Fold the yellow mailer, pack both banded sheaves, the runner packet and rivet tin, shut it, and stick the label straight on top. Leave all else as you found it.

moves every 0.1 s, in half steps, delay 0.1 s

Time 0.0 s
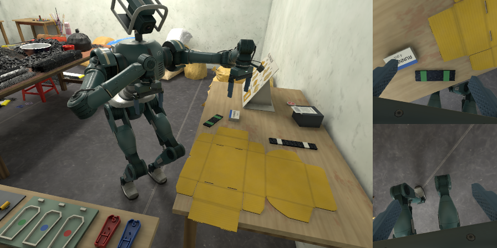C531 R461621472499600501422500437110e405598434 L565606491500600500422500437110e562582560

hold
R500498500 L500496500
R500490500e500490500 L500490500e500490500
R500478500e500478500 L500478500e500478500
R500468500e500466500 L500468500e500468500
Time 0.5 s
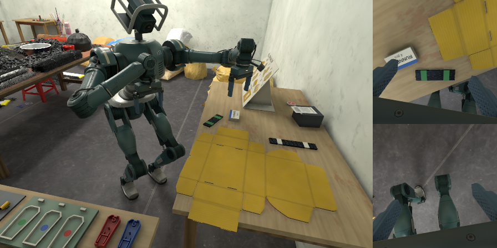C531 R461619472499600501422500437110e405597434 L565605491500600500422499437110e562581560

R500460500e500462500 L500460500e500462500
R500452500e503454500 L499452499e499454499
R500452500e503456500 L500452500e499456499
R500454500e501458499 L500456500e499458499
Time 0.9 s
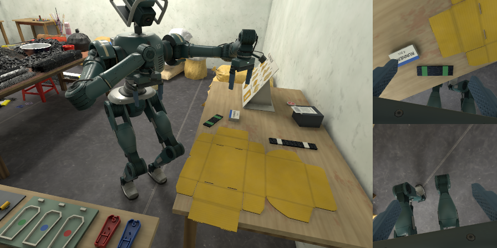C531 R461610472499600501422500437110e405588434 L565595491500600499422499438110e562573560

R500464500e500464500 L500466500e500466500
R500466500e500464500 L500464500e500466500
R500468500e500466500 L500466500e500466500
R500470500e500470500 L500470500e500468500
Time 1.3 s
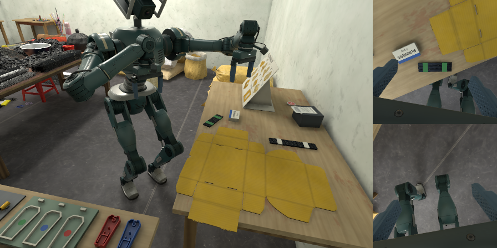C531 R461601472499600500422500437110e406580434 L565587491500600499422499438110e562565560

R500472500e499472501 L500472500e501470501
R500462500e500462500 L500462500e500462500
R500462500e500462500 L500462500e500462500
R500464500e500464500 L500464500e500464500
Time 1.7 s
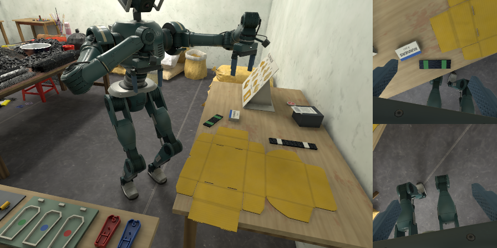C531 R461594472499600500422500437110e406573434 L565579491500600499422499437110e562557560

R500466500e500464500 L500466500e500466500
R500464500e500464500 L500464500e500466500
R500462500e500464500 L500462500e500464500
R500464500e500464500 L500464500e501462501
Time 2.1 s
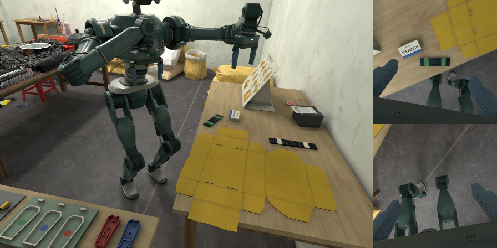C531 R461586472499600501422500437110e406565434 L565571491500600499422499437110e562549560

R500464500e500464500 L500466500e500464500
R500464500e500464500 L500464500e500464500
R500464500e500464500 L500464500e500464500
R500466500e500466500 L500466500e500466500
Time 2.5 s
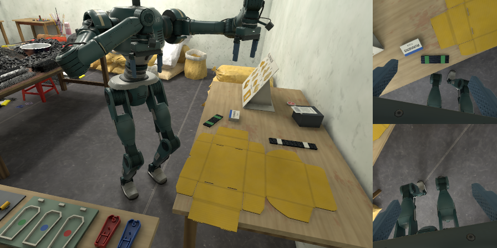C531 R461578472499600501422500437110e406557434 L565563491500600500422500438110e562541560

R500466500e500466500 L500466500e500466500
R500466500e500466500 L500466500e500466500
R500470500e499468501 L500470500e501468501
R500478500e496472501 L500478500e501472504
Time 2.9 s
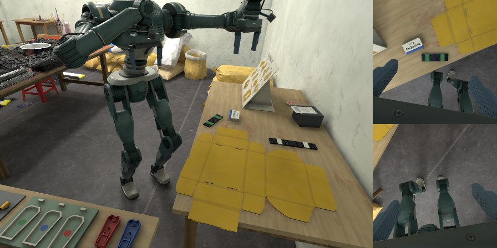C531 R461571472499600501422500437110e406549434 L565556491500600500422500438110e562534560

R500490500e496484501 L500488500e499482504
L500498500
hold
hold
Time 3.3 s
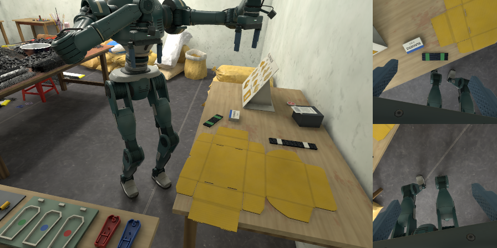C531 R461569472499600501422500437110e405545434 L565554491500600500422500437110e562530560

hold
L500498500
B501499502
B505496505
B510491511
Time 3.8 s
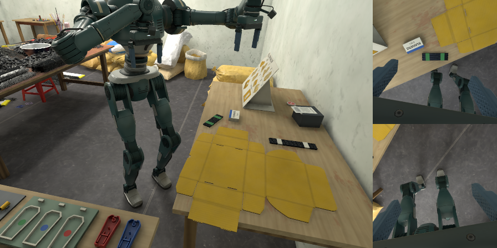C531 R461569472499600500422500437110e405545434 L565554491500600499422499437110e562530560

B515486517
B520483522
B524479527
B528476531
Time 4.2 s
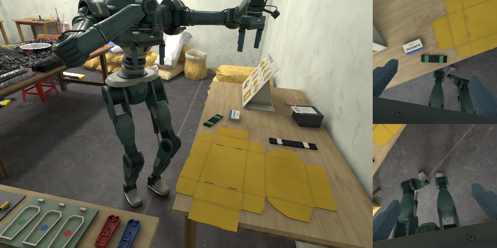C531 R466569463499600500426500433110e411545424 L568554489500600499426499433110e562530558

B531473535
B535470539
B538468542
B540467544
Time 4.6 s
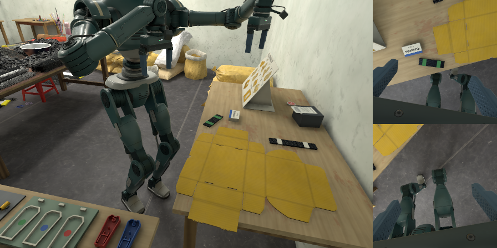C531 R476569449499600500434500425110e425545405 L574554485500600499434499425110e560530553

B541466545
B542465547
B542464547
B542464547
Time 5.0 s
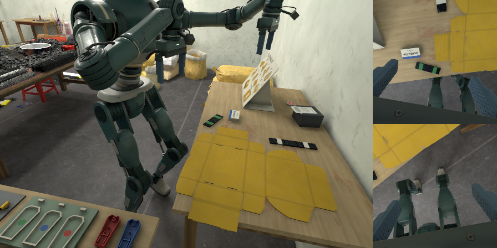C531 R491569431499600500445500416110e446545381 L583554482500600499445499417110e560530547

B541465546
B540467544
B538469542
B535470539
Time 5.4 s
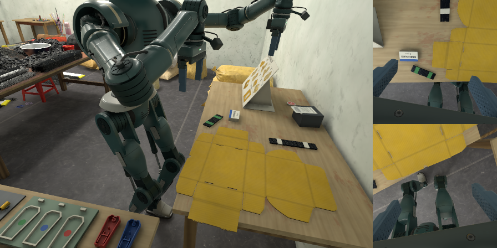C531 R507569417499600500457500410110e470545361 L592554479500600499457499410110e560530541

B532473535
B528476531
B524479527
B519483523
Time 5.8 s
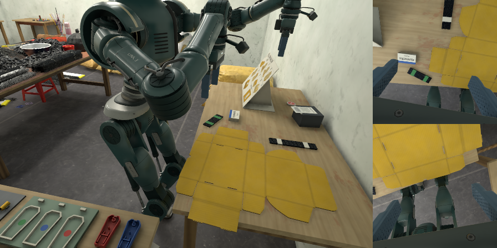C531 R521569407499600500467500406110e492545347 L599554478500600499467499406110e561530536

B515487517
B510491512
B505495506
hold
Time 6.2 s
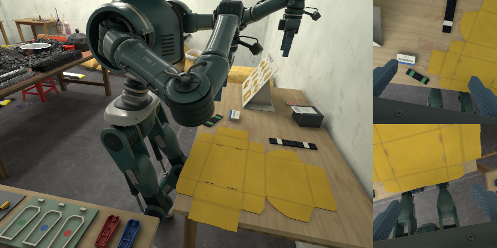C531 R528569404499600500472500404110e503545341 L602554478500600499471500404110e561530534

hold
hold
hold
hold
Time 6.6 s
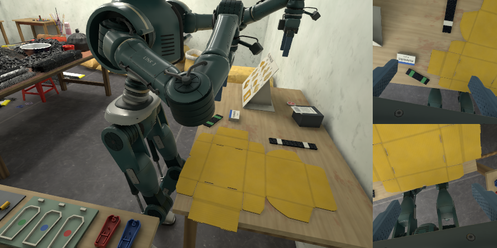C531 R528569404499600500472500404110e503545341 L602554479500600499471499404110e561530534

hold
R497502505502500502500
R492504512507500505500
R485504521512500510500e498498498
R479504528517502513500e495494495
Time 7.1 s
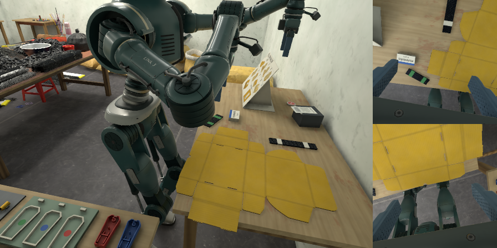C531 R527569405497600502472502404110e503546341 L602554479500600499471499404110e561530534

R472504536521504516500e493496495
R465502545526504522500e493500495
R461496552529506527500e493500493
R456488559534510532500e491502494
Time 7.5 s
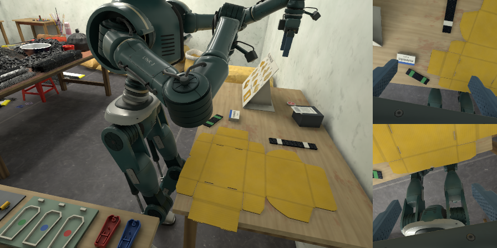C531 R521570413485597518468512406110e502545340 L602554478500600499471499404110e561530534

R452480563537514538500e488502492
R453468567540518544500e488500492
R457454569543524549500e483500487
R466438569544530553500e484500489
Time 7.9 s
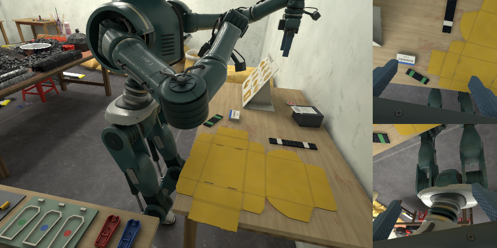C531 R511565426463581545453526415110e500545338 L602554478500600499471499404110e561530534

R478426567543534559500e484500489
R495414562543538568500e484500491
R520408553540544574500e482502489
R546408542539548578500e482502489
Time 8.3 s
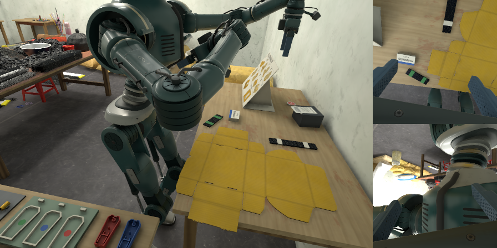C531 R506550441451542577423521440110e497545336 L602554478500600499471499404110e561530534

R573414532535552583500e482502489
R599426517532556588500e480504489
R618448499529558592500e475502486
R633476482523558595500e477500488
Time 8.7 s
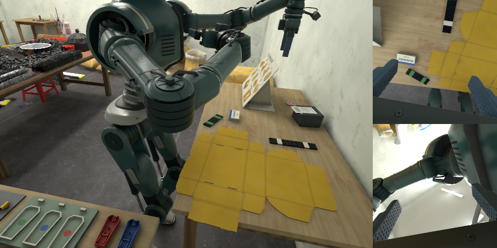C531 R521531448475495597406477475110e493545334 L602554479500600499471499404110e561530534

R642508466520558598500e477500488
R642540452518558598500e478504490
R631572440514556599500e480502491
R612602431512554601500e480500491
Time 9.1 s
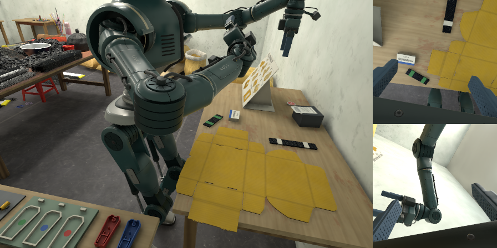C531 R551532441529481594441419502110e489545331 L602554478500600499471499404110e561530534

R588622425508550600500
R559638422506546599500
R529644424505544595500
R499646429502540591500e481506493
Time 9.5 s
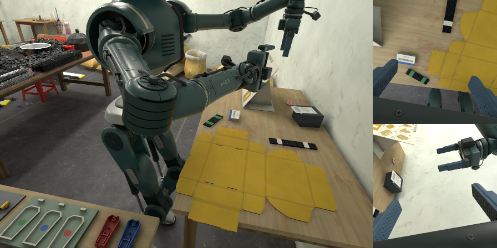C531 R570558426565513575514401505110e484544329 L602554478500600499471499404110e561530534

R476638435499536587500
R455628443500532581500
R442610451499528575500
R432596459499524571500
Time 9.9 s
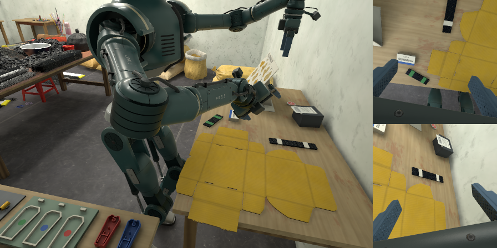C531 R566588411561555557572431491110e480544328 L602554479500600499471499404110e561530534

R429578466499520563500
R428562474500516555500
R433548479501512549500
R440536484501510540500
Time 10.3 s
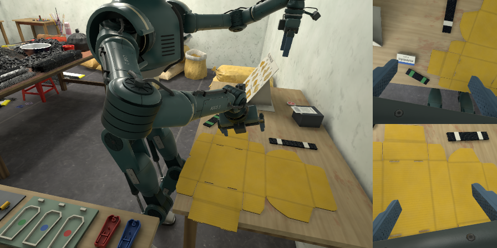C531 R550606404536579549593472478110e478544327 L602554478500600499471499404110e561530534

R451526488500508533500
R462518493500504524500
R477510496499502516500
R489504498499502508500
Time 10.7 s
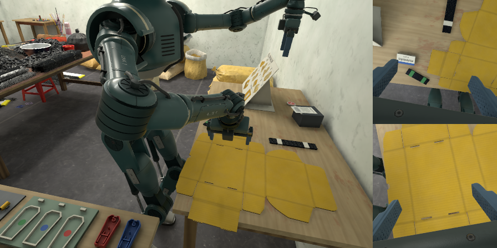C531 R539612401517586548596496472110e476544326 L602554478500600499471499404110e561530534

hold
R500500500
hold
hold
R525544524500500500460 L475530472500516500480e499498504
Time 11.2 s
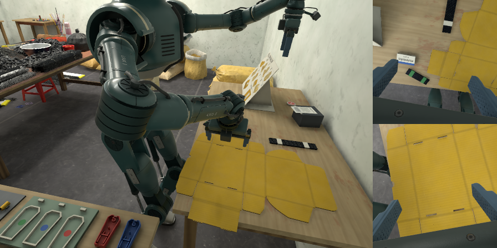C531 R538612401515587548596500471110e476544326 L602554478500600499471499404110e561530534

R547590546500500500460 L449558444500534498500e497494509
R553608556500498500460 L442572437502540498500e500492500
R546610553500500500460 L440572440502540500500e503502491
R533616549500500500460 L436572440500540500500
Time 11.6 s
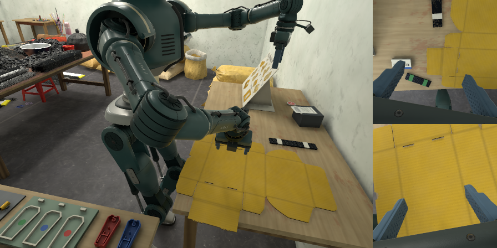C531 R547631410514587548596500472085e488552333 L592566468501600500449501414090e561529534

R522614541500500500460 L433570443500540500500
R511586525500500498460 L432572447500538500500
R503550508500502498460e508522523 L430574452500538500500
R500526500500502498466 L427574456500540500500
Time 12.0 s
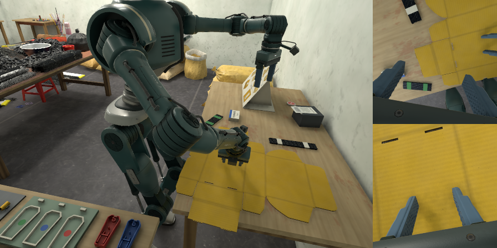C531 R550651417514587548596500472049e497566344 L577582455501600500426501432090e562535530

R500516500500500500500 L426576461500540498500
L427576464500538498500
R508508497 L427576466500538500500
R511508496 L426578471502540500500
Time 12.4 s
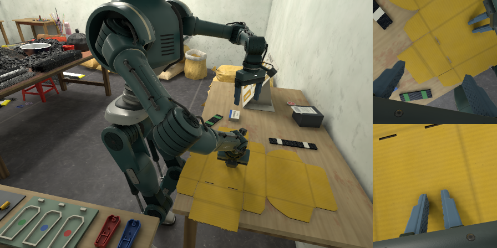C531 R550653417514586549596501472020e497567346 L560598447503600500410502457090e563543523

R517508493 L423580477502540500500
R525508491 L423578481500540500500e488556470
R531508490 L424578485500540500500e486552470
R532508488 L425582489500538500500
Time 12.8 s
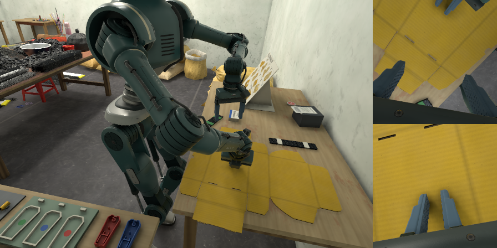C531 R554653416514586549596501472020e498568347 L543615442503600500401503487090e562553516

R534508486 L427584489500538500500
R528508489 L440588480502540500500
R519508493 L456592469502538498500
R509508494 L472596456500530498500
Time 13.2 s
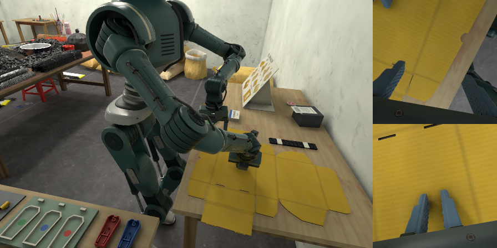C531 R560653414514586549596501472020e501568349 L529634439504600500401504516090e558564508

L486592454500520500500
R504506497 L495570470500510500500
L500544490e489514486
R502504498 L502524500
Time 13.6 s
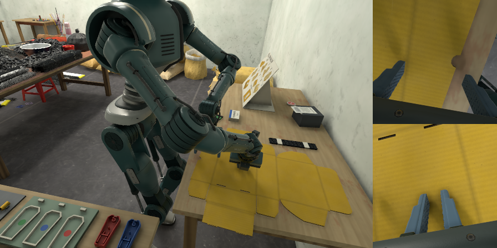C531 R561653414514586549596501472020e501568350 L525652431504600499404504529090e552573498

L504514499
hold
hold
R502512498 L512504498
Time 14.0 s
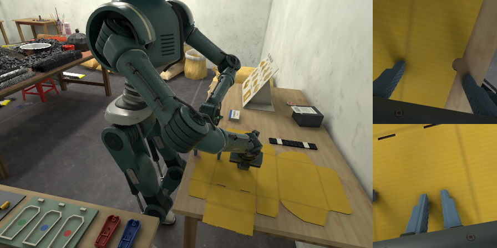C531 R561653414514586548596500472020e501568350 L525654431503600499404503529090e552574497

R502518498 L520500498
R500520498 L526502497
R496520499 L522504496
R490520502 L525504493
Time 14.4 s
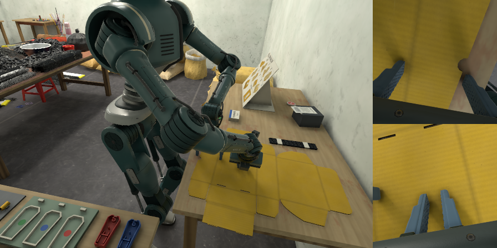C531 R561653414514586549596500472020e501569350 L528654431503600499404503529091e552573497

R486520502 L529500493
L524492496500498498500
R486520502 L522482496500498500500
L523472494503498508500
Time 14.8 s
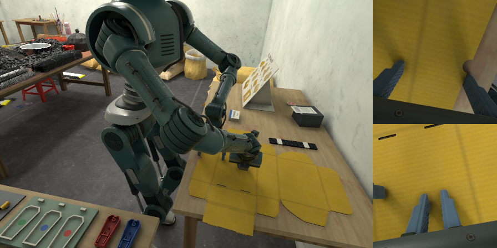C531 R561653414516586549596499471018e500569349 L530653430501600499404502529092e552573497

L527468493505498517500
L531470490506498521500
L529476491505498517500
R488520502 L502494500500500498500
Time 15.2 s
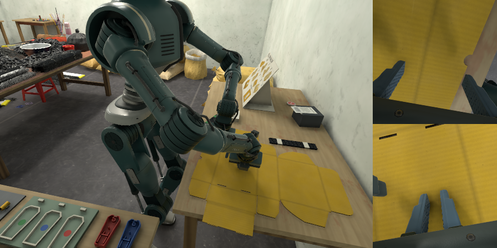C531 R561653414516586548596499471018e500569349 L533648429489599503405489529090e554570498

R490520502 L477512506491500475500
R494520501 L467528510490500465500
R496520501 L473534507490500465500e490514492
R494520501 L492518499491500473500
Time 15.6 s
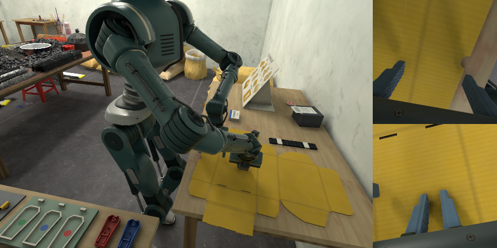C531 R561653414515586549596499471019e500569349 L529651431504600499404504529090e553571498

R492520501 L511496496492500479500
L517476495494500481500
R490520502 L513462496494500479500
L517452493494500477500
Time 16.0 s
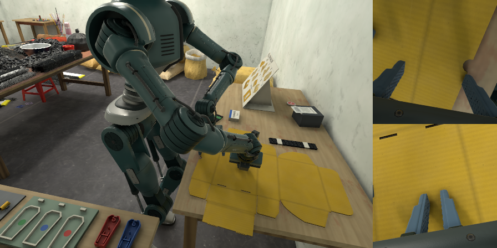C531 R561653414515586549596499471019e500569349 L531648430522597494407523528090e553571496

L521450494494500477500
R492520501 L529452491494500477500
L533458490494500481500
L533470490495500485500
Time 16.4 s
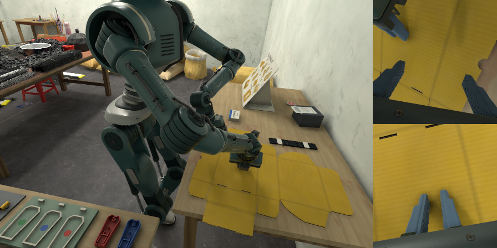C531 R561653414515586549596499472019e500569349 L535638429538592489412540526090e555567495

R494520501 L535482490496500487500
L537492489
R496520501 L543498488e508482501
L548502485
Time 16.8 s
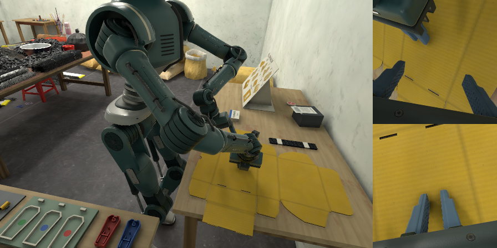C531 R561653414515586549596500472019e500569349 L543634426545588486415547525090e557564495

L550504485
L548512487
L545522488
R498520498 L539532489
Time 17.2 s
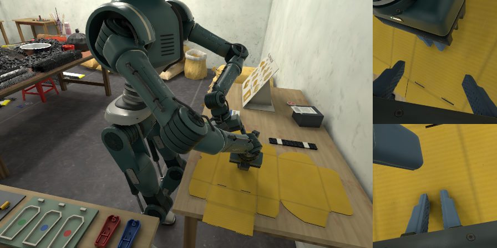C531 R561653414515586549596500472019e501569350 L554636423545588486415547525090e558561495

R500520498 L531536490
L517526495
hold
hold
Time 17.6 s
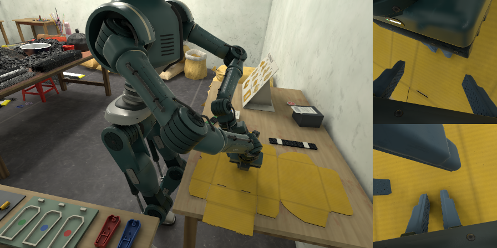C531 R561653414514586549596500472019e501569350 L559642422545588486415547525090e557563495

hold
L465502510504500511500
L427502521509500525500e501502506
L413502526509500529500e501502506
L415502525509500529500
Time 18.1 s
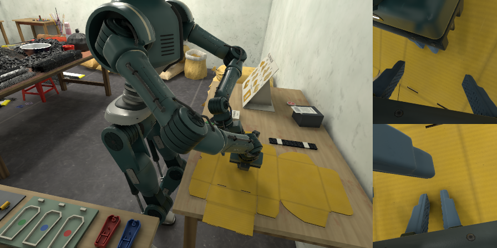C531 R561653414514586549596500472019e501569350 L550642424537592489412539527090e557564495

L414508528509500529500
L417516525509500529500
L434542520509500529500
L456562514507500527500
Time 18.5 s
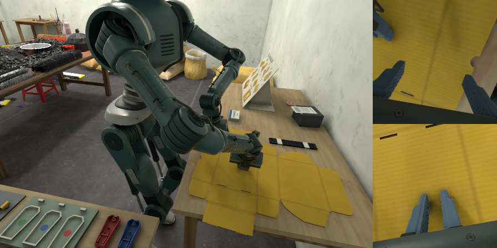C531 R561653414514586549596500472019e501569350 L532643430517598495406517529090e555567497

L479554508505500517500
L494532503
L500516500
L502510500
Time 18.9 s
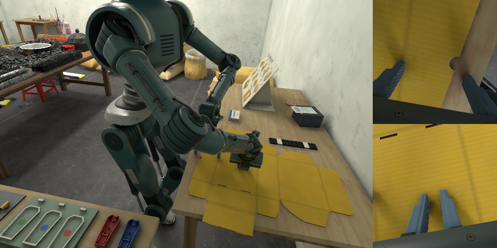C531 R561653414514586549596500472019e501569350 L525653432504600499404504529090e552573497

hold
hold
L516502497
L525500493e508488497
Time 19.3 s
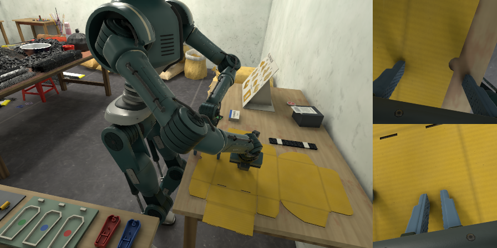C531 R561653414514586549596500472019e501569350 L525654432503600499404503529090e552573497

R498520498 L529500493500500498500
R494520501 L523504494
R490520502 L523502494
R484520503 L527500493
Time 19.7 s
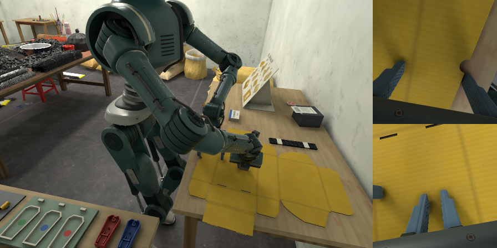C531 R561653414514586549596500472019e500569349 L529654431503600499405503530091e553572497

Re500500502 L519492494500500498500
L519480494500500500500
L523472494503498508500
L529470493505498517500
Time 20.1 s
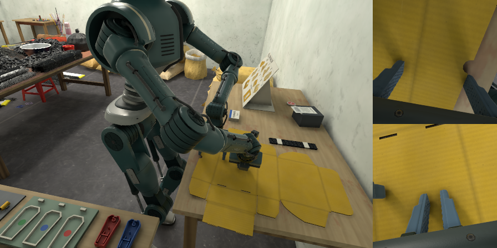C531 R561653414516586549596498471018e501568349 L530652430500600500405500530092e554570497

L533472492506498521500
L529478491505498517500
R487520504 L511494496499498494500
R488520502 L492512501491498471500
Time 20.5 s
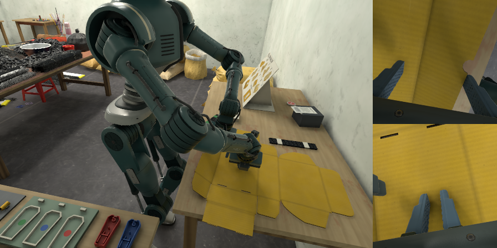C531 R561653414516586548596498471018e501568349 L533646430484599505406483530092e555568497

R492520501 L479528506487500462500
L475534507488500466500
R494520501 L480522504492500479500
hold
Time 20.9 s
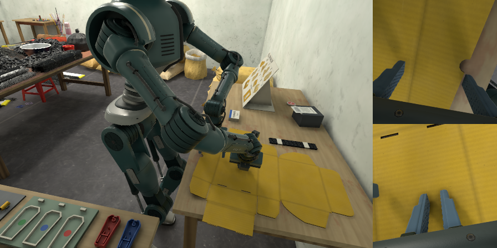C531 R561653414515586549596499471019e501568349 L529651431507600498405507530090e554570497

hold
hold
L516498497499500492500
L529492493495502485500
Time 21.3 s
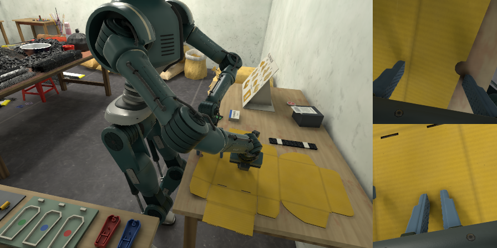C531 R561653414515586549596500471019e501568349 L528652431510599497405511530090e553571497

L525478493494502481500e509482496
L517462495494500479500e511478494
R492520501 L523452494491500475500e511476494
L529450491491500475500
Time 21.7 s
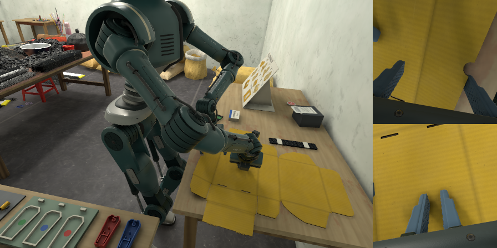C531 R561653414515586549596500471019e501568350 L532647430523597493408524530091e554568496

L535452490494500477500
R494520501 L538454487494500479500
L542466486494500481500
L543478488495498485500
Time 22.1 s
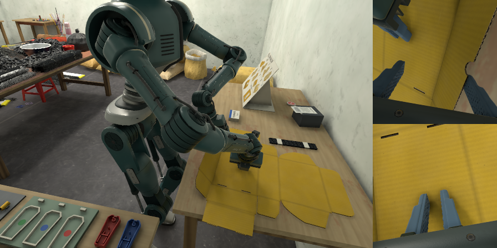C531 R561653414515586549596500471019e501568350 L537637428538592488413540529091e557564495

R496520501 L545490488496498491500
L548498485
R498520500 L554502484
L558506483
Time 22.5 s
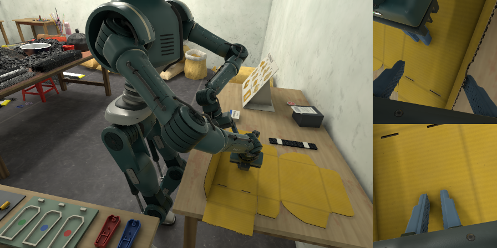C531 R561653414515586549596500471019e501568350 L545634426544589486415546527091e558561495

L558514483
L554524486e501498494
R500520498 L545534490
L537538491
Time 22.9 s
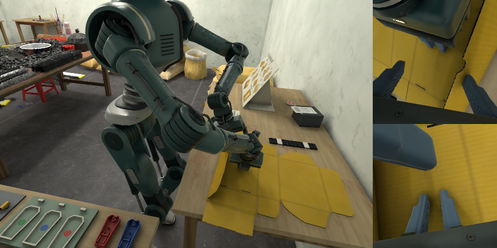C531 R561653414514586549596500471019e501568350 L555637422544589485415546527090e558560495

R502520498 L524528496
L516520499502500498500
hold
hold
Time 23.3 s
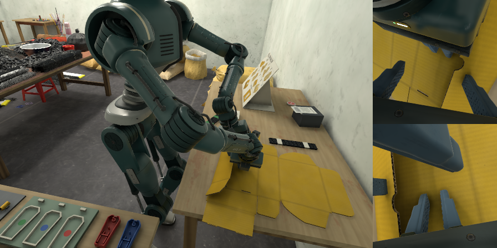C531 R561653414514586549596500472019e501569350 L559640421543589485415545527090e558561494

hold
hold
hold
hold
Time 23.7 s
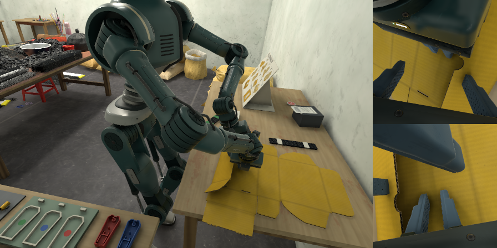C531 R561653414514586549596500472019e501569350 L559640421543589486415545527090e558561494

hold
hold
hold
hold
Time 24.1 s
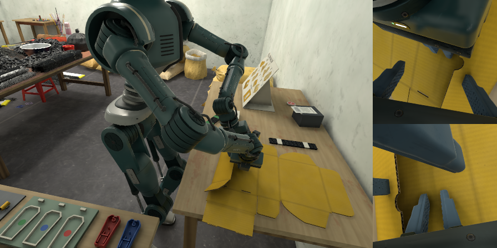C531 R561653414514586549596500472019e501569350 L559640421543589485415546527090e558561494

L480482512502500500500
R502518498 L447454522503500504500
R502512498 L429448523
R499500496498504500516 L431454525500496502460e504488499
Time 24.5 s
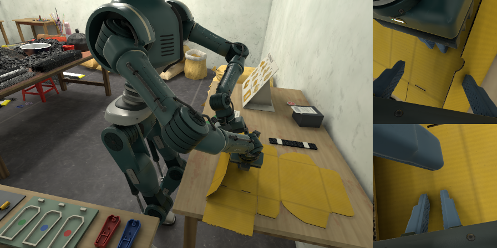C531 R561653414514586549596501472019e501569350 L553635423542590486415544528090e559560496

R498476486497520507500 L456460528495480507460
R494448477498540513500 L487466531488460514460
R491434473499558518500e476462460 L500476535482442522460
R489436474500572522500e471474465 L502482536478430524464
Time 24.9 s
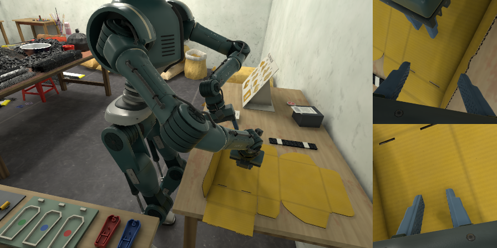C531 R561648411517588545590505457035e500564346 L544626429538592488409540513070e560559500

R491438473498582525500 L503490540477422529500
R488438470499586527500 L502500542475418531500
R476446466501588526500 L502506544475418529500e481528577
R461458462501588526500 L502510544475418529500e478524579
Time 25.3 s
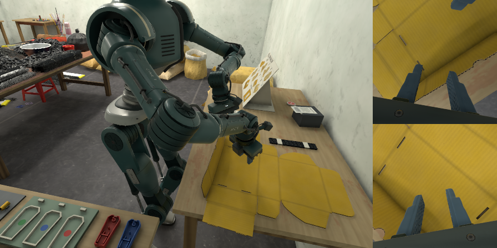C531 R558633405524592531549516415035e494558339 L545623438524597490413517454035e558565514

R451478462499588529500 L502514544475416529500e470526583
R443498464499588529500 L500516545475416529500e462528584
R437508467500588520500 L500514543481414518500e463526566
R433512467498590511500 L500514543493412507500e468526538
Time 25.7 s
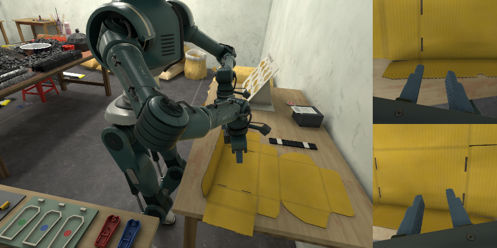C531 R548628397520597515483518403035e489556335 L545626447510598483457488410034e551570531

R435514465497592505500 L499514541500410500500e473530517
R437514465494592503500 L500514543506408497500e474532505
R437512467494592503500 L500514543506408497500e475532498
R437512467494592503500 L500514543506408497500e475532496
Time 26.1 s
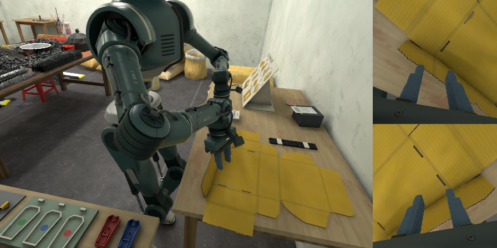C531 R534630389520598497425513436035e480559332 L545629457517598490523487404034e545577537

R435514467494590503500 L500514543508408497500e475532494
R437512467494588503500 L501512540508410497500e474530492
R457508477496560501500 L501508526506440497500e483520495
R484504491498524500500 L500504510502476498500e493508497
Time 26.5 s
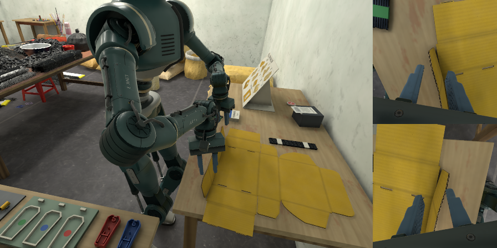C531 R520632382510598482401510497035e473563331 L545631466519598509580490440034e539583536

hold
hold
R495528493 L502528502
R491554483500500500489 L505550505500500500489
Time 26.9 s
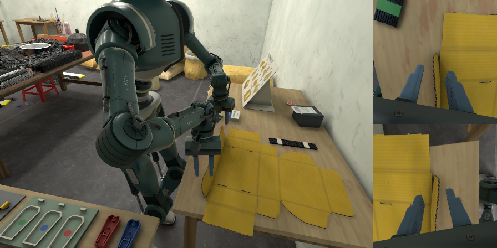C531 R518633381508598480401510508035e472563331 L545632467519598512586490449034e538584536

R493548485 L505546505
R501526492500500500474 L506524501500502500479
R508508497 L510508498
R513500496500500500484 L513500496500500500485
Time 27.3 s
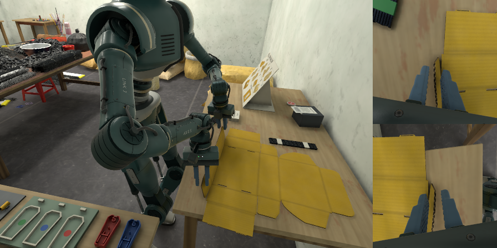C531 R517642378508598480401510508016e470565332 L547640468519598512585490449015e536586537

R517496495 L517496495
R518498497500496502500 L519498493500504502500
R526498497498474502500 L522498486504524501500
R536498498494452503500e524488500 L531498478506548499500e530478486
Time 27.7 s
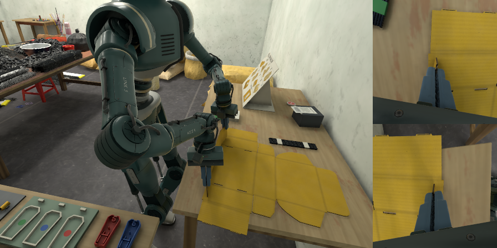C531 R520640377509598480401511508002e471565332 L550639467519598511585489448002e537585536

R540494507492434501500 L529494470508566499500
R539492515490424502500 L524492465510574498500
R534492522490420502500 L515492461510578498500
R532492529492420501500e527486503 L509492458508580499500
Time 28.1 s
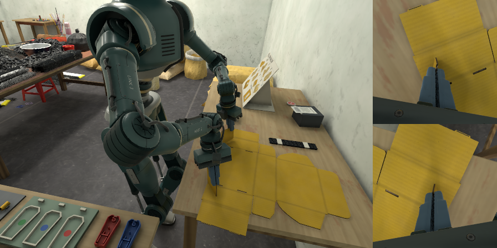C531 R528640378516597481408507463002e476563332 L556638461525597506554492416002e544580533

R529494535492422499500e529486505 L502494455508580501500
R526496540492422499500 L496496454508578501500
R520496545492420499500 L488498453508578501500e524476475
R515496548492420499500 L482498455508578501500e524474473
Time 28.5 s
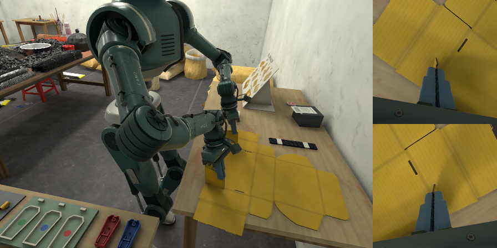C531 R534639384523596487445502416002e482560333 L557637452528596496496497400002e549576529

R509498551494422499500 L476500456510578500500e521478472
R503500552494422499500 L470502459511578502500e519482472
R497500553494422499500 L465504462511578502500e517482472
R491500552494422501500 L461504466510576500500e515482471
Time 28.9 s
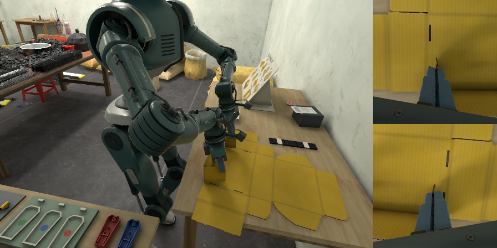C531 R536639394526597497503496400002e488558335 L553637443525596486440504420002e553571524

R485500551494422501500 L458506471510576500500e515480469
R480502548494422501500 L457506475510578500500
R478504545496422501500 L456508480510578500500
R477504539496426501500 L457508485508572501500
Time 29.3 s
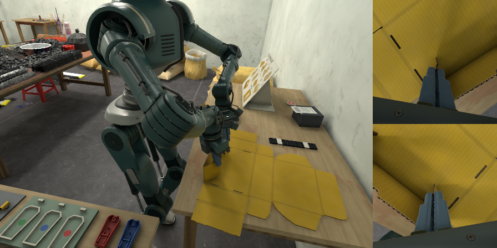C531 R532640403523597506559491420002e494555337 L545638438516597480405509469002e557566519

R487502527500452500500e520486509 L472506489506546501500
R499500514504486497523 L488502492502514500523
R514496499508524497500 L509500496496474501500
R518494478508554499500 L528494507494444501500
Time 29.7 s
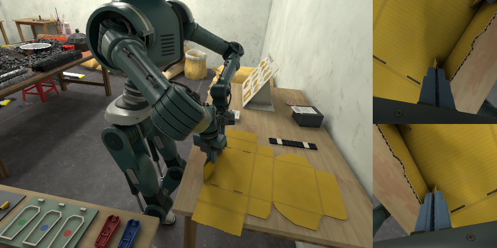C531 R529640407519598510583490445007e497552338 L539639437509597479401510504002e558563517

R515482461508568499500 L535482524492430501500e493506530
R510470455509572496500 L534470530492426501500
R502454457509574496500 L528454532492426501500
R503446459508570499500e468484479 L524446532492430503500
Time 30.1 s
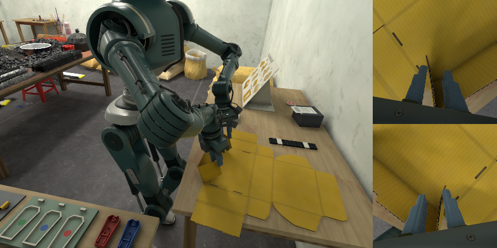C531 R532637400525597506549493413025e490554335 L546635441517597481410508457025e556565522

R527464446505552505500e483476485 L552464529497448507500
R557488431506534511535e494474491 L586490525502466512535
R569504422506526513500e506480499 L602504522503474516500
R571512422507524515500 L601510520503474516500
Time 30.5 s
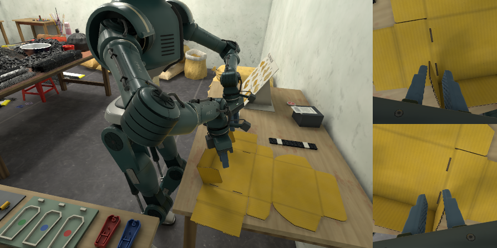C531 R538629389523597500510498401025e485550331 L558628447519597487434502425027e556563528

R570522428507524515500 L597520519503474516500
R569532433506526513500 L594532516502476514500
R568544437506526513500 L592544512502476514500
R563556442504524513500 L583554511502476514500
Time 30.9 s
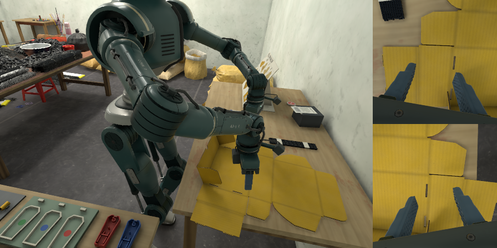C531 R553634373512599502490503401060e490550333 L580632451509599492450497414060e557562527

R547572457504524513500 L560572507502474514500
R526584475504524511500 L536584506502476514500
R510570490503516506500e526536534 L514570501501486508500
R502546498 L504544499
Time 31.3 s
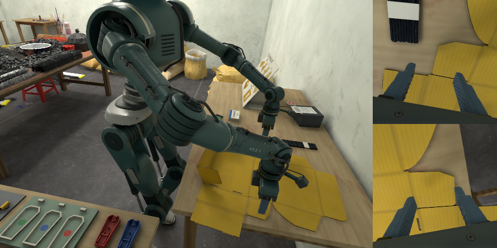C531 R564649363502600505472505404060e499558342 L593647453498600494468494406060e556568516

R500524500 L500526500e498504490
R498516500 L500516502
R498518500 L500508498
hold
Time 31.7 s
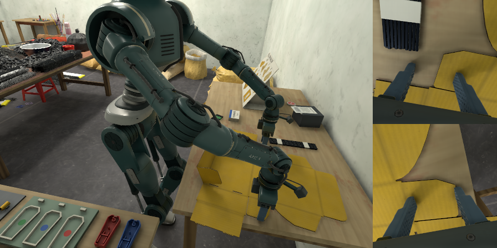C531 R564654363502600505469505405060e501561345 L594654453498600495469494405060e555570512

hold
R498504500 L500496498
R496492499 L499488494
R483492497502504500500 L498488476500504500500
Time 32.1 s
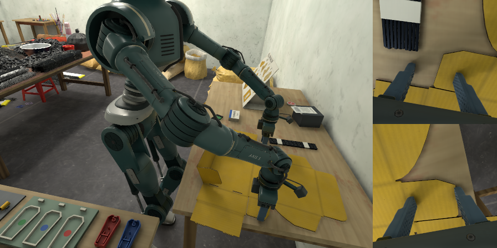C531 R564654363502600504469504405060e501561345 L594654453498600495469494405060e555570513

R471496495502508500500 L493496463500508500500
R477508496 L495508470500508500500
R491514497500502500500 L498516490
R500514500 L500514500
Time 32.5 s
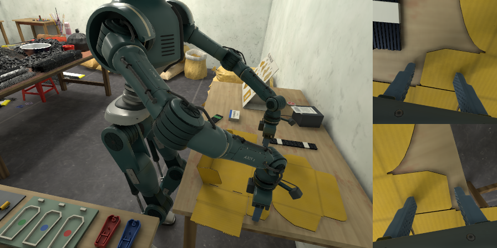C531 R560653362502600505466506406060e497560342 L593653447498600495465494406060e555570508

R502510500 L500508502
L500510502
hold
hold
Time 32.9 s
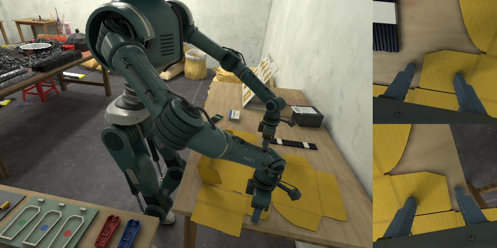C531 R560654362501600504466505406060e498561342 L593654447498600495465495406060e555571507

R503506506 L497506496
R506502509 L496504491
R507504515 L494504487
R507504519 L493506485
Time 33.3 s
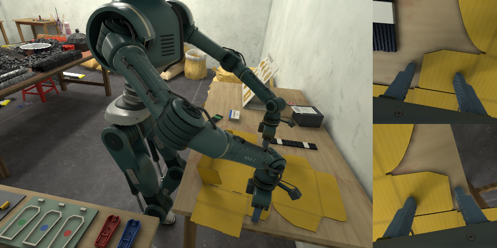C531 R560654362501600504465504406061e498561342 L593654446498600495465495407060e555571507

R508504521 L493506485
R508504521 L495504485
R507502519 L496504489
R507498519 L496500491500500500500
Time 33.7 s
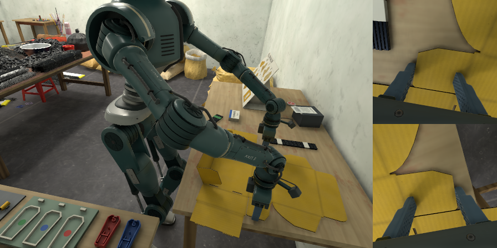C531 R561654363501600503465503406061e499561343 L592654444498600495465495406060e554571505

R507492517502498500500 L496494491502500500500
R507484515498498500500 L496486489506500497500
R507474519491500504500 L493474483511500494500
R508468523483500505500e529476513 L492466477515500493500
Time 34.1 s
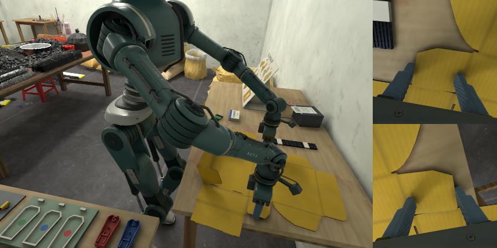C531 R561652364500600500465500406061e499560343 L592652445500600500466500406061e555570504

R509468529481498506500 L491466473517500493500
R509474529487498504500 L489474472515502495500
R505498515506498499500 L494498487494502503500
R498522498529498491500 L501522504474502511500
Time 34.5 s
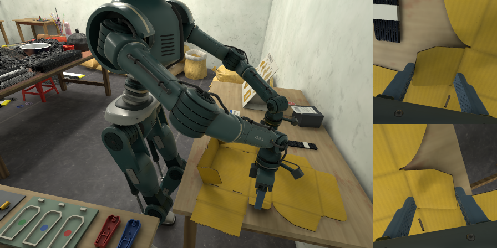C531 R562646367495599486465485407062e505556346 L591646442505599514466515407063e556566497

R494538487538498487500 L505538515462500513500
R495538485536498487500 L505538517462500513500
R498524488523500490500 L504524511477500508500
R499508492
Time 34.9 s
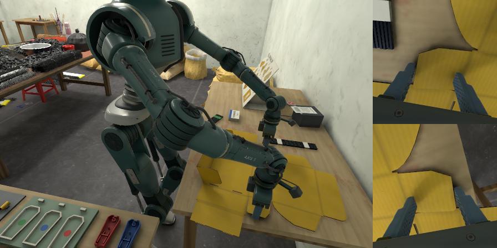C531 R561653363503599510466510407060e497560342 L592653446496599490465489407060e555571508

L500500500498500500500
L500502502
hold
hold
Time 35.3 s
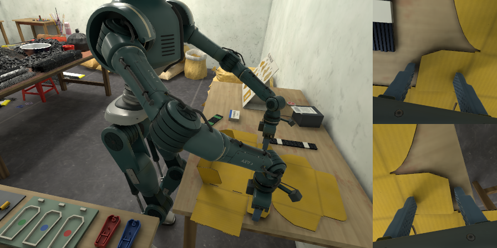C531 R561654363504599511466512407060e496561341 L593653446496599488465488407060e554572510

R501500508506500499500 L499500492494500503500
R505494515511500496500 L496494487489500504500e501496506
R505480515517500495500 L493480485483500505500
R506464511521500492500 L496466489479500508500
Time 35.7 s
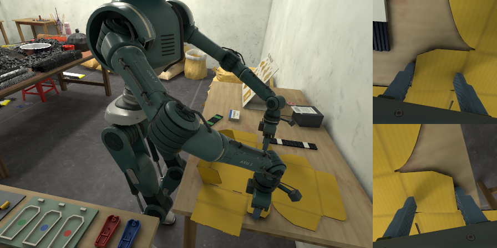C531 R561653365506598517466518408061e495561341 L592652445494598483466482408060e554571510

R507454519523500490500 L493456481475500511500
R509452527525498489500 L489454474475500511500
R512456532525498491500 L488458466477502508500
R512464534521500494500 L488464466479502508500
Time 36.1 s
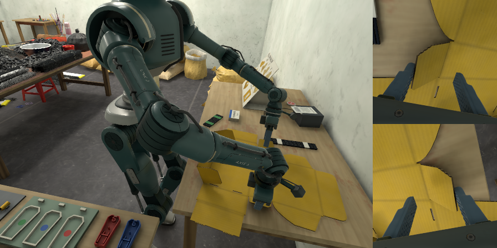C531 R562643368512594533468535412060e490559337 L591643441488594467468465412060e554570516

R512474534517500495500 L488472468483500505500
R512484532513500496488e500498500 L488482468487500504488
R512494530508500497500 L488496468492500503500
R512502530504500499482 L486506470496500503480
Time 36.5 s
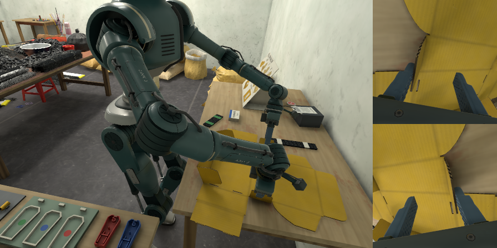C531 R565638375516589544469546417053e489559336 L588637434484589456469454417060e554571517

R513508538 L485508464
R516512546500500500500 L484512454500500500500
R517522548 L483522452
R516532544 L484532456e494508456
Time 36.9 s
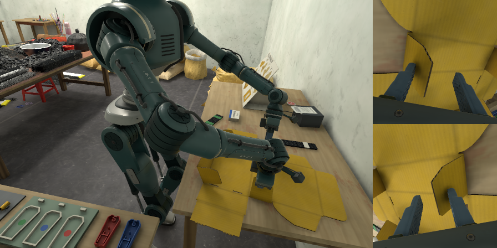C531 R568640384516588544469547417040e493561339 L585640425483588456469453417054e553573511

R512544534 L486542466e491510459
R509548525 L491546475
R504532511 L494532489
L499512496
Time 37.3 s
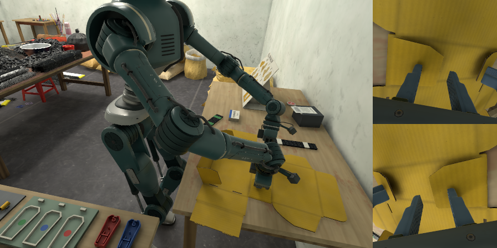C531 R570649391516588544469547417040e498566346 L582649418483588456469453417040e551575501

hold
hold
R489458472500500500520 L509460529500500500520
R475418441e461448442 L519418560
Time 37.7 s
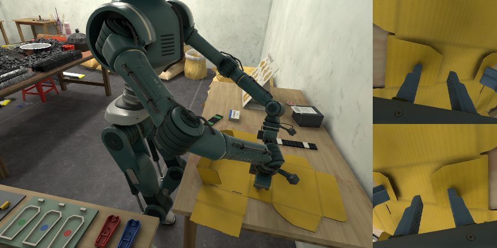C531 R570648391516588544469547417040e498567346 L582648419483588456469453417040e551576500

R460408426494500501500e450436436 L519406584506500497500
R444426427489500504500e443442445 L507422594515500495500
R429458421485500507500 L497456608519500493500
R414490420483498507500 L487488620521500492500
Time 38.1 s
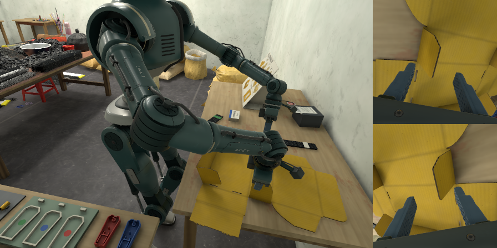C531 R561631375515591539469541415060e488555334 L585630437486592462468460414060e555568519

R408506419483498507500 L482506625523500494500
R409514421483500507500 L482514623523500494500e482476580
R412532427483500507500 L480534615523500492500e480482569
R417554436485500507500 L482554603523500492500
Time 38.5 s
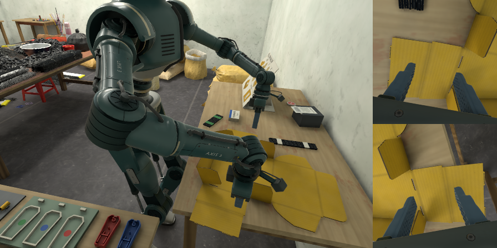C531 R541632357510596527467528410060e471549326 L581633464492597478466477409060e552563539

R430578450485500507500 L481580585523500494500
R444592461483500507500 L483594564523500492500
R468574481e511518506 L490576534
R491546494 L496546511506500499500
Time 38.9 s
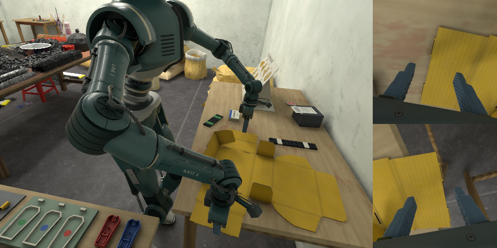C531 R526649347505599515466516407060e464551325 L577650480498600494465494407060e548566546

R502524498 L500524500
R500516502 L500516500500500500500
hold
hold
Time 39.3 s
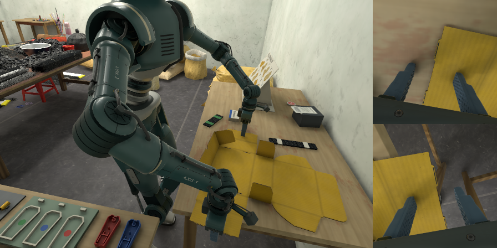C531 R526654347505599515466516407060e466553326 L577654480498600495465495406060e547568544

hold
hold
R505502515 L495506483
R509504529500502500500 L490504467
R509504529 L488504466
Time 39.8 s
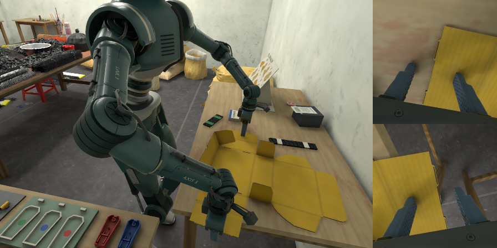C531 R526655348505599515466516407060e467554327 L577654479498600495465495406060e547568543

R507500519 L490506477
R507498519 L490506479
R507498519 L493506481
R507498515 L496504487
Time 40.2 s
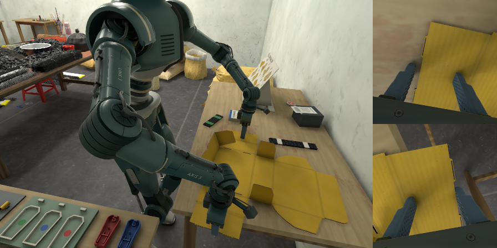C531 R528655352505599514465515408060e469555327 L575654474498600495465495406060e548570540

R506498511500498500500 L497500492
R506492511494498503500 L497494492502500500500
R504484513489498504500 L496484491506500497500
R505472515481500507500 L495472485515502493500
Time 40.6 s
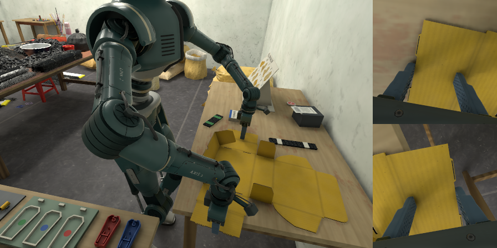C531 R528654353504599511465512407061e470555327 L575654474498600497465496406061e548570540

R508464521474500511500 L492462477525502491500e525486459
R511464528470498512500 L490462469526500489500
R511474526473498509500 L490472469523500490500
R506498509500498500500 L496496489498502500500
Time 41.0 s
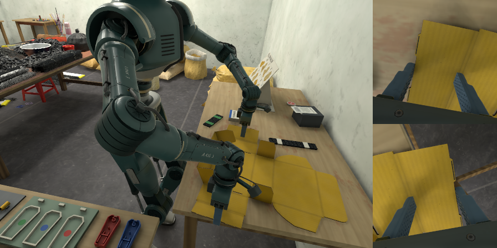C531 R529647355496599490465489407062e476554329 L574647472505599515466516407062e553568532

R498524490525498491500 L503522508474502511500
R492542479536498487500 L507540519462500515500
R492544477536500485500 L508544521464500513500
R495526483523500490500 L507528515477500508500
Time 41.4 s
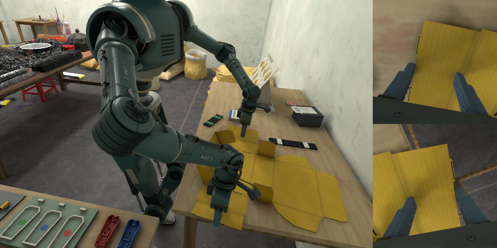C531 R528651353499600499466499406060e472554328 L575650474501600505465505407060e550568537

R498508490
hold
L500500502
hold
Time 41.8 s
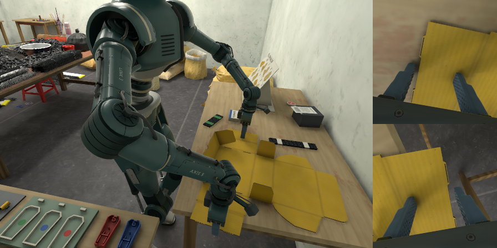C531 R527654351503600509466510407060e469554327 L576654475498600495465494407060e548569541

hold
R504500509508500497500 L498498490489500504500
R506494519515502493500 L497492482475500509500
R505478515519502493500 L497476484473500509500
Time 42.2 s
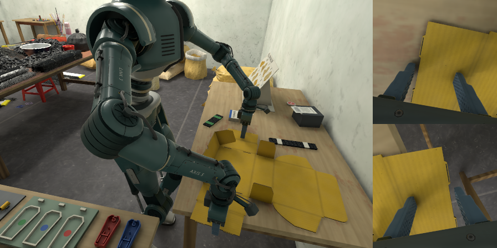C531 R528654352504599512466512407060e469555327 L575654475496600492465491407060e548569542

R504460513523500492500e478478490 L498460486475500509500
R508448521525498491500 L492450479475502509500
R511446528527498491500 L489450472474502511500
R512452534525498491500 L485454462475500511500e498488513
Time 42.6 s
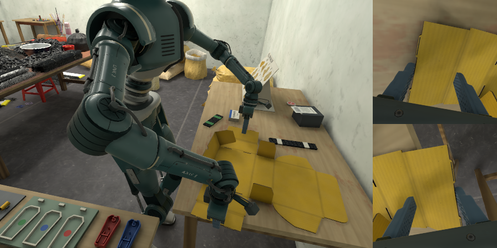C531 R529647354510596526466528410061e464551325 L575646473490596474466472410062e545567548

R513462538521500492500 L482462458479500508500
R515472538517500493500 L485472460481502507500
R513482538515498495500 L485482462485500507500
R515490540509498496500 L484492458491500504500
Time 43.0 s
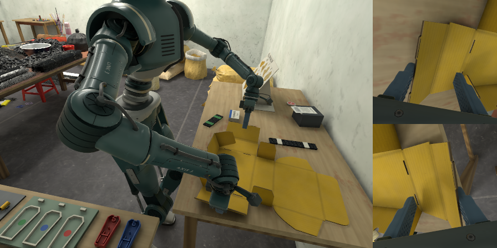C531 R531638361515590540468543416060e461549325 L572638466485590460468457416060e545565550

R515498538502500500488 L482500458498500500487
R509506529487500504500 L489506474513500496500
R503510516475500511477 L494508487525502491479
R501512504470500512500 L500510500532500488500
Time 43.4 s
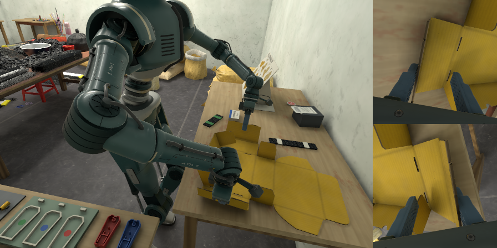C531 R533637367514591539468542415049e464550325 L570637459485591461468458415048e547567546

R499508494466500512482 L503506506534500486483
R496506491466500512500e540496507 L503504508534500486500
R496504489466500512481 L504504509534500488482
R496502487472500511500 L506502513528500489500
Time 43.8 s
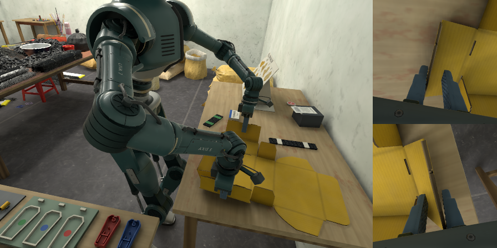C531 R533639367506598516465517408022e472550327 L570638460494599484465483408023e551566538

R498500486479500508487 L506498513521500490486
R498498490485500505500 L503496508515500493500e511490482
R499492494487500504500 L503492506513500496500
R500480502489500504500 L502478498511500496500
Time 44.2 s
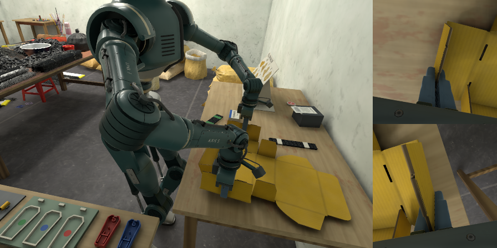C531 R533639365500600502465501406003e477550328 L571639462500600499464499407003e554565533

R504466511489500504500 L496466491511500496500
R508454523488500502500 L492456477511500496500
R515452536489500504500 L487452464511500496500
R519456547489498504500 L483454452511500496500
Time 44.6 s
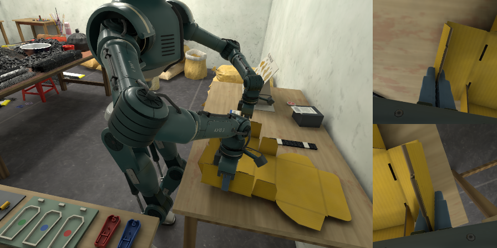C531 R533632368497600493465492407002e481549329 L570632459503600507465508407002e556562528

R522464555491498504500 L478462445511500496500
R520474557491498504500 L477474441509500496500
R520482555490498502500e561498536 L480482443509500496500
R513490536 L487492464
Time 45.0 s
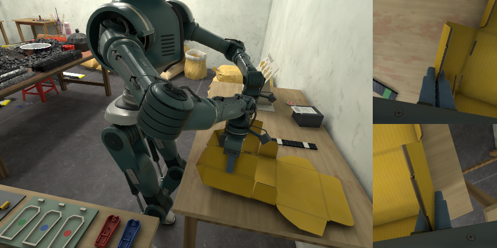C531 R537625377494599485465484408002e493549335 L566624450506599515465516408002e559561514

hold
R500500502
hold
R500500500500498500540 L500498500500498502540
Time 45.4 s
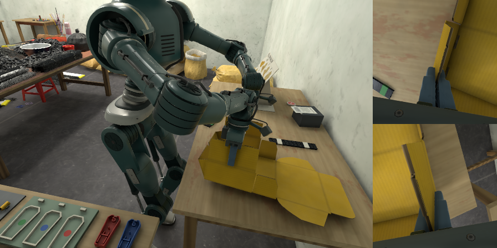C531 R539623383493598481465480408002e498548338 L564623444508598519465520409002e559561508

R496498491500498500540 L504498509500498502540
R492496477502500498540 L508496523496500503540e503490528
R487494462511500494534 L513496538487500504538
R483492450521500492500 L519494549479500508500
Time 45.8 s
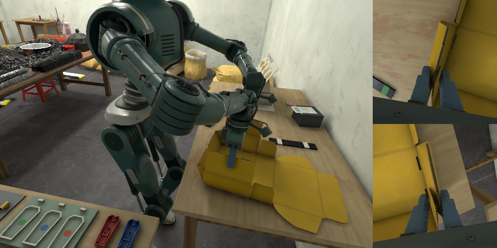C531 R539623381493598482465481408025e496548336 L565622446507598518465519408021e560560511

R478484443525500491500 L520484557477500510500
R483474442523498494500 L524472555479500510500
R515468457517496505500 L543464527486500511500
R551468477515494516480 L564464493494500513500
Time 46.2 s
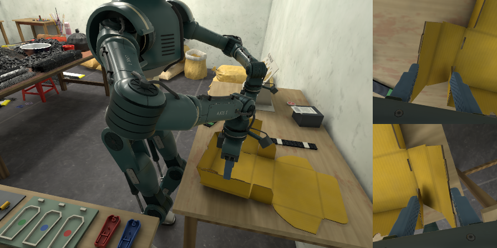C531 R535619369499600499465498406050e478544327 L570618457501600502464502407050e558558530

R574492507514494522500 L570486461499500514500
R578520529512494524500 L565512442500500512480
R576534541512492524500 L555532431500500512500
R570532540512492522500 L543546431500500512500
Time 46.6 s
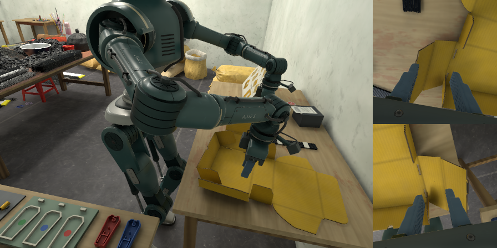C531 R548617369484598509469504405030e492545333 L584615451491600499464496407049e560556521

R543520525506496513500 L523562435500500512500
R516508507 L508568442500502510500
L500544465499502504500
L498516488
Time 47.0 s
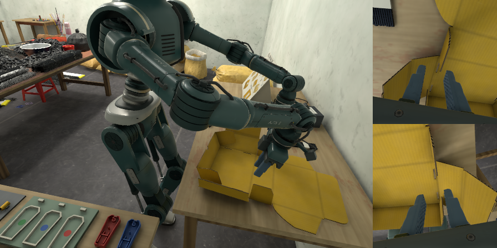C531 R558622375473595514472506404030e505550344 L590627437481598499465492407030e559560499

L500504500
hold
L500504498500500502500
L497526494499500508500
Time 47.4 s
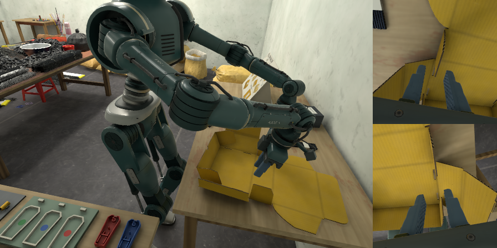C531 R558622375474595514472506404030e505550343 L590629435481598498464491407030e558561497

L495550493499500514494
R500500500 L491556496500500510500
L487548498501500504482
L490534500
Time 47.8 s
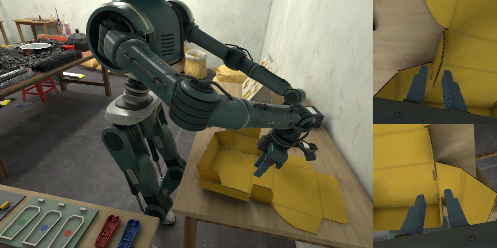C531 R558622375474595514472506404030e505550343 L589638434473596498465488407024e555564489

L496520501500500500485
hold
L500506502499500496500
L496504503499498486500e514502546
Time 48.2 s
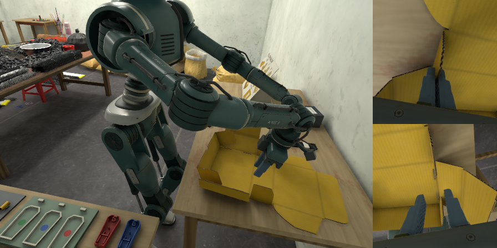C531 R558622375474596514472506404030e505550343 L587642434473596498465488407002e553566487

L492504503497498474500
L489502506496498466500
L487504506495498460500
L483506505494498456500
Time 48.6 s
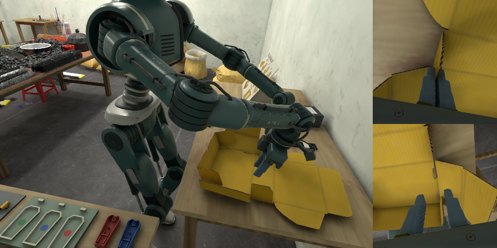C531 R558622375474595514472506404030e505550343 L585641434488599496464492407002e556566499

L481510506494498454500
L479512508493496452500
L479518508492496455500
R500508500502500500500 L479522508492496457500
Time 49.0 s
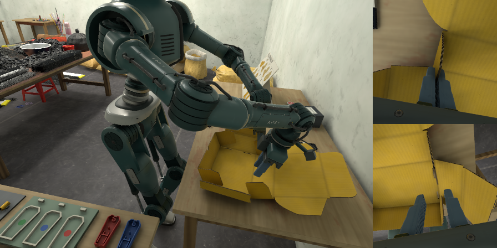C531 R558622375474596514472506404030e505550343 L581640435522597491465500406002e557567511

R491536497502498500500e496508499 L479526508493496459500
R483564495502496500495 L479530508493496463500
R482570499 L487528506496498480500
R487562504502498500479
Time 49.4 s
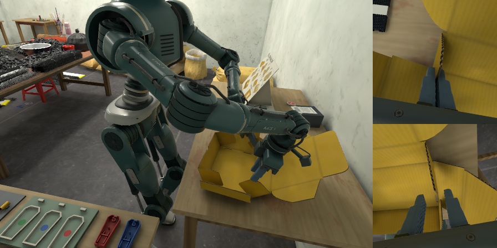C531 R556629375474595515474508404029e504552343 L577641435554583486470504405002e553572514

R493540507 L499526504
R497520505500500500484
R500508502
L499524504501500504532
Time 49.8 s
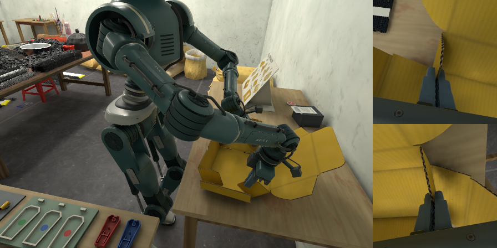C531 R553637376474595515474508404003e503556344 L577641435556582486470505405002e553573514

R500508498 L499518504
R498512500498500498500 L498496500
R491518504489504484500 L482464503
R483522509482506469500 L471452507e510480512
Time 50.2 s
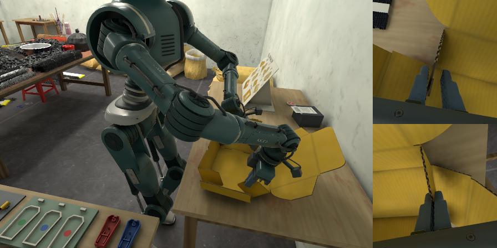C531 R553637376474595515474508404002e502557344 L576642436555582487470504405024e553574515

R479526510481508465500 L471454507498502498500
R479528510481508465500 L473462507497504496516
R479530510482510467500 L472474513495504497500
R479530510484510468500 L469482518495504495500
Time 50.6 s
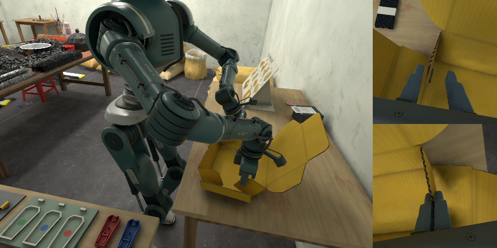C531 R550639378501600502470502405002e494555337 L569633438556581484469503405038e554571518

R479532510486510470500e479516494 L466492524497502494500
R480534512486510470500 L466496526495502495500
R482534511488510470500 L466498528495504495500e493502530
R483532509491510473500 L470500526495504495500e492500526
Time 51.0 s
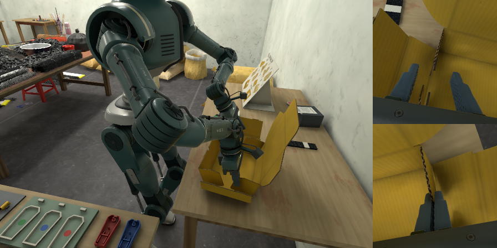C531 R547643380528595488463499407002e488558335 L562630443559578480466501406050e553572524

R489524506498506486500 L482502515
hold
R494512501503500504500
hold
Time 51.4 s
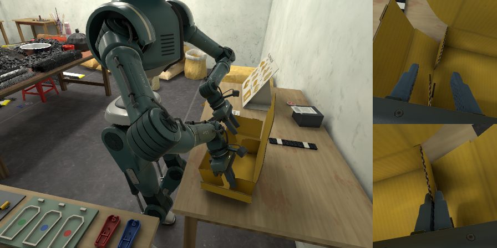C531 R545646382542589481459500409002e486563336 L558630447560577477465500406050e551572528

hold
L509532496
L519564493500500500493
L519568491
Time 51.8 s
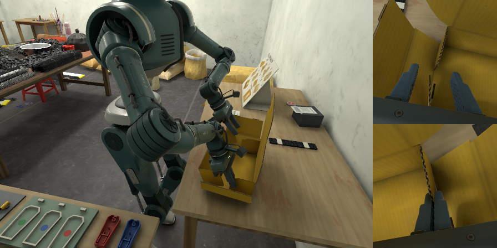C531 R545646382542589481459500409002e486563336 L559632446560577477465500406050e551573528

L516556489500500500483e495516483
L518544487
L522530486500500500483
L524520486
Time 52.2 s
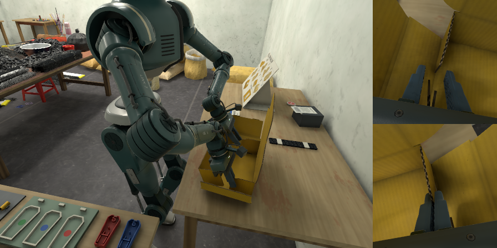C531 R545646382542589481459500409002e486564336 L563645444560576477465500406030e549577524

L524518486500500500488
L522516488500500500500
L519514493502500500491
L513508492500500498500
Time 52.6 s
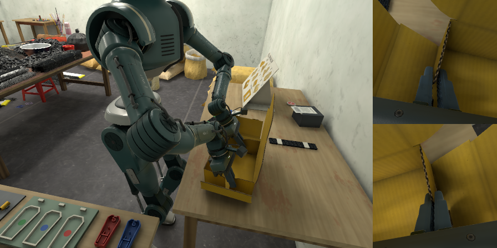C531 R545646382542589481459500409002e486564336 L568647441560577478465500406009e550577521

L511508494
L511508496
R496510501503500504528
R496502503 L508508499
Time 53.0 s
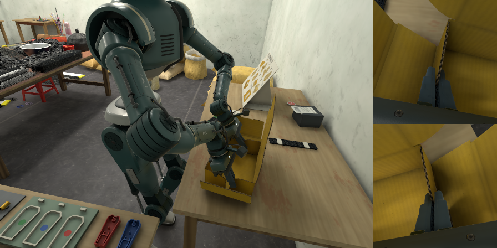C531 R545646382541589481459500409002e486563336 L569648439559577476464499407003e550577521

R494490503
R487466504502500502500
R477444508502500502517
R470422514505498505500
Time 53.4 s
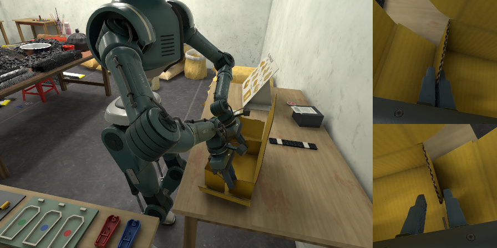C531 R543643382540590482459500409030e485562335 L569648439559577476464498407002e550577521

R467410510508496511500e481448473
R467410488511496514500e466436468
R469418463511496516500e443436464
R471430438511496514500e423434465
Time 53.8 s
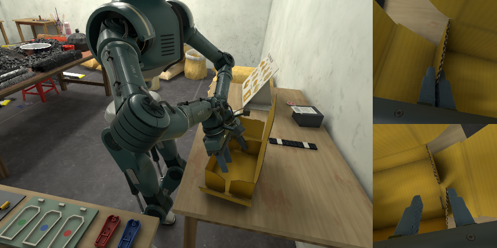C531 R536624383534593488461502408040e479552329 L569648439559577476464499407002e550577521

R475442419511496514500e410442472
R479464404511496514500e409454482
R480486398511496514500e417470491
R479500396511496514500
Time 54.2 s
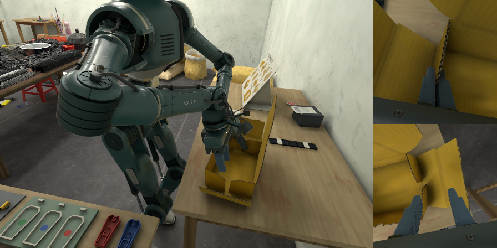C531 R530612367524597497463506407040e461539323 L569648439559577476464498407002e550577521

R480512400511496516500
R485538419511496514500
R490566445511496514500
R498588480511496514500
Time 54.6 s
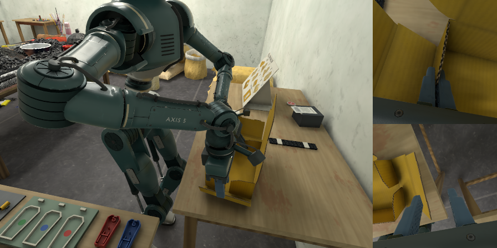C531 R526613348515599505464510407040e450537323 L569648439559577476464498407002e550577521

R505594505508496513500
R504560511505498507500
R501520504
hold
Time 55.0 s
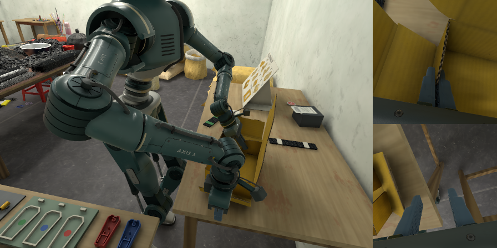C531 R526632345505599513466514407040e459543323 L569648439559577476464498407002e550577521

hold
R512508532502502500500
R521512561506504499510e535508504
R524504565513502496500
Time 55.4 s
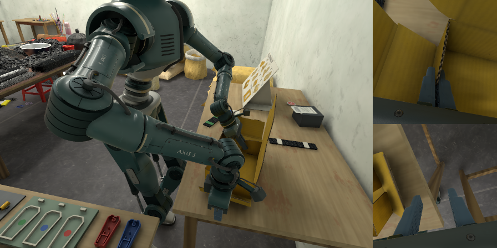C531 R527632347505599514465515407040e460543323 L569648439559577476464499407002e550577521

R522492553521500492514
R519492551526500489500
R521494559530500488512
R522494557530500488500
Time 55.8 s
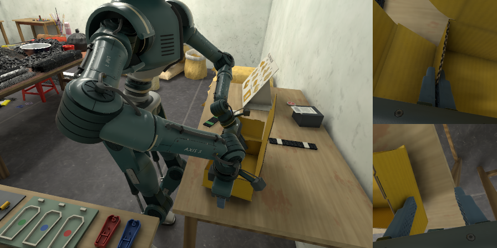C531 R531632360511596528465530411060e463544324 L569648439559577476464499407002e550577521

R524496557528500489500
R524502557523500492500
R525508559517500493496
R522512557
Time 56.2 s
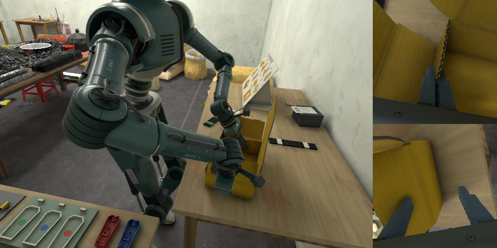C531 R536631373518587546468550419070e464548325 L569648439559577476464499407002e550577521

R520514553502500500494
R519512547496498503500e543508511
R516512542491498504500
R509510527481500507500
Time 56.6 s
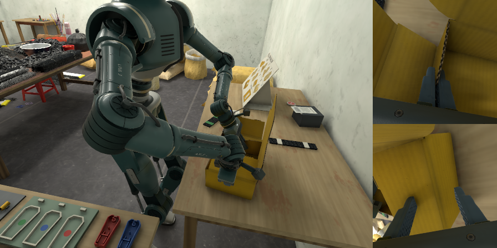C531 R540633384519585549469552420060e472551327 L569648439559577476464499407002e550577521

R504512509472500511495
R502512498465502508500
R503514495462504503497
R505514495461504499500
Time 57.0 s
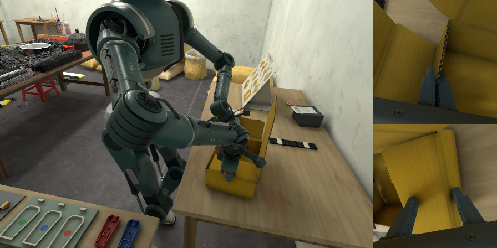C531 R542635387514594532466534412055e481551329 L569648439559577476464499407002e550577520

R507514495463504497494
R507516493464504494500
R507522493466504490496e536512522
R508530490472502481500
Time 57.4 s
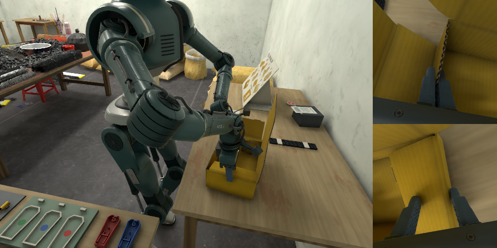C531 R542638386517598504464510407047e488552333 L569648439559577476464499407002e550577520

R511534492479500473497
R508536490484502470500
R509536492486500468497
R509528492488500470500
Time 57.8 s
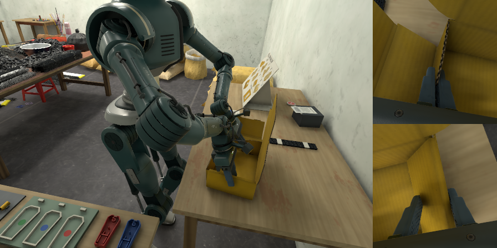C531 R544644385534593487464500407041e490558336 L569648439559577477464499407002e550577520

R507522495491500475500
R503514493496500487500
R499506492497500496489
R498502490
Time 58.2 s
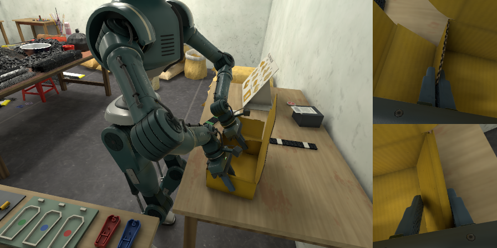C531 R546648384550584481464501407038e487564337 L569648439559577476464499407002e550577520

R499498492500500500481e499492496
R498498490
R499496494500500500490
R499496496500500500492
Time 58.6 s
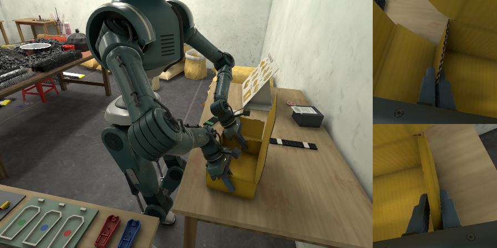C531 R545648381551584481464500407016e486563336 L569648439559577476464499407002e550577521

R499496496498500500493
R500498498500500500494
R500498500500500500495
R500498500500500500495
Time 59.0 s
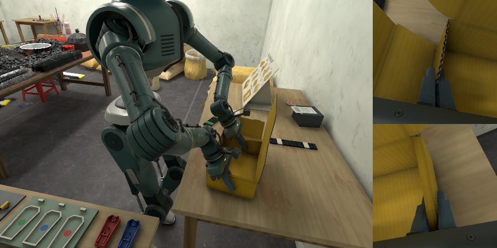C531 R545648381550584480464500407010e486563336 L569648439559577476464498407002e550577521

R500498502502500500495
hold
hold
R500508502502500500509 L502504502504498497527
R500520502 L498498502
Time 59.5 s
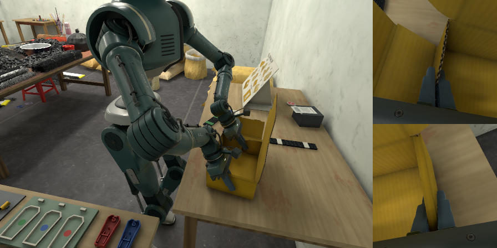C531 R544648380550584479463499407009e486563336 L569648439559577476464498407002e550577521

R500526500 L483478507e505492503
R498532500502500500509 L466454512500498500528e508486513
R498532500 L460428515502500510500e514472522
L460412517504502520500e521460527
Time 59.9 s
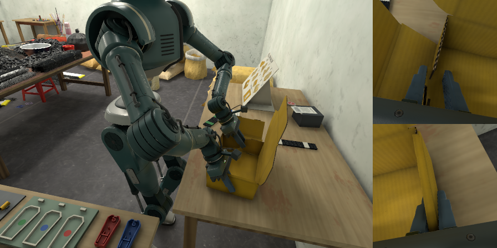C531 R545649381550584480463500407010e486564336 L565642440559577477465499406030e551575522

L472404523505502526500e524448532
R500526500 L486404533507502527500e522442541
L517414548507502527500e513434563
L544430563505502528500e502428579
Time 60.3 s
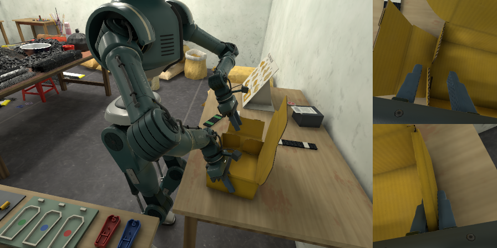C531 R545650381549585481463500407010e486564336 L559622446545587479464496407040e555565529

L559452579505502530500
L560474587505502530500
L559494591505502528500
L555510592505502526500
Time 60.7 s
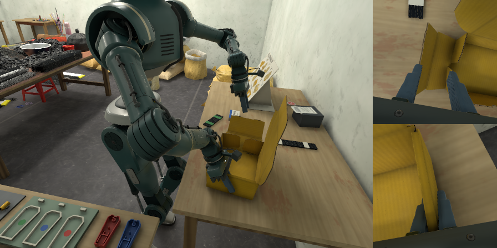C531 R545650381549585481463500407010e486563336 L568611460529594482463493407040e553551547

L546536575505502526500
L534564553505502528500
L516590520505504528500e510524476
L503596493505504526500e519534458
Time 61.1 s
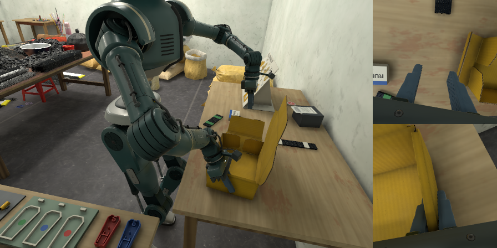C531 R545650381549585481463500407010e486563336 L579618479507599485464488408040e548549555

L498562488e514524467
L499522496503500504500e504508489
hold
hold
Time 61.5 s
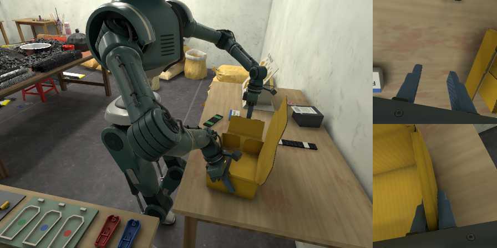C531 R545650381549585481463500407010e486563336 L579632478495599487464486408040e550554549

hold
hold
L504502497
L506502497
hold
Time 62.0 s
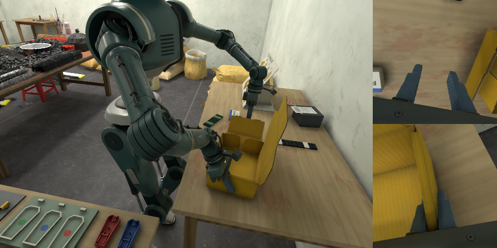C531 R545650381549585481463500407010e486563336 L579632478495599487464486408040e550554549

hold
L502502500
hold
R500520500499498496490 L495506485498498502500
R500510500 L484510456
R500506498 L477508439492498503510
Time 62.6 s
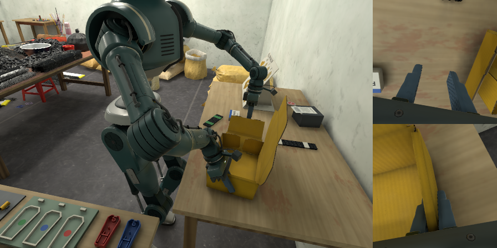C531 R545650381549585481464500407010e486563336 L579632477495599486464485408040e551555549

R500504498 L478498443483498505500
L479490449473498509517
L480488447470500512500
L480492445470500512511
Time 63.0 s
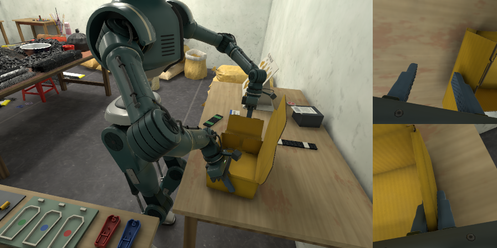C531 R545650381550585481464500407009e486564336 L574632465491596475467473410058e551558545

L479496441470500512500
L477502441473500509500
L477508441481502507500e502520477
L477510441489502504497e508516468
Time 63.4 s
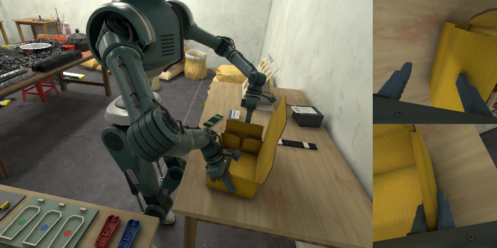C531 R545650381550585481464500407009e486563336 L570630452483588455470452418069e550563544

R500506498500502498500 L480512443
L481514451502500500491
L484514456506500499500
L488512468513500496500
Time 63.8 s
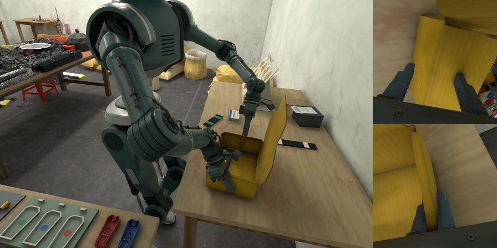C531 R545650381549585481464500407009e486564336 L565633440481585451470447420059e552566536

L493512485525500489500
L500510498532498484495
L504510499531496478500
L508510499528496475497
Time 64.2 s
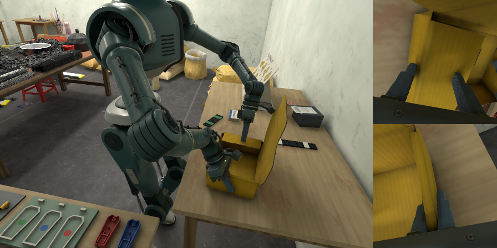C531 R544650381549585481464500407009e486564336 L563635436488593465467463413055e555565527

L508512501526496473500
L508514501523496471494
L510520500523496469500e506496454
L512526500514498467495
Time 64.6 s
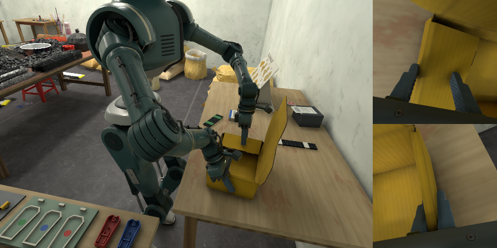C531 R544650381549585480463499407009e486564336 L564637436507598484465487407047e558564518

L514534501502498465500
L513538502494500467497
L513536502490500467500
L510532500488500470500
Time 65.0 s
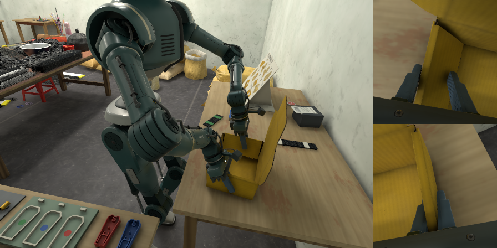C531 R544650381549585480463499407009e486563336 L567642436529595489465500406041e557566513

L510526500489500472500
L509518503492500479497
L505510505
L503504508500500498489
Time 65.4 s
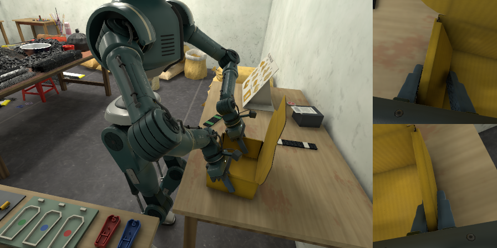C531 R544650381549585481464499407009e486563336 L569648436550585481465500406038e554572515

L504500509
L503498508500500500490
L504498509502500500490
L503498508502500500490e504492501
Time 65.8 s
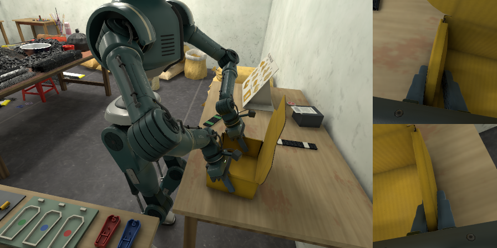C531 R544650381549585481464500407009e486563336 L569648438551584480465499406022e554572517

L503498506502500500490
L502498502502498500492
L500500498502498500495
L500500498502500500495
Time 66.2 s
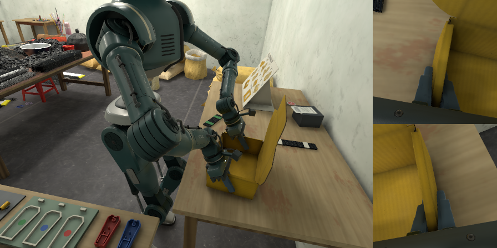C531 R544650381549585481464500407009e486563336 L570647439551584480465499406009e554571518

L500500498500500500495
hold
hold
R502510498499500496509 L500510498502498500509
R502514498 L500522498
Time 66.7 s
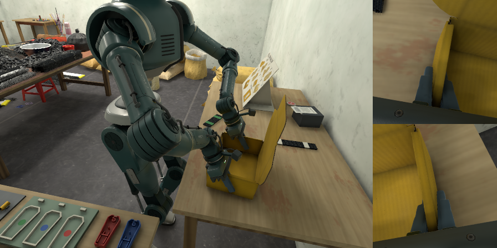C531 R544650381549585481464500407009e486563336 L570647439551584480464499407009e554571518

R502520498 L500528498
R502524498499500494509 L498532498502500500509
R502526498 L498532498
R500526498499500496500
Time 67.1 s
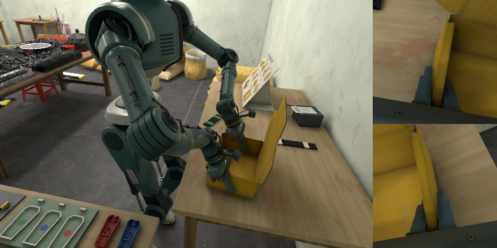C531 R545650381549585481464500407010e486564337 L570649439550584480464499407011e554572517

hold
hold
hold
hold
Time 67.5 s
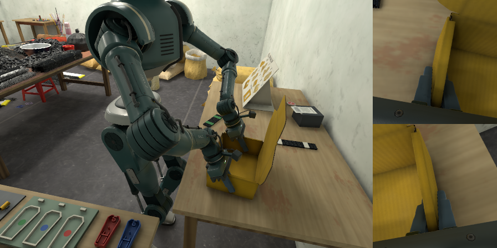C531 R545650381549585481464500407010e486564337 L570649439549585480464499407010e554572517

hold
R500510498499500496520e502502502 L500510498501498496520
R498494498 L498494498
R486470502 L486470502e505490505
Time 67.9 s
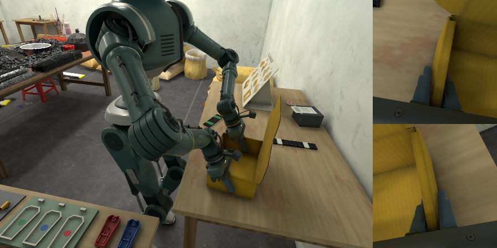C531 R545650381549585481464500407016e486563336 L570649439548585481465499406017e554572517

R471444507500500498500 L471444509499498496500e510476512
R462412513504498511500 L462412515504498511500e518458519
R459396507506494523500 L467396522511498525500e523444526
R464424470506486519500 L512422545508498521500e516442546
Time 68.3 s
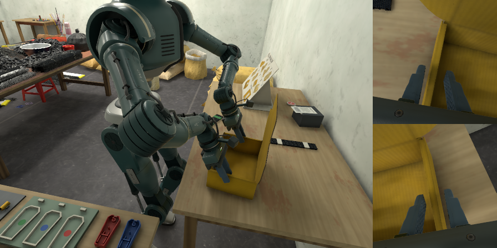C531 R538635383545588484465500406030e483557332 L563634441544588483465499406030e556567520

R471464428501478508500 L559462571504496511540e503450573
R475486407500462502500 L582480583504494509540e494456580
R477488407500448500500 L584484582504492511540e490458571
R478488414498448500500 L578486573502492510535e488466557
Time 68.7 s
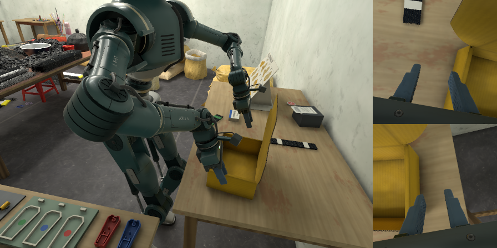C531 R532627368541591495487500401030e466543324 L575626456536593488468500405049e557555534

R480488422498452500500 L571488566502492510500e489472543
R483490426498456500500 L570496552504492509500
R483490426498458500500 L578508527504494509500
R483490428500462500500 L586518505504494509500
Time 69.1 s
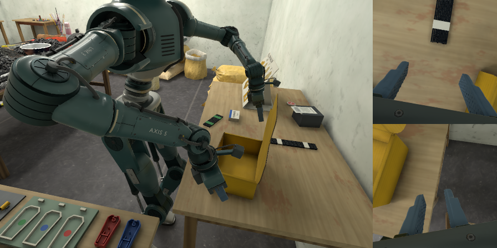C531 R527624351541591509522500402030e446536323 L592624469529595492474500403079e555549543

R490494453500476498500 L591532486504492509500
R495498485 L592542469502492510500
L585542462501494508500
L575538466503496506500
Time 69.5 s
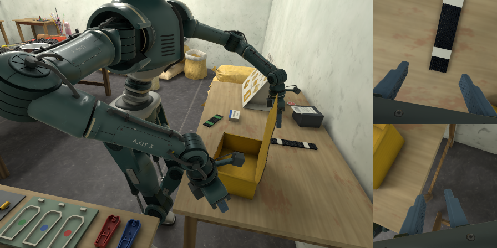C531 R525622343540590515535500406030e440535324 L612631465522597495479499402079e560552530

L566532470500496502500
L539520481500498500500
hold
hold
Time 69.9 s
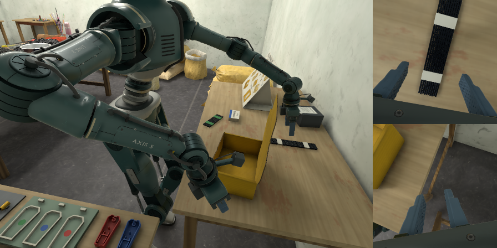C531 R525623343540591515535500406030e440535324 L623637460520598496481499402079e561557511

R500500500 L500502500
hold
hold
hold
hold
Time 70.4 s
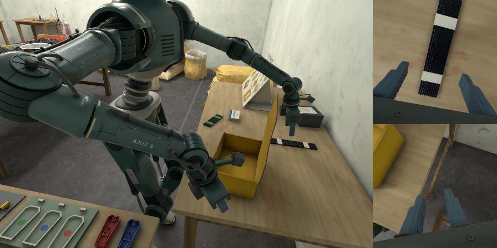C531 R525622343540591515535500406030e440535324 L623637460521598496481500402079e561558511

L498500500
Le502492502
L498500500
hold
hold
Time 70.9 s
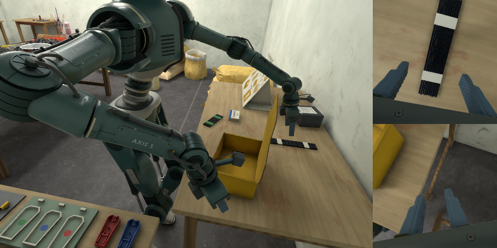C531 R525622343540591515535500406030e440535324 L623637460521598496481500402079e561556511

hold
L504528499
L508556497500502500500
L507568495
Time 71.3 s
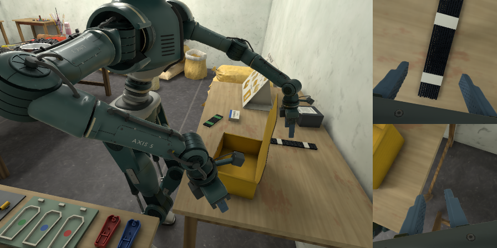C531 R525622343540591515535500406030e440535324 L623641460520598496481500402079e561558510

L507562495500502500488
L505548495
L504532497500500500460
L502514500500500500460
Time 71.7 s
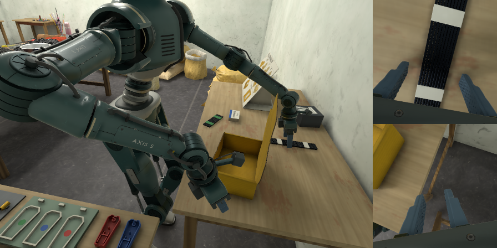C531 R525622343540591515535500406030e440535324 L625653459520598496480500402079e556565497

L502504500500500498460
hold
L500500502500500500460
L498500500500500502460
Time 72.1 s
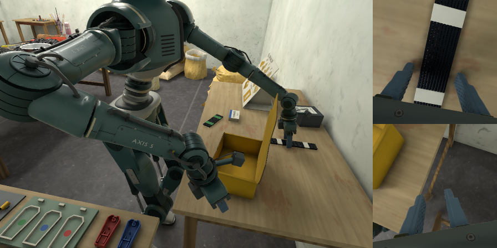C531 R525622343540591515535500406030e440535324 L625654459521598495480500402064e555567494

L500500500500500500460
L500500500500500500460
L500500502500500500490
L500500498500500500490
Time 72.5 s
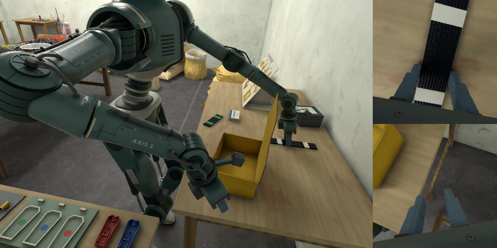C531 R525622343540591515535500406030e440535324 L625654459520598496480500402043e555567494

L500500500500500500490
hold
L500496500
L500470500
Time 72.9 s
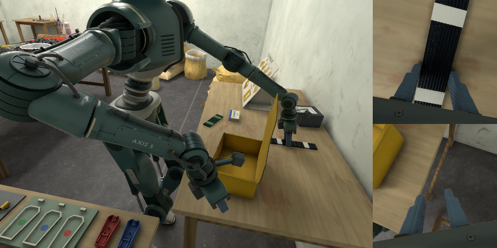C531 R525623343540591515535500406030e440535324 L625654459520598495480500402043e555567494

L498442500
L494430503
L480430512500500500500e522454577
L462430523
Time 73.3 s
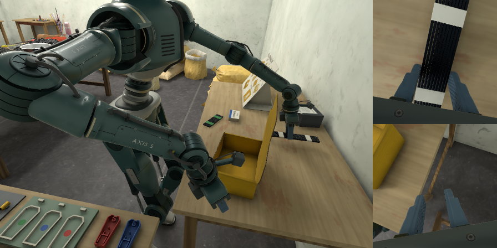C531 R525622343540591515535500406030e440535324 L624642459520598495480500402043e559561505

L446434536500510500500
L431442547500528500500
L420446553500542502500
L416448554500546502500e474460604
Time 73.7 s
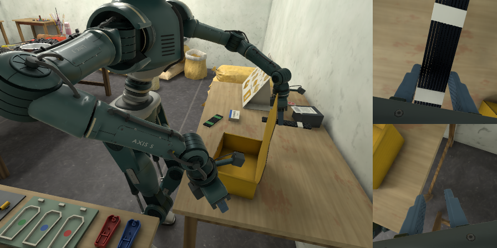C531 R525623343540591515535500406030e440535324 L611628468520598493466500406043e560552528

L418448553500548502500
L416450554500548502500
L416450554500548502500
L418450553500546502500
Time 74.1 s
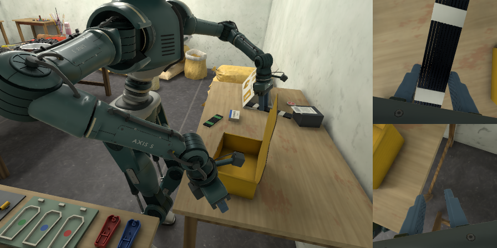C531 R525623343540591515535500406030e440535324 L592617480517598486436500423043e553544550

L417450545500546502500
L414452530500548502500
L422464494502548502500
L443488443502548502500e526494475
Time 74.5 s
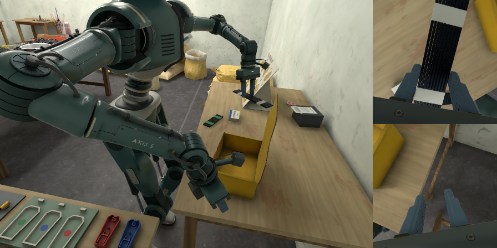C531 R525622343540591515535500406030e440535324 L574606488511598482413500450043e541538566

L462506403500548502500
L470518392500548500500
L471522394500546500500
L469522396498546500500
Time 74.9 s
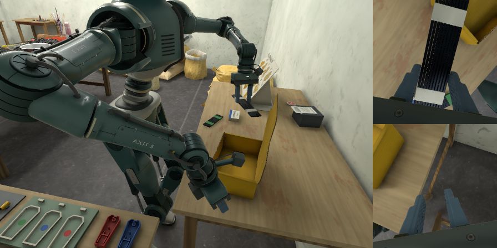C531 R525623343540591515535500406030e440535324 L565608468503598480401500484043e550540555

L471522394498546500500e545516400
L471522394500546500500e538514398
L471522394500544500500e530516393
L469522394498538500500e519520393
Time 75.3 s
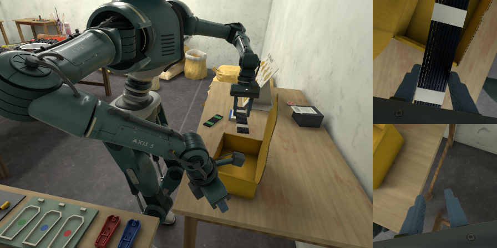C531 R525622343540591515535500406030e440535324 L559612448497598480401500515043e561544533

L469522396498526500500e509522395
L469522396500512500500e501520394
L477516415
L488508457
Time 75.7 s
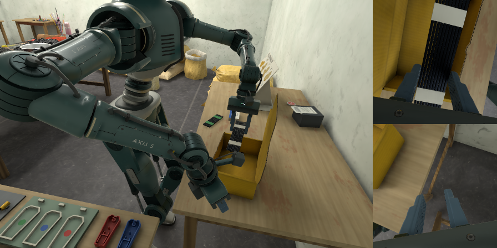C531 R525622343540591515535500406030e440535324 L553617425492598481406499535043e563548509

hold
L502500502498500498500
hold
hold
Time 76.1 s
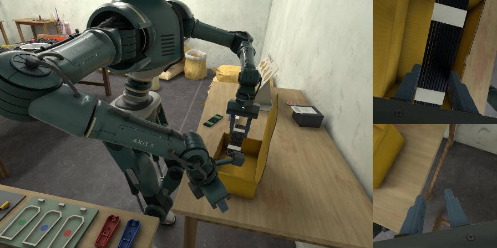C531 R525622343540591515535500406030e440535324 L551618419493598480406500535043e563549503

L500530500
L500560500
L500572500
L500570500
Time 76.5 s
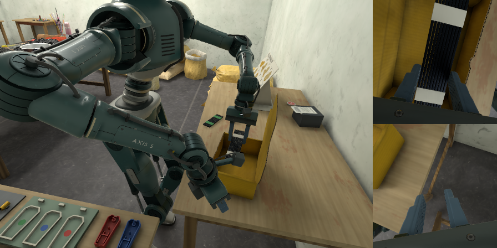C531 R525623343540591515535500406030e440535324 L551627419493598481406500535043e562553503

L500572502
L500572502e486532488
L500570500e485530486
L500568500
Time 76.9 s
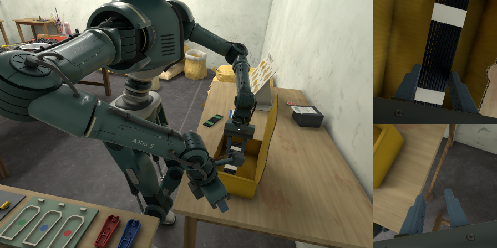C531 R525622343540591515535500406030e440535324 L551641419493598481406500535043e559561501

L500552502
L500534500500500500521
L500516500
hold
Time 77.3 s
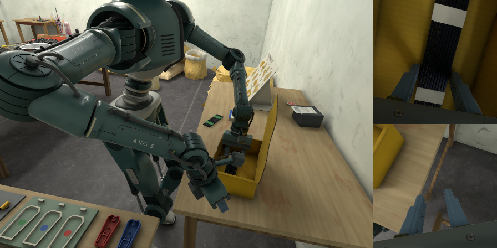C531 R525623343540591515535500406030e440535324 L551653419493598481406500535053e556567498

hold
L500492500
L500458500
L500420500
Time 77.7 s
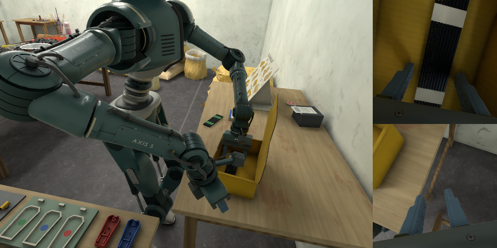C531 R525623343540591515535500406030e440535324 L551651419493598481406500535064e556567498

L502402500e525446516
L497406507e524446520
L490434548e519458551
L482464595504504499515
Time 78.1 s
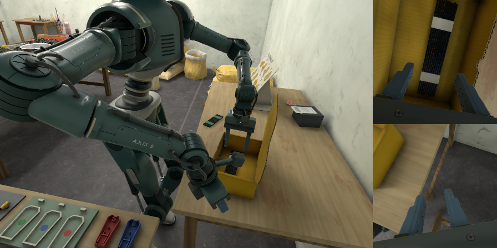C531 R525623343540591515535500406030e440535324 L551631421493598480406500535064e561557502

L479478618506508497500
L477480620508512497500
L477480618509514496500
L477482618511514496500
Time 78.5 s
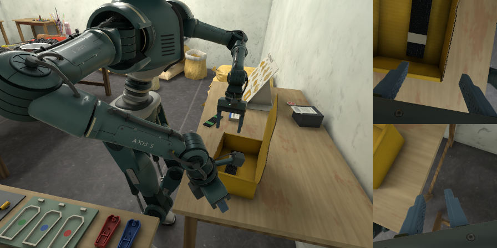C531 R525622343540590515535500406030e440535324 L546626446494599485409501541079e562551523

L481490619509514496500
L485502623509514496500e466474594
L491518621511514496500
L495532619511514496500
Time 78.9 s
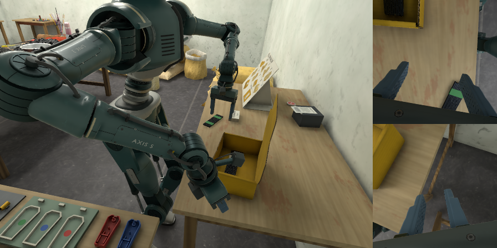C531 R525623343540590515535500406030e440535324 L542624471497600492414502550079e556545544

L499540618509514496500
L501540618509514496500
L499540616508510499500
L499538608506506499500
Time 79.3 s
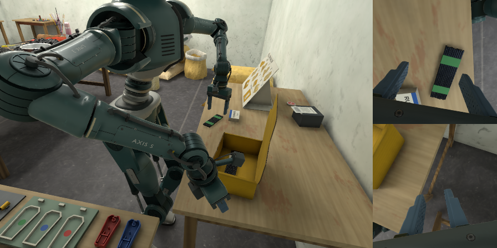C531 R525622343540591515535500406030e440535324 L542633497500600498419501559079e543543563

L500524567
L500508522
hold
hold
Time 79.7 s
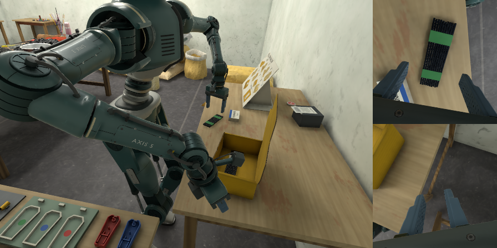C531 R525623343540591515535500406030e440535324 L542637509500600500420500560079e533541572

L500500500
hold
L500516498
L499542496e523514480
L497560496
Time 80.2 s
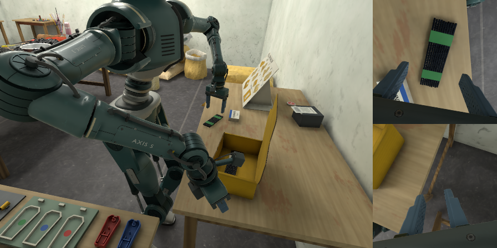C531 R525622343540591515535500406030e440535324 L542638508500600500420500560079e534542571

L498566498
L496558499500500500488
L498540498
L500522498500500500460
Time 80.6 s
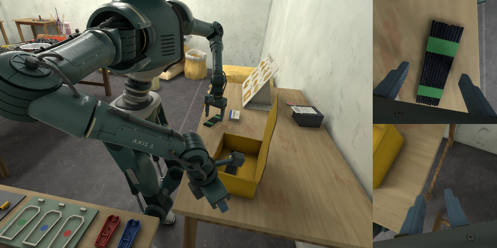C531 R525623343540591515535500406030e440535324 L541650508500600500420500560078e539548565

L500508498500500500460
L500502500500500500460
L498500502500500500460
L498502502500500500490
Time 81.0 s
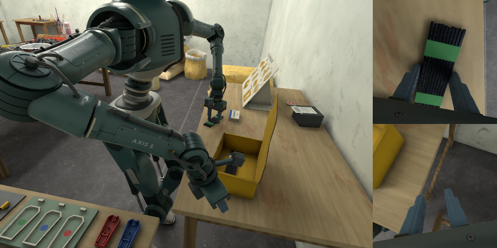C531 R525623343540591515535500406030e440535324 L541654507500600500420500560044e540550564

L500502500500500500490
L500500500500500500490
hold
L500476498
L499430496
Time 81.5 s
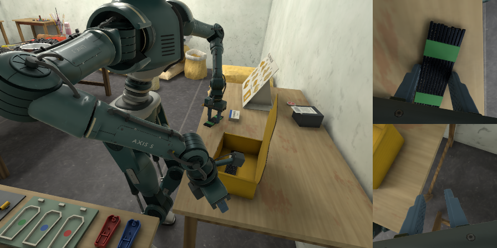C531 R525623343540591515535500406030e440535324 L541654508500600500420500560043e540550564

L500402478500498500500
L501408447500496500500e517472491
L504428418500492500500e547490457
L504448400500490500500e565506429
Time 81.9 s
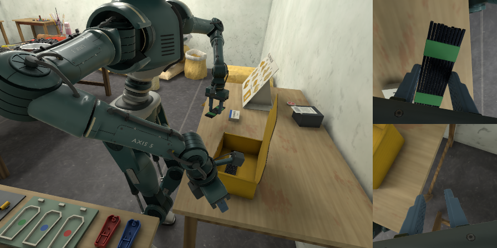C531 R525622343540591515535500406030e440535324 L541635500500600500419500558043e539543567

L501458392500490500500e570508412
L501460390498488500500e564506403
L502466390498488500500
L506474389500490500500
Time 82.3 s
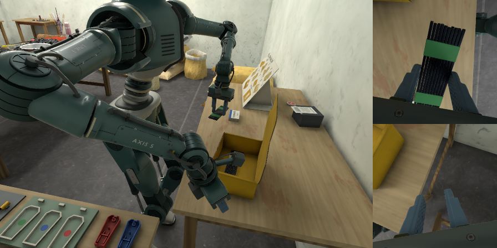C531 R525623343540591515535500406030e440535324 L542626477500600500414500551043e553544549

L508484387500490500500
L510498386498488500500
L512508388498488498500
L514512388498488498500e508518395
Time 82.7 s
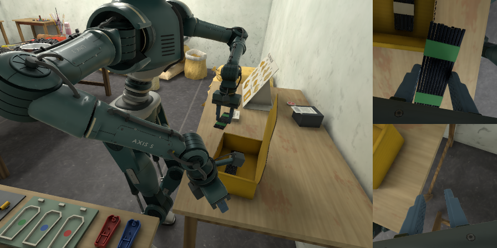C531 R525623343540591515535500406030e440535324 L544624452499600501410499544043e562548525

L514514388498490500500e500516396
L516514387500490500500e491514396
L515514390500492498500
L515512390498496498500
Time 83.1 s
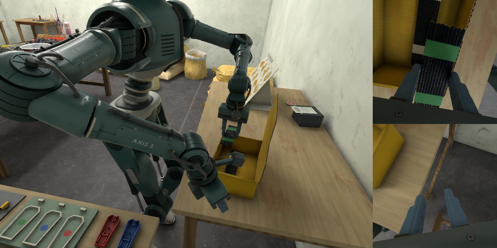C531 R525622343540591515535500406030e440535324 L547627427499600501407499536043e562551501

L511510415498498498500
L507504460
L505502493
hold
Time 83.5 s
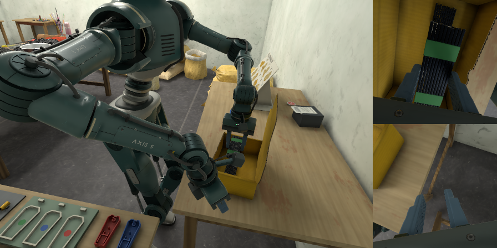C531 R525623343540591515535500406030e440535324 L548628413500600500406500535043e558554485

hold
hold
L500526500
L500552500
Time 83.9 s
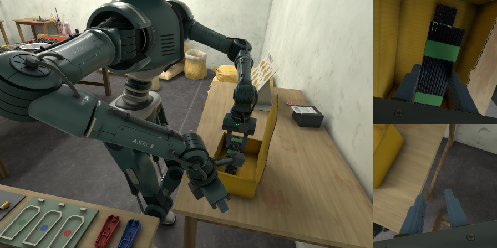C531 R525623343540591515535500406030e440535324 L549629413500600500406500535043e558554486

L500564500
L502562500500500500500
L500562500e484526489
L500558500
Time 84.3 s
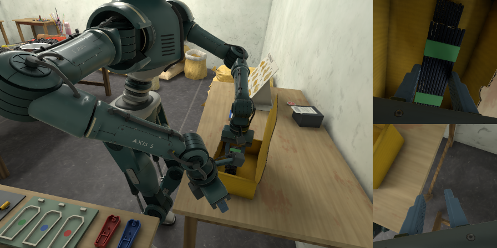C531 R525622343540591515535500406030e440535324 L549642413500600500406500535043e555561484

L500544502
L500530500500500500521
L500514500
hold
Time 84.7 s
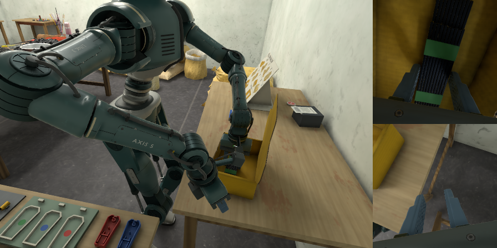C531 R525623343540591515535500406030e440535324 L549651413500600500406500535050e551566482

hold
L502494500
L502462500
L500426500
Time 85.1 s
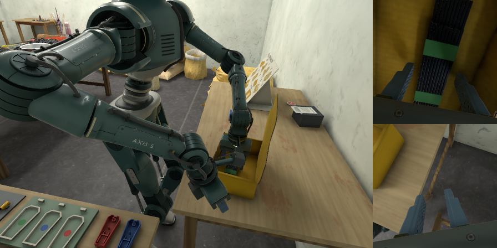C531 R525623343540591515535500406030e440535324 L549650413500600500406500535064e551566482

L500410500
L501412506e527448515
L510438545
L522466588
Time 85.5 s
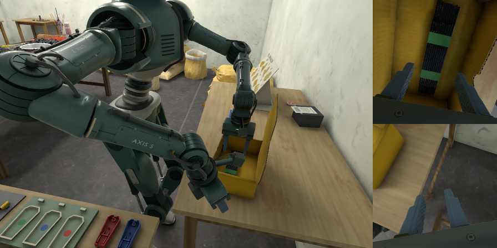C531 R525623343540591515535500406030e440535324 L549631415500600500406500535064e557556485

L528478609500498500500
L528480611500496500528
L528480611500496502500
L528482611500496502500e501472608
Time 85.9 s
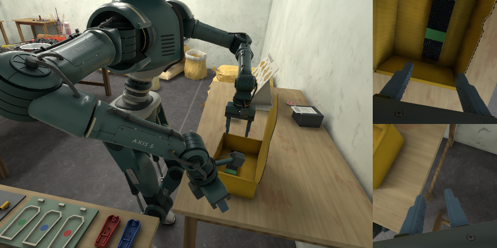C531 R525622343540590515535500406030e440535324 L555626438501600499406501533071e563551507

L528486611
L526492611502496500500
L524502611
L524514610502496502500
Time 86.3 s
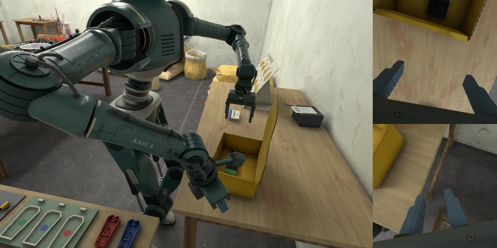C531 R525623343540591515535500406030e440535324 L561623462500600500405501530092e561546531

L522522610500496502500
L522524610500496500500e454490585
L522524612502496500500e453484578
L522524610502496500500
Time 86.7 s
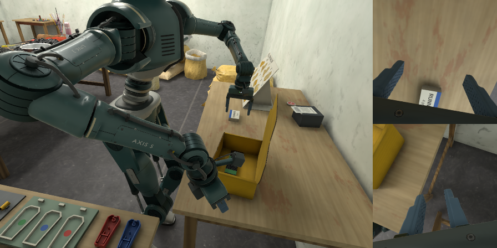C531 R525623343540591515535500406030e440535324 L566628486500600500404500527092e552544552

L522524610500496500500
L522526610500496500500
L522524610
L520522602
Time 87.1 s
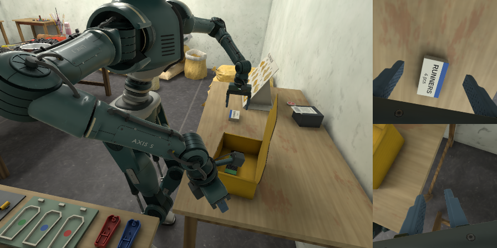C531 R525622343540591515535500406030e440535324 L571633510500600500403500525092e540542566

L511514563
L504504522
hold
hold
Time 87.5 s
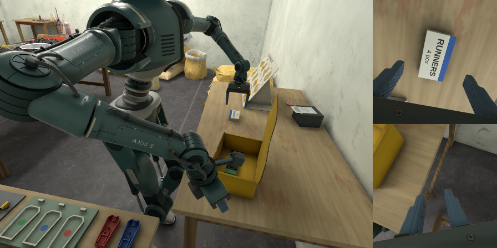C531 R525623343540591515535500406030e440535324 L573636521500600500403500525092e533541572

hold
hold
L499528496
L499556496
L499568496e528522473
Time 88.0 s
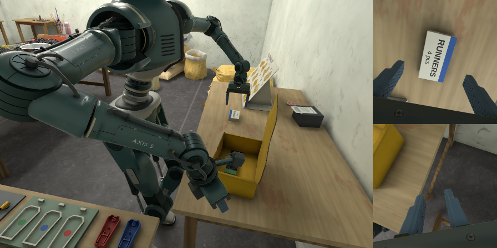C531 R525622343540591515535500406030e440535324 L573638521501600500403501525092e534542571

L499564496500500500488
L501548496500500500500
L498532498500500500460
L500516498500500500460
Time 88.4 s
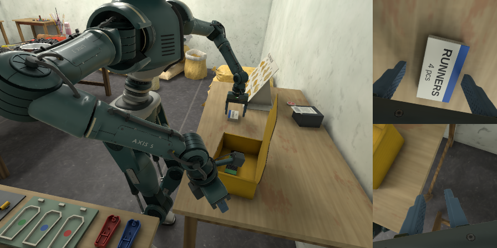C531 R525623343540591515535500406030e440535324 L573651520500600500403500525082e539547566

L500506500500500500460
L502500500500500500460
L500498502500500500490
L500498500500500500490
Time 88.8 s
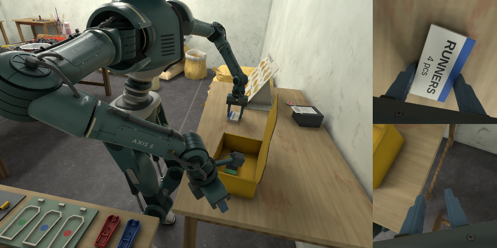C531 R525623343540591515535500406030e440535324 L573653520500600500403500525056e540548565

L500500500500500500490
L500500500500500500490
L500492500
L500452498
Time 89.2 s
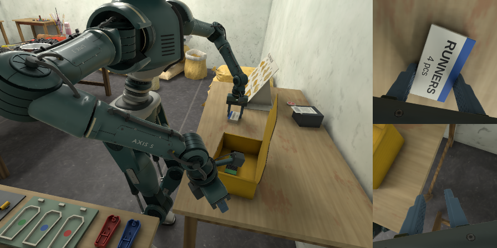C531 R525623343540591515535500406030e440535324 L572653520499600500403500525056e540548565

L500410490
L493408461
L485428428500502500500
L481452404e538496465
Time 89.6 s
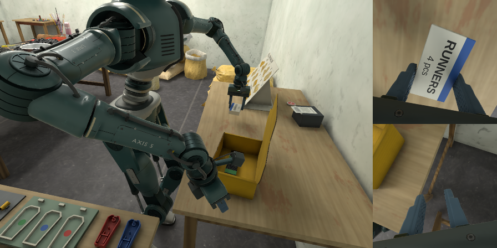C531 R525622343540590515535500406030e440535324 L572637514500600500403500525056e537542569

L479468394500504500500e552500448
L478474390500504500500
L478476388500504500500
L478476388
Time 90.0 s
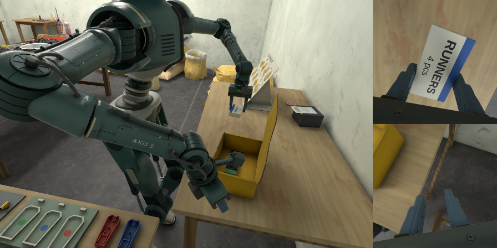C531 R525622343540591515535500406030e440535324 L567629491500600500404500528056e547542559

L478476390498504500500
L478476390498504500500e545502411
L478480388500504500500
L476490389500504500500
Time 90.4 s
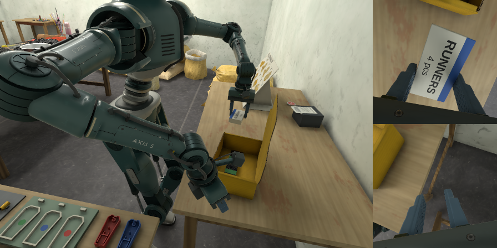C531 R525623343540591515535500406030e440535324 L562624467500600500405500530056e557544541

L474500389
L472508389498504500500
L472512389
L472514391500504500500e497516391
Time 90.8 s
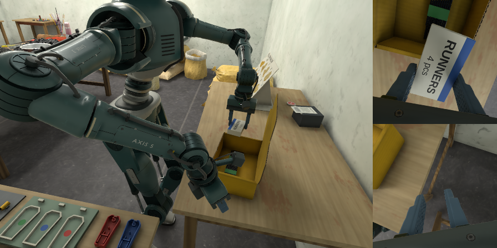C531 R525622343540591515535500406030e440535324 L556624442500600500406500533056e563548518

L472514391500504500500e488514390
L472514391e479518392
L474514399e472518401
L482508436498500498500
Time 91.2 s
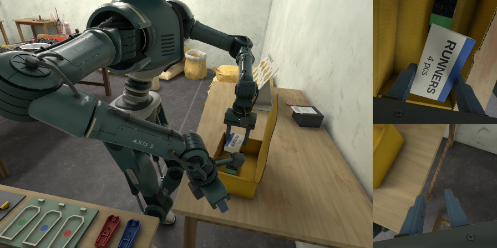C531 R525623343540591515535500406030e440535324 L550628419499600501406499535056e560552493

hold
hold
hold
hold
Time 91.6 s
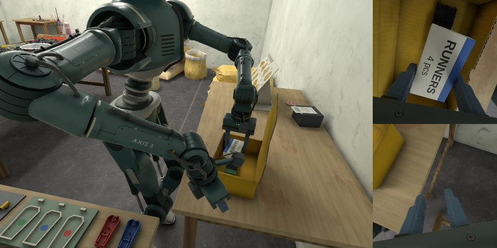C531 R525622343540591515535500406030e440535324 L549628413500600500406500535056e558554486

hold
L500532500
L502564500
L500578500
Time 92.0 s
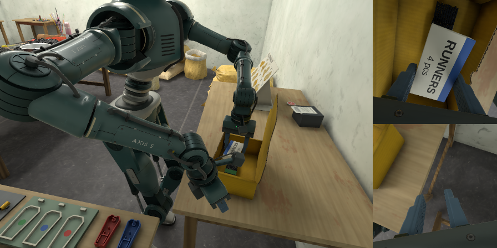C531 R525622343540591515535500406030e440535324 L549633413500600500406500534056e557555485

L500572500
L500556500
L500536500500500500520
L500518500
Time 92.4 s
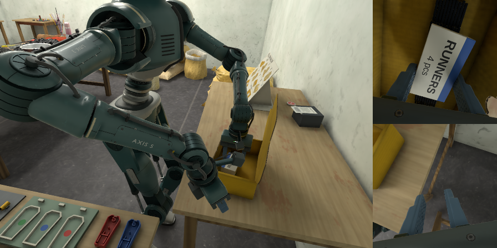C531 R525622343540591515535500406030e440535324 L549647413500600500406500534056e553563483

hold
hold
L500494500
L500466500
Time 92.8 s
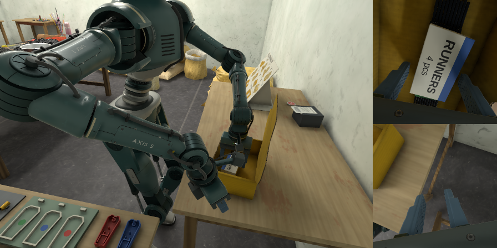C531 R525623343540591515535500406030e440535324 L549648413500600500406500534076e552565483

L500436498e519462507
L502424498e522456508
L501428504e520460511
L500454522
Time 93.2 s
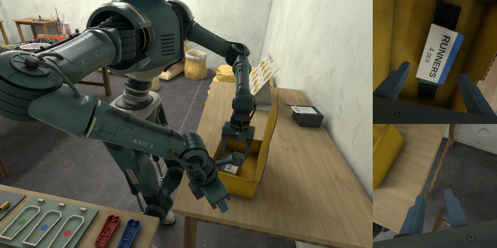C531 R525623343540591515535500406030e440535324 L549635413500600500406500535076e556558484

L499480539
L499494549500498500500
L499494549500492500500
L501494549500470500500
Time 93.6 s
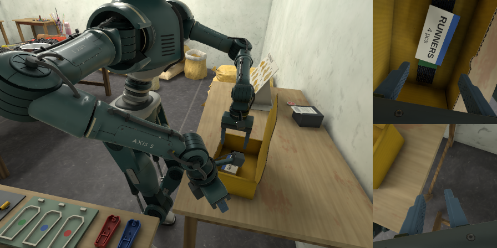C531 R525622343540591515535500406030e440535324 L549630422500600500406500533076e560554492

L501494549500446500500
L499496549500434500500e507500548
L499496549500432500500
L501494549500434500500
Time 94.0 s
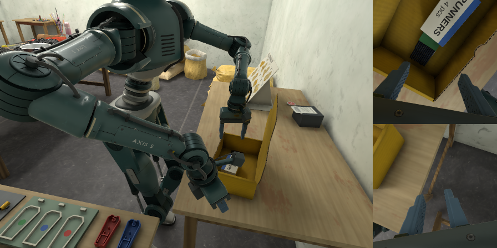C531 R525623343540591515535500406030e440535324 L549629432500600500400500493076e561554503

L499494551500434500500
L499494549500432500500
L499494549500432500500
L499494549500432500500
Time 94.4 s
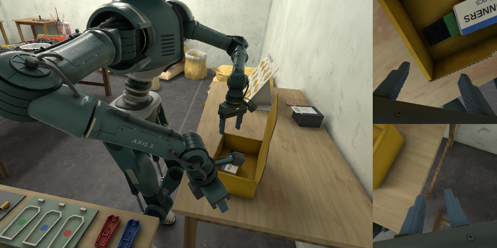C531 R525622343540591515535500406030e440535324 L548627443500600500416500446076e561556514

L499496549500432500500e493500550
L499494549499434494500
L501492549500434490500
L499494549500434488500
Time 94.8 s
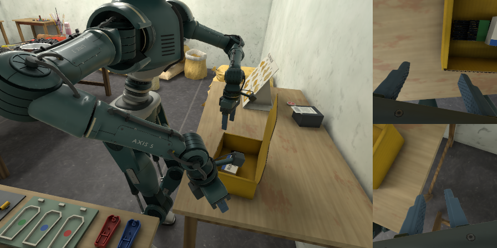C531 R525622343540591515535500406030e440535324 L548626454503600500453501412076e559557526

L499496549502434487500
L499494549502434487500
L499494549499434486500
L499494549499434486500e485504531
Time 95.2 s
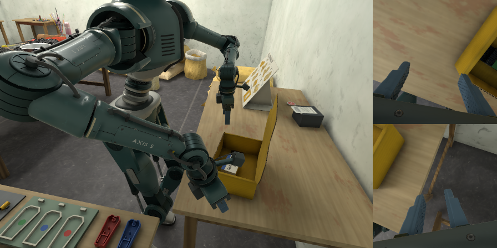C531 R525623343540591515535500406030e440535324 L548624465511599504502504400076e556559535

L499494549501434486500e489502526
L501494549501434486500
L499494549500436488500
L499494549500452490500
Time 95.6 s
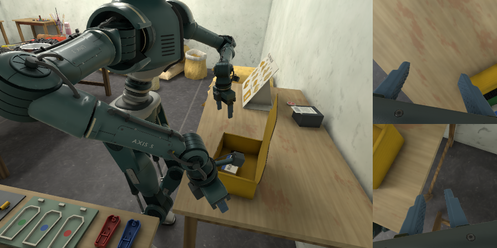C531 R525623343540591515535500406030e440535324 L548623475517598512550502414076e553560541

L498494545501470494500
L499496529502486498500
hold
L500500500500500500500
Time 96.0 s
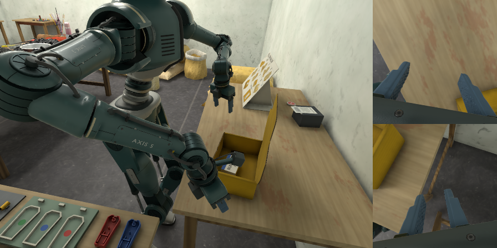C531 R525622343540591515535500406030e440535324 L548622483518597516567500425076e549560548

hold
hold
B498502497
B495504493
B492507487
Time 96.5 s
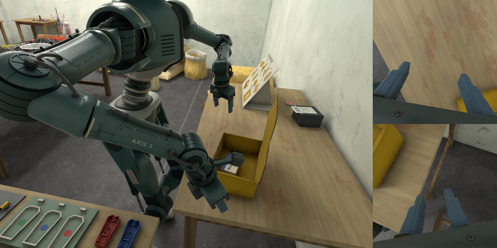C531 R524623343540591515535500406030e440535324 L547622483518597516566500425076e549560548

B490510482
B487514477
B484517472
B481519467
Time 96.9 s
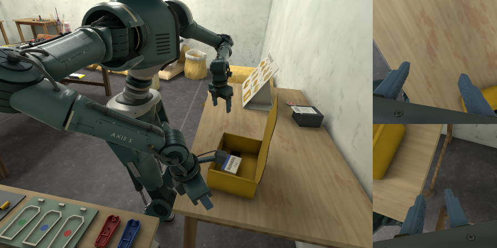C531 R516623345540591513530500405030e430535331 L546622484519597515562500422076e551560549

B479521462
B476524458
B474527454
B472530450
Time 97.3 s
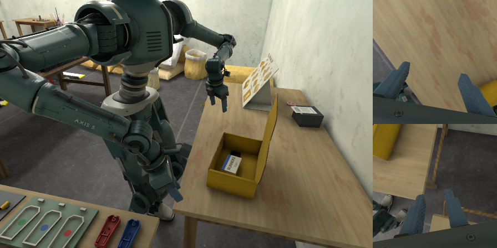C531 R494623352542591507517500402030e410535347 L542622486521597513551500414076e554560549

B470532446
B468533443
B467535440
B466537438
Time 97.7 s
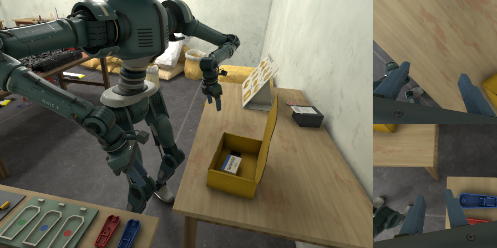C531 R468623366543590500501500400030e384535373 L537622489523597509536500407076e560560550

B464539435
B463540433
B463540432
B462541431
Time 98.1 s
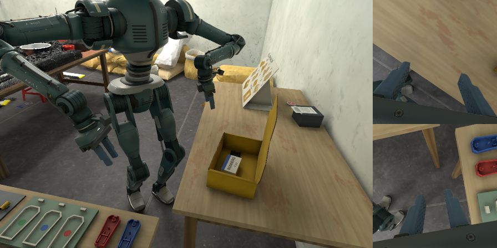C531 R439622387542590492481500402030e359535411 L532622495524597504517500401076e567560549

B462542430
B461542430
B461542430
B462541430
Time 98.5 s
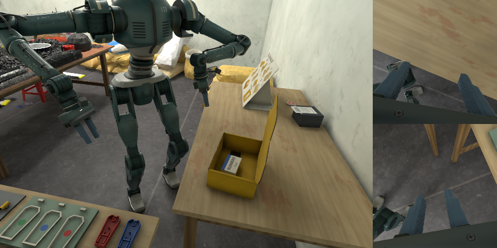C531 R415622416539590483460500408030e342535456 L528622501524597499496500400076e574560547

B463541431
B463540432
B464539434
B465538436
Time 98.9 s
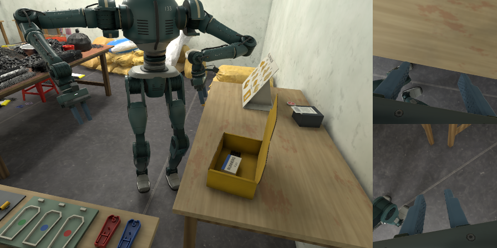C531 R397622448535590475442500419030e334535503 L525622508523597494475500403076e580560543

B466536438
B467534441
B469533445
B471531448
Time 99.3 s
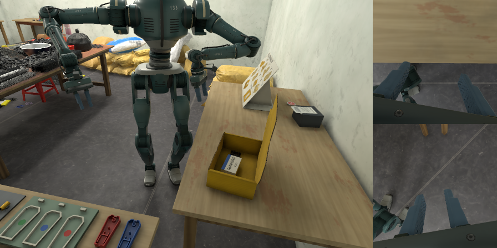C531 R387622480529590469428500431030e335535546 L524622514522597490457500410076e584560539

B473528452
B475525456
B477523460
B480521464
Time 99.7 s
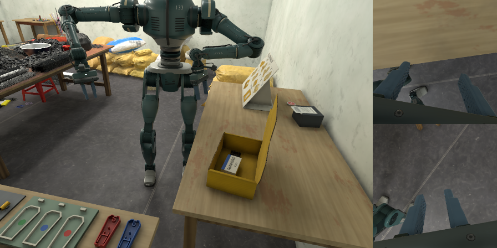C531 R384622505525590465419500442030e342535579 L525622520520597487445500417076e588560535

B483518469
B485515474
B488512479
B491509484
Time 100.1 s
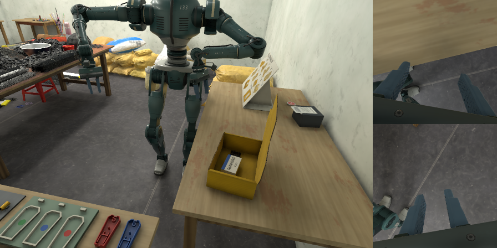C531 R384622519522590463414500449030e349535600 L525622522519597485438500421076e590560532

B494506489
B497503494
hold
hold
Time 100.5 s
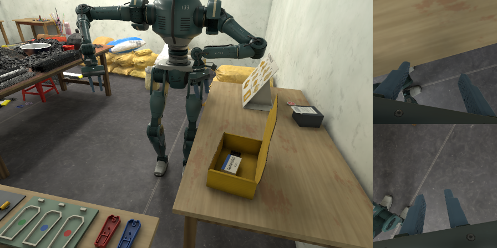C531 R384622526520590463412500452030e353535607 L525622523518597484435500424076e590560531

hold
hold
L508498498
L546490488
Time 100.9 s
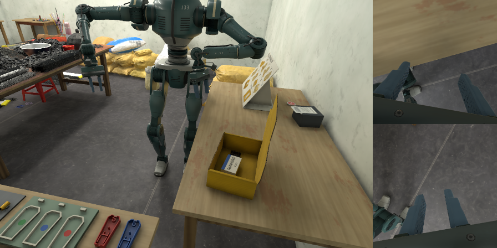C531 R384623525520591463412500452030e353535607 L525622523518597484435500424076e590560531

L587478477
L607474474500494500500
L609474472500486500500
L607474472500476500500
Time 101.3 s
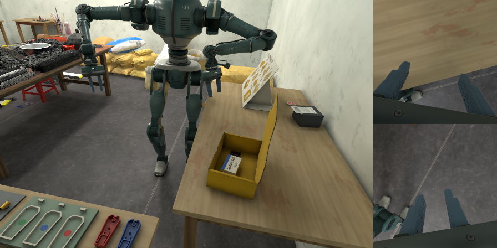C531 R384622525520590463412500452030e353535607 L544618519519597485438500422076e604551542

L607474472500468500500
L609474472500464500500
L609474474500464500509
L609476478500466500500
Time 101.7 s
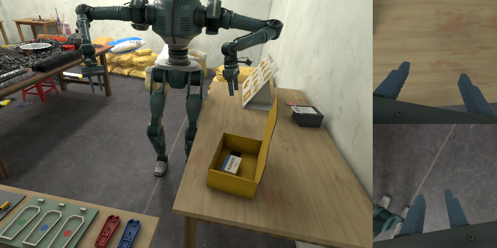C531 R384622525520591463412500452030e353535607 L568612512522597490458500409076e615541558

L609478482500466500500
L612482488500466500500
L612486492500466500500
L612488500500466498500
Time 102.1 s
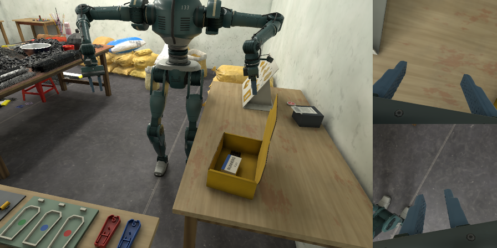C531 R384623525520591463412500452030e353535607 L592608509523597496483500401085e619534570

L612490506500464498500
L614494510500464500500
L613496512500466500500e505494526
L613496514500466500500
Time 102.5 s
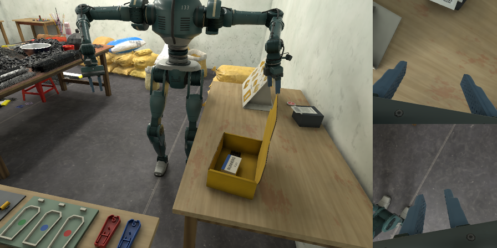C531 R384623525520591463412500452030e353535607 L617606510523597503510500401085e620529577

L611496516500466500500
L609498524500466498500
L607500534500466498500
L600502550500466500500
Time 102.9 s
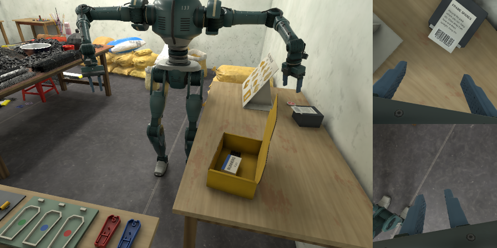C531 R384622525520591463412500452030e353535607 L641606514522597509536500407085e621529580

L588506567500466500500
L575510581500466498500e501488534
L563514594500466498500e500488544
L552518598498466500500
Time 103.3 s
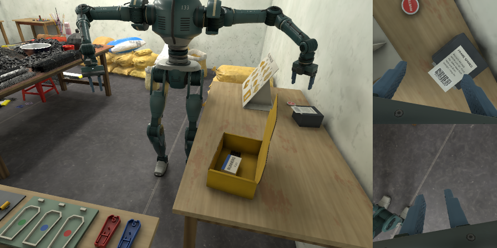C531 R384622525520590463412500452030e353535607 L660607530519597514559500419085e621527585

L544522602500468500500
L540526603500478500500
L536536599
L529554589500498500500
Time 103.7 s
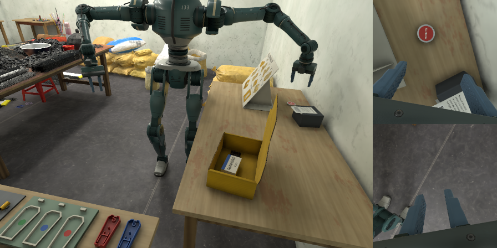C531 R384623525520591463412500452030e353535607 L669613552516597517573500432085e620524594

L523566577
L514558554
L507542532
L503522514
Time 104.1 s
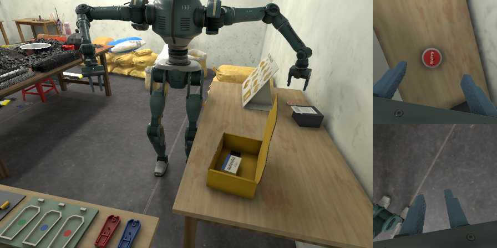C531 R384622525520591463412500452030e353535607 L674625567516597518574500432085e620525596

hold
L500500500
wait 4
L498500498
hold
hold
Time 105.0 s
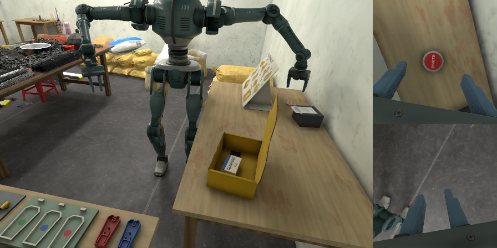C531 R384623525520591463412500452030e353535607 L674627568516597518574500432085e620526595

hold
L502532502
L502564502
L502574500
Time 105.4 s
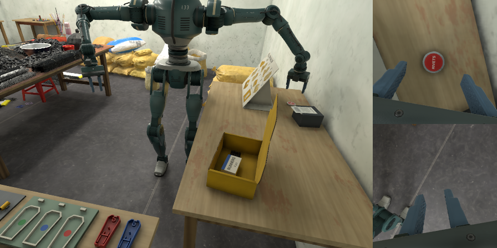C531 R384623526520590463412500452030e353535607 L674632568516597518574500433085e621527593

L502570502
L504566500
L506562498500502500489
L506552500500502498500
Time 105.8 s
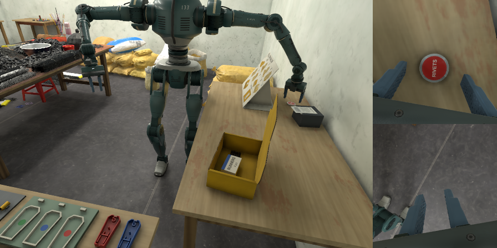C531 R384622525520591463412500452030e353535607 L674647568516597518574500432084e620535578

L500542502e489542470
L500522500
L500508502
hold
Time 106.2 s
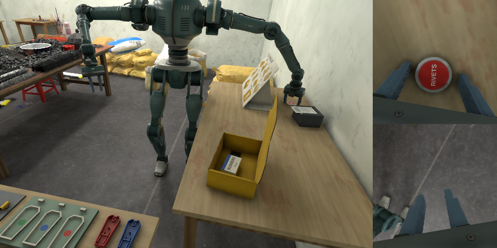C531 R384622525520591463412500452030e353535607 L675654569517597518573500432074e618544569

L498500498498500500460
L498500500498500500460
L500500498500498500460
L502500500500498500460
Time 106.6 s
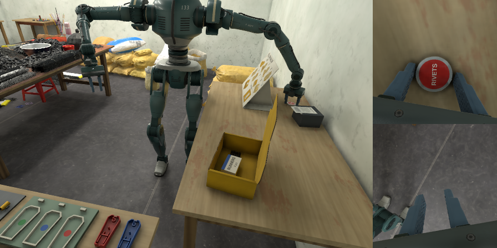C531 R384623525520591463412500452030e353535607 L675654569517597517573500432055e618543569

L500502500500500500490
L500502500500500500490
L500502500500500500490
hold
hold
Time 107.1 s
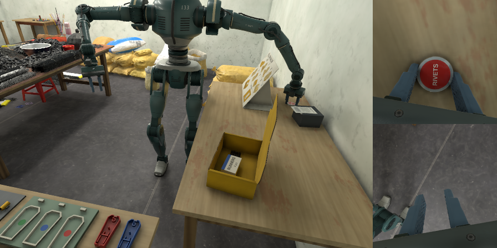C531 R384623525520591463412500452030e353535607 L675654569517597518574500433051e618544569

hold
L500500500
L500476500
L500444500
Re500502500 L498422500e517432569
L498412498e511436572
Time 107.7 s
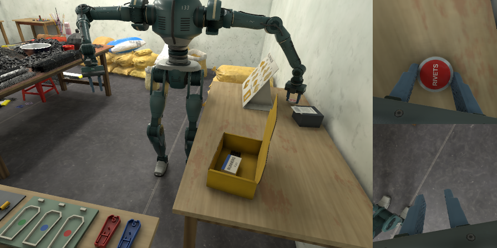C531 R384622525520591463412500452030e353535607 L675647568516597517574499433051e620537574

L502404496502500500500
L498406490
L495408484
L489414470
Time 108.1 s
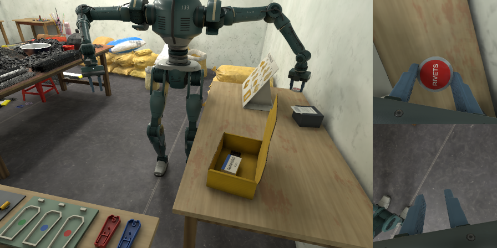C531 R384622525520591463412500452030e353535607 L674629567517597517574499432051e621523589

L482426453
L476442437
L471458425
L467474417500504502500
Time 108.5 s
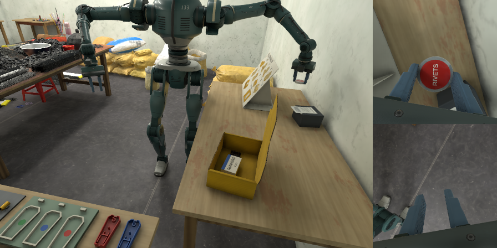C531 R384622525520591463412500452030e353535607 L670611555517597517574500432051e619516593

L465486413500514504500
L465490411500526504500
L465490413498532506500
L461490415498536508500
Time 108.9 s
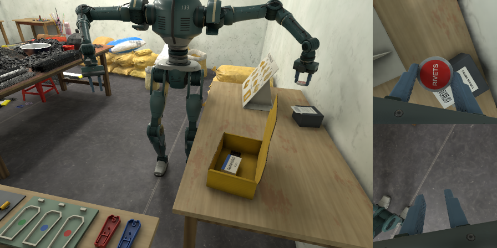C531 R384622525520591463412500452030e353535607 L663607536516597515564502423051e620520587

L455492420498536508500
L443494426498536506500
L434494436498536506500
L424496447498536508500
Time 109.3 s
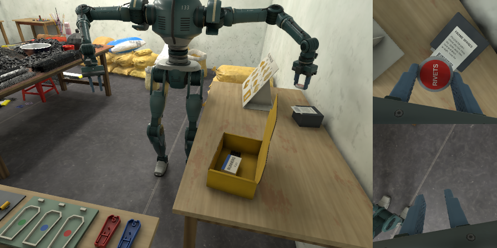C531 R384622525520591463412500452030e353535607 L651606519514598510540503408051e620525581

L416500459498536508500
L411502471498536508500
L409502479498534508500
L407502483498534508500
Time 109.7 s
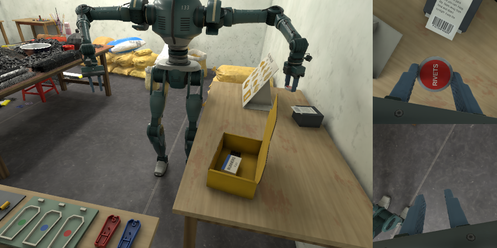C531 R384622525520591463412500452030e353535607 L633605511511599505513504401051e620526579

L407504485500536508500
L407504487500536508500
L407504487498536508500
L405504487498536508500
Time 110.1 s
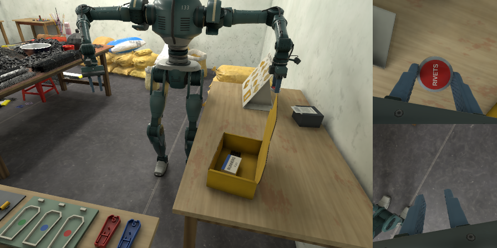C531 R384622525520591463412500452030e353535607 L612606508506600502486503401051e620527577

L405504487498536506500
L406506489500536506500
L408506491498536506500
L408506495496536504500
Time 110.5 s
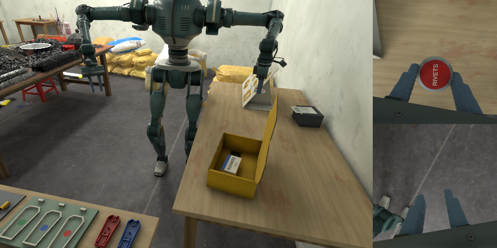C531 R384622525520591463412500452030e353535607 L592607505502600500459501409051e620531573

L406506497496536500500
L404508501496534498500
L406508501494534498500e484530457
L406508503492536498500e482528457
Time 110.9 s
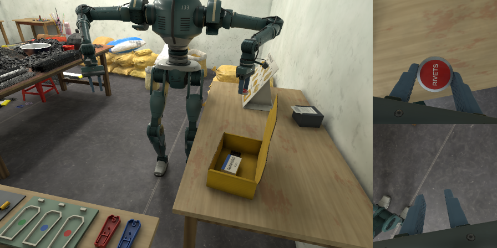C531 R384622525520591463412500452030e353535607 L571609505501600496437498423051e618538565

L406506505492536496500e476534451
L406508507494536496500e470538445
L406508505494536498500
L406508505494536498500
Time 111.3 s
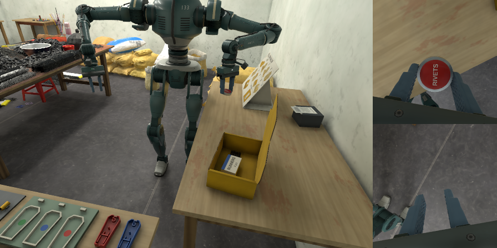C531 R384623525520591463412500452030e353535607 L550610506502599490418496443051e613545554

L404510505494536496500
L404508505494536496500
L406508505494536498500
L406508505494536498500
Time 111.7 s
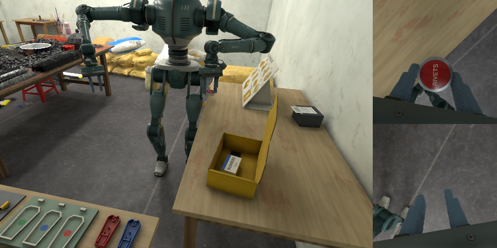C531 R384622525520591463412500452030e353535608 L530612508501599485405496468051e602555541

L406508507494534496500e430522443
L404508507492536496500e426512443
L406508505492536498500e422512451
L406508505494536498500
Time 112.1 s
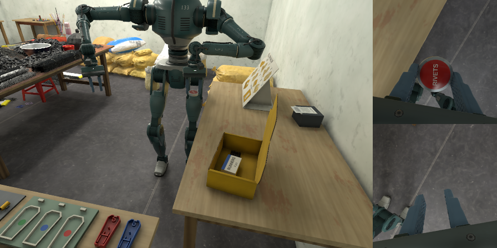C531 R384623525520591463412500452030e353535607 L509614509499598480400498495051e587560529

L406508505494534498500
L406508507496530498500
L406508505496522498500
L406508505
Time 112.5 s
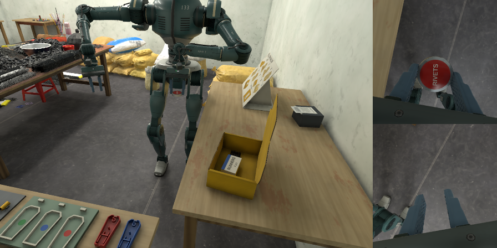C531 R384622525520591463412500452030e353535607 L488616510495597477402500519051e569564521

L420506507
L456502506500502502500
hold
hold
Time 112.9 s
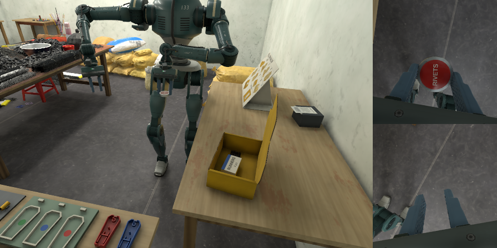C531 R384623525520591463412500452030e353535607 L475617511494597476403500522051e553567518

hold
B501499501
B503498504
B505495509
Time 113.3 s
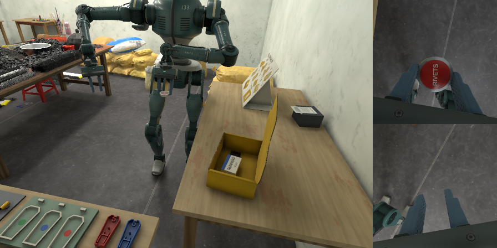C531 R384622525520591463413500452030e352535607 L475617511494597476402499522051e553567518

B508492515
B512489520
B516486525
B519483531
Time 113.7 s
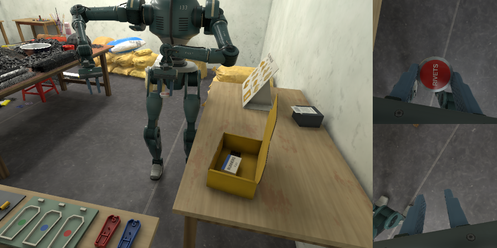C531 R384622516522591464415500447030e349535599 L476617507495597476402499517051e554567518

B521481536
B524479540
B527477544
B529474549
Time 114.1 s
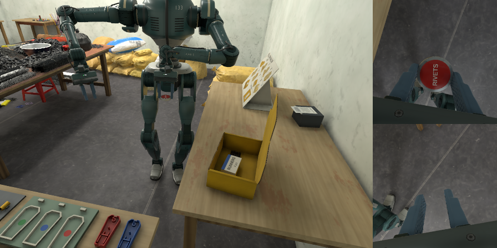C531 R385622496526591467422500438030e341535576 L477617498498597475400499506051e553567517

B532472553
B534471556
B536469559
B538468562
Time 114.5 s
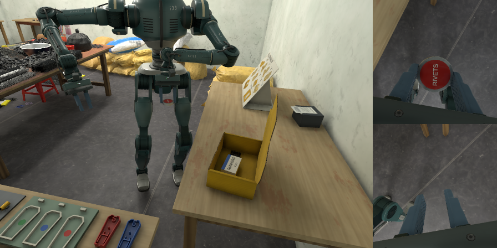C531 R390622468531591471433500426030e335535541 L481617484502597476401499490051e553567516

B540467565
B541466567
B542465569
B543464570
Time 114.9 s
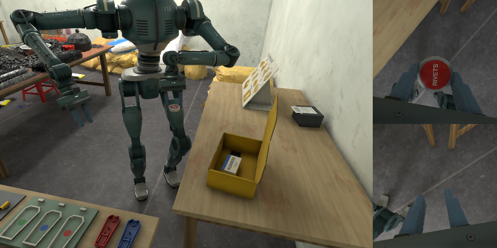C531 R404622435536591478449500414030e335535496 L490617470507597476405499470051e554567515

B543463571
B543463571
B544464571
B544464571
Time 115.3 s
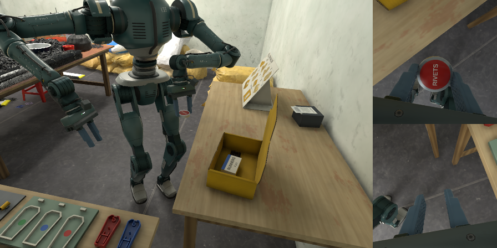C531 R425623404540591487469500405030e344535448 L501617456512597478413499450051e554567514

B543464570
B542465569
B541466567
B540466565
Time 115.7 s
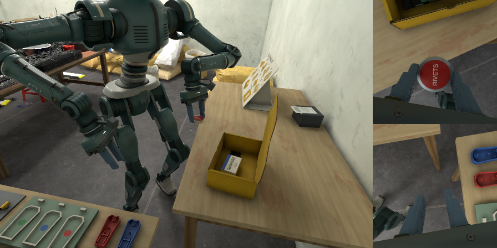C531 R452623378542591496490500401030e364535404 L516617445516597481426499433051e555567513

B538467562
B536469560
B534471557
B532473553
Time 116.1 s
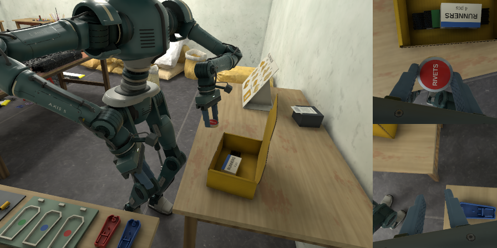C531 R477623362542591503506500400030e389535369 L528617439519597484438499421051e556567512

B530474549
B527476545
B524479540
B521481536
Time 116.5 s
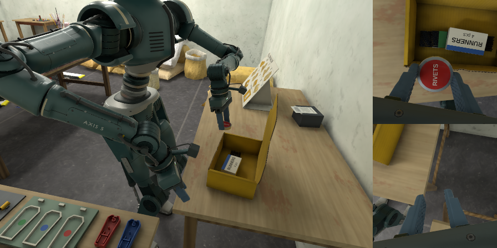C531 R504623350541591510523500403030e414535344 L542617435521597488452499412051e556567512

B518483531
B515486526
B512489521
B509492515
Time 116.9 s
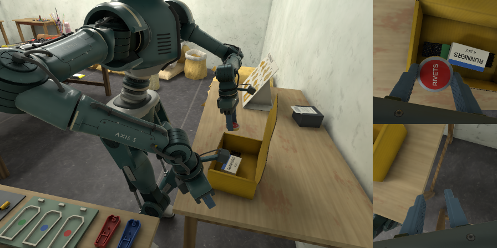C531 R519623346540591513532500405030e431535331 L549617433522597490460499408051e557567512

B506495510
B503497504
hold
hold
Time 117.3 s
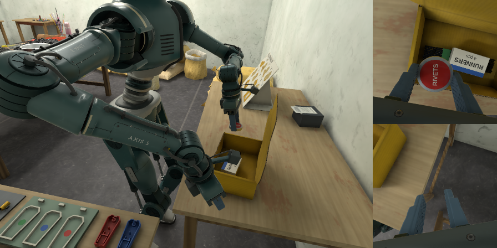C531 R523623345540591514534500406030e438535327 L552617433522597490463499407051e557567512

hold
hold
L522514477
L544528453
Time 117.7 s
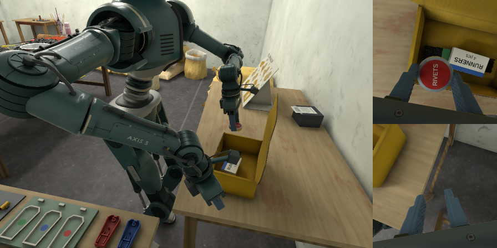C531 R523622345540591514534500406030e437535327 L552617433523597490463499407051e557567512

L550534443500498500500
L549536448
L544546457
L538560466500498500500
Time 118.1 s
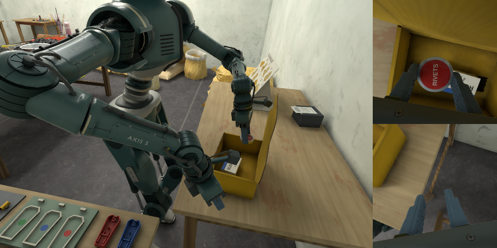C531 R523622345540591514534500406030e437535327 L563625421522597491464500407051e556568502

L526572479
L516578489e482522481
L507580496500500498500e481524485
L504578499e479526486
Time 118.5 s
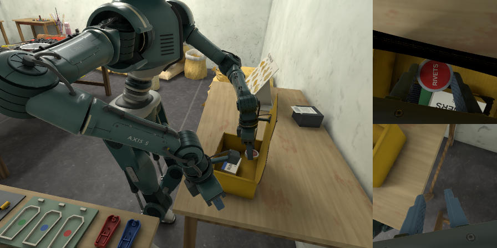C531 R523622345540591514534500406030e437535327 L568641417522597492465500406051e552573496

L500562500
R502496502500498500500 L500540500500498500522
R519472513502488498500 L500518500
R540446525504476497505 L498498500
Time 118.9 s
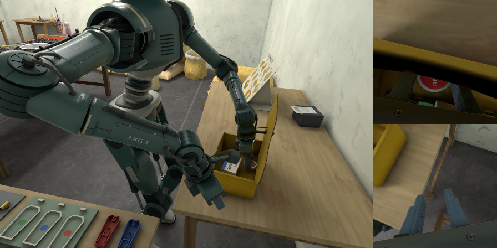C531 R524622346540591515535500406030e437535327 L568653417523597492466500406051e548577493

R549434529507460496500 L498460502
R549434531509448494500 L496418503
R547434532509444494500 L488400502
R549438531509442494500 L479404506500502500500e528464519
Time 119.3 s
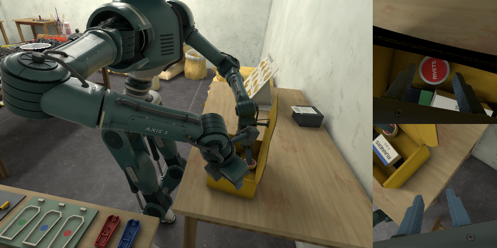C531 R534607352535588532563503422035e443535326 L567641417523597492466500406062e550575495

R559448529509442494500 L466418515498506500500e523470526
R570460525509444492500 L458434523496514499500e519478535
R578476521509454494500 L471442538493532497500
R577492518506468497500 L494444552489552496462
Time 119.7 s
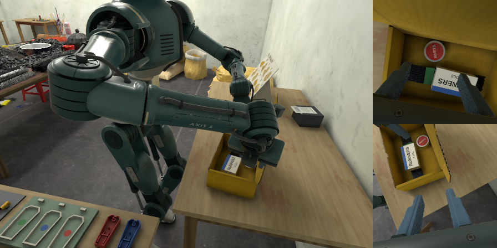C531 R548597358522583551590504456035e460535326 L560624421523596487458498410073e555569501

R549500513502484498500 L518448560485562497500
L533454563485566497500
L539458562485566495500
L541458561485564495500
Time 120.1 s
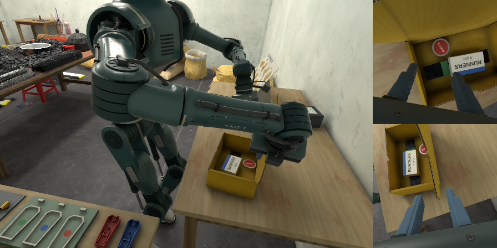C531 R556597360517582555594504466035e474537328 L564613434516593467421492439050e559561524

L543460563485564497500
L543458563485564495500
L541458561485564495500
L542460557485564495500
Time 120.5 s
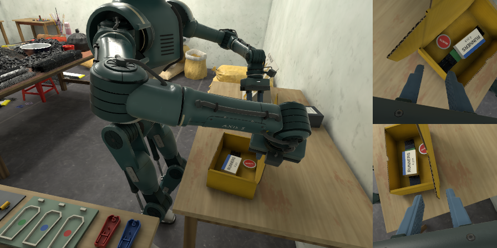C531 R556597360517582554594503465035e473537328 L573604448500588452402491483035e555553545

L551462541485566495500
L557466519487562494500
L557478481489544496500
L550492454494524499500e533500428
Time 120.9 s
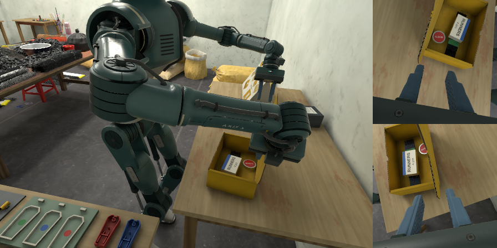C531 R556597360517582554594503465035e473537328 L585596455481583447404496528035e554551549

L530500464
L509500486
hold
L500500500500500498500
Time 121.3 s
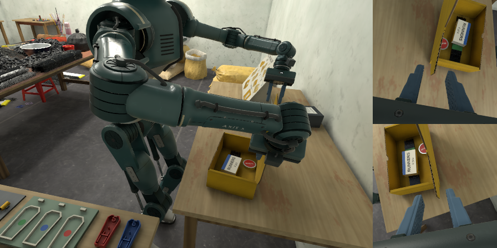C531 R556597360517582554594503465035e473537328 L591596449477582447406496534035e558551538

hold
hold
R507520517e513504504 L491522485
R515542534500500500491e524510508 L482544471500500500491
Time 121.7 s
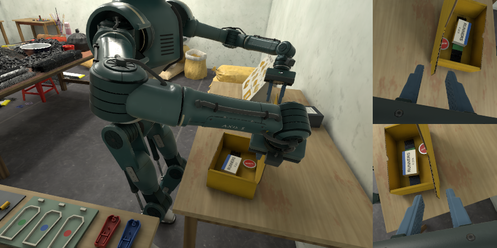C531 R556597360517582554594503465035e473537328 L591596448478582447406497534035e558551539

R515550536e522512508 L481552467
R510544531502500500478 L488544472500500500476
R506530521 L490530482
R504516511500500500483 L496516491500500500483
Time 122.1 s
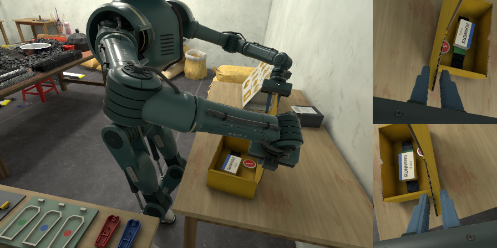C531 R559607367517582555594504466013e478540330 L587606442477582447406496535012e558555534

L499508496
R498502502500506500500 L495504497500494500500
R491502506498534500500 L488504500502466500500
R482502512496562501500 L480506502504438499500
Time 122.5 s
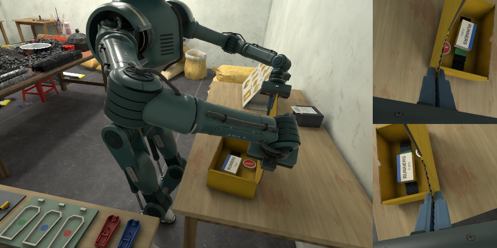C531 R559608368520582554592504461002e479540330 L587607441480582446405497530002e558556534

R481502516498568500500e446472484 L475504499504432499500
R485502515498562502500e466470490 L479504496504438499500
R489502516498556502500e481480496 L481506496504442499500
R489502518500554502500e487492498 L482506493504444499500e496514499
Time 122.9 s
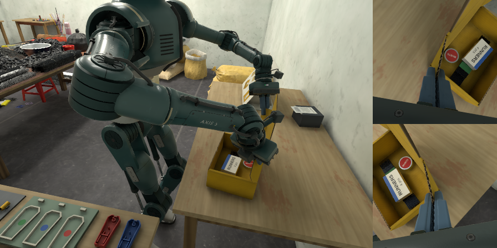C531 R555608371542583536563502422002e468535327 L582607442508582444402497482002e555555543

R490502520501554504500e492512500 L482506491504446501500
R492502520501554504500e500528502 L484504491504446501500
R494502524500558502500e511542506 L483504487504440499500
R497502525500566502500e531546510 L483504485504432499500
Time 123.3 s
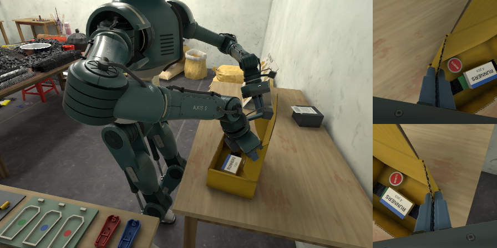C531 R553608374553583515525501403002e465537326 L578607440530583453417498444002e555558542

R501502528501572504500e561544519 L484504481504426499500
R506502529501578504500e587540530 L486504478504420501500
R510502529500580502500 L489504476504418499500
R512502528500580502500 L491504475504418499500
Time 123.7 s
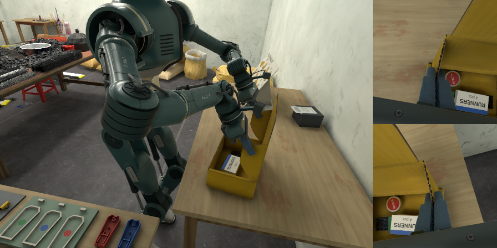C531 R553608379552584482468499405002e477547330 L575607436550584479462499408002e556566525

R510502518502550502500 L495504485502450500500
R501502506502500502533 L498504500502498500533
R495502493502460502500 L502504512500538500500
R493502483504438499500 L508502519498562500500
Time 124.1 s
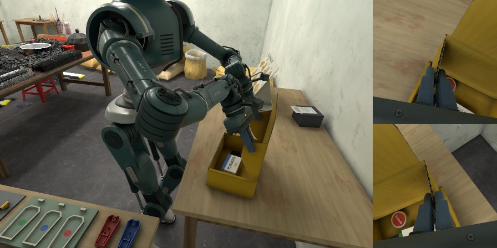C531 R554608382546584471449499414009e489552337 L574607434554584491484500401010e555570511

R481492475504426499500e395454451 L502492532498574502500e503464611
R460480473502422500500e379444456 L489482547498578502500e494452627
R453478470502426500500e384446470 L486478552498572500500e485450619
R464486464502436500500e407458486 L495486550498564502500
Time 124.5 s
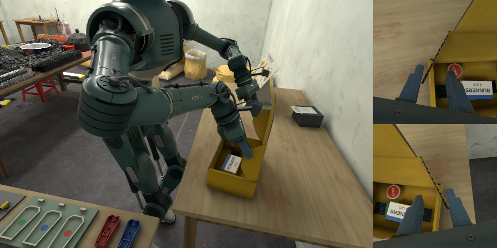C531 R548605376554584501500501400035e468543328 L573605442541584463435499424035e555563534

R478492460502444500500 L507494546500556502500
R489500463504448497508 L515500536496552501508
R504508469507454493500 L525508522488546500500e482472544
R517514470510458488500 L533514512484540501500
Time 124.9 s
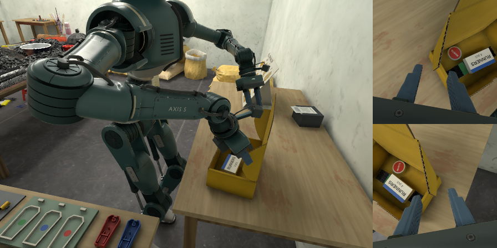C531 R544604369550583526540504409043e452537326 L574604451522582448410497457043e550554552

R521518471512460487500 L534516508484540499500
R524516477514460487500 L531518502482542500500
R528518486516456487500e538540505 L529518492480544500500
R533518493517452484500e547558509 L529516484478548500500e504544469
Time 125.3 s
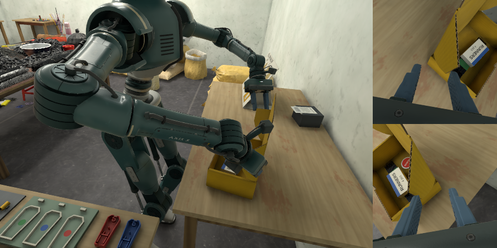C531 R549608363547574548566507425043e454539326 L582607452504574433401493487043e548553556

R530518498517450482500e556560516 L525516481475550499500e501566455
R525508513517448482500 L507510474473552499500e505562442
R516502528517450482500 L492502471475552499500e512542437
R508500521512468487500 L492498479484534499500e512520457
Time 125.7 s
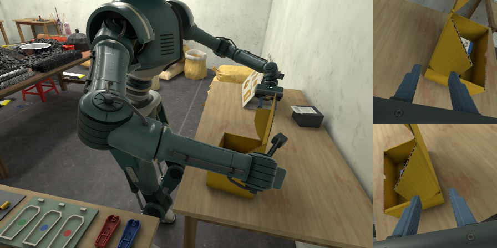C531 R555610364531561573590506457043e466551329 L586610447477561424403494525043e549564547

hold
hold
L498500500
hold
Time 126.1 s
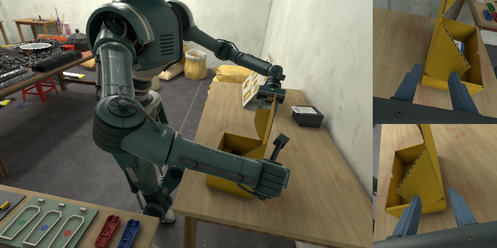C531 R556610366527557578594503465043e471554331 L585609445469557424406496535043e551567541

hold
L500502500
L500502502
hold
hold
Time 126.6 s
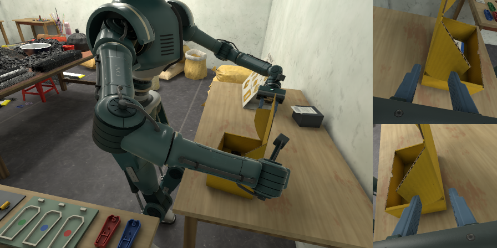C531 R556610366527557578594503465043e471554331 L585610445469557424406496535043e551567541

hold
R502502522498500498503 L492500481500502498503
R506502544497502496508 L487500464499504496507
R506500544 L482500463
R507500533 L484500471500500498500
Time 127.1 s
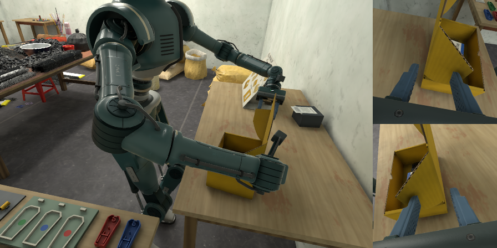C531 R556610371528558577594502465051e470554331 L584610441469557424407498536050e551567539

R508500531 L484500472
R510500531500500500496 L486500470500500500497
R512500528 L490502471
R511500526502502500490 L493500473500500500488
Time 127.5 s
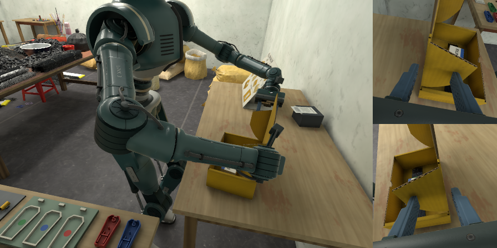C531 R558610377528558577593502464047e472555331 L580610435469557424407498536049e552568536

R511500526 L493500475
R511500524500500500486 L493500475498498500486
R510500520 L493500477
R509500517500500500487 L494500481500500500487
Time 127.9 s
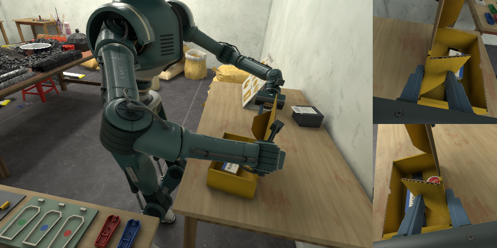C531 R560610382529557577593502464034e474556332 L579610431469558424407498536034e553569533

R513500514 L499500482
R514500511502500500491 L502500481500500500491
R514500508 L505500485e507494484
R511500504 L506500489500500500497
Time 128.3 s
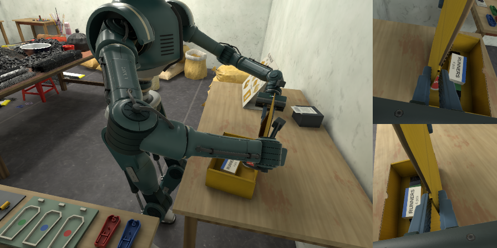C531 R563610385529558577593502464009e476557333 L579610426470558424407498536010e553570530

R507500503500500500497
L501500496
R502500502
R500500498500500500540 L502500502498498500540
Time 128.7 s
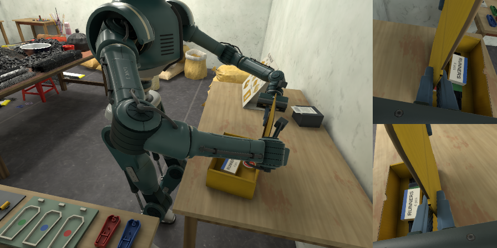C531 R564610385528558577593502464008e477557334 L580610425469558424407498537007e554569528

R484500472500500500540e484490491 L508500531498498500540
R466500441500502500538e466484484 L515500564500500500540
R459500425 L519500584500500500533
R458494431498500500505 L511500579501498504509
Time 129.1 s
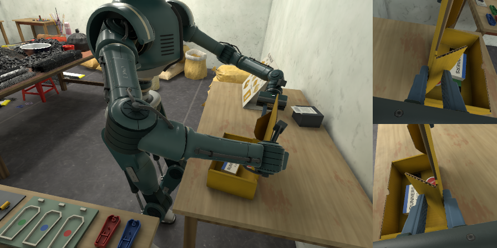C531 R561610379528557577593502464030e474555332 L581610432469557424407498536026e553568533

R466458450487498505500 L492512561506486519500
R476416470473500509500 L470520543511476537500
R491394494466500513500 L456524535515470546500
R502394512466500515500e513442493 L453524532516468548500e481496540
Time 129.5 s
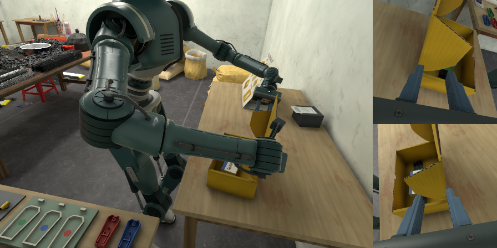C531 R553601368527566571593501464035e466548328 L579612445469556423405483527035e549568544

R515398526466500513500e535446499 L454528527516470548500
R524404538466498513500 L453530521515470548500
R532420559466498515500 L452532514516470548500
R541442575466500513500 L453534507513470546500
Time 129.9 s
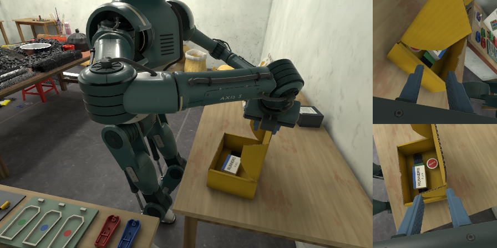C531 R556579373519584551593501464035e473536328 L569618451467553422415448501035e544568552

R546472589466500513500 L453536499513470546500
R547494595468500512500e614464563 L452538495516468548500
R548506599468500512500e613462580 L452538493516468548500
R548508599468500512500 L454538493515470546500
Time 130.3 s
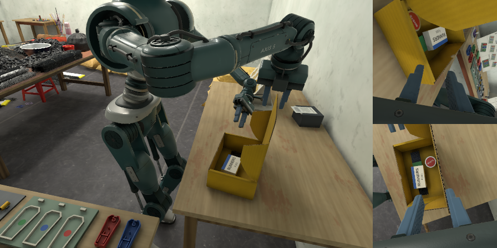C531 R565571391509596528593501464035e496528338 L559626452466550420441422476035e540570555

R548508599468500512500 L452538495515470546500
R545506593469500510500 L456532494513472544500e493506504
R526504558481500506500 L473520497507482527500e498504500
L491506498
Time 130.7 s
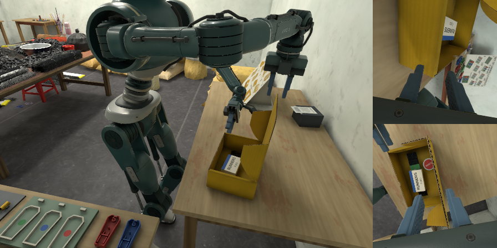C531 R576573412500600503593501464035e519522362 L548634450468547418479412458035e537573556

R500500498500500500500
hold
hold
hold
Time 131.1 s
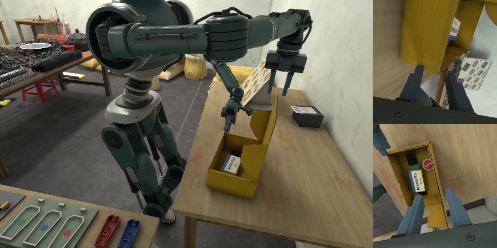C531 R576573415499600500593501464035e521522366 L547634450468547417483412457035e537573556

L502500500
R504514497 L502506498
R509540494500498502500 L503514495
R509554494501498504487 L501520496
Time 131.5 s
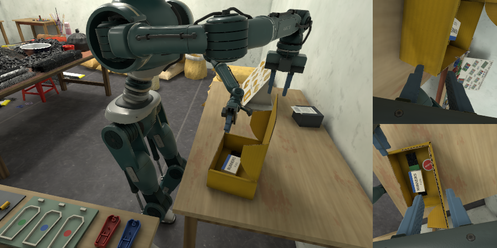C531 R577574415499600500593501464035e521522366 L547635450468547417483412457035e537573555

R506552497e502518502 L500522498
R500536500500500500475e500514498 L500516500
R500518500e500510498 L500512502502498500500
R500510500500500500485e497504496
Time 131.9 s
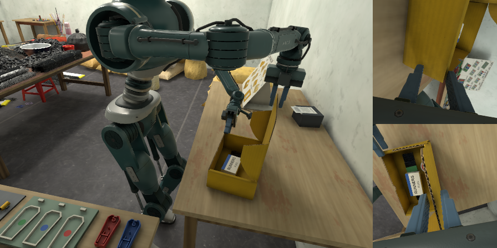C531 R578584414498600500594502465015e521527366 L548638449468546417483411458036e537576553

hold
hold
hold
R498504500495500487500
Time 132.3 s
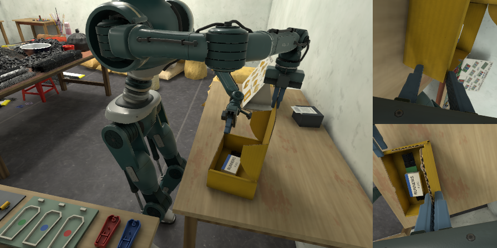C531 R578585414498600501593502464002e521527366 L548638449469546417483411458036e537576553

R489504504484500462500
R481508508479500445500
R479510508476498440500
R481514506476498440500
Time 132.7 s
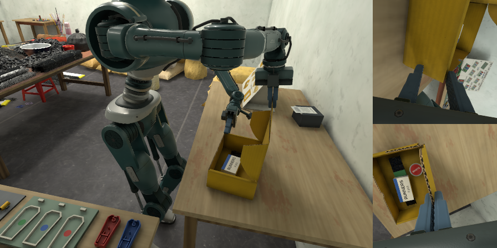C531 R575585415522597491591477465002e518525361 L548638449469546417483411458036e536576553

R483516505476498440500
R485520505478498441500e511508516
R485522505478500441500
R487524505478500441500
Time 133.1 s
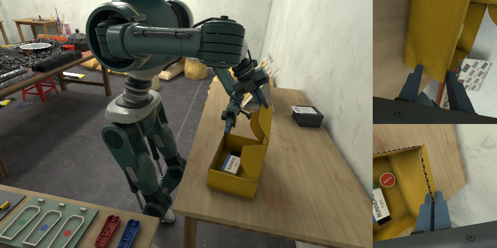C531 R571587416562574475569433474002e518524361 L548638449469545417483411458036e537576553

R491526504479500443500
R491528504483498456512
R491530504492498481500
R492538502500500498526
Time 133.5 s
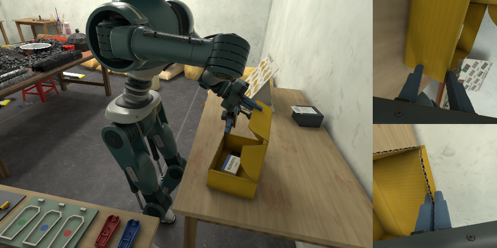C531 R568591417587537467534407487002e524534371 L548638449469546417483411458036e537576553

R492548502e504520507
R492560502504498509539
R498548500504500507500
R500538500503500506525
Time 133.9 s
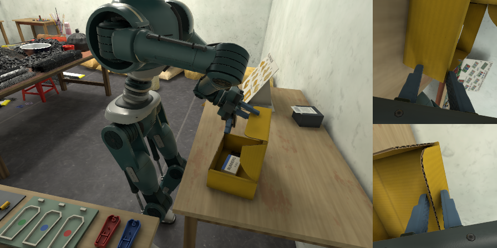C531 R566599418588534467532406488026e525539374 L548638449469545417484411458036e537576554

R502532500501500504500
R502524498
hold
R496494501
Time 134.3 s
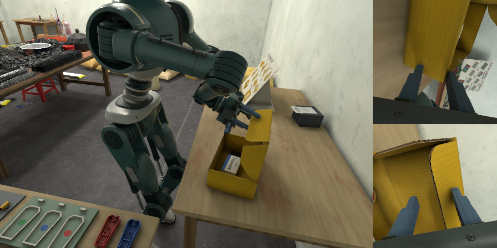C531 R566604418588535467533406488051e525543375 L548638449469546417483411458036e537576554

R489464504
R479434506e500460492
R471412510e501448494
R468416512504500509514e497448486
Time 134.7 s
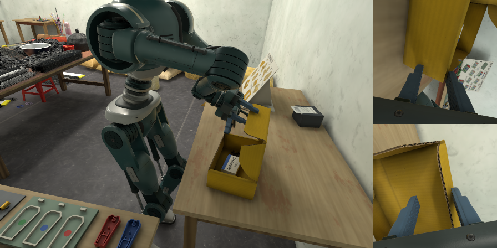C531 R563597419587536467534407488051e525539374 L548638449469546417483411458036e537576554

R468442512509500525500
R471462510514500540500
R479466506518502551500
R498472500521500557500
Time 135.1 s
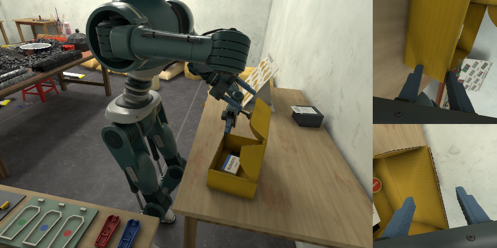C531 R556583422579553470549415482065e523530368 L548638449469546417483411458036e537576554

R525484491521500557500
R542496484522500559500
R546504483524500559500
R544512483524500559500
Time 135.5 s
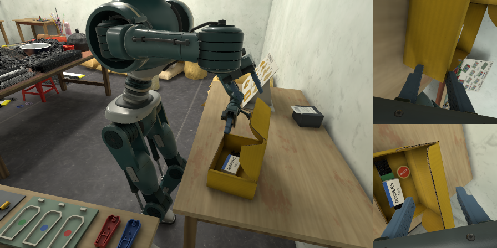C531 R560579421548585481580448470065e517526359 L548638449469546417483411458036e537576554

R542520484524500559500
R540526486521500557500
R538528486521500557500
R536530485518500549500
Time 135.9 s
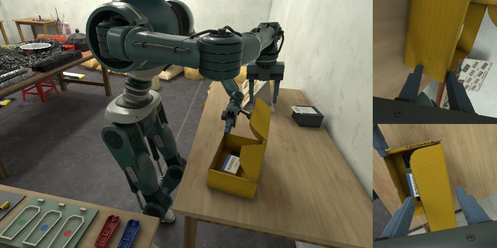C531 R569583417506600497593493464065e518530361 L548638449469546417483411458036e537576554

R534532485512500532500
R528526488507500515500
R515512493501500506500
hold
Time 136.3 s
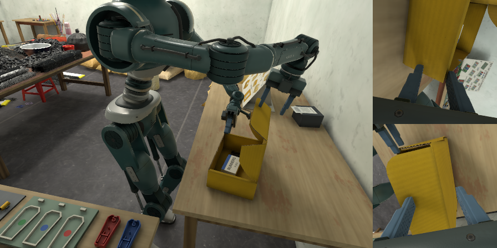C531 R576588415479598508591522465065e524536370 L548638449469546417483411458036e537576554

hold
hold
R496510501500500500495
R490518502500500500491
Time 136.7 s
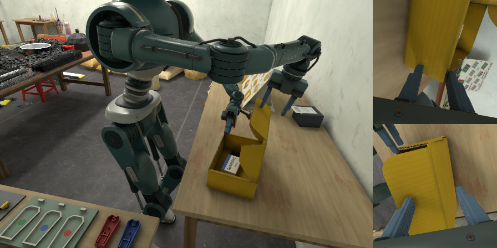C531 R576589414479597508591523465065e524536371 L548638449469546417483411458036e537576554

R483528505
R479536506500500500494e488512482
R477542509
R479542508500500500494
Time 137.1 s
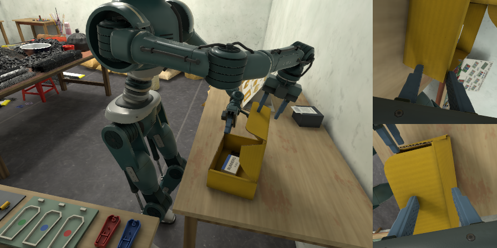C531 R572594416479597508591523465050e523538369 L548638449469546417483411458036e537576554

R477542509
R473540509497500494497
R464540513489500478500
R452540517484500460500
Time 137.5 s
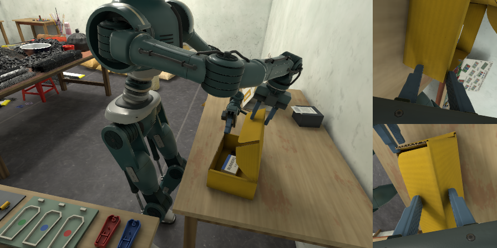C531 R567602418480598507591521465041e521542366 L548638449469546417483411458036e537576554

R449542518482500451500
R451546518482500449500
R454550517480500449500
R458554514480500449500
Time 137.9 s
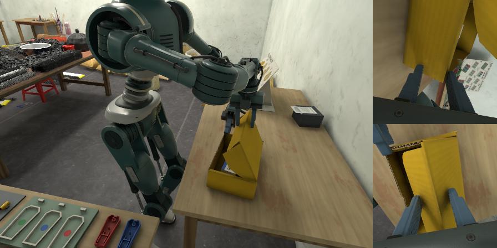C531 R556610422514599494592485465042e516544359 L548638449469546417483411458036e537576554

R464558513480500449500
R471558510482500451500
R479550508486500458500e508550543
R485540505488500468500e506542542
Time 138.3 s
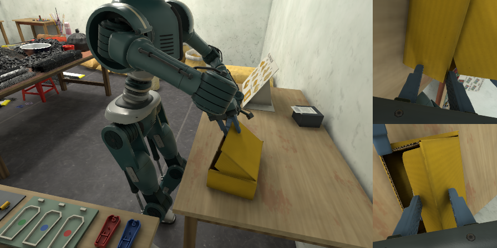C531 R548622425551584481579446470042e517553364 L548638449469546417483411458036e537576554

R483536505489500476500e503540538
R485528507492500479500
R491516504496500489500
R498506502499500496500
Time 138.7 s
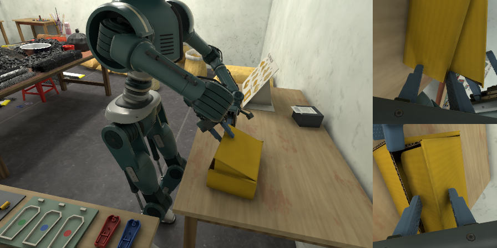C531 R545628426566571475566429475042e518561372 L548638449469546417483411458036e537576554

hold
hold
R498504500505500517516 L502496512
R493510504512500532530 L507482523504502499494
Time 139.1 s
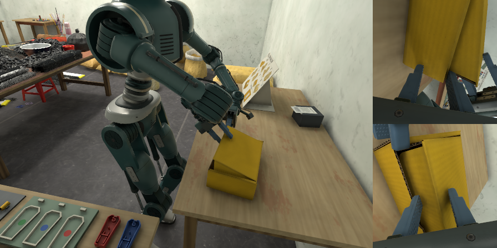C531 R544630426568568474564427476042e518562373 L548638449469546417483411458036e537576554

R485512505516500538500 L515468546513506491500
R479516508516498540529 L523462563523512483500
R477522507514498540500e494488479 L534466571534520475500
R481524506514500538500e495490483 L546474568543526469500
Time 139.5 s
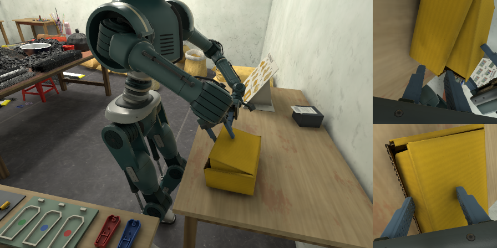C531 R542630427549585482580448470070e516559367 L551632458468555423476417450030e538567560

R489520504512500530500 L561482559546526466500
R494520503511500522500 L571490551546526466500
R496522503507500513500 L578498546548526466500
R498522500 L580500543548528464500e543468457
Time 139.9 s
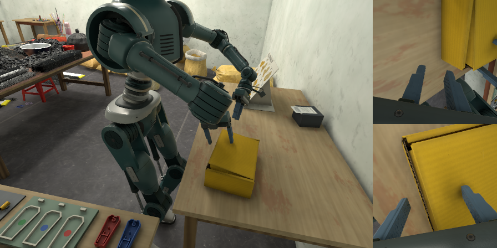C531 R539635428528595489589470466080e515558364 L563628471473583451447445435030e545555560

R498518500 L580500543548528464500
R500514500 L578500544548526464500
L578500542543526461500
R500496500 L578500542538526456500
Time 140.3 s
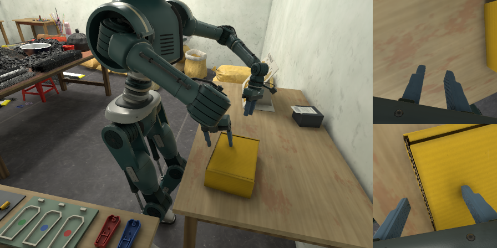C531 R539638428526596490590472466080e514560364 L578628480489598483427481435030e553549551

R499458496 L578502544533524451500
R504420487500500502460 L576502542528526448500
R510424457505498505460 L576500542526526446500
R516450426509498506460 L576500544524526446500
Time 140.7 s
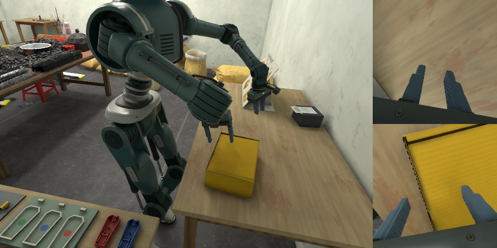C531 R539630427526596491590472466076e515555361 L597629490528595511417530453030e555547548

R520472404514498508461 L576502542524526446500e497504505
R521486398514498509500 L576502542526528446500e496510503
R523492398514498511500 L576502544526528446500
R523492398516498511500e428470445 L574504545524526446500
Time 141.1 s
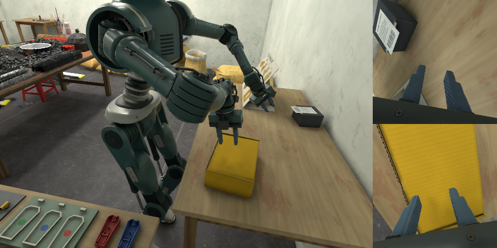C531 R543622408520598500592481465040e502546344 L613629500565573518430568478030e554548549

R521492398516500509500e432474454 L574504543522522455500
R520492396514500509500e442482466 L574502543518518466500
R522492396514498511500e455488476 L576502544508510480500
R522492404514496509500 L571504541503504493500
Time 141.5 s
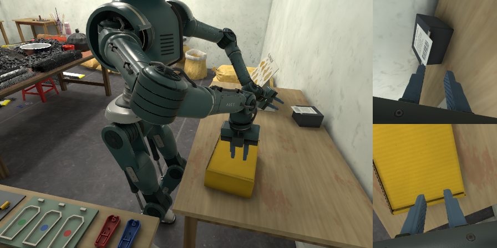C531 R547620389513599511593491464028e487541334 L628629508587547515452588498030e553553549

R513496442509498504500 L544504526
R502498481
hold
hold
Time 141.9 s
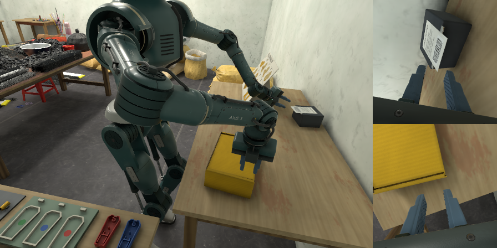C531 R550619373508598520593500464028e482540331 L640629515590542514458591502030e553554547

hold
L500500500
L506506499
L519518494
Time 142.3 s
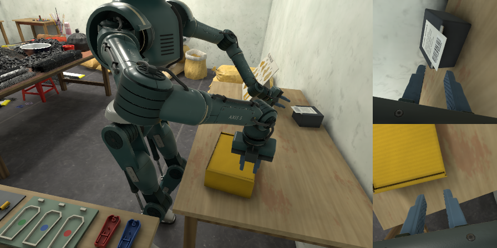C531 R550619373508598519593499464028e482540331 L640629515590542514458591502030e553554548

L529526490500502500500
L531526492
L534520495500502500500
L538512495
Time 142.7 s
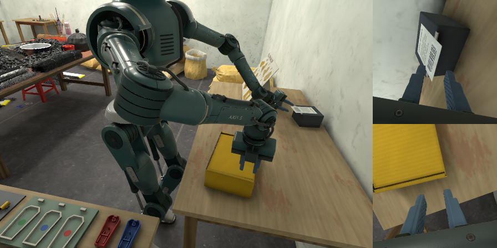C531 R550619373508598519593499464028e482540331 L645634514590542513458591502030e555558542

L534506495
L524504497
L515500501500502500486
hold
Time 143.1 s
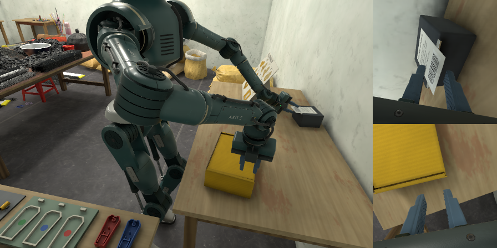C531 R550619373508598519593499464028e482540331 L653636513590542512458591502030e556562535

hold
hold
L500500500500500500484
hold
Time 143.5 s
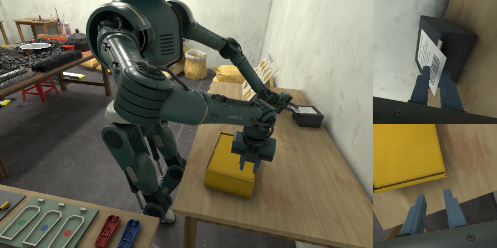C531 R550619373508598519593499464028e482540331 L653636513590542511458591503016e556562535

hold
hold
hold
hold
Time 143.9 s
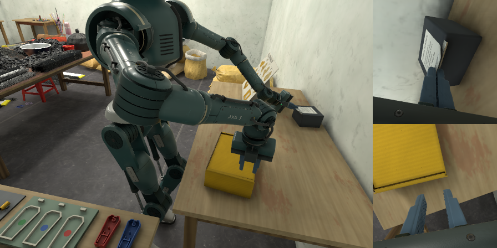C531 R550619373508598519593499464028e482540331 L653634513591540512459591502000e556562535

hold
hold
L494504499
L486488501
R500500500 L465460501e501454547
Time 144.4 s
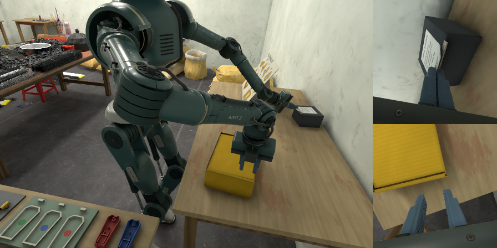C531 R550619373508598519593499464028e482540331 L653634513591540512459591502000e556561535

L442430503e493436571
L427424492e484440573
L417438469e484458552
L412456446e492478524
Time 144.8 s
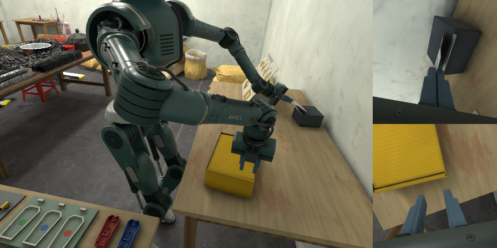C531 R550619373508598519593499464028e482540331 L642622513590542511458591503000e554550549

L412478427500502500500e502500498
L416492417500504500500e508512480
L415498411500506500500e513514471
L415496411500508498500e515516464
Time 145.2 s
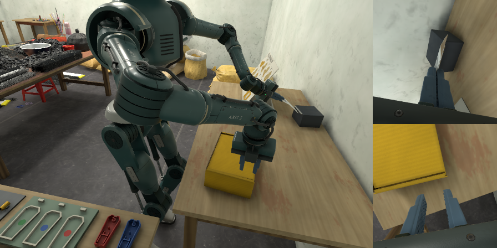C531 R550619373508598519593499464028e483540331 L623616498590542510457590503000e553548550

L416496413500510498500e516518458
L416498415500510500500
L416498413500508500500
L416498413500508500500
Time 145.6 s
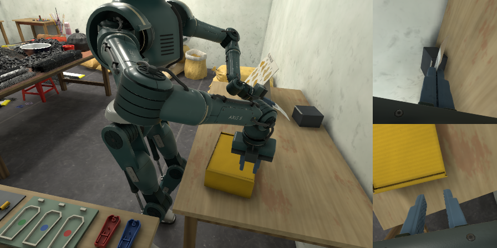C531 R550619373508598519593499464028e483540331 L604615479591542504458591506000e557552541

L416496413500508500500e510532429
L416496415500508500500e509530419
L416498415500510500500e502532416
L416498413500510500500e495534411
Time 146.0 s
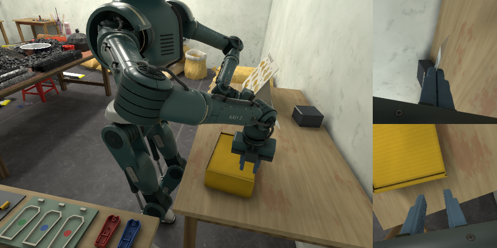C531 R550619373508598519593499464028e483540331 L586614460591542498459591509000e559560526

L418498412500508500500e488536407
L419502410500508500500e479536404
L425504407500508500500e471534404
L426504404500508500500e465530405
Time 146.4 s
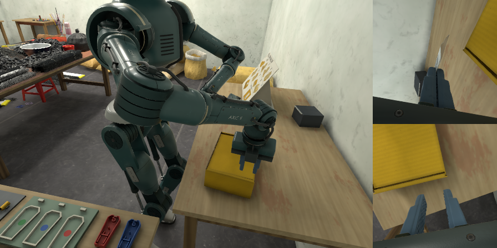C531 R550619373508598519593499464028e483540331 L567614441590542492459591512000e557567506

L426506404500508500500e457528406
L426506404500508500500e449524408
L426506404e439520408
L440504424e445514425
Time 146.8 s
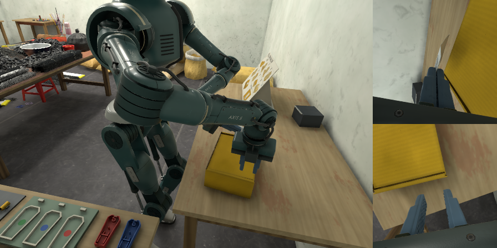C531 R550619373508598519593499464028e483540331 L551615420590542487460591514000e547574485

L468502463
hold
L502500502
hold
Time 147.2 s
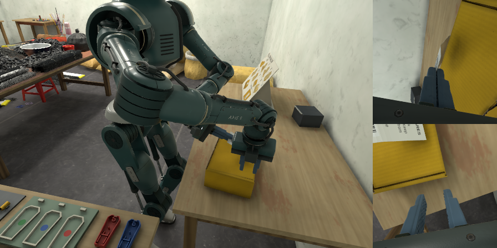C531 R550619373508598519593499464028e483540332 L543615410590542487460591514000e540576475

hold
L500518500
R501500506 L498534500
R509506535 L489542504
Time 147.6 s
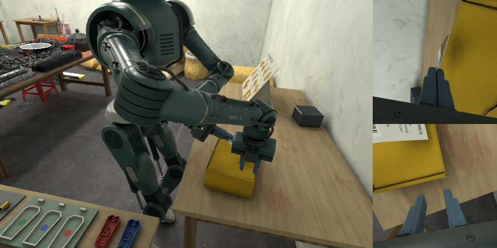C531 R550619373508598519593499464028e483540332 L543617410590542486460591514000e540576475

R517512568500498502500 L481544506
R521514586 L483542505
R519514586500498500500 L487538505
R518516584e554508534 L491532504
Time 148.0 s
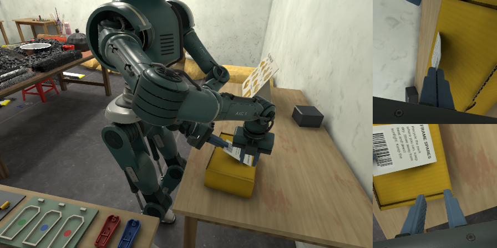C531 R553621385507598519594500465028e491542336 L540626411590542486460591514000e535581475

R516520582 L494524501
R510536571500498500500 L498514500
R503552558
R500552533 L500500500
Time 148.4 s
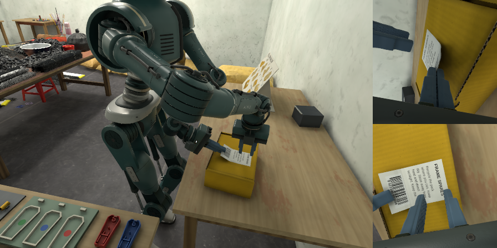C531 R557626403507598519594500466028e502546344 L539631411590542486460591514000e533583475

R500542510
R500524500
hold
Le504490489
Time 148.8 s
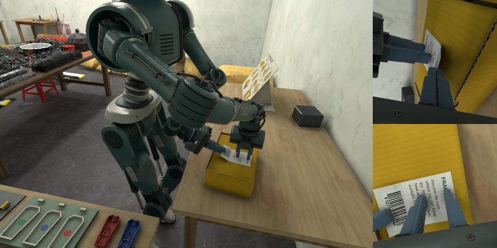C531 R557634407507598519594500467028e504551348 L539631411590542486460590514000e533583475

Le510474476
L500498498e510466469
L500496498500500498516e508464470
L500494498e505470475
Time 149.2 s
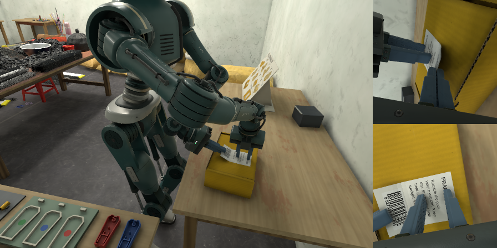C531 R557634407507598519594500467028e504551348 L539631411590542486460590514000e535579472

L500492498e505480483
Le503492493
hold
L491498504
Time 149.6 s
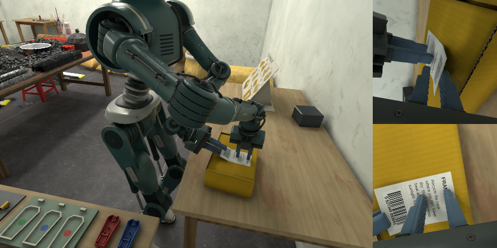C531 R557634407507598519594500467028e504551348 L539631411590541486460591514016e536574468

L479496508
L468494512
R498508498 L465492517498498502534e494494489
R498498498 L477480541494494520500e531466502
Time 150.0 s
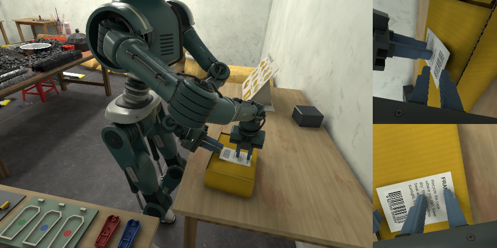C531 R557634407507598519594500467028e504551348 L534630413590541486461591514016e535575468

R496488501 L499468567487488537500e570458543
R477484509 L517466584485484546500e584470587
R456492517 L526468589485482548500e581476612
R462512512 L535474587485482548500e573474632
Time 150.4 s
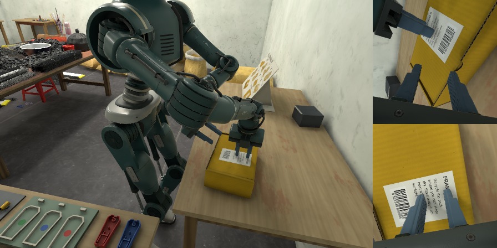C531 R554632408507598519594500467028e504550346 L533624426579560488440580504046e546568476

R485524505 L541480584483484548500e560470649
R498518500 L545486585483484548500e544466665
L545486585485484546500e525460668
R500496500 L543484585490488533500
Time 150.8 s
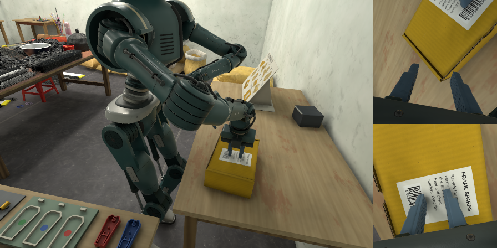C531 R550635409507598519594499467028e502551346 L540619445554583488416552487050e559562508

R498484500 L543484583493494518500
R479484508 L543484583497498507500
R458494514e490494490 L540484580
R464512513e493504495 L525490552
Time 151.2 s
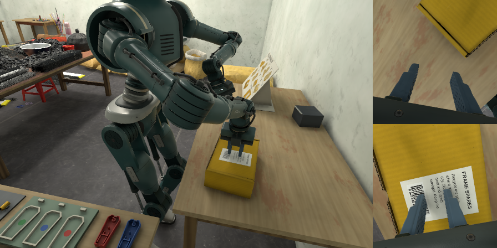C531 R548632410507598519594500467028e501550345 L550615463540591485409537479050e558553539

R489522504e498512502 L510498518
R498520500e501510504
R500502498e500498500
R495468493e491482487
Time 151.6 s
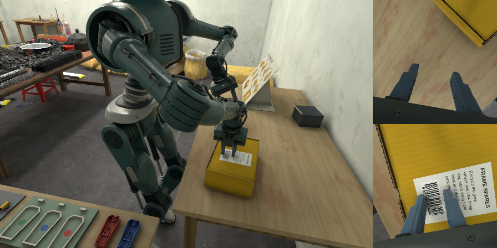C531 R543635411507598519594499467028e500551344 L553614469540590485409537479050e555550548

R490428482500500500522e480458473
R477426454495514495500
R459452426491528487500
R450472410489534486500 L500500500
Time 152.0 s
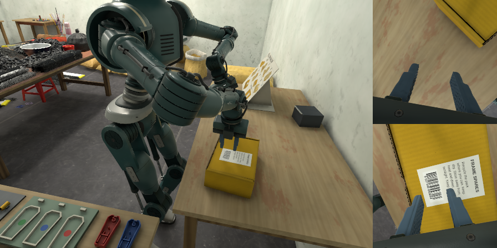C531 R541624406510598517593497463041e495544339 L553614470540590486409537479050e555550547

R449480406487536486500
R449482408487536486500
R447484408487536484500
R449484406487536484500
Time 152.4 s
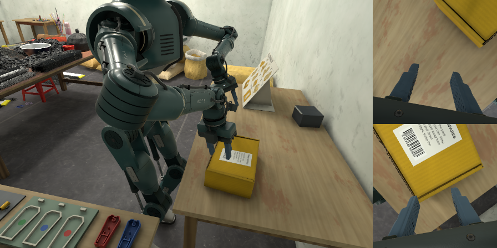C531 R530618387524597504579483441050e473541328 L553614470540590486409537479050e555550548

R450484410487536486500
R468490443490522492500
R490496480
hold
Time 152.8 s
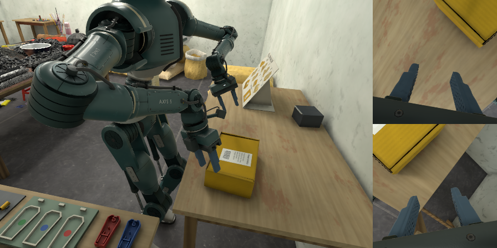C531 R520615369533594489561470426050e452538326 L553614470540590486409537479050e555550548

hold
hold
R500500500500502500500
hold
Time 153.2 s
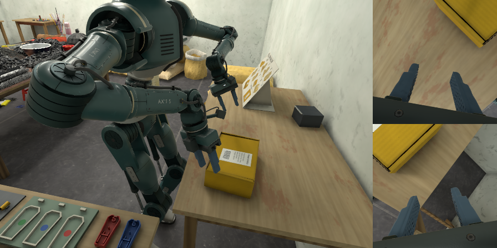C531 R520615369533594489561470426050e452538326 L553614470540590486409537479050e555550547

L500498500
hold
hold
hold
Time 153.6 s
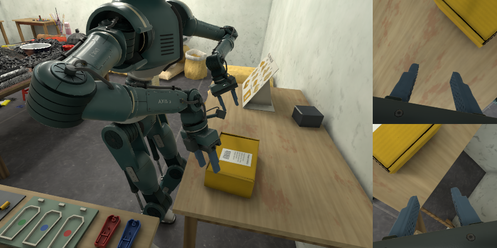C531 R520615369533594488560470426050e452538326 L553614470540590486409537479050e555550547

hold
hold
hold
hold
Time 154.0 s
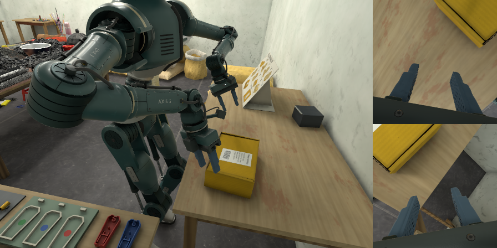C531 R520615369533594488560470426050e452538326 L553614470540590486409537479050e555550548

hold
hold
hold
hold
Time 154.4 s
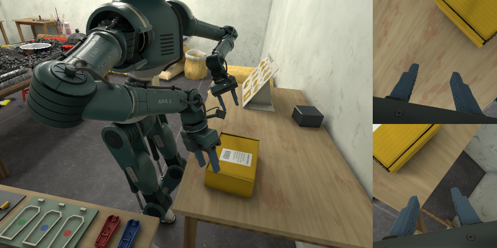C531 R520615369532594488560470426050e452538326 L553614470540590486409537479050e555550548

done
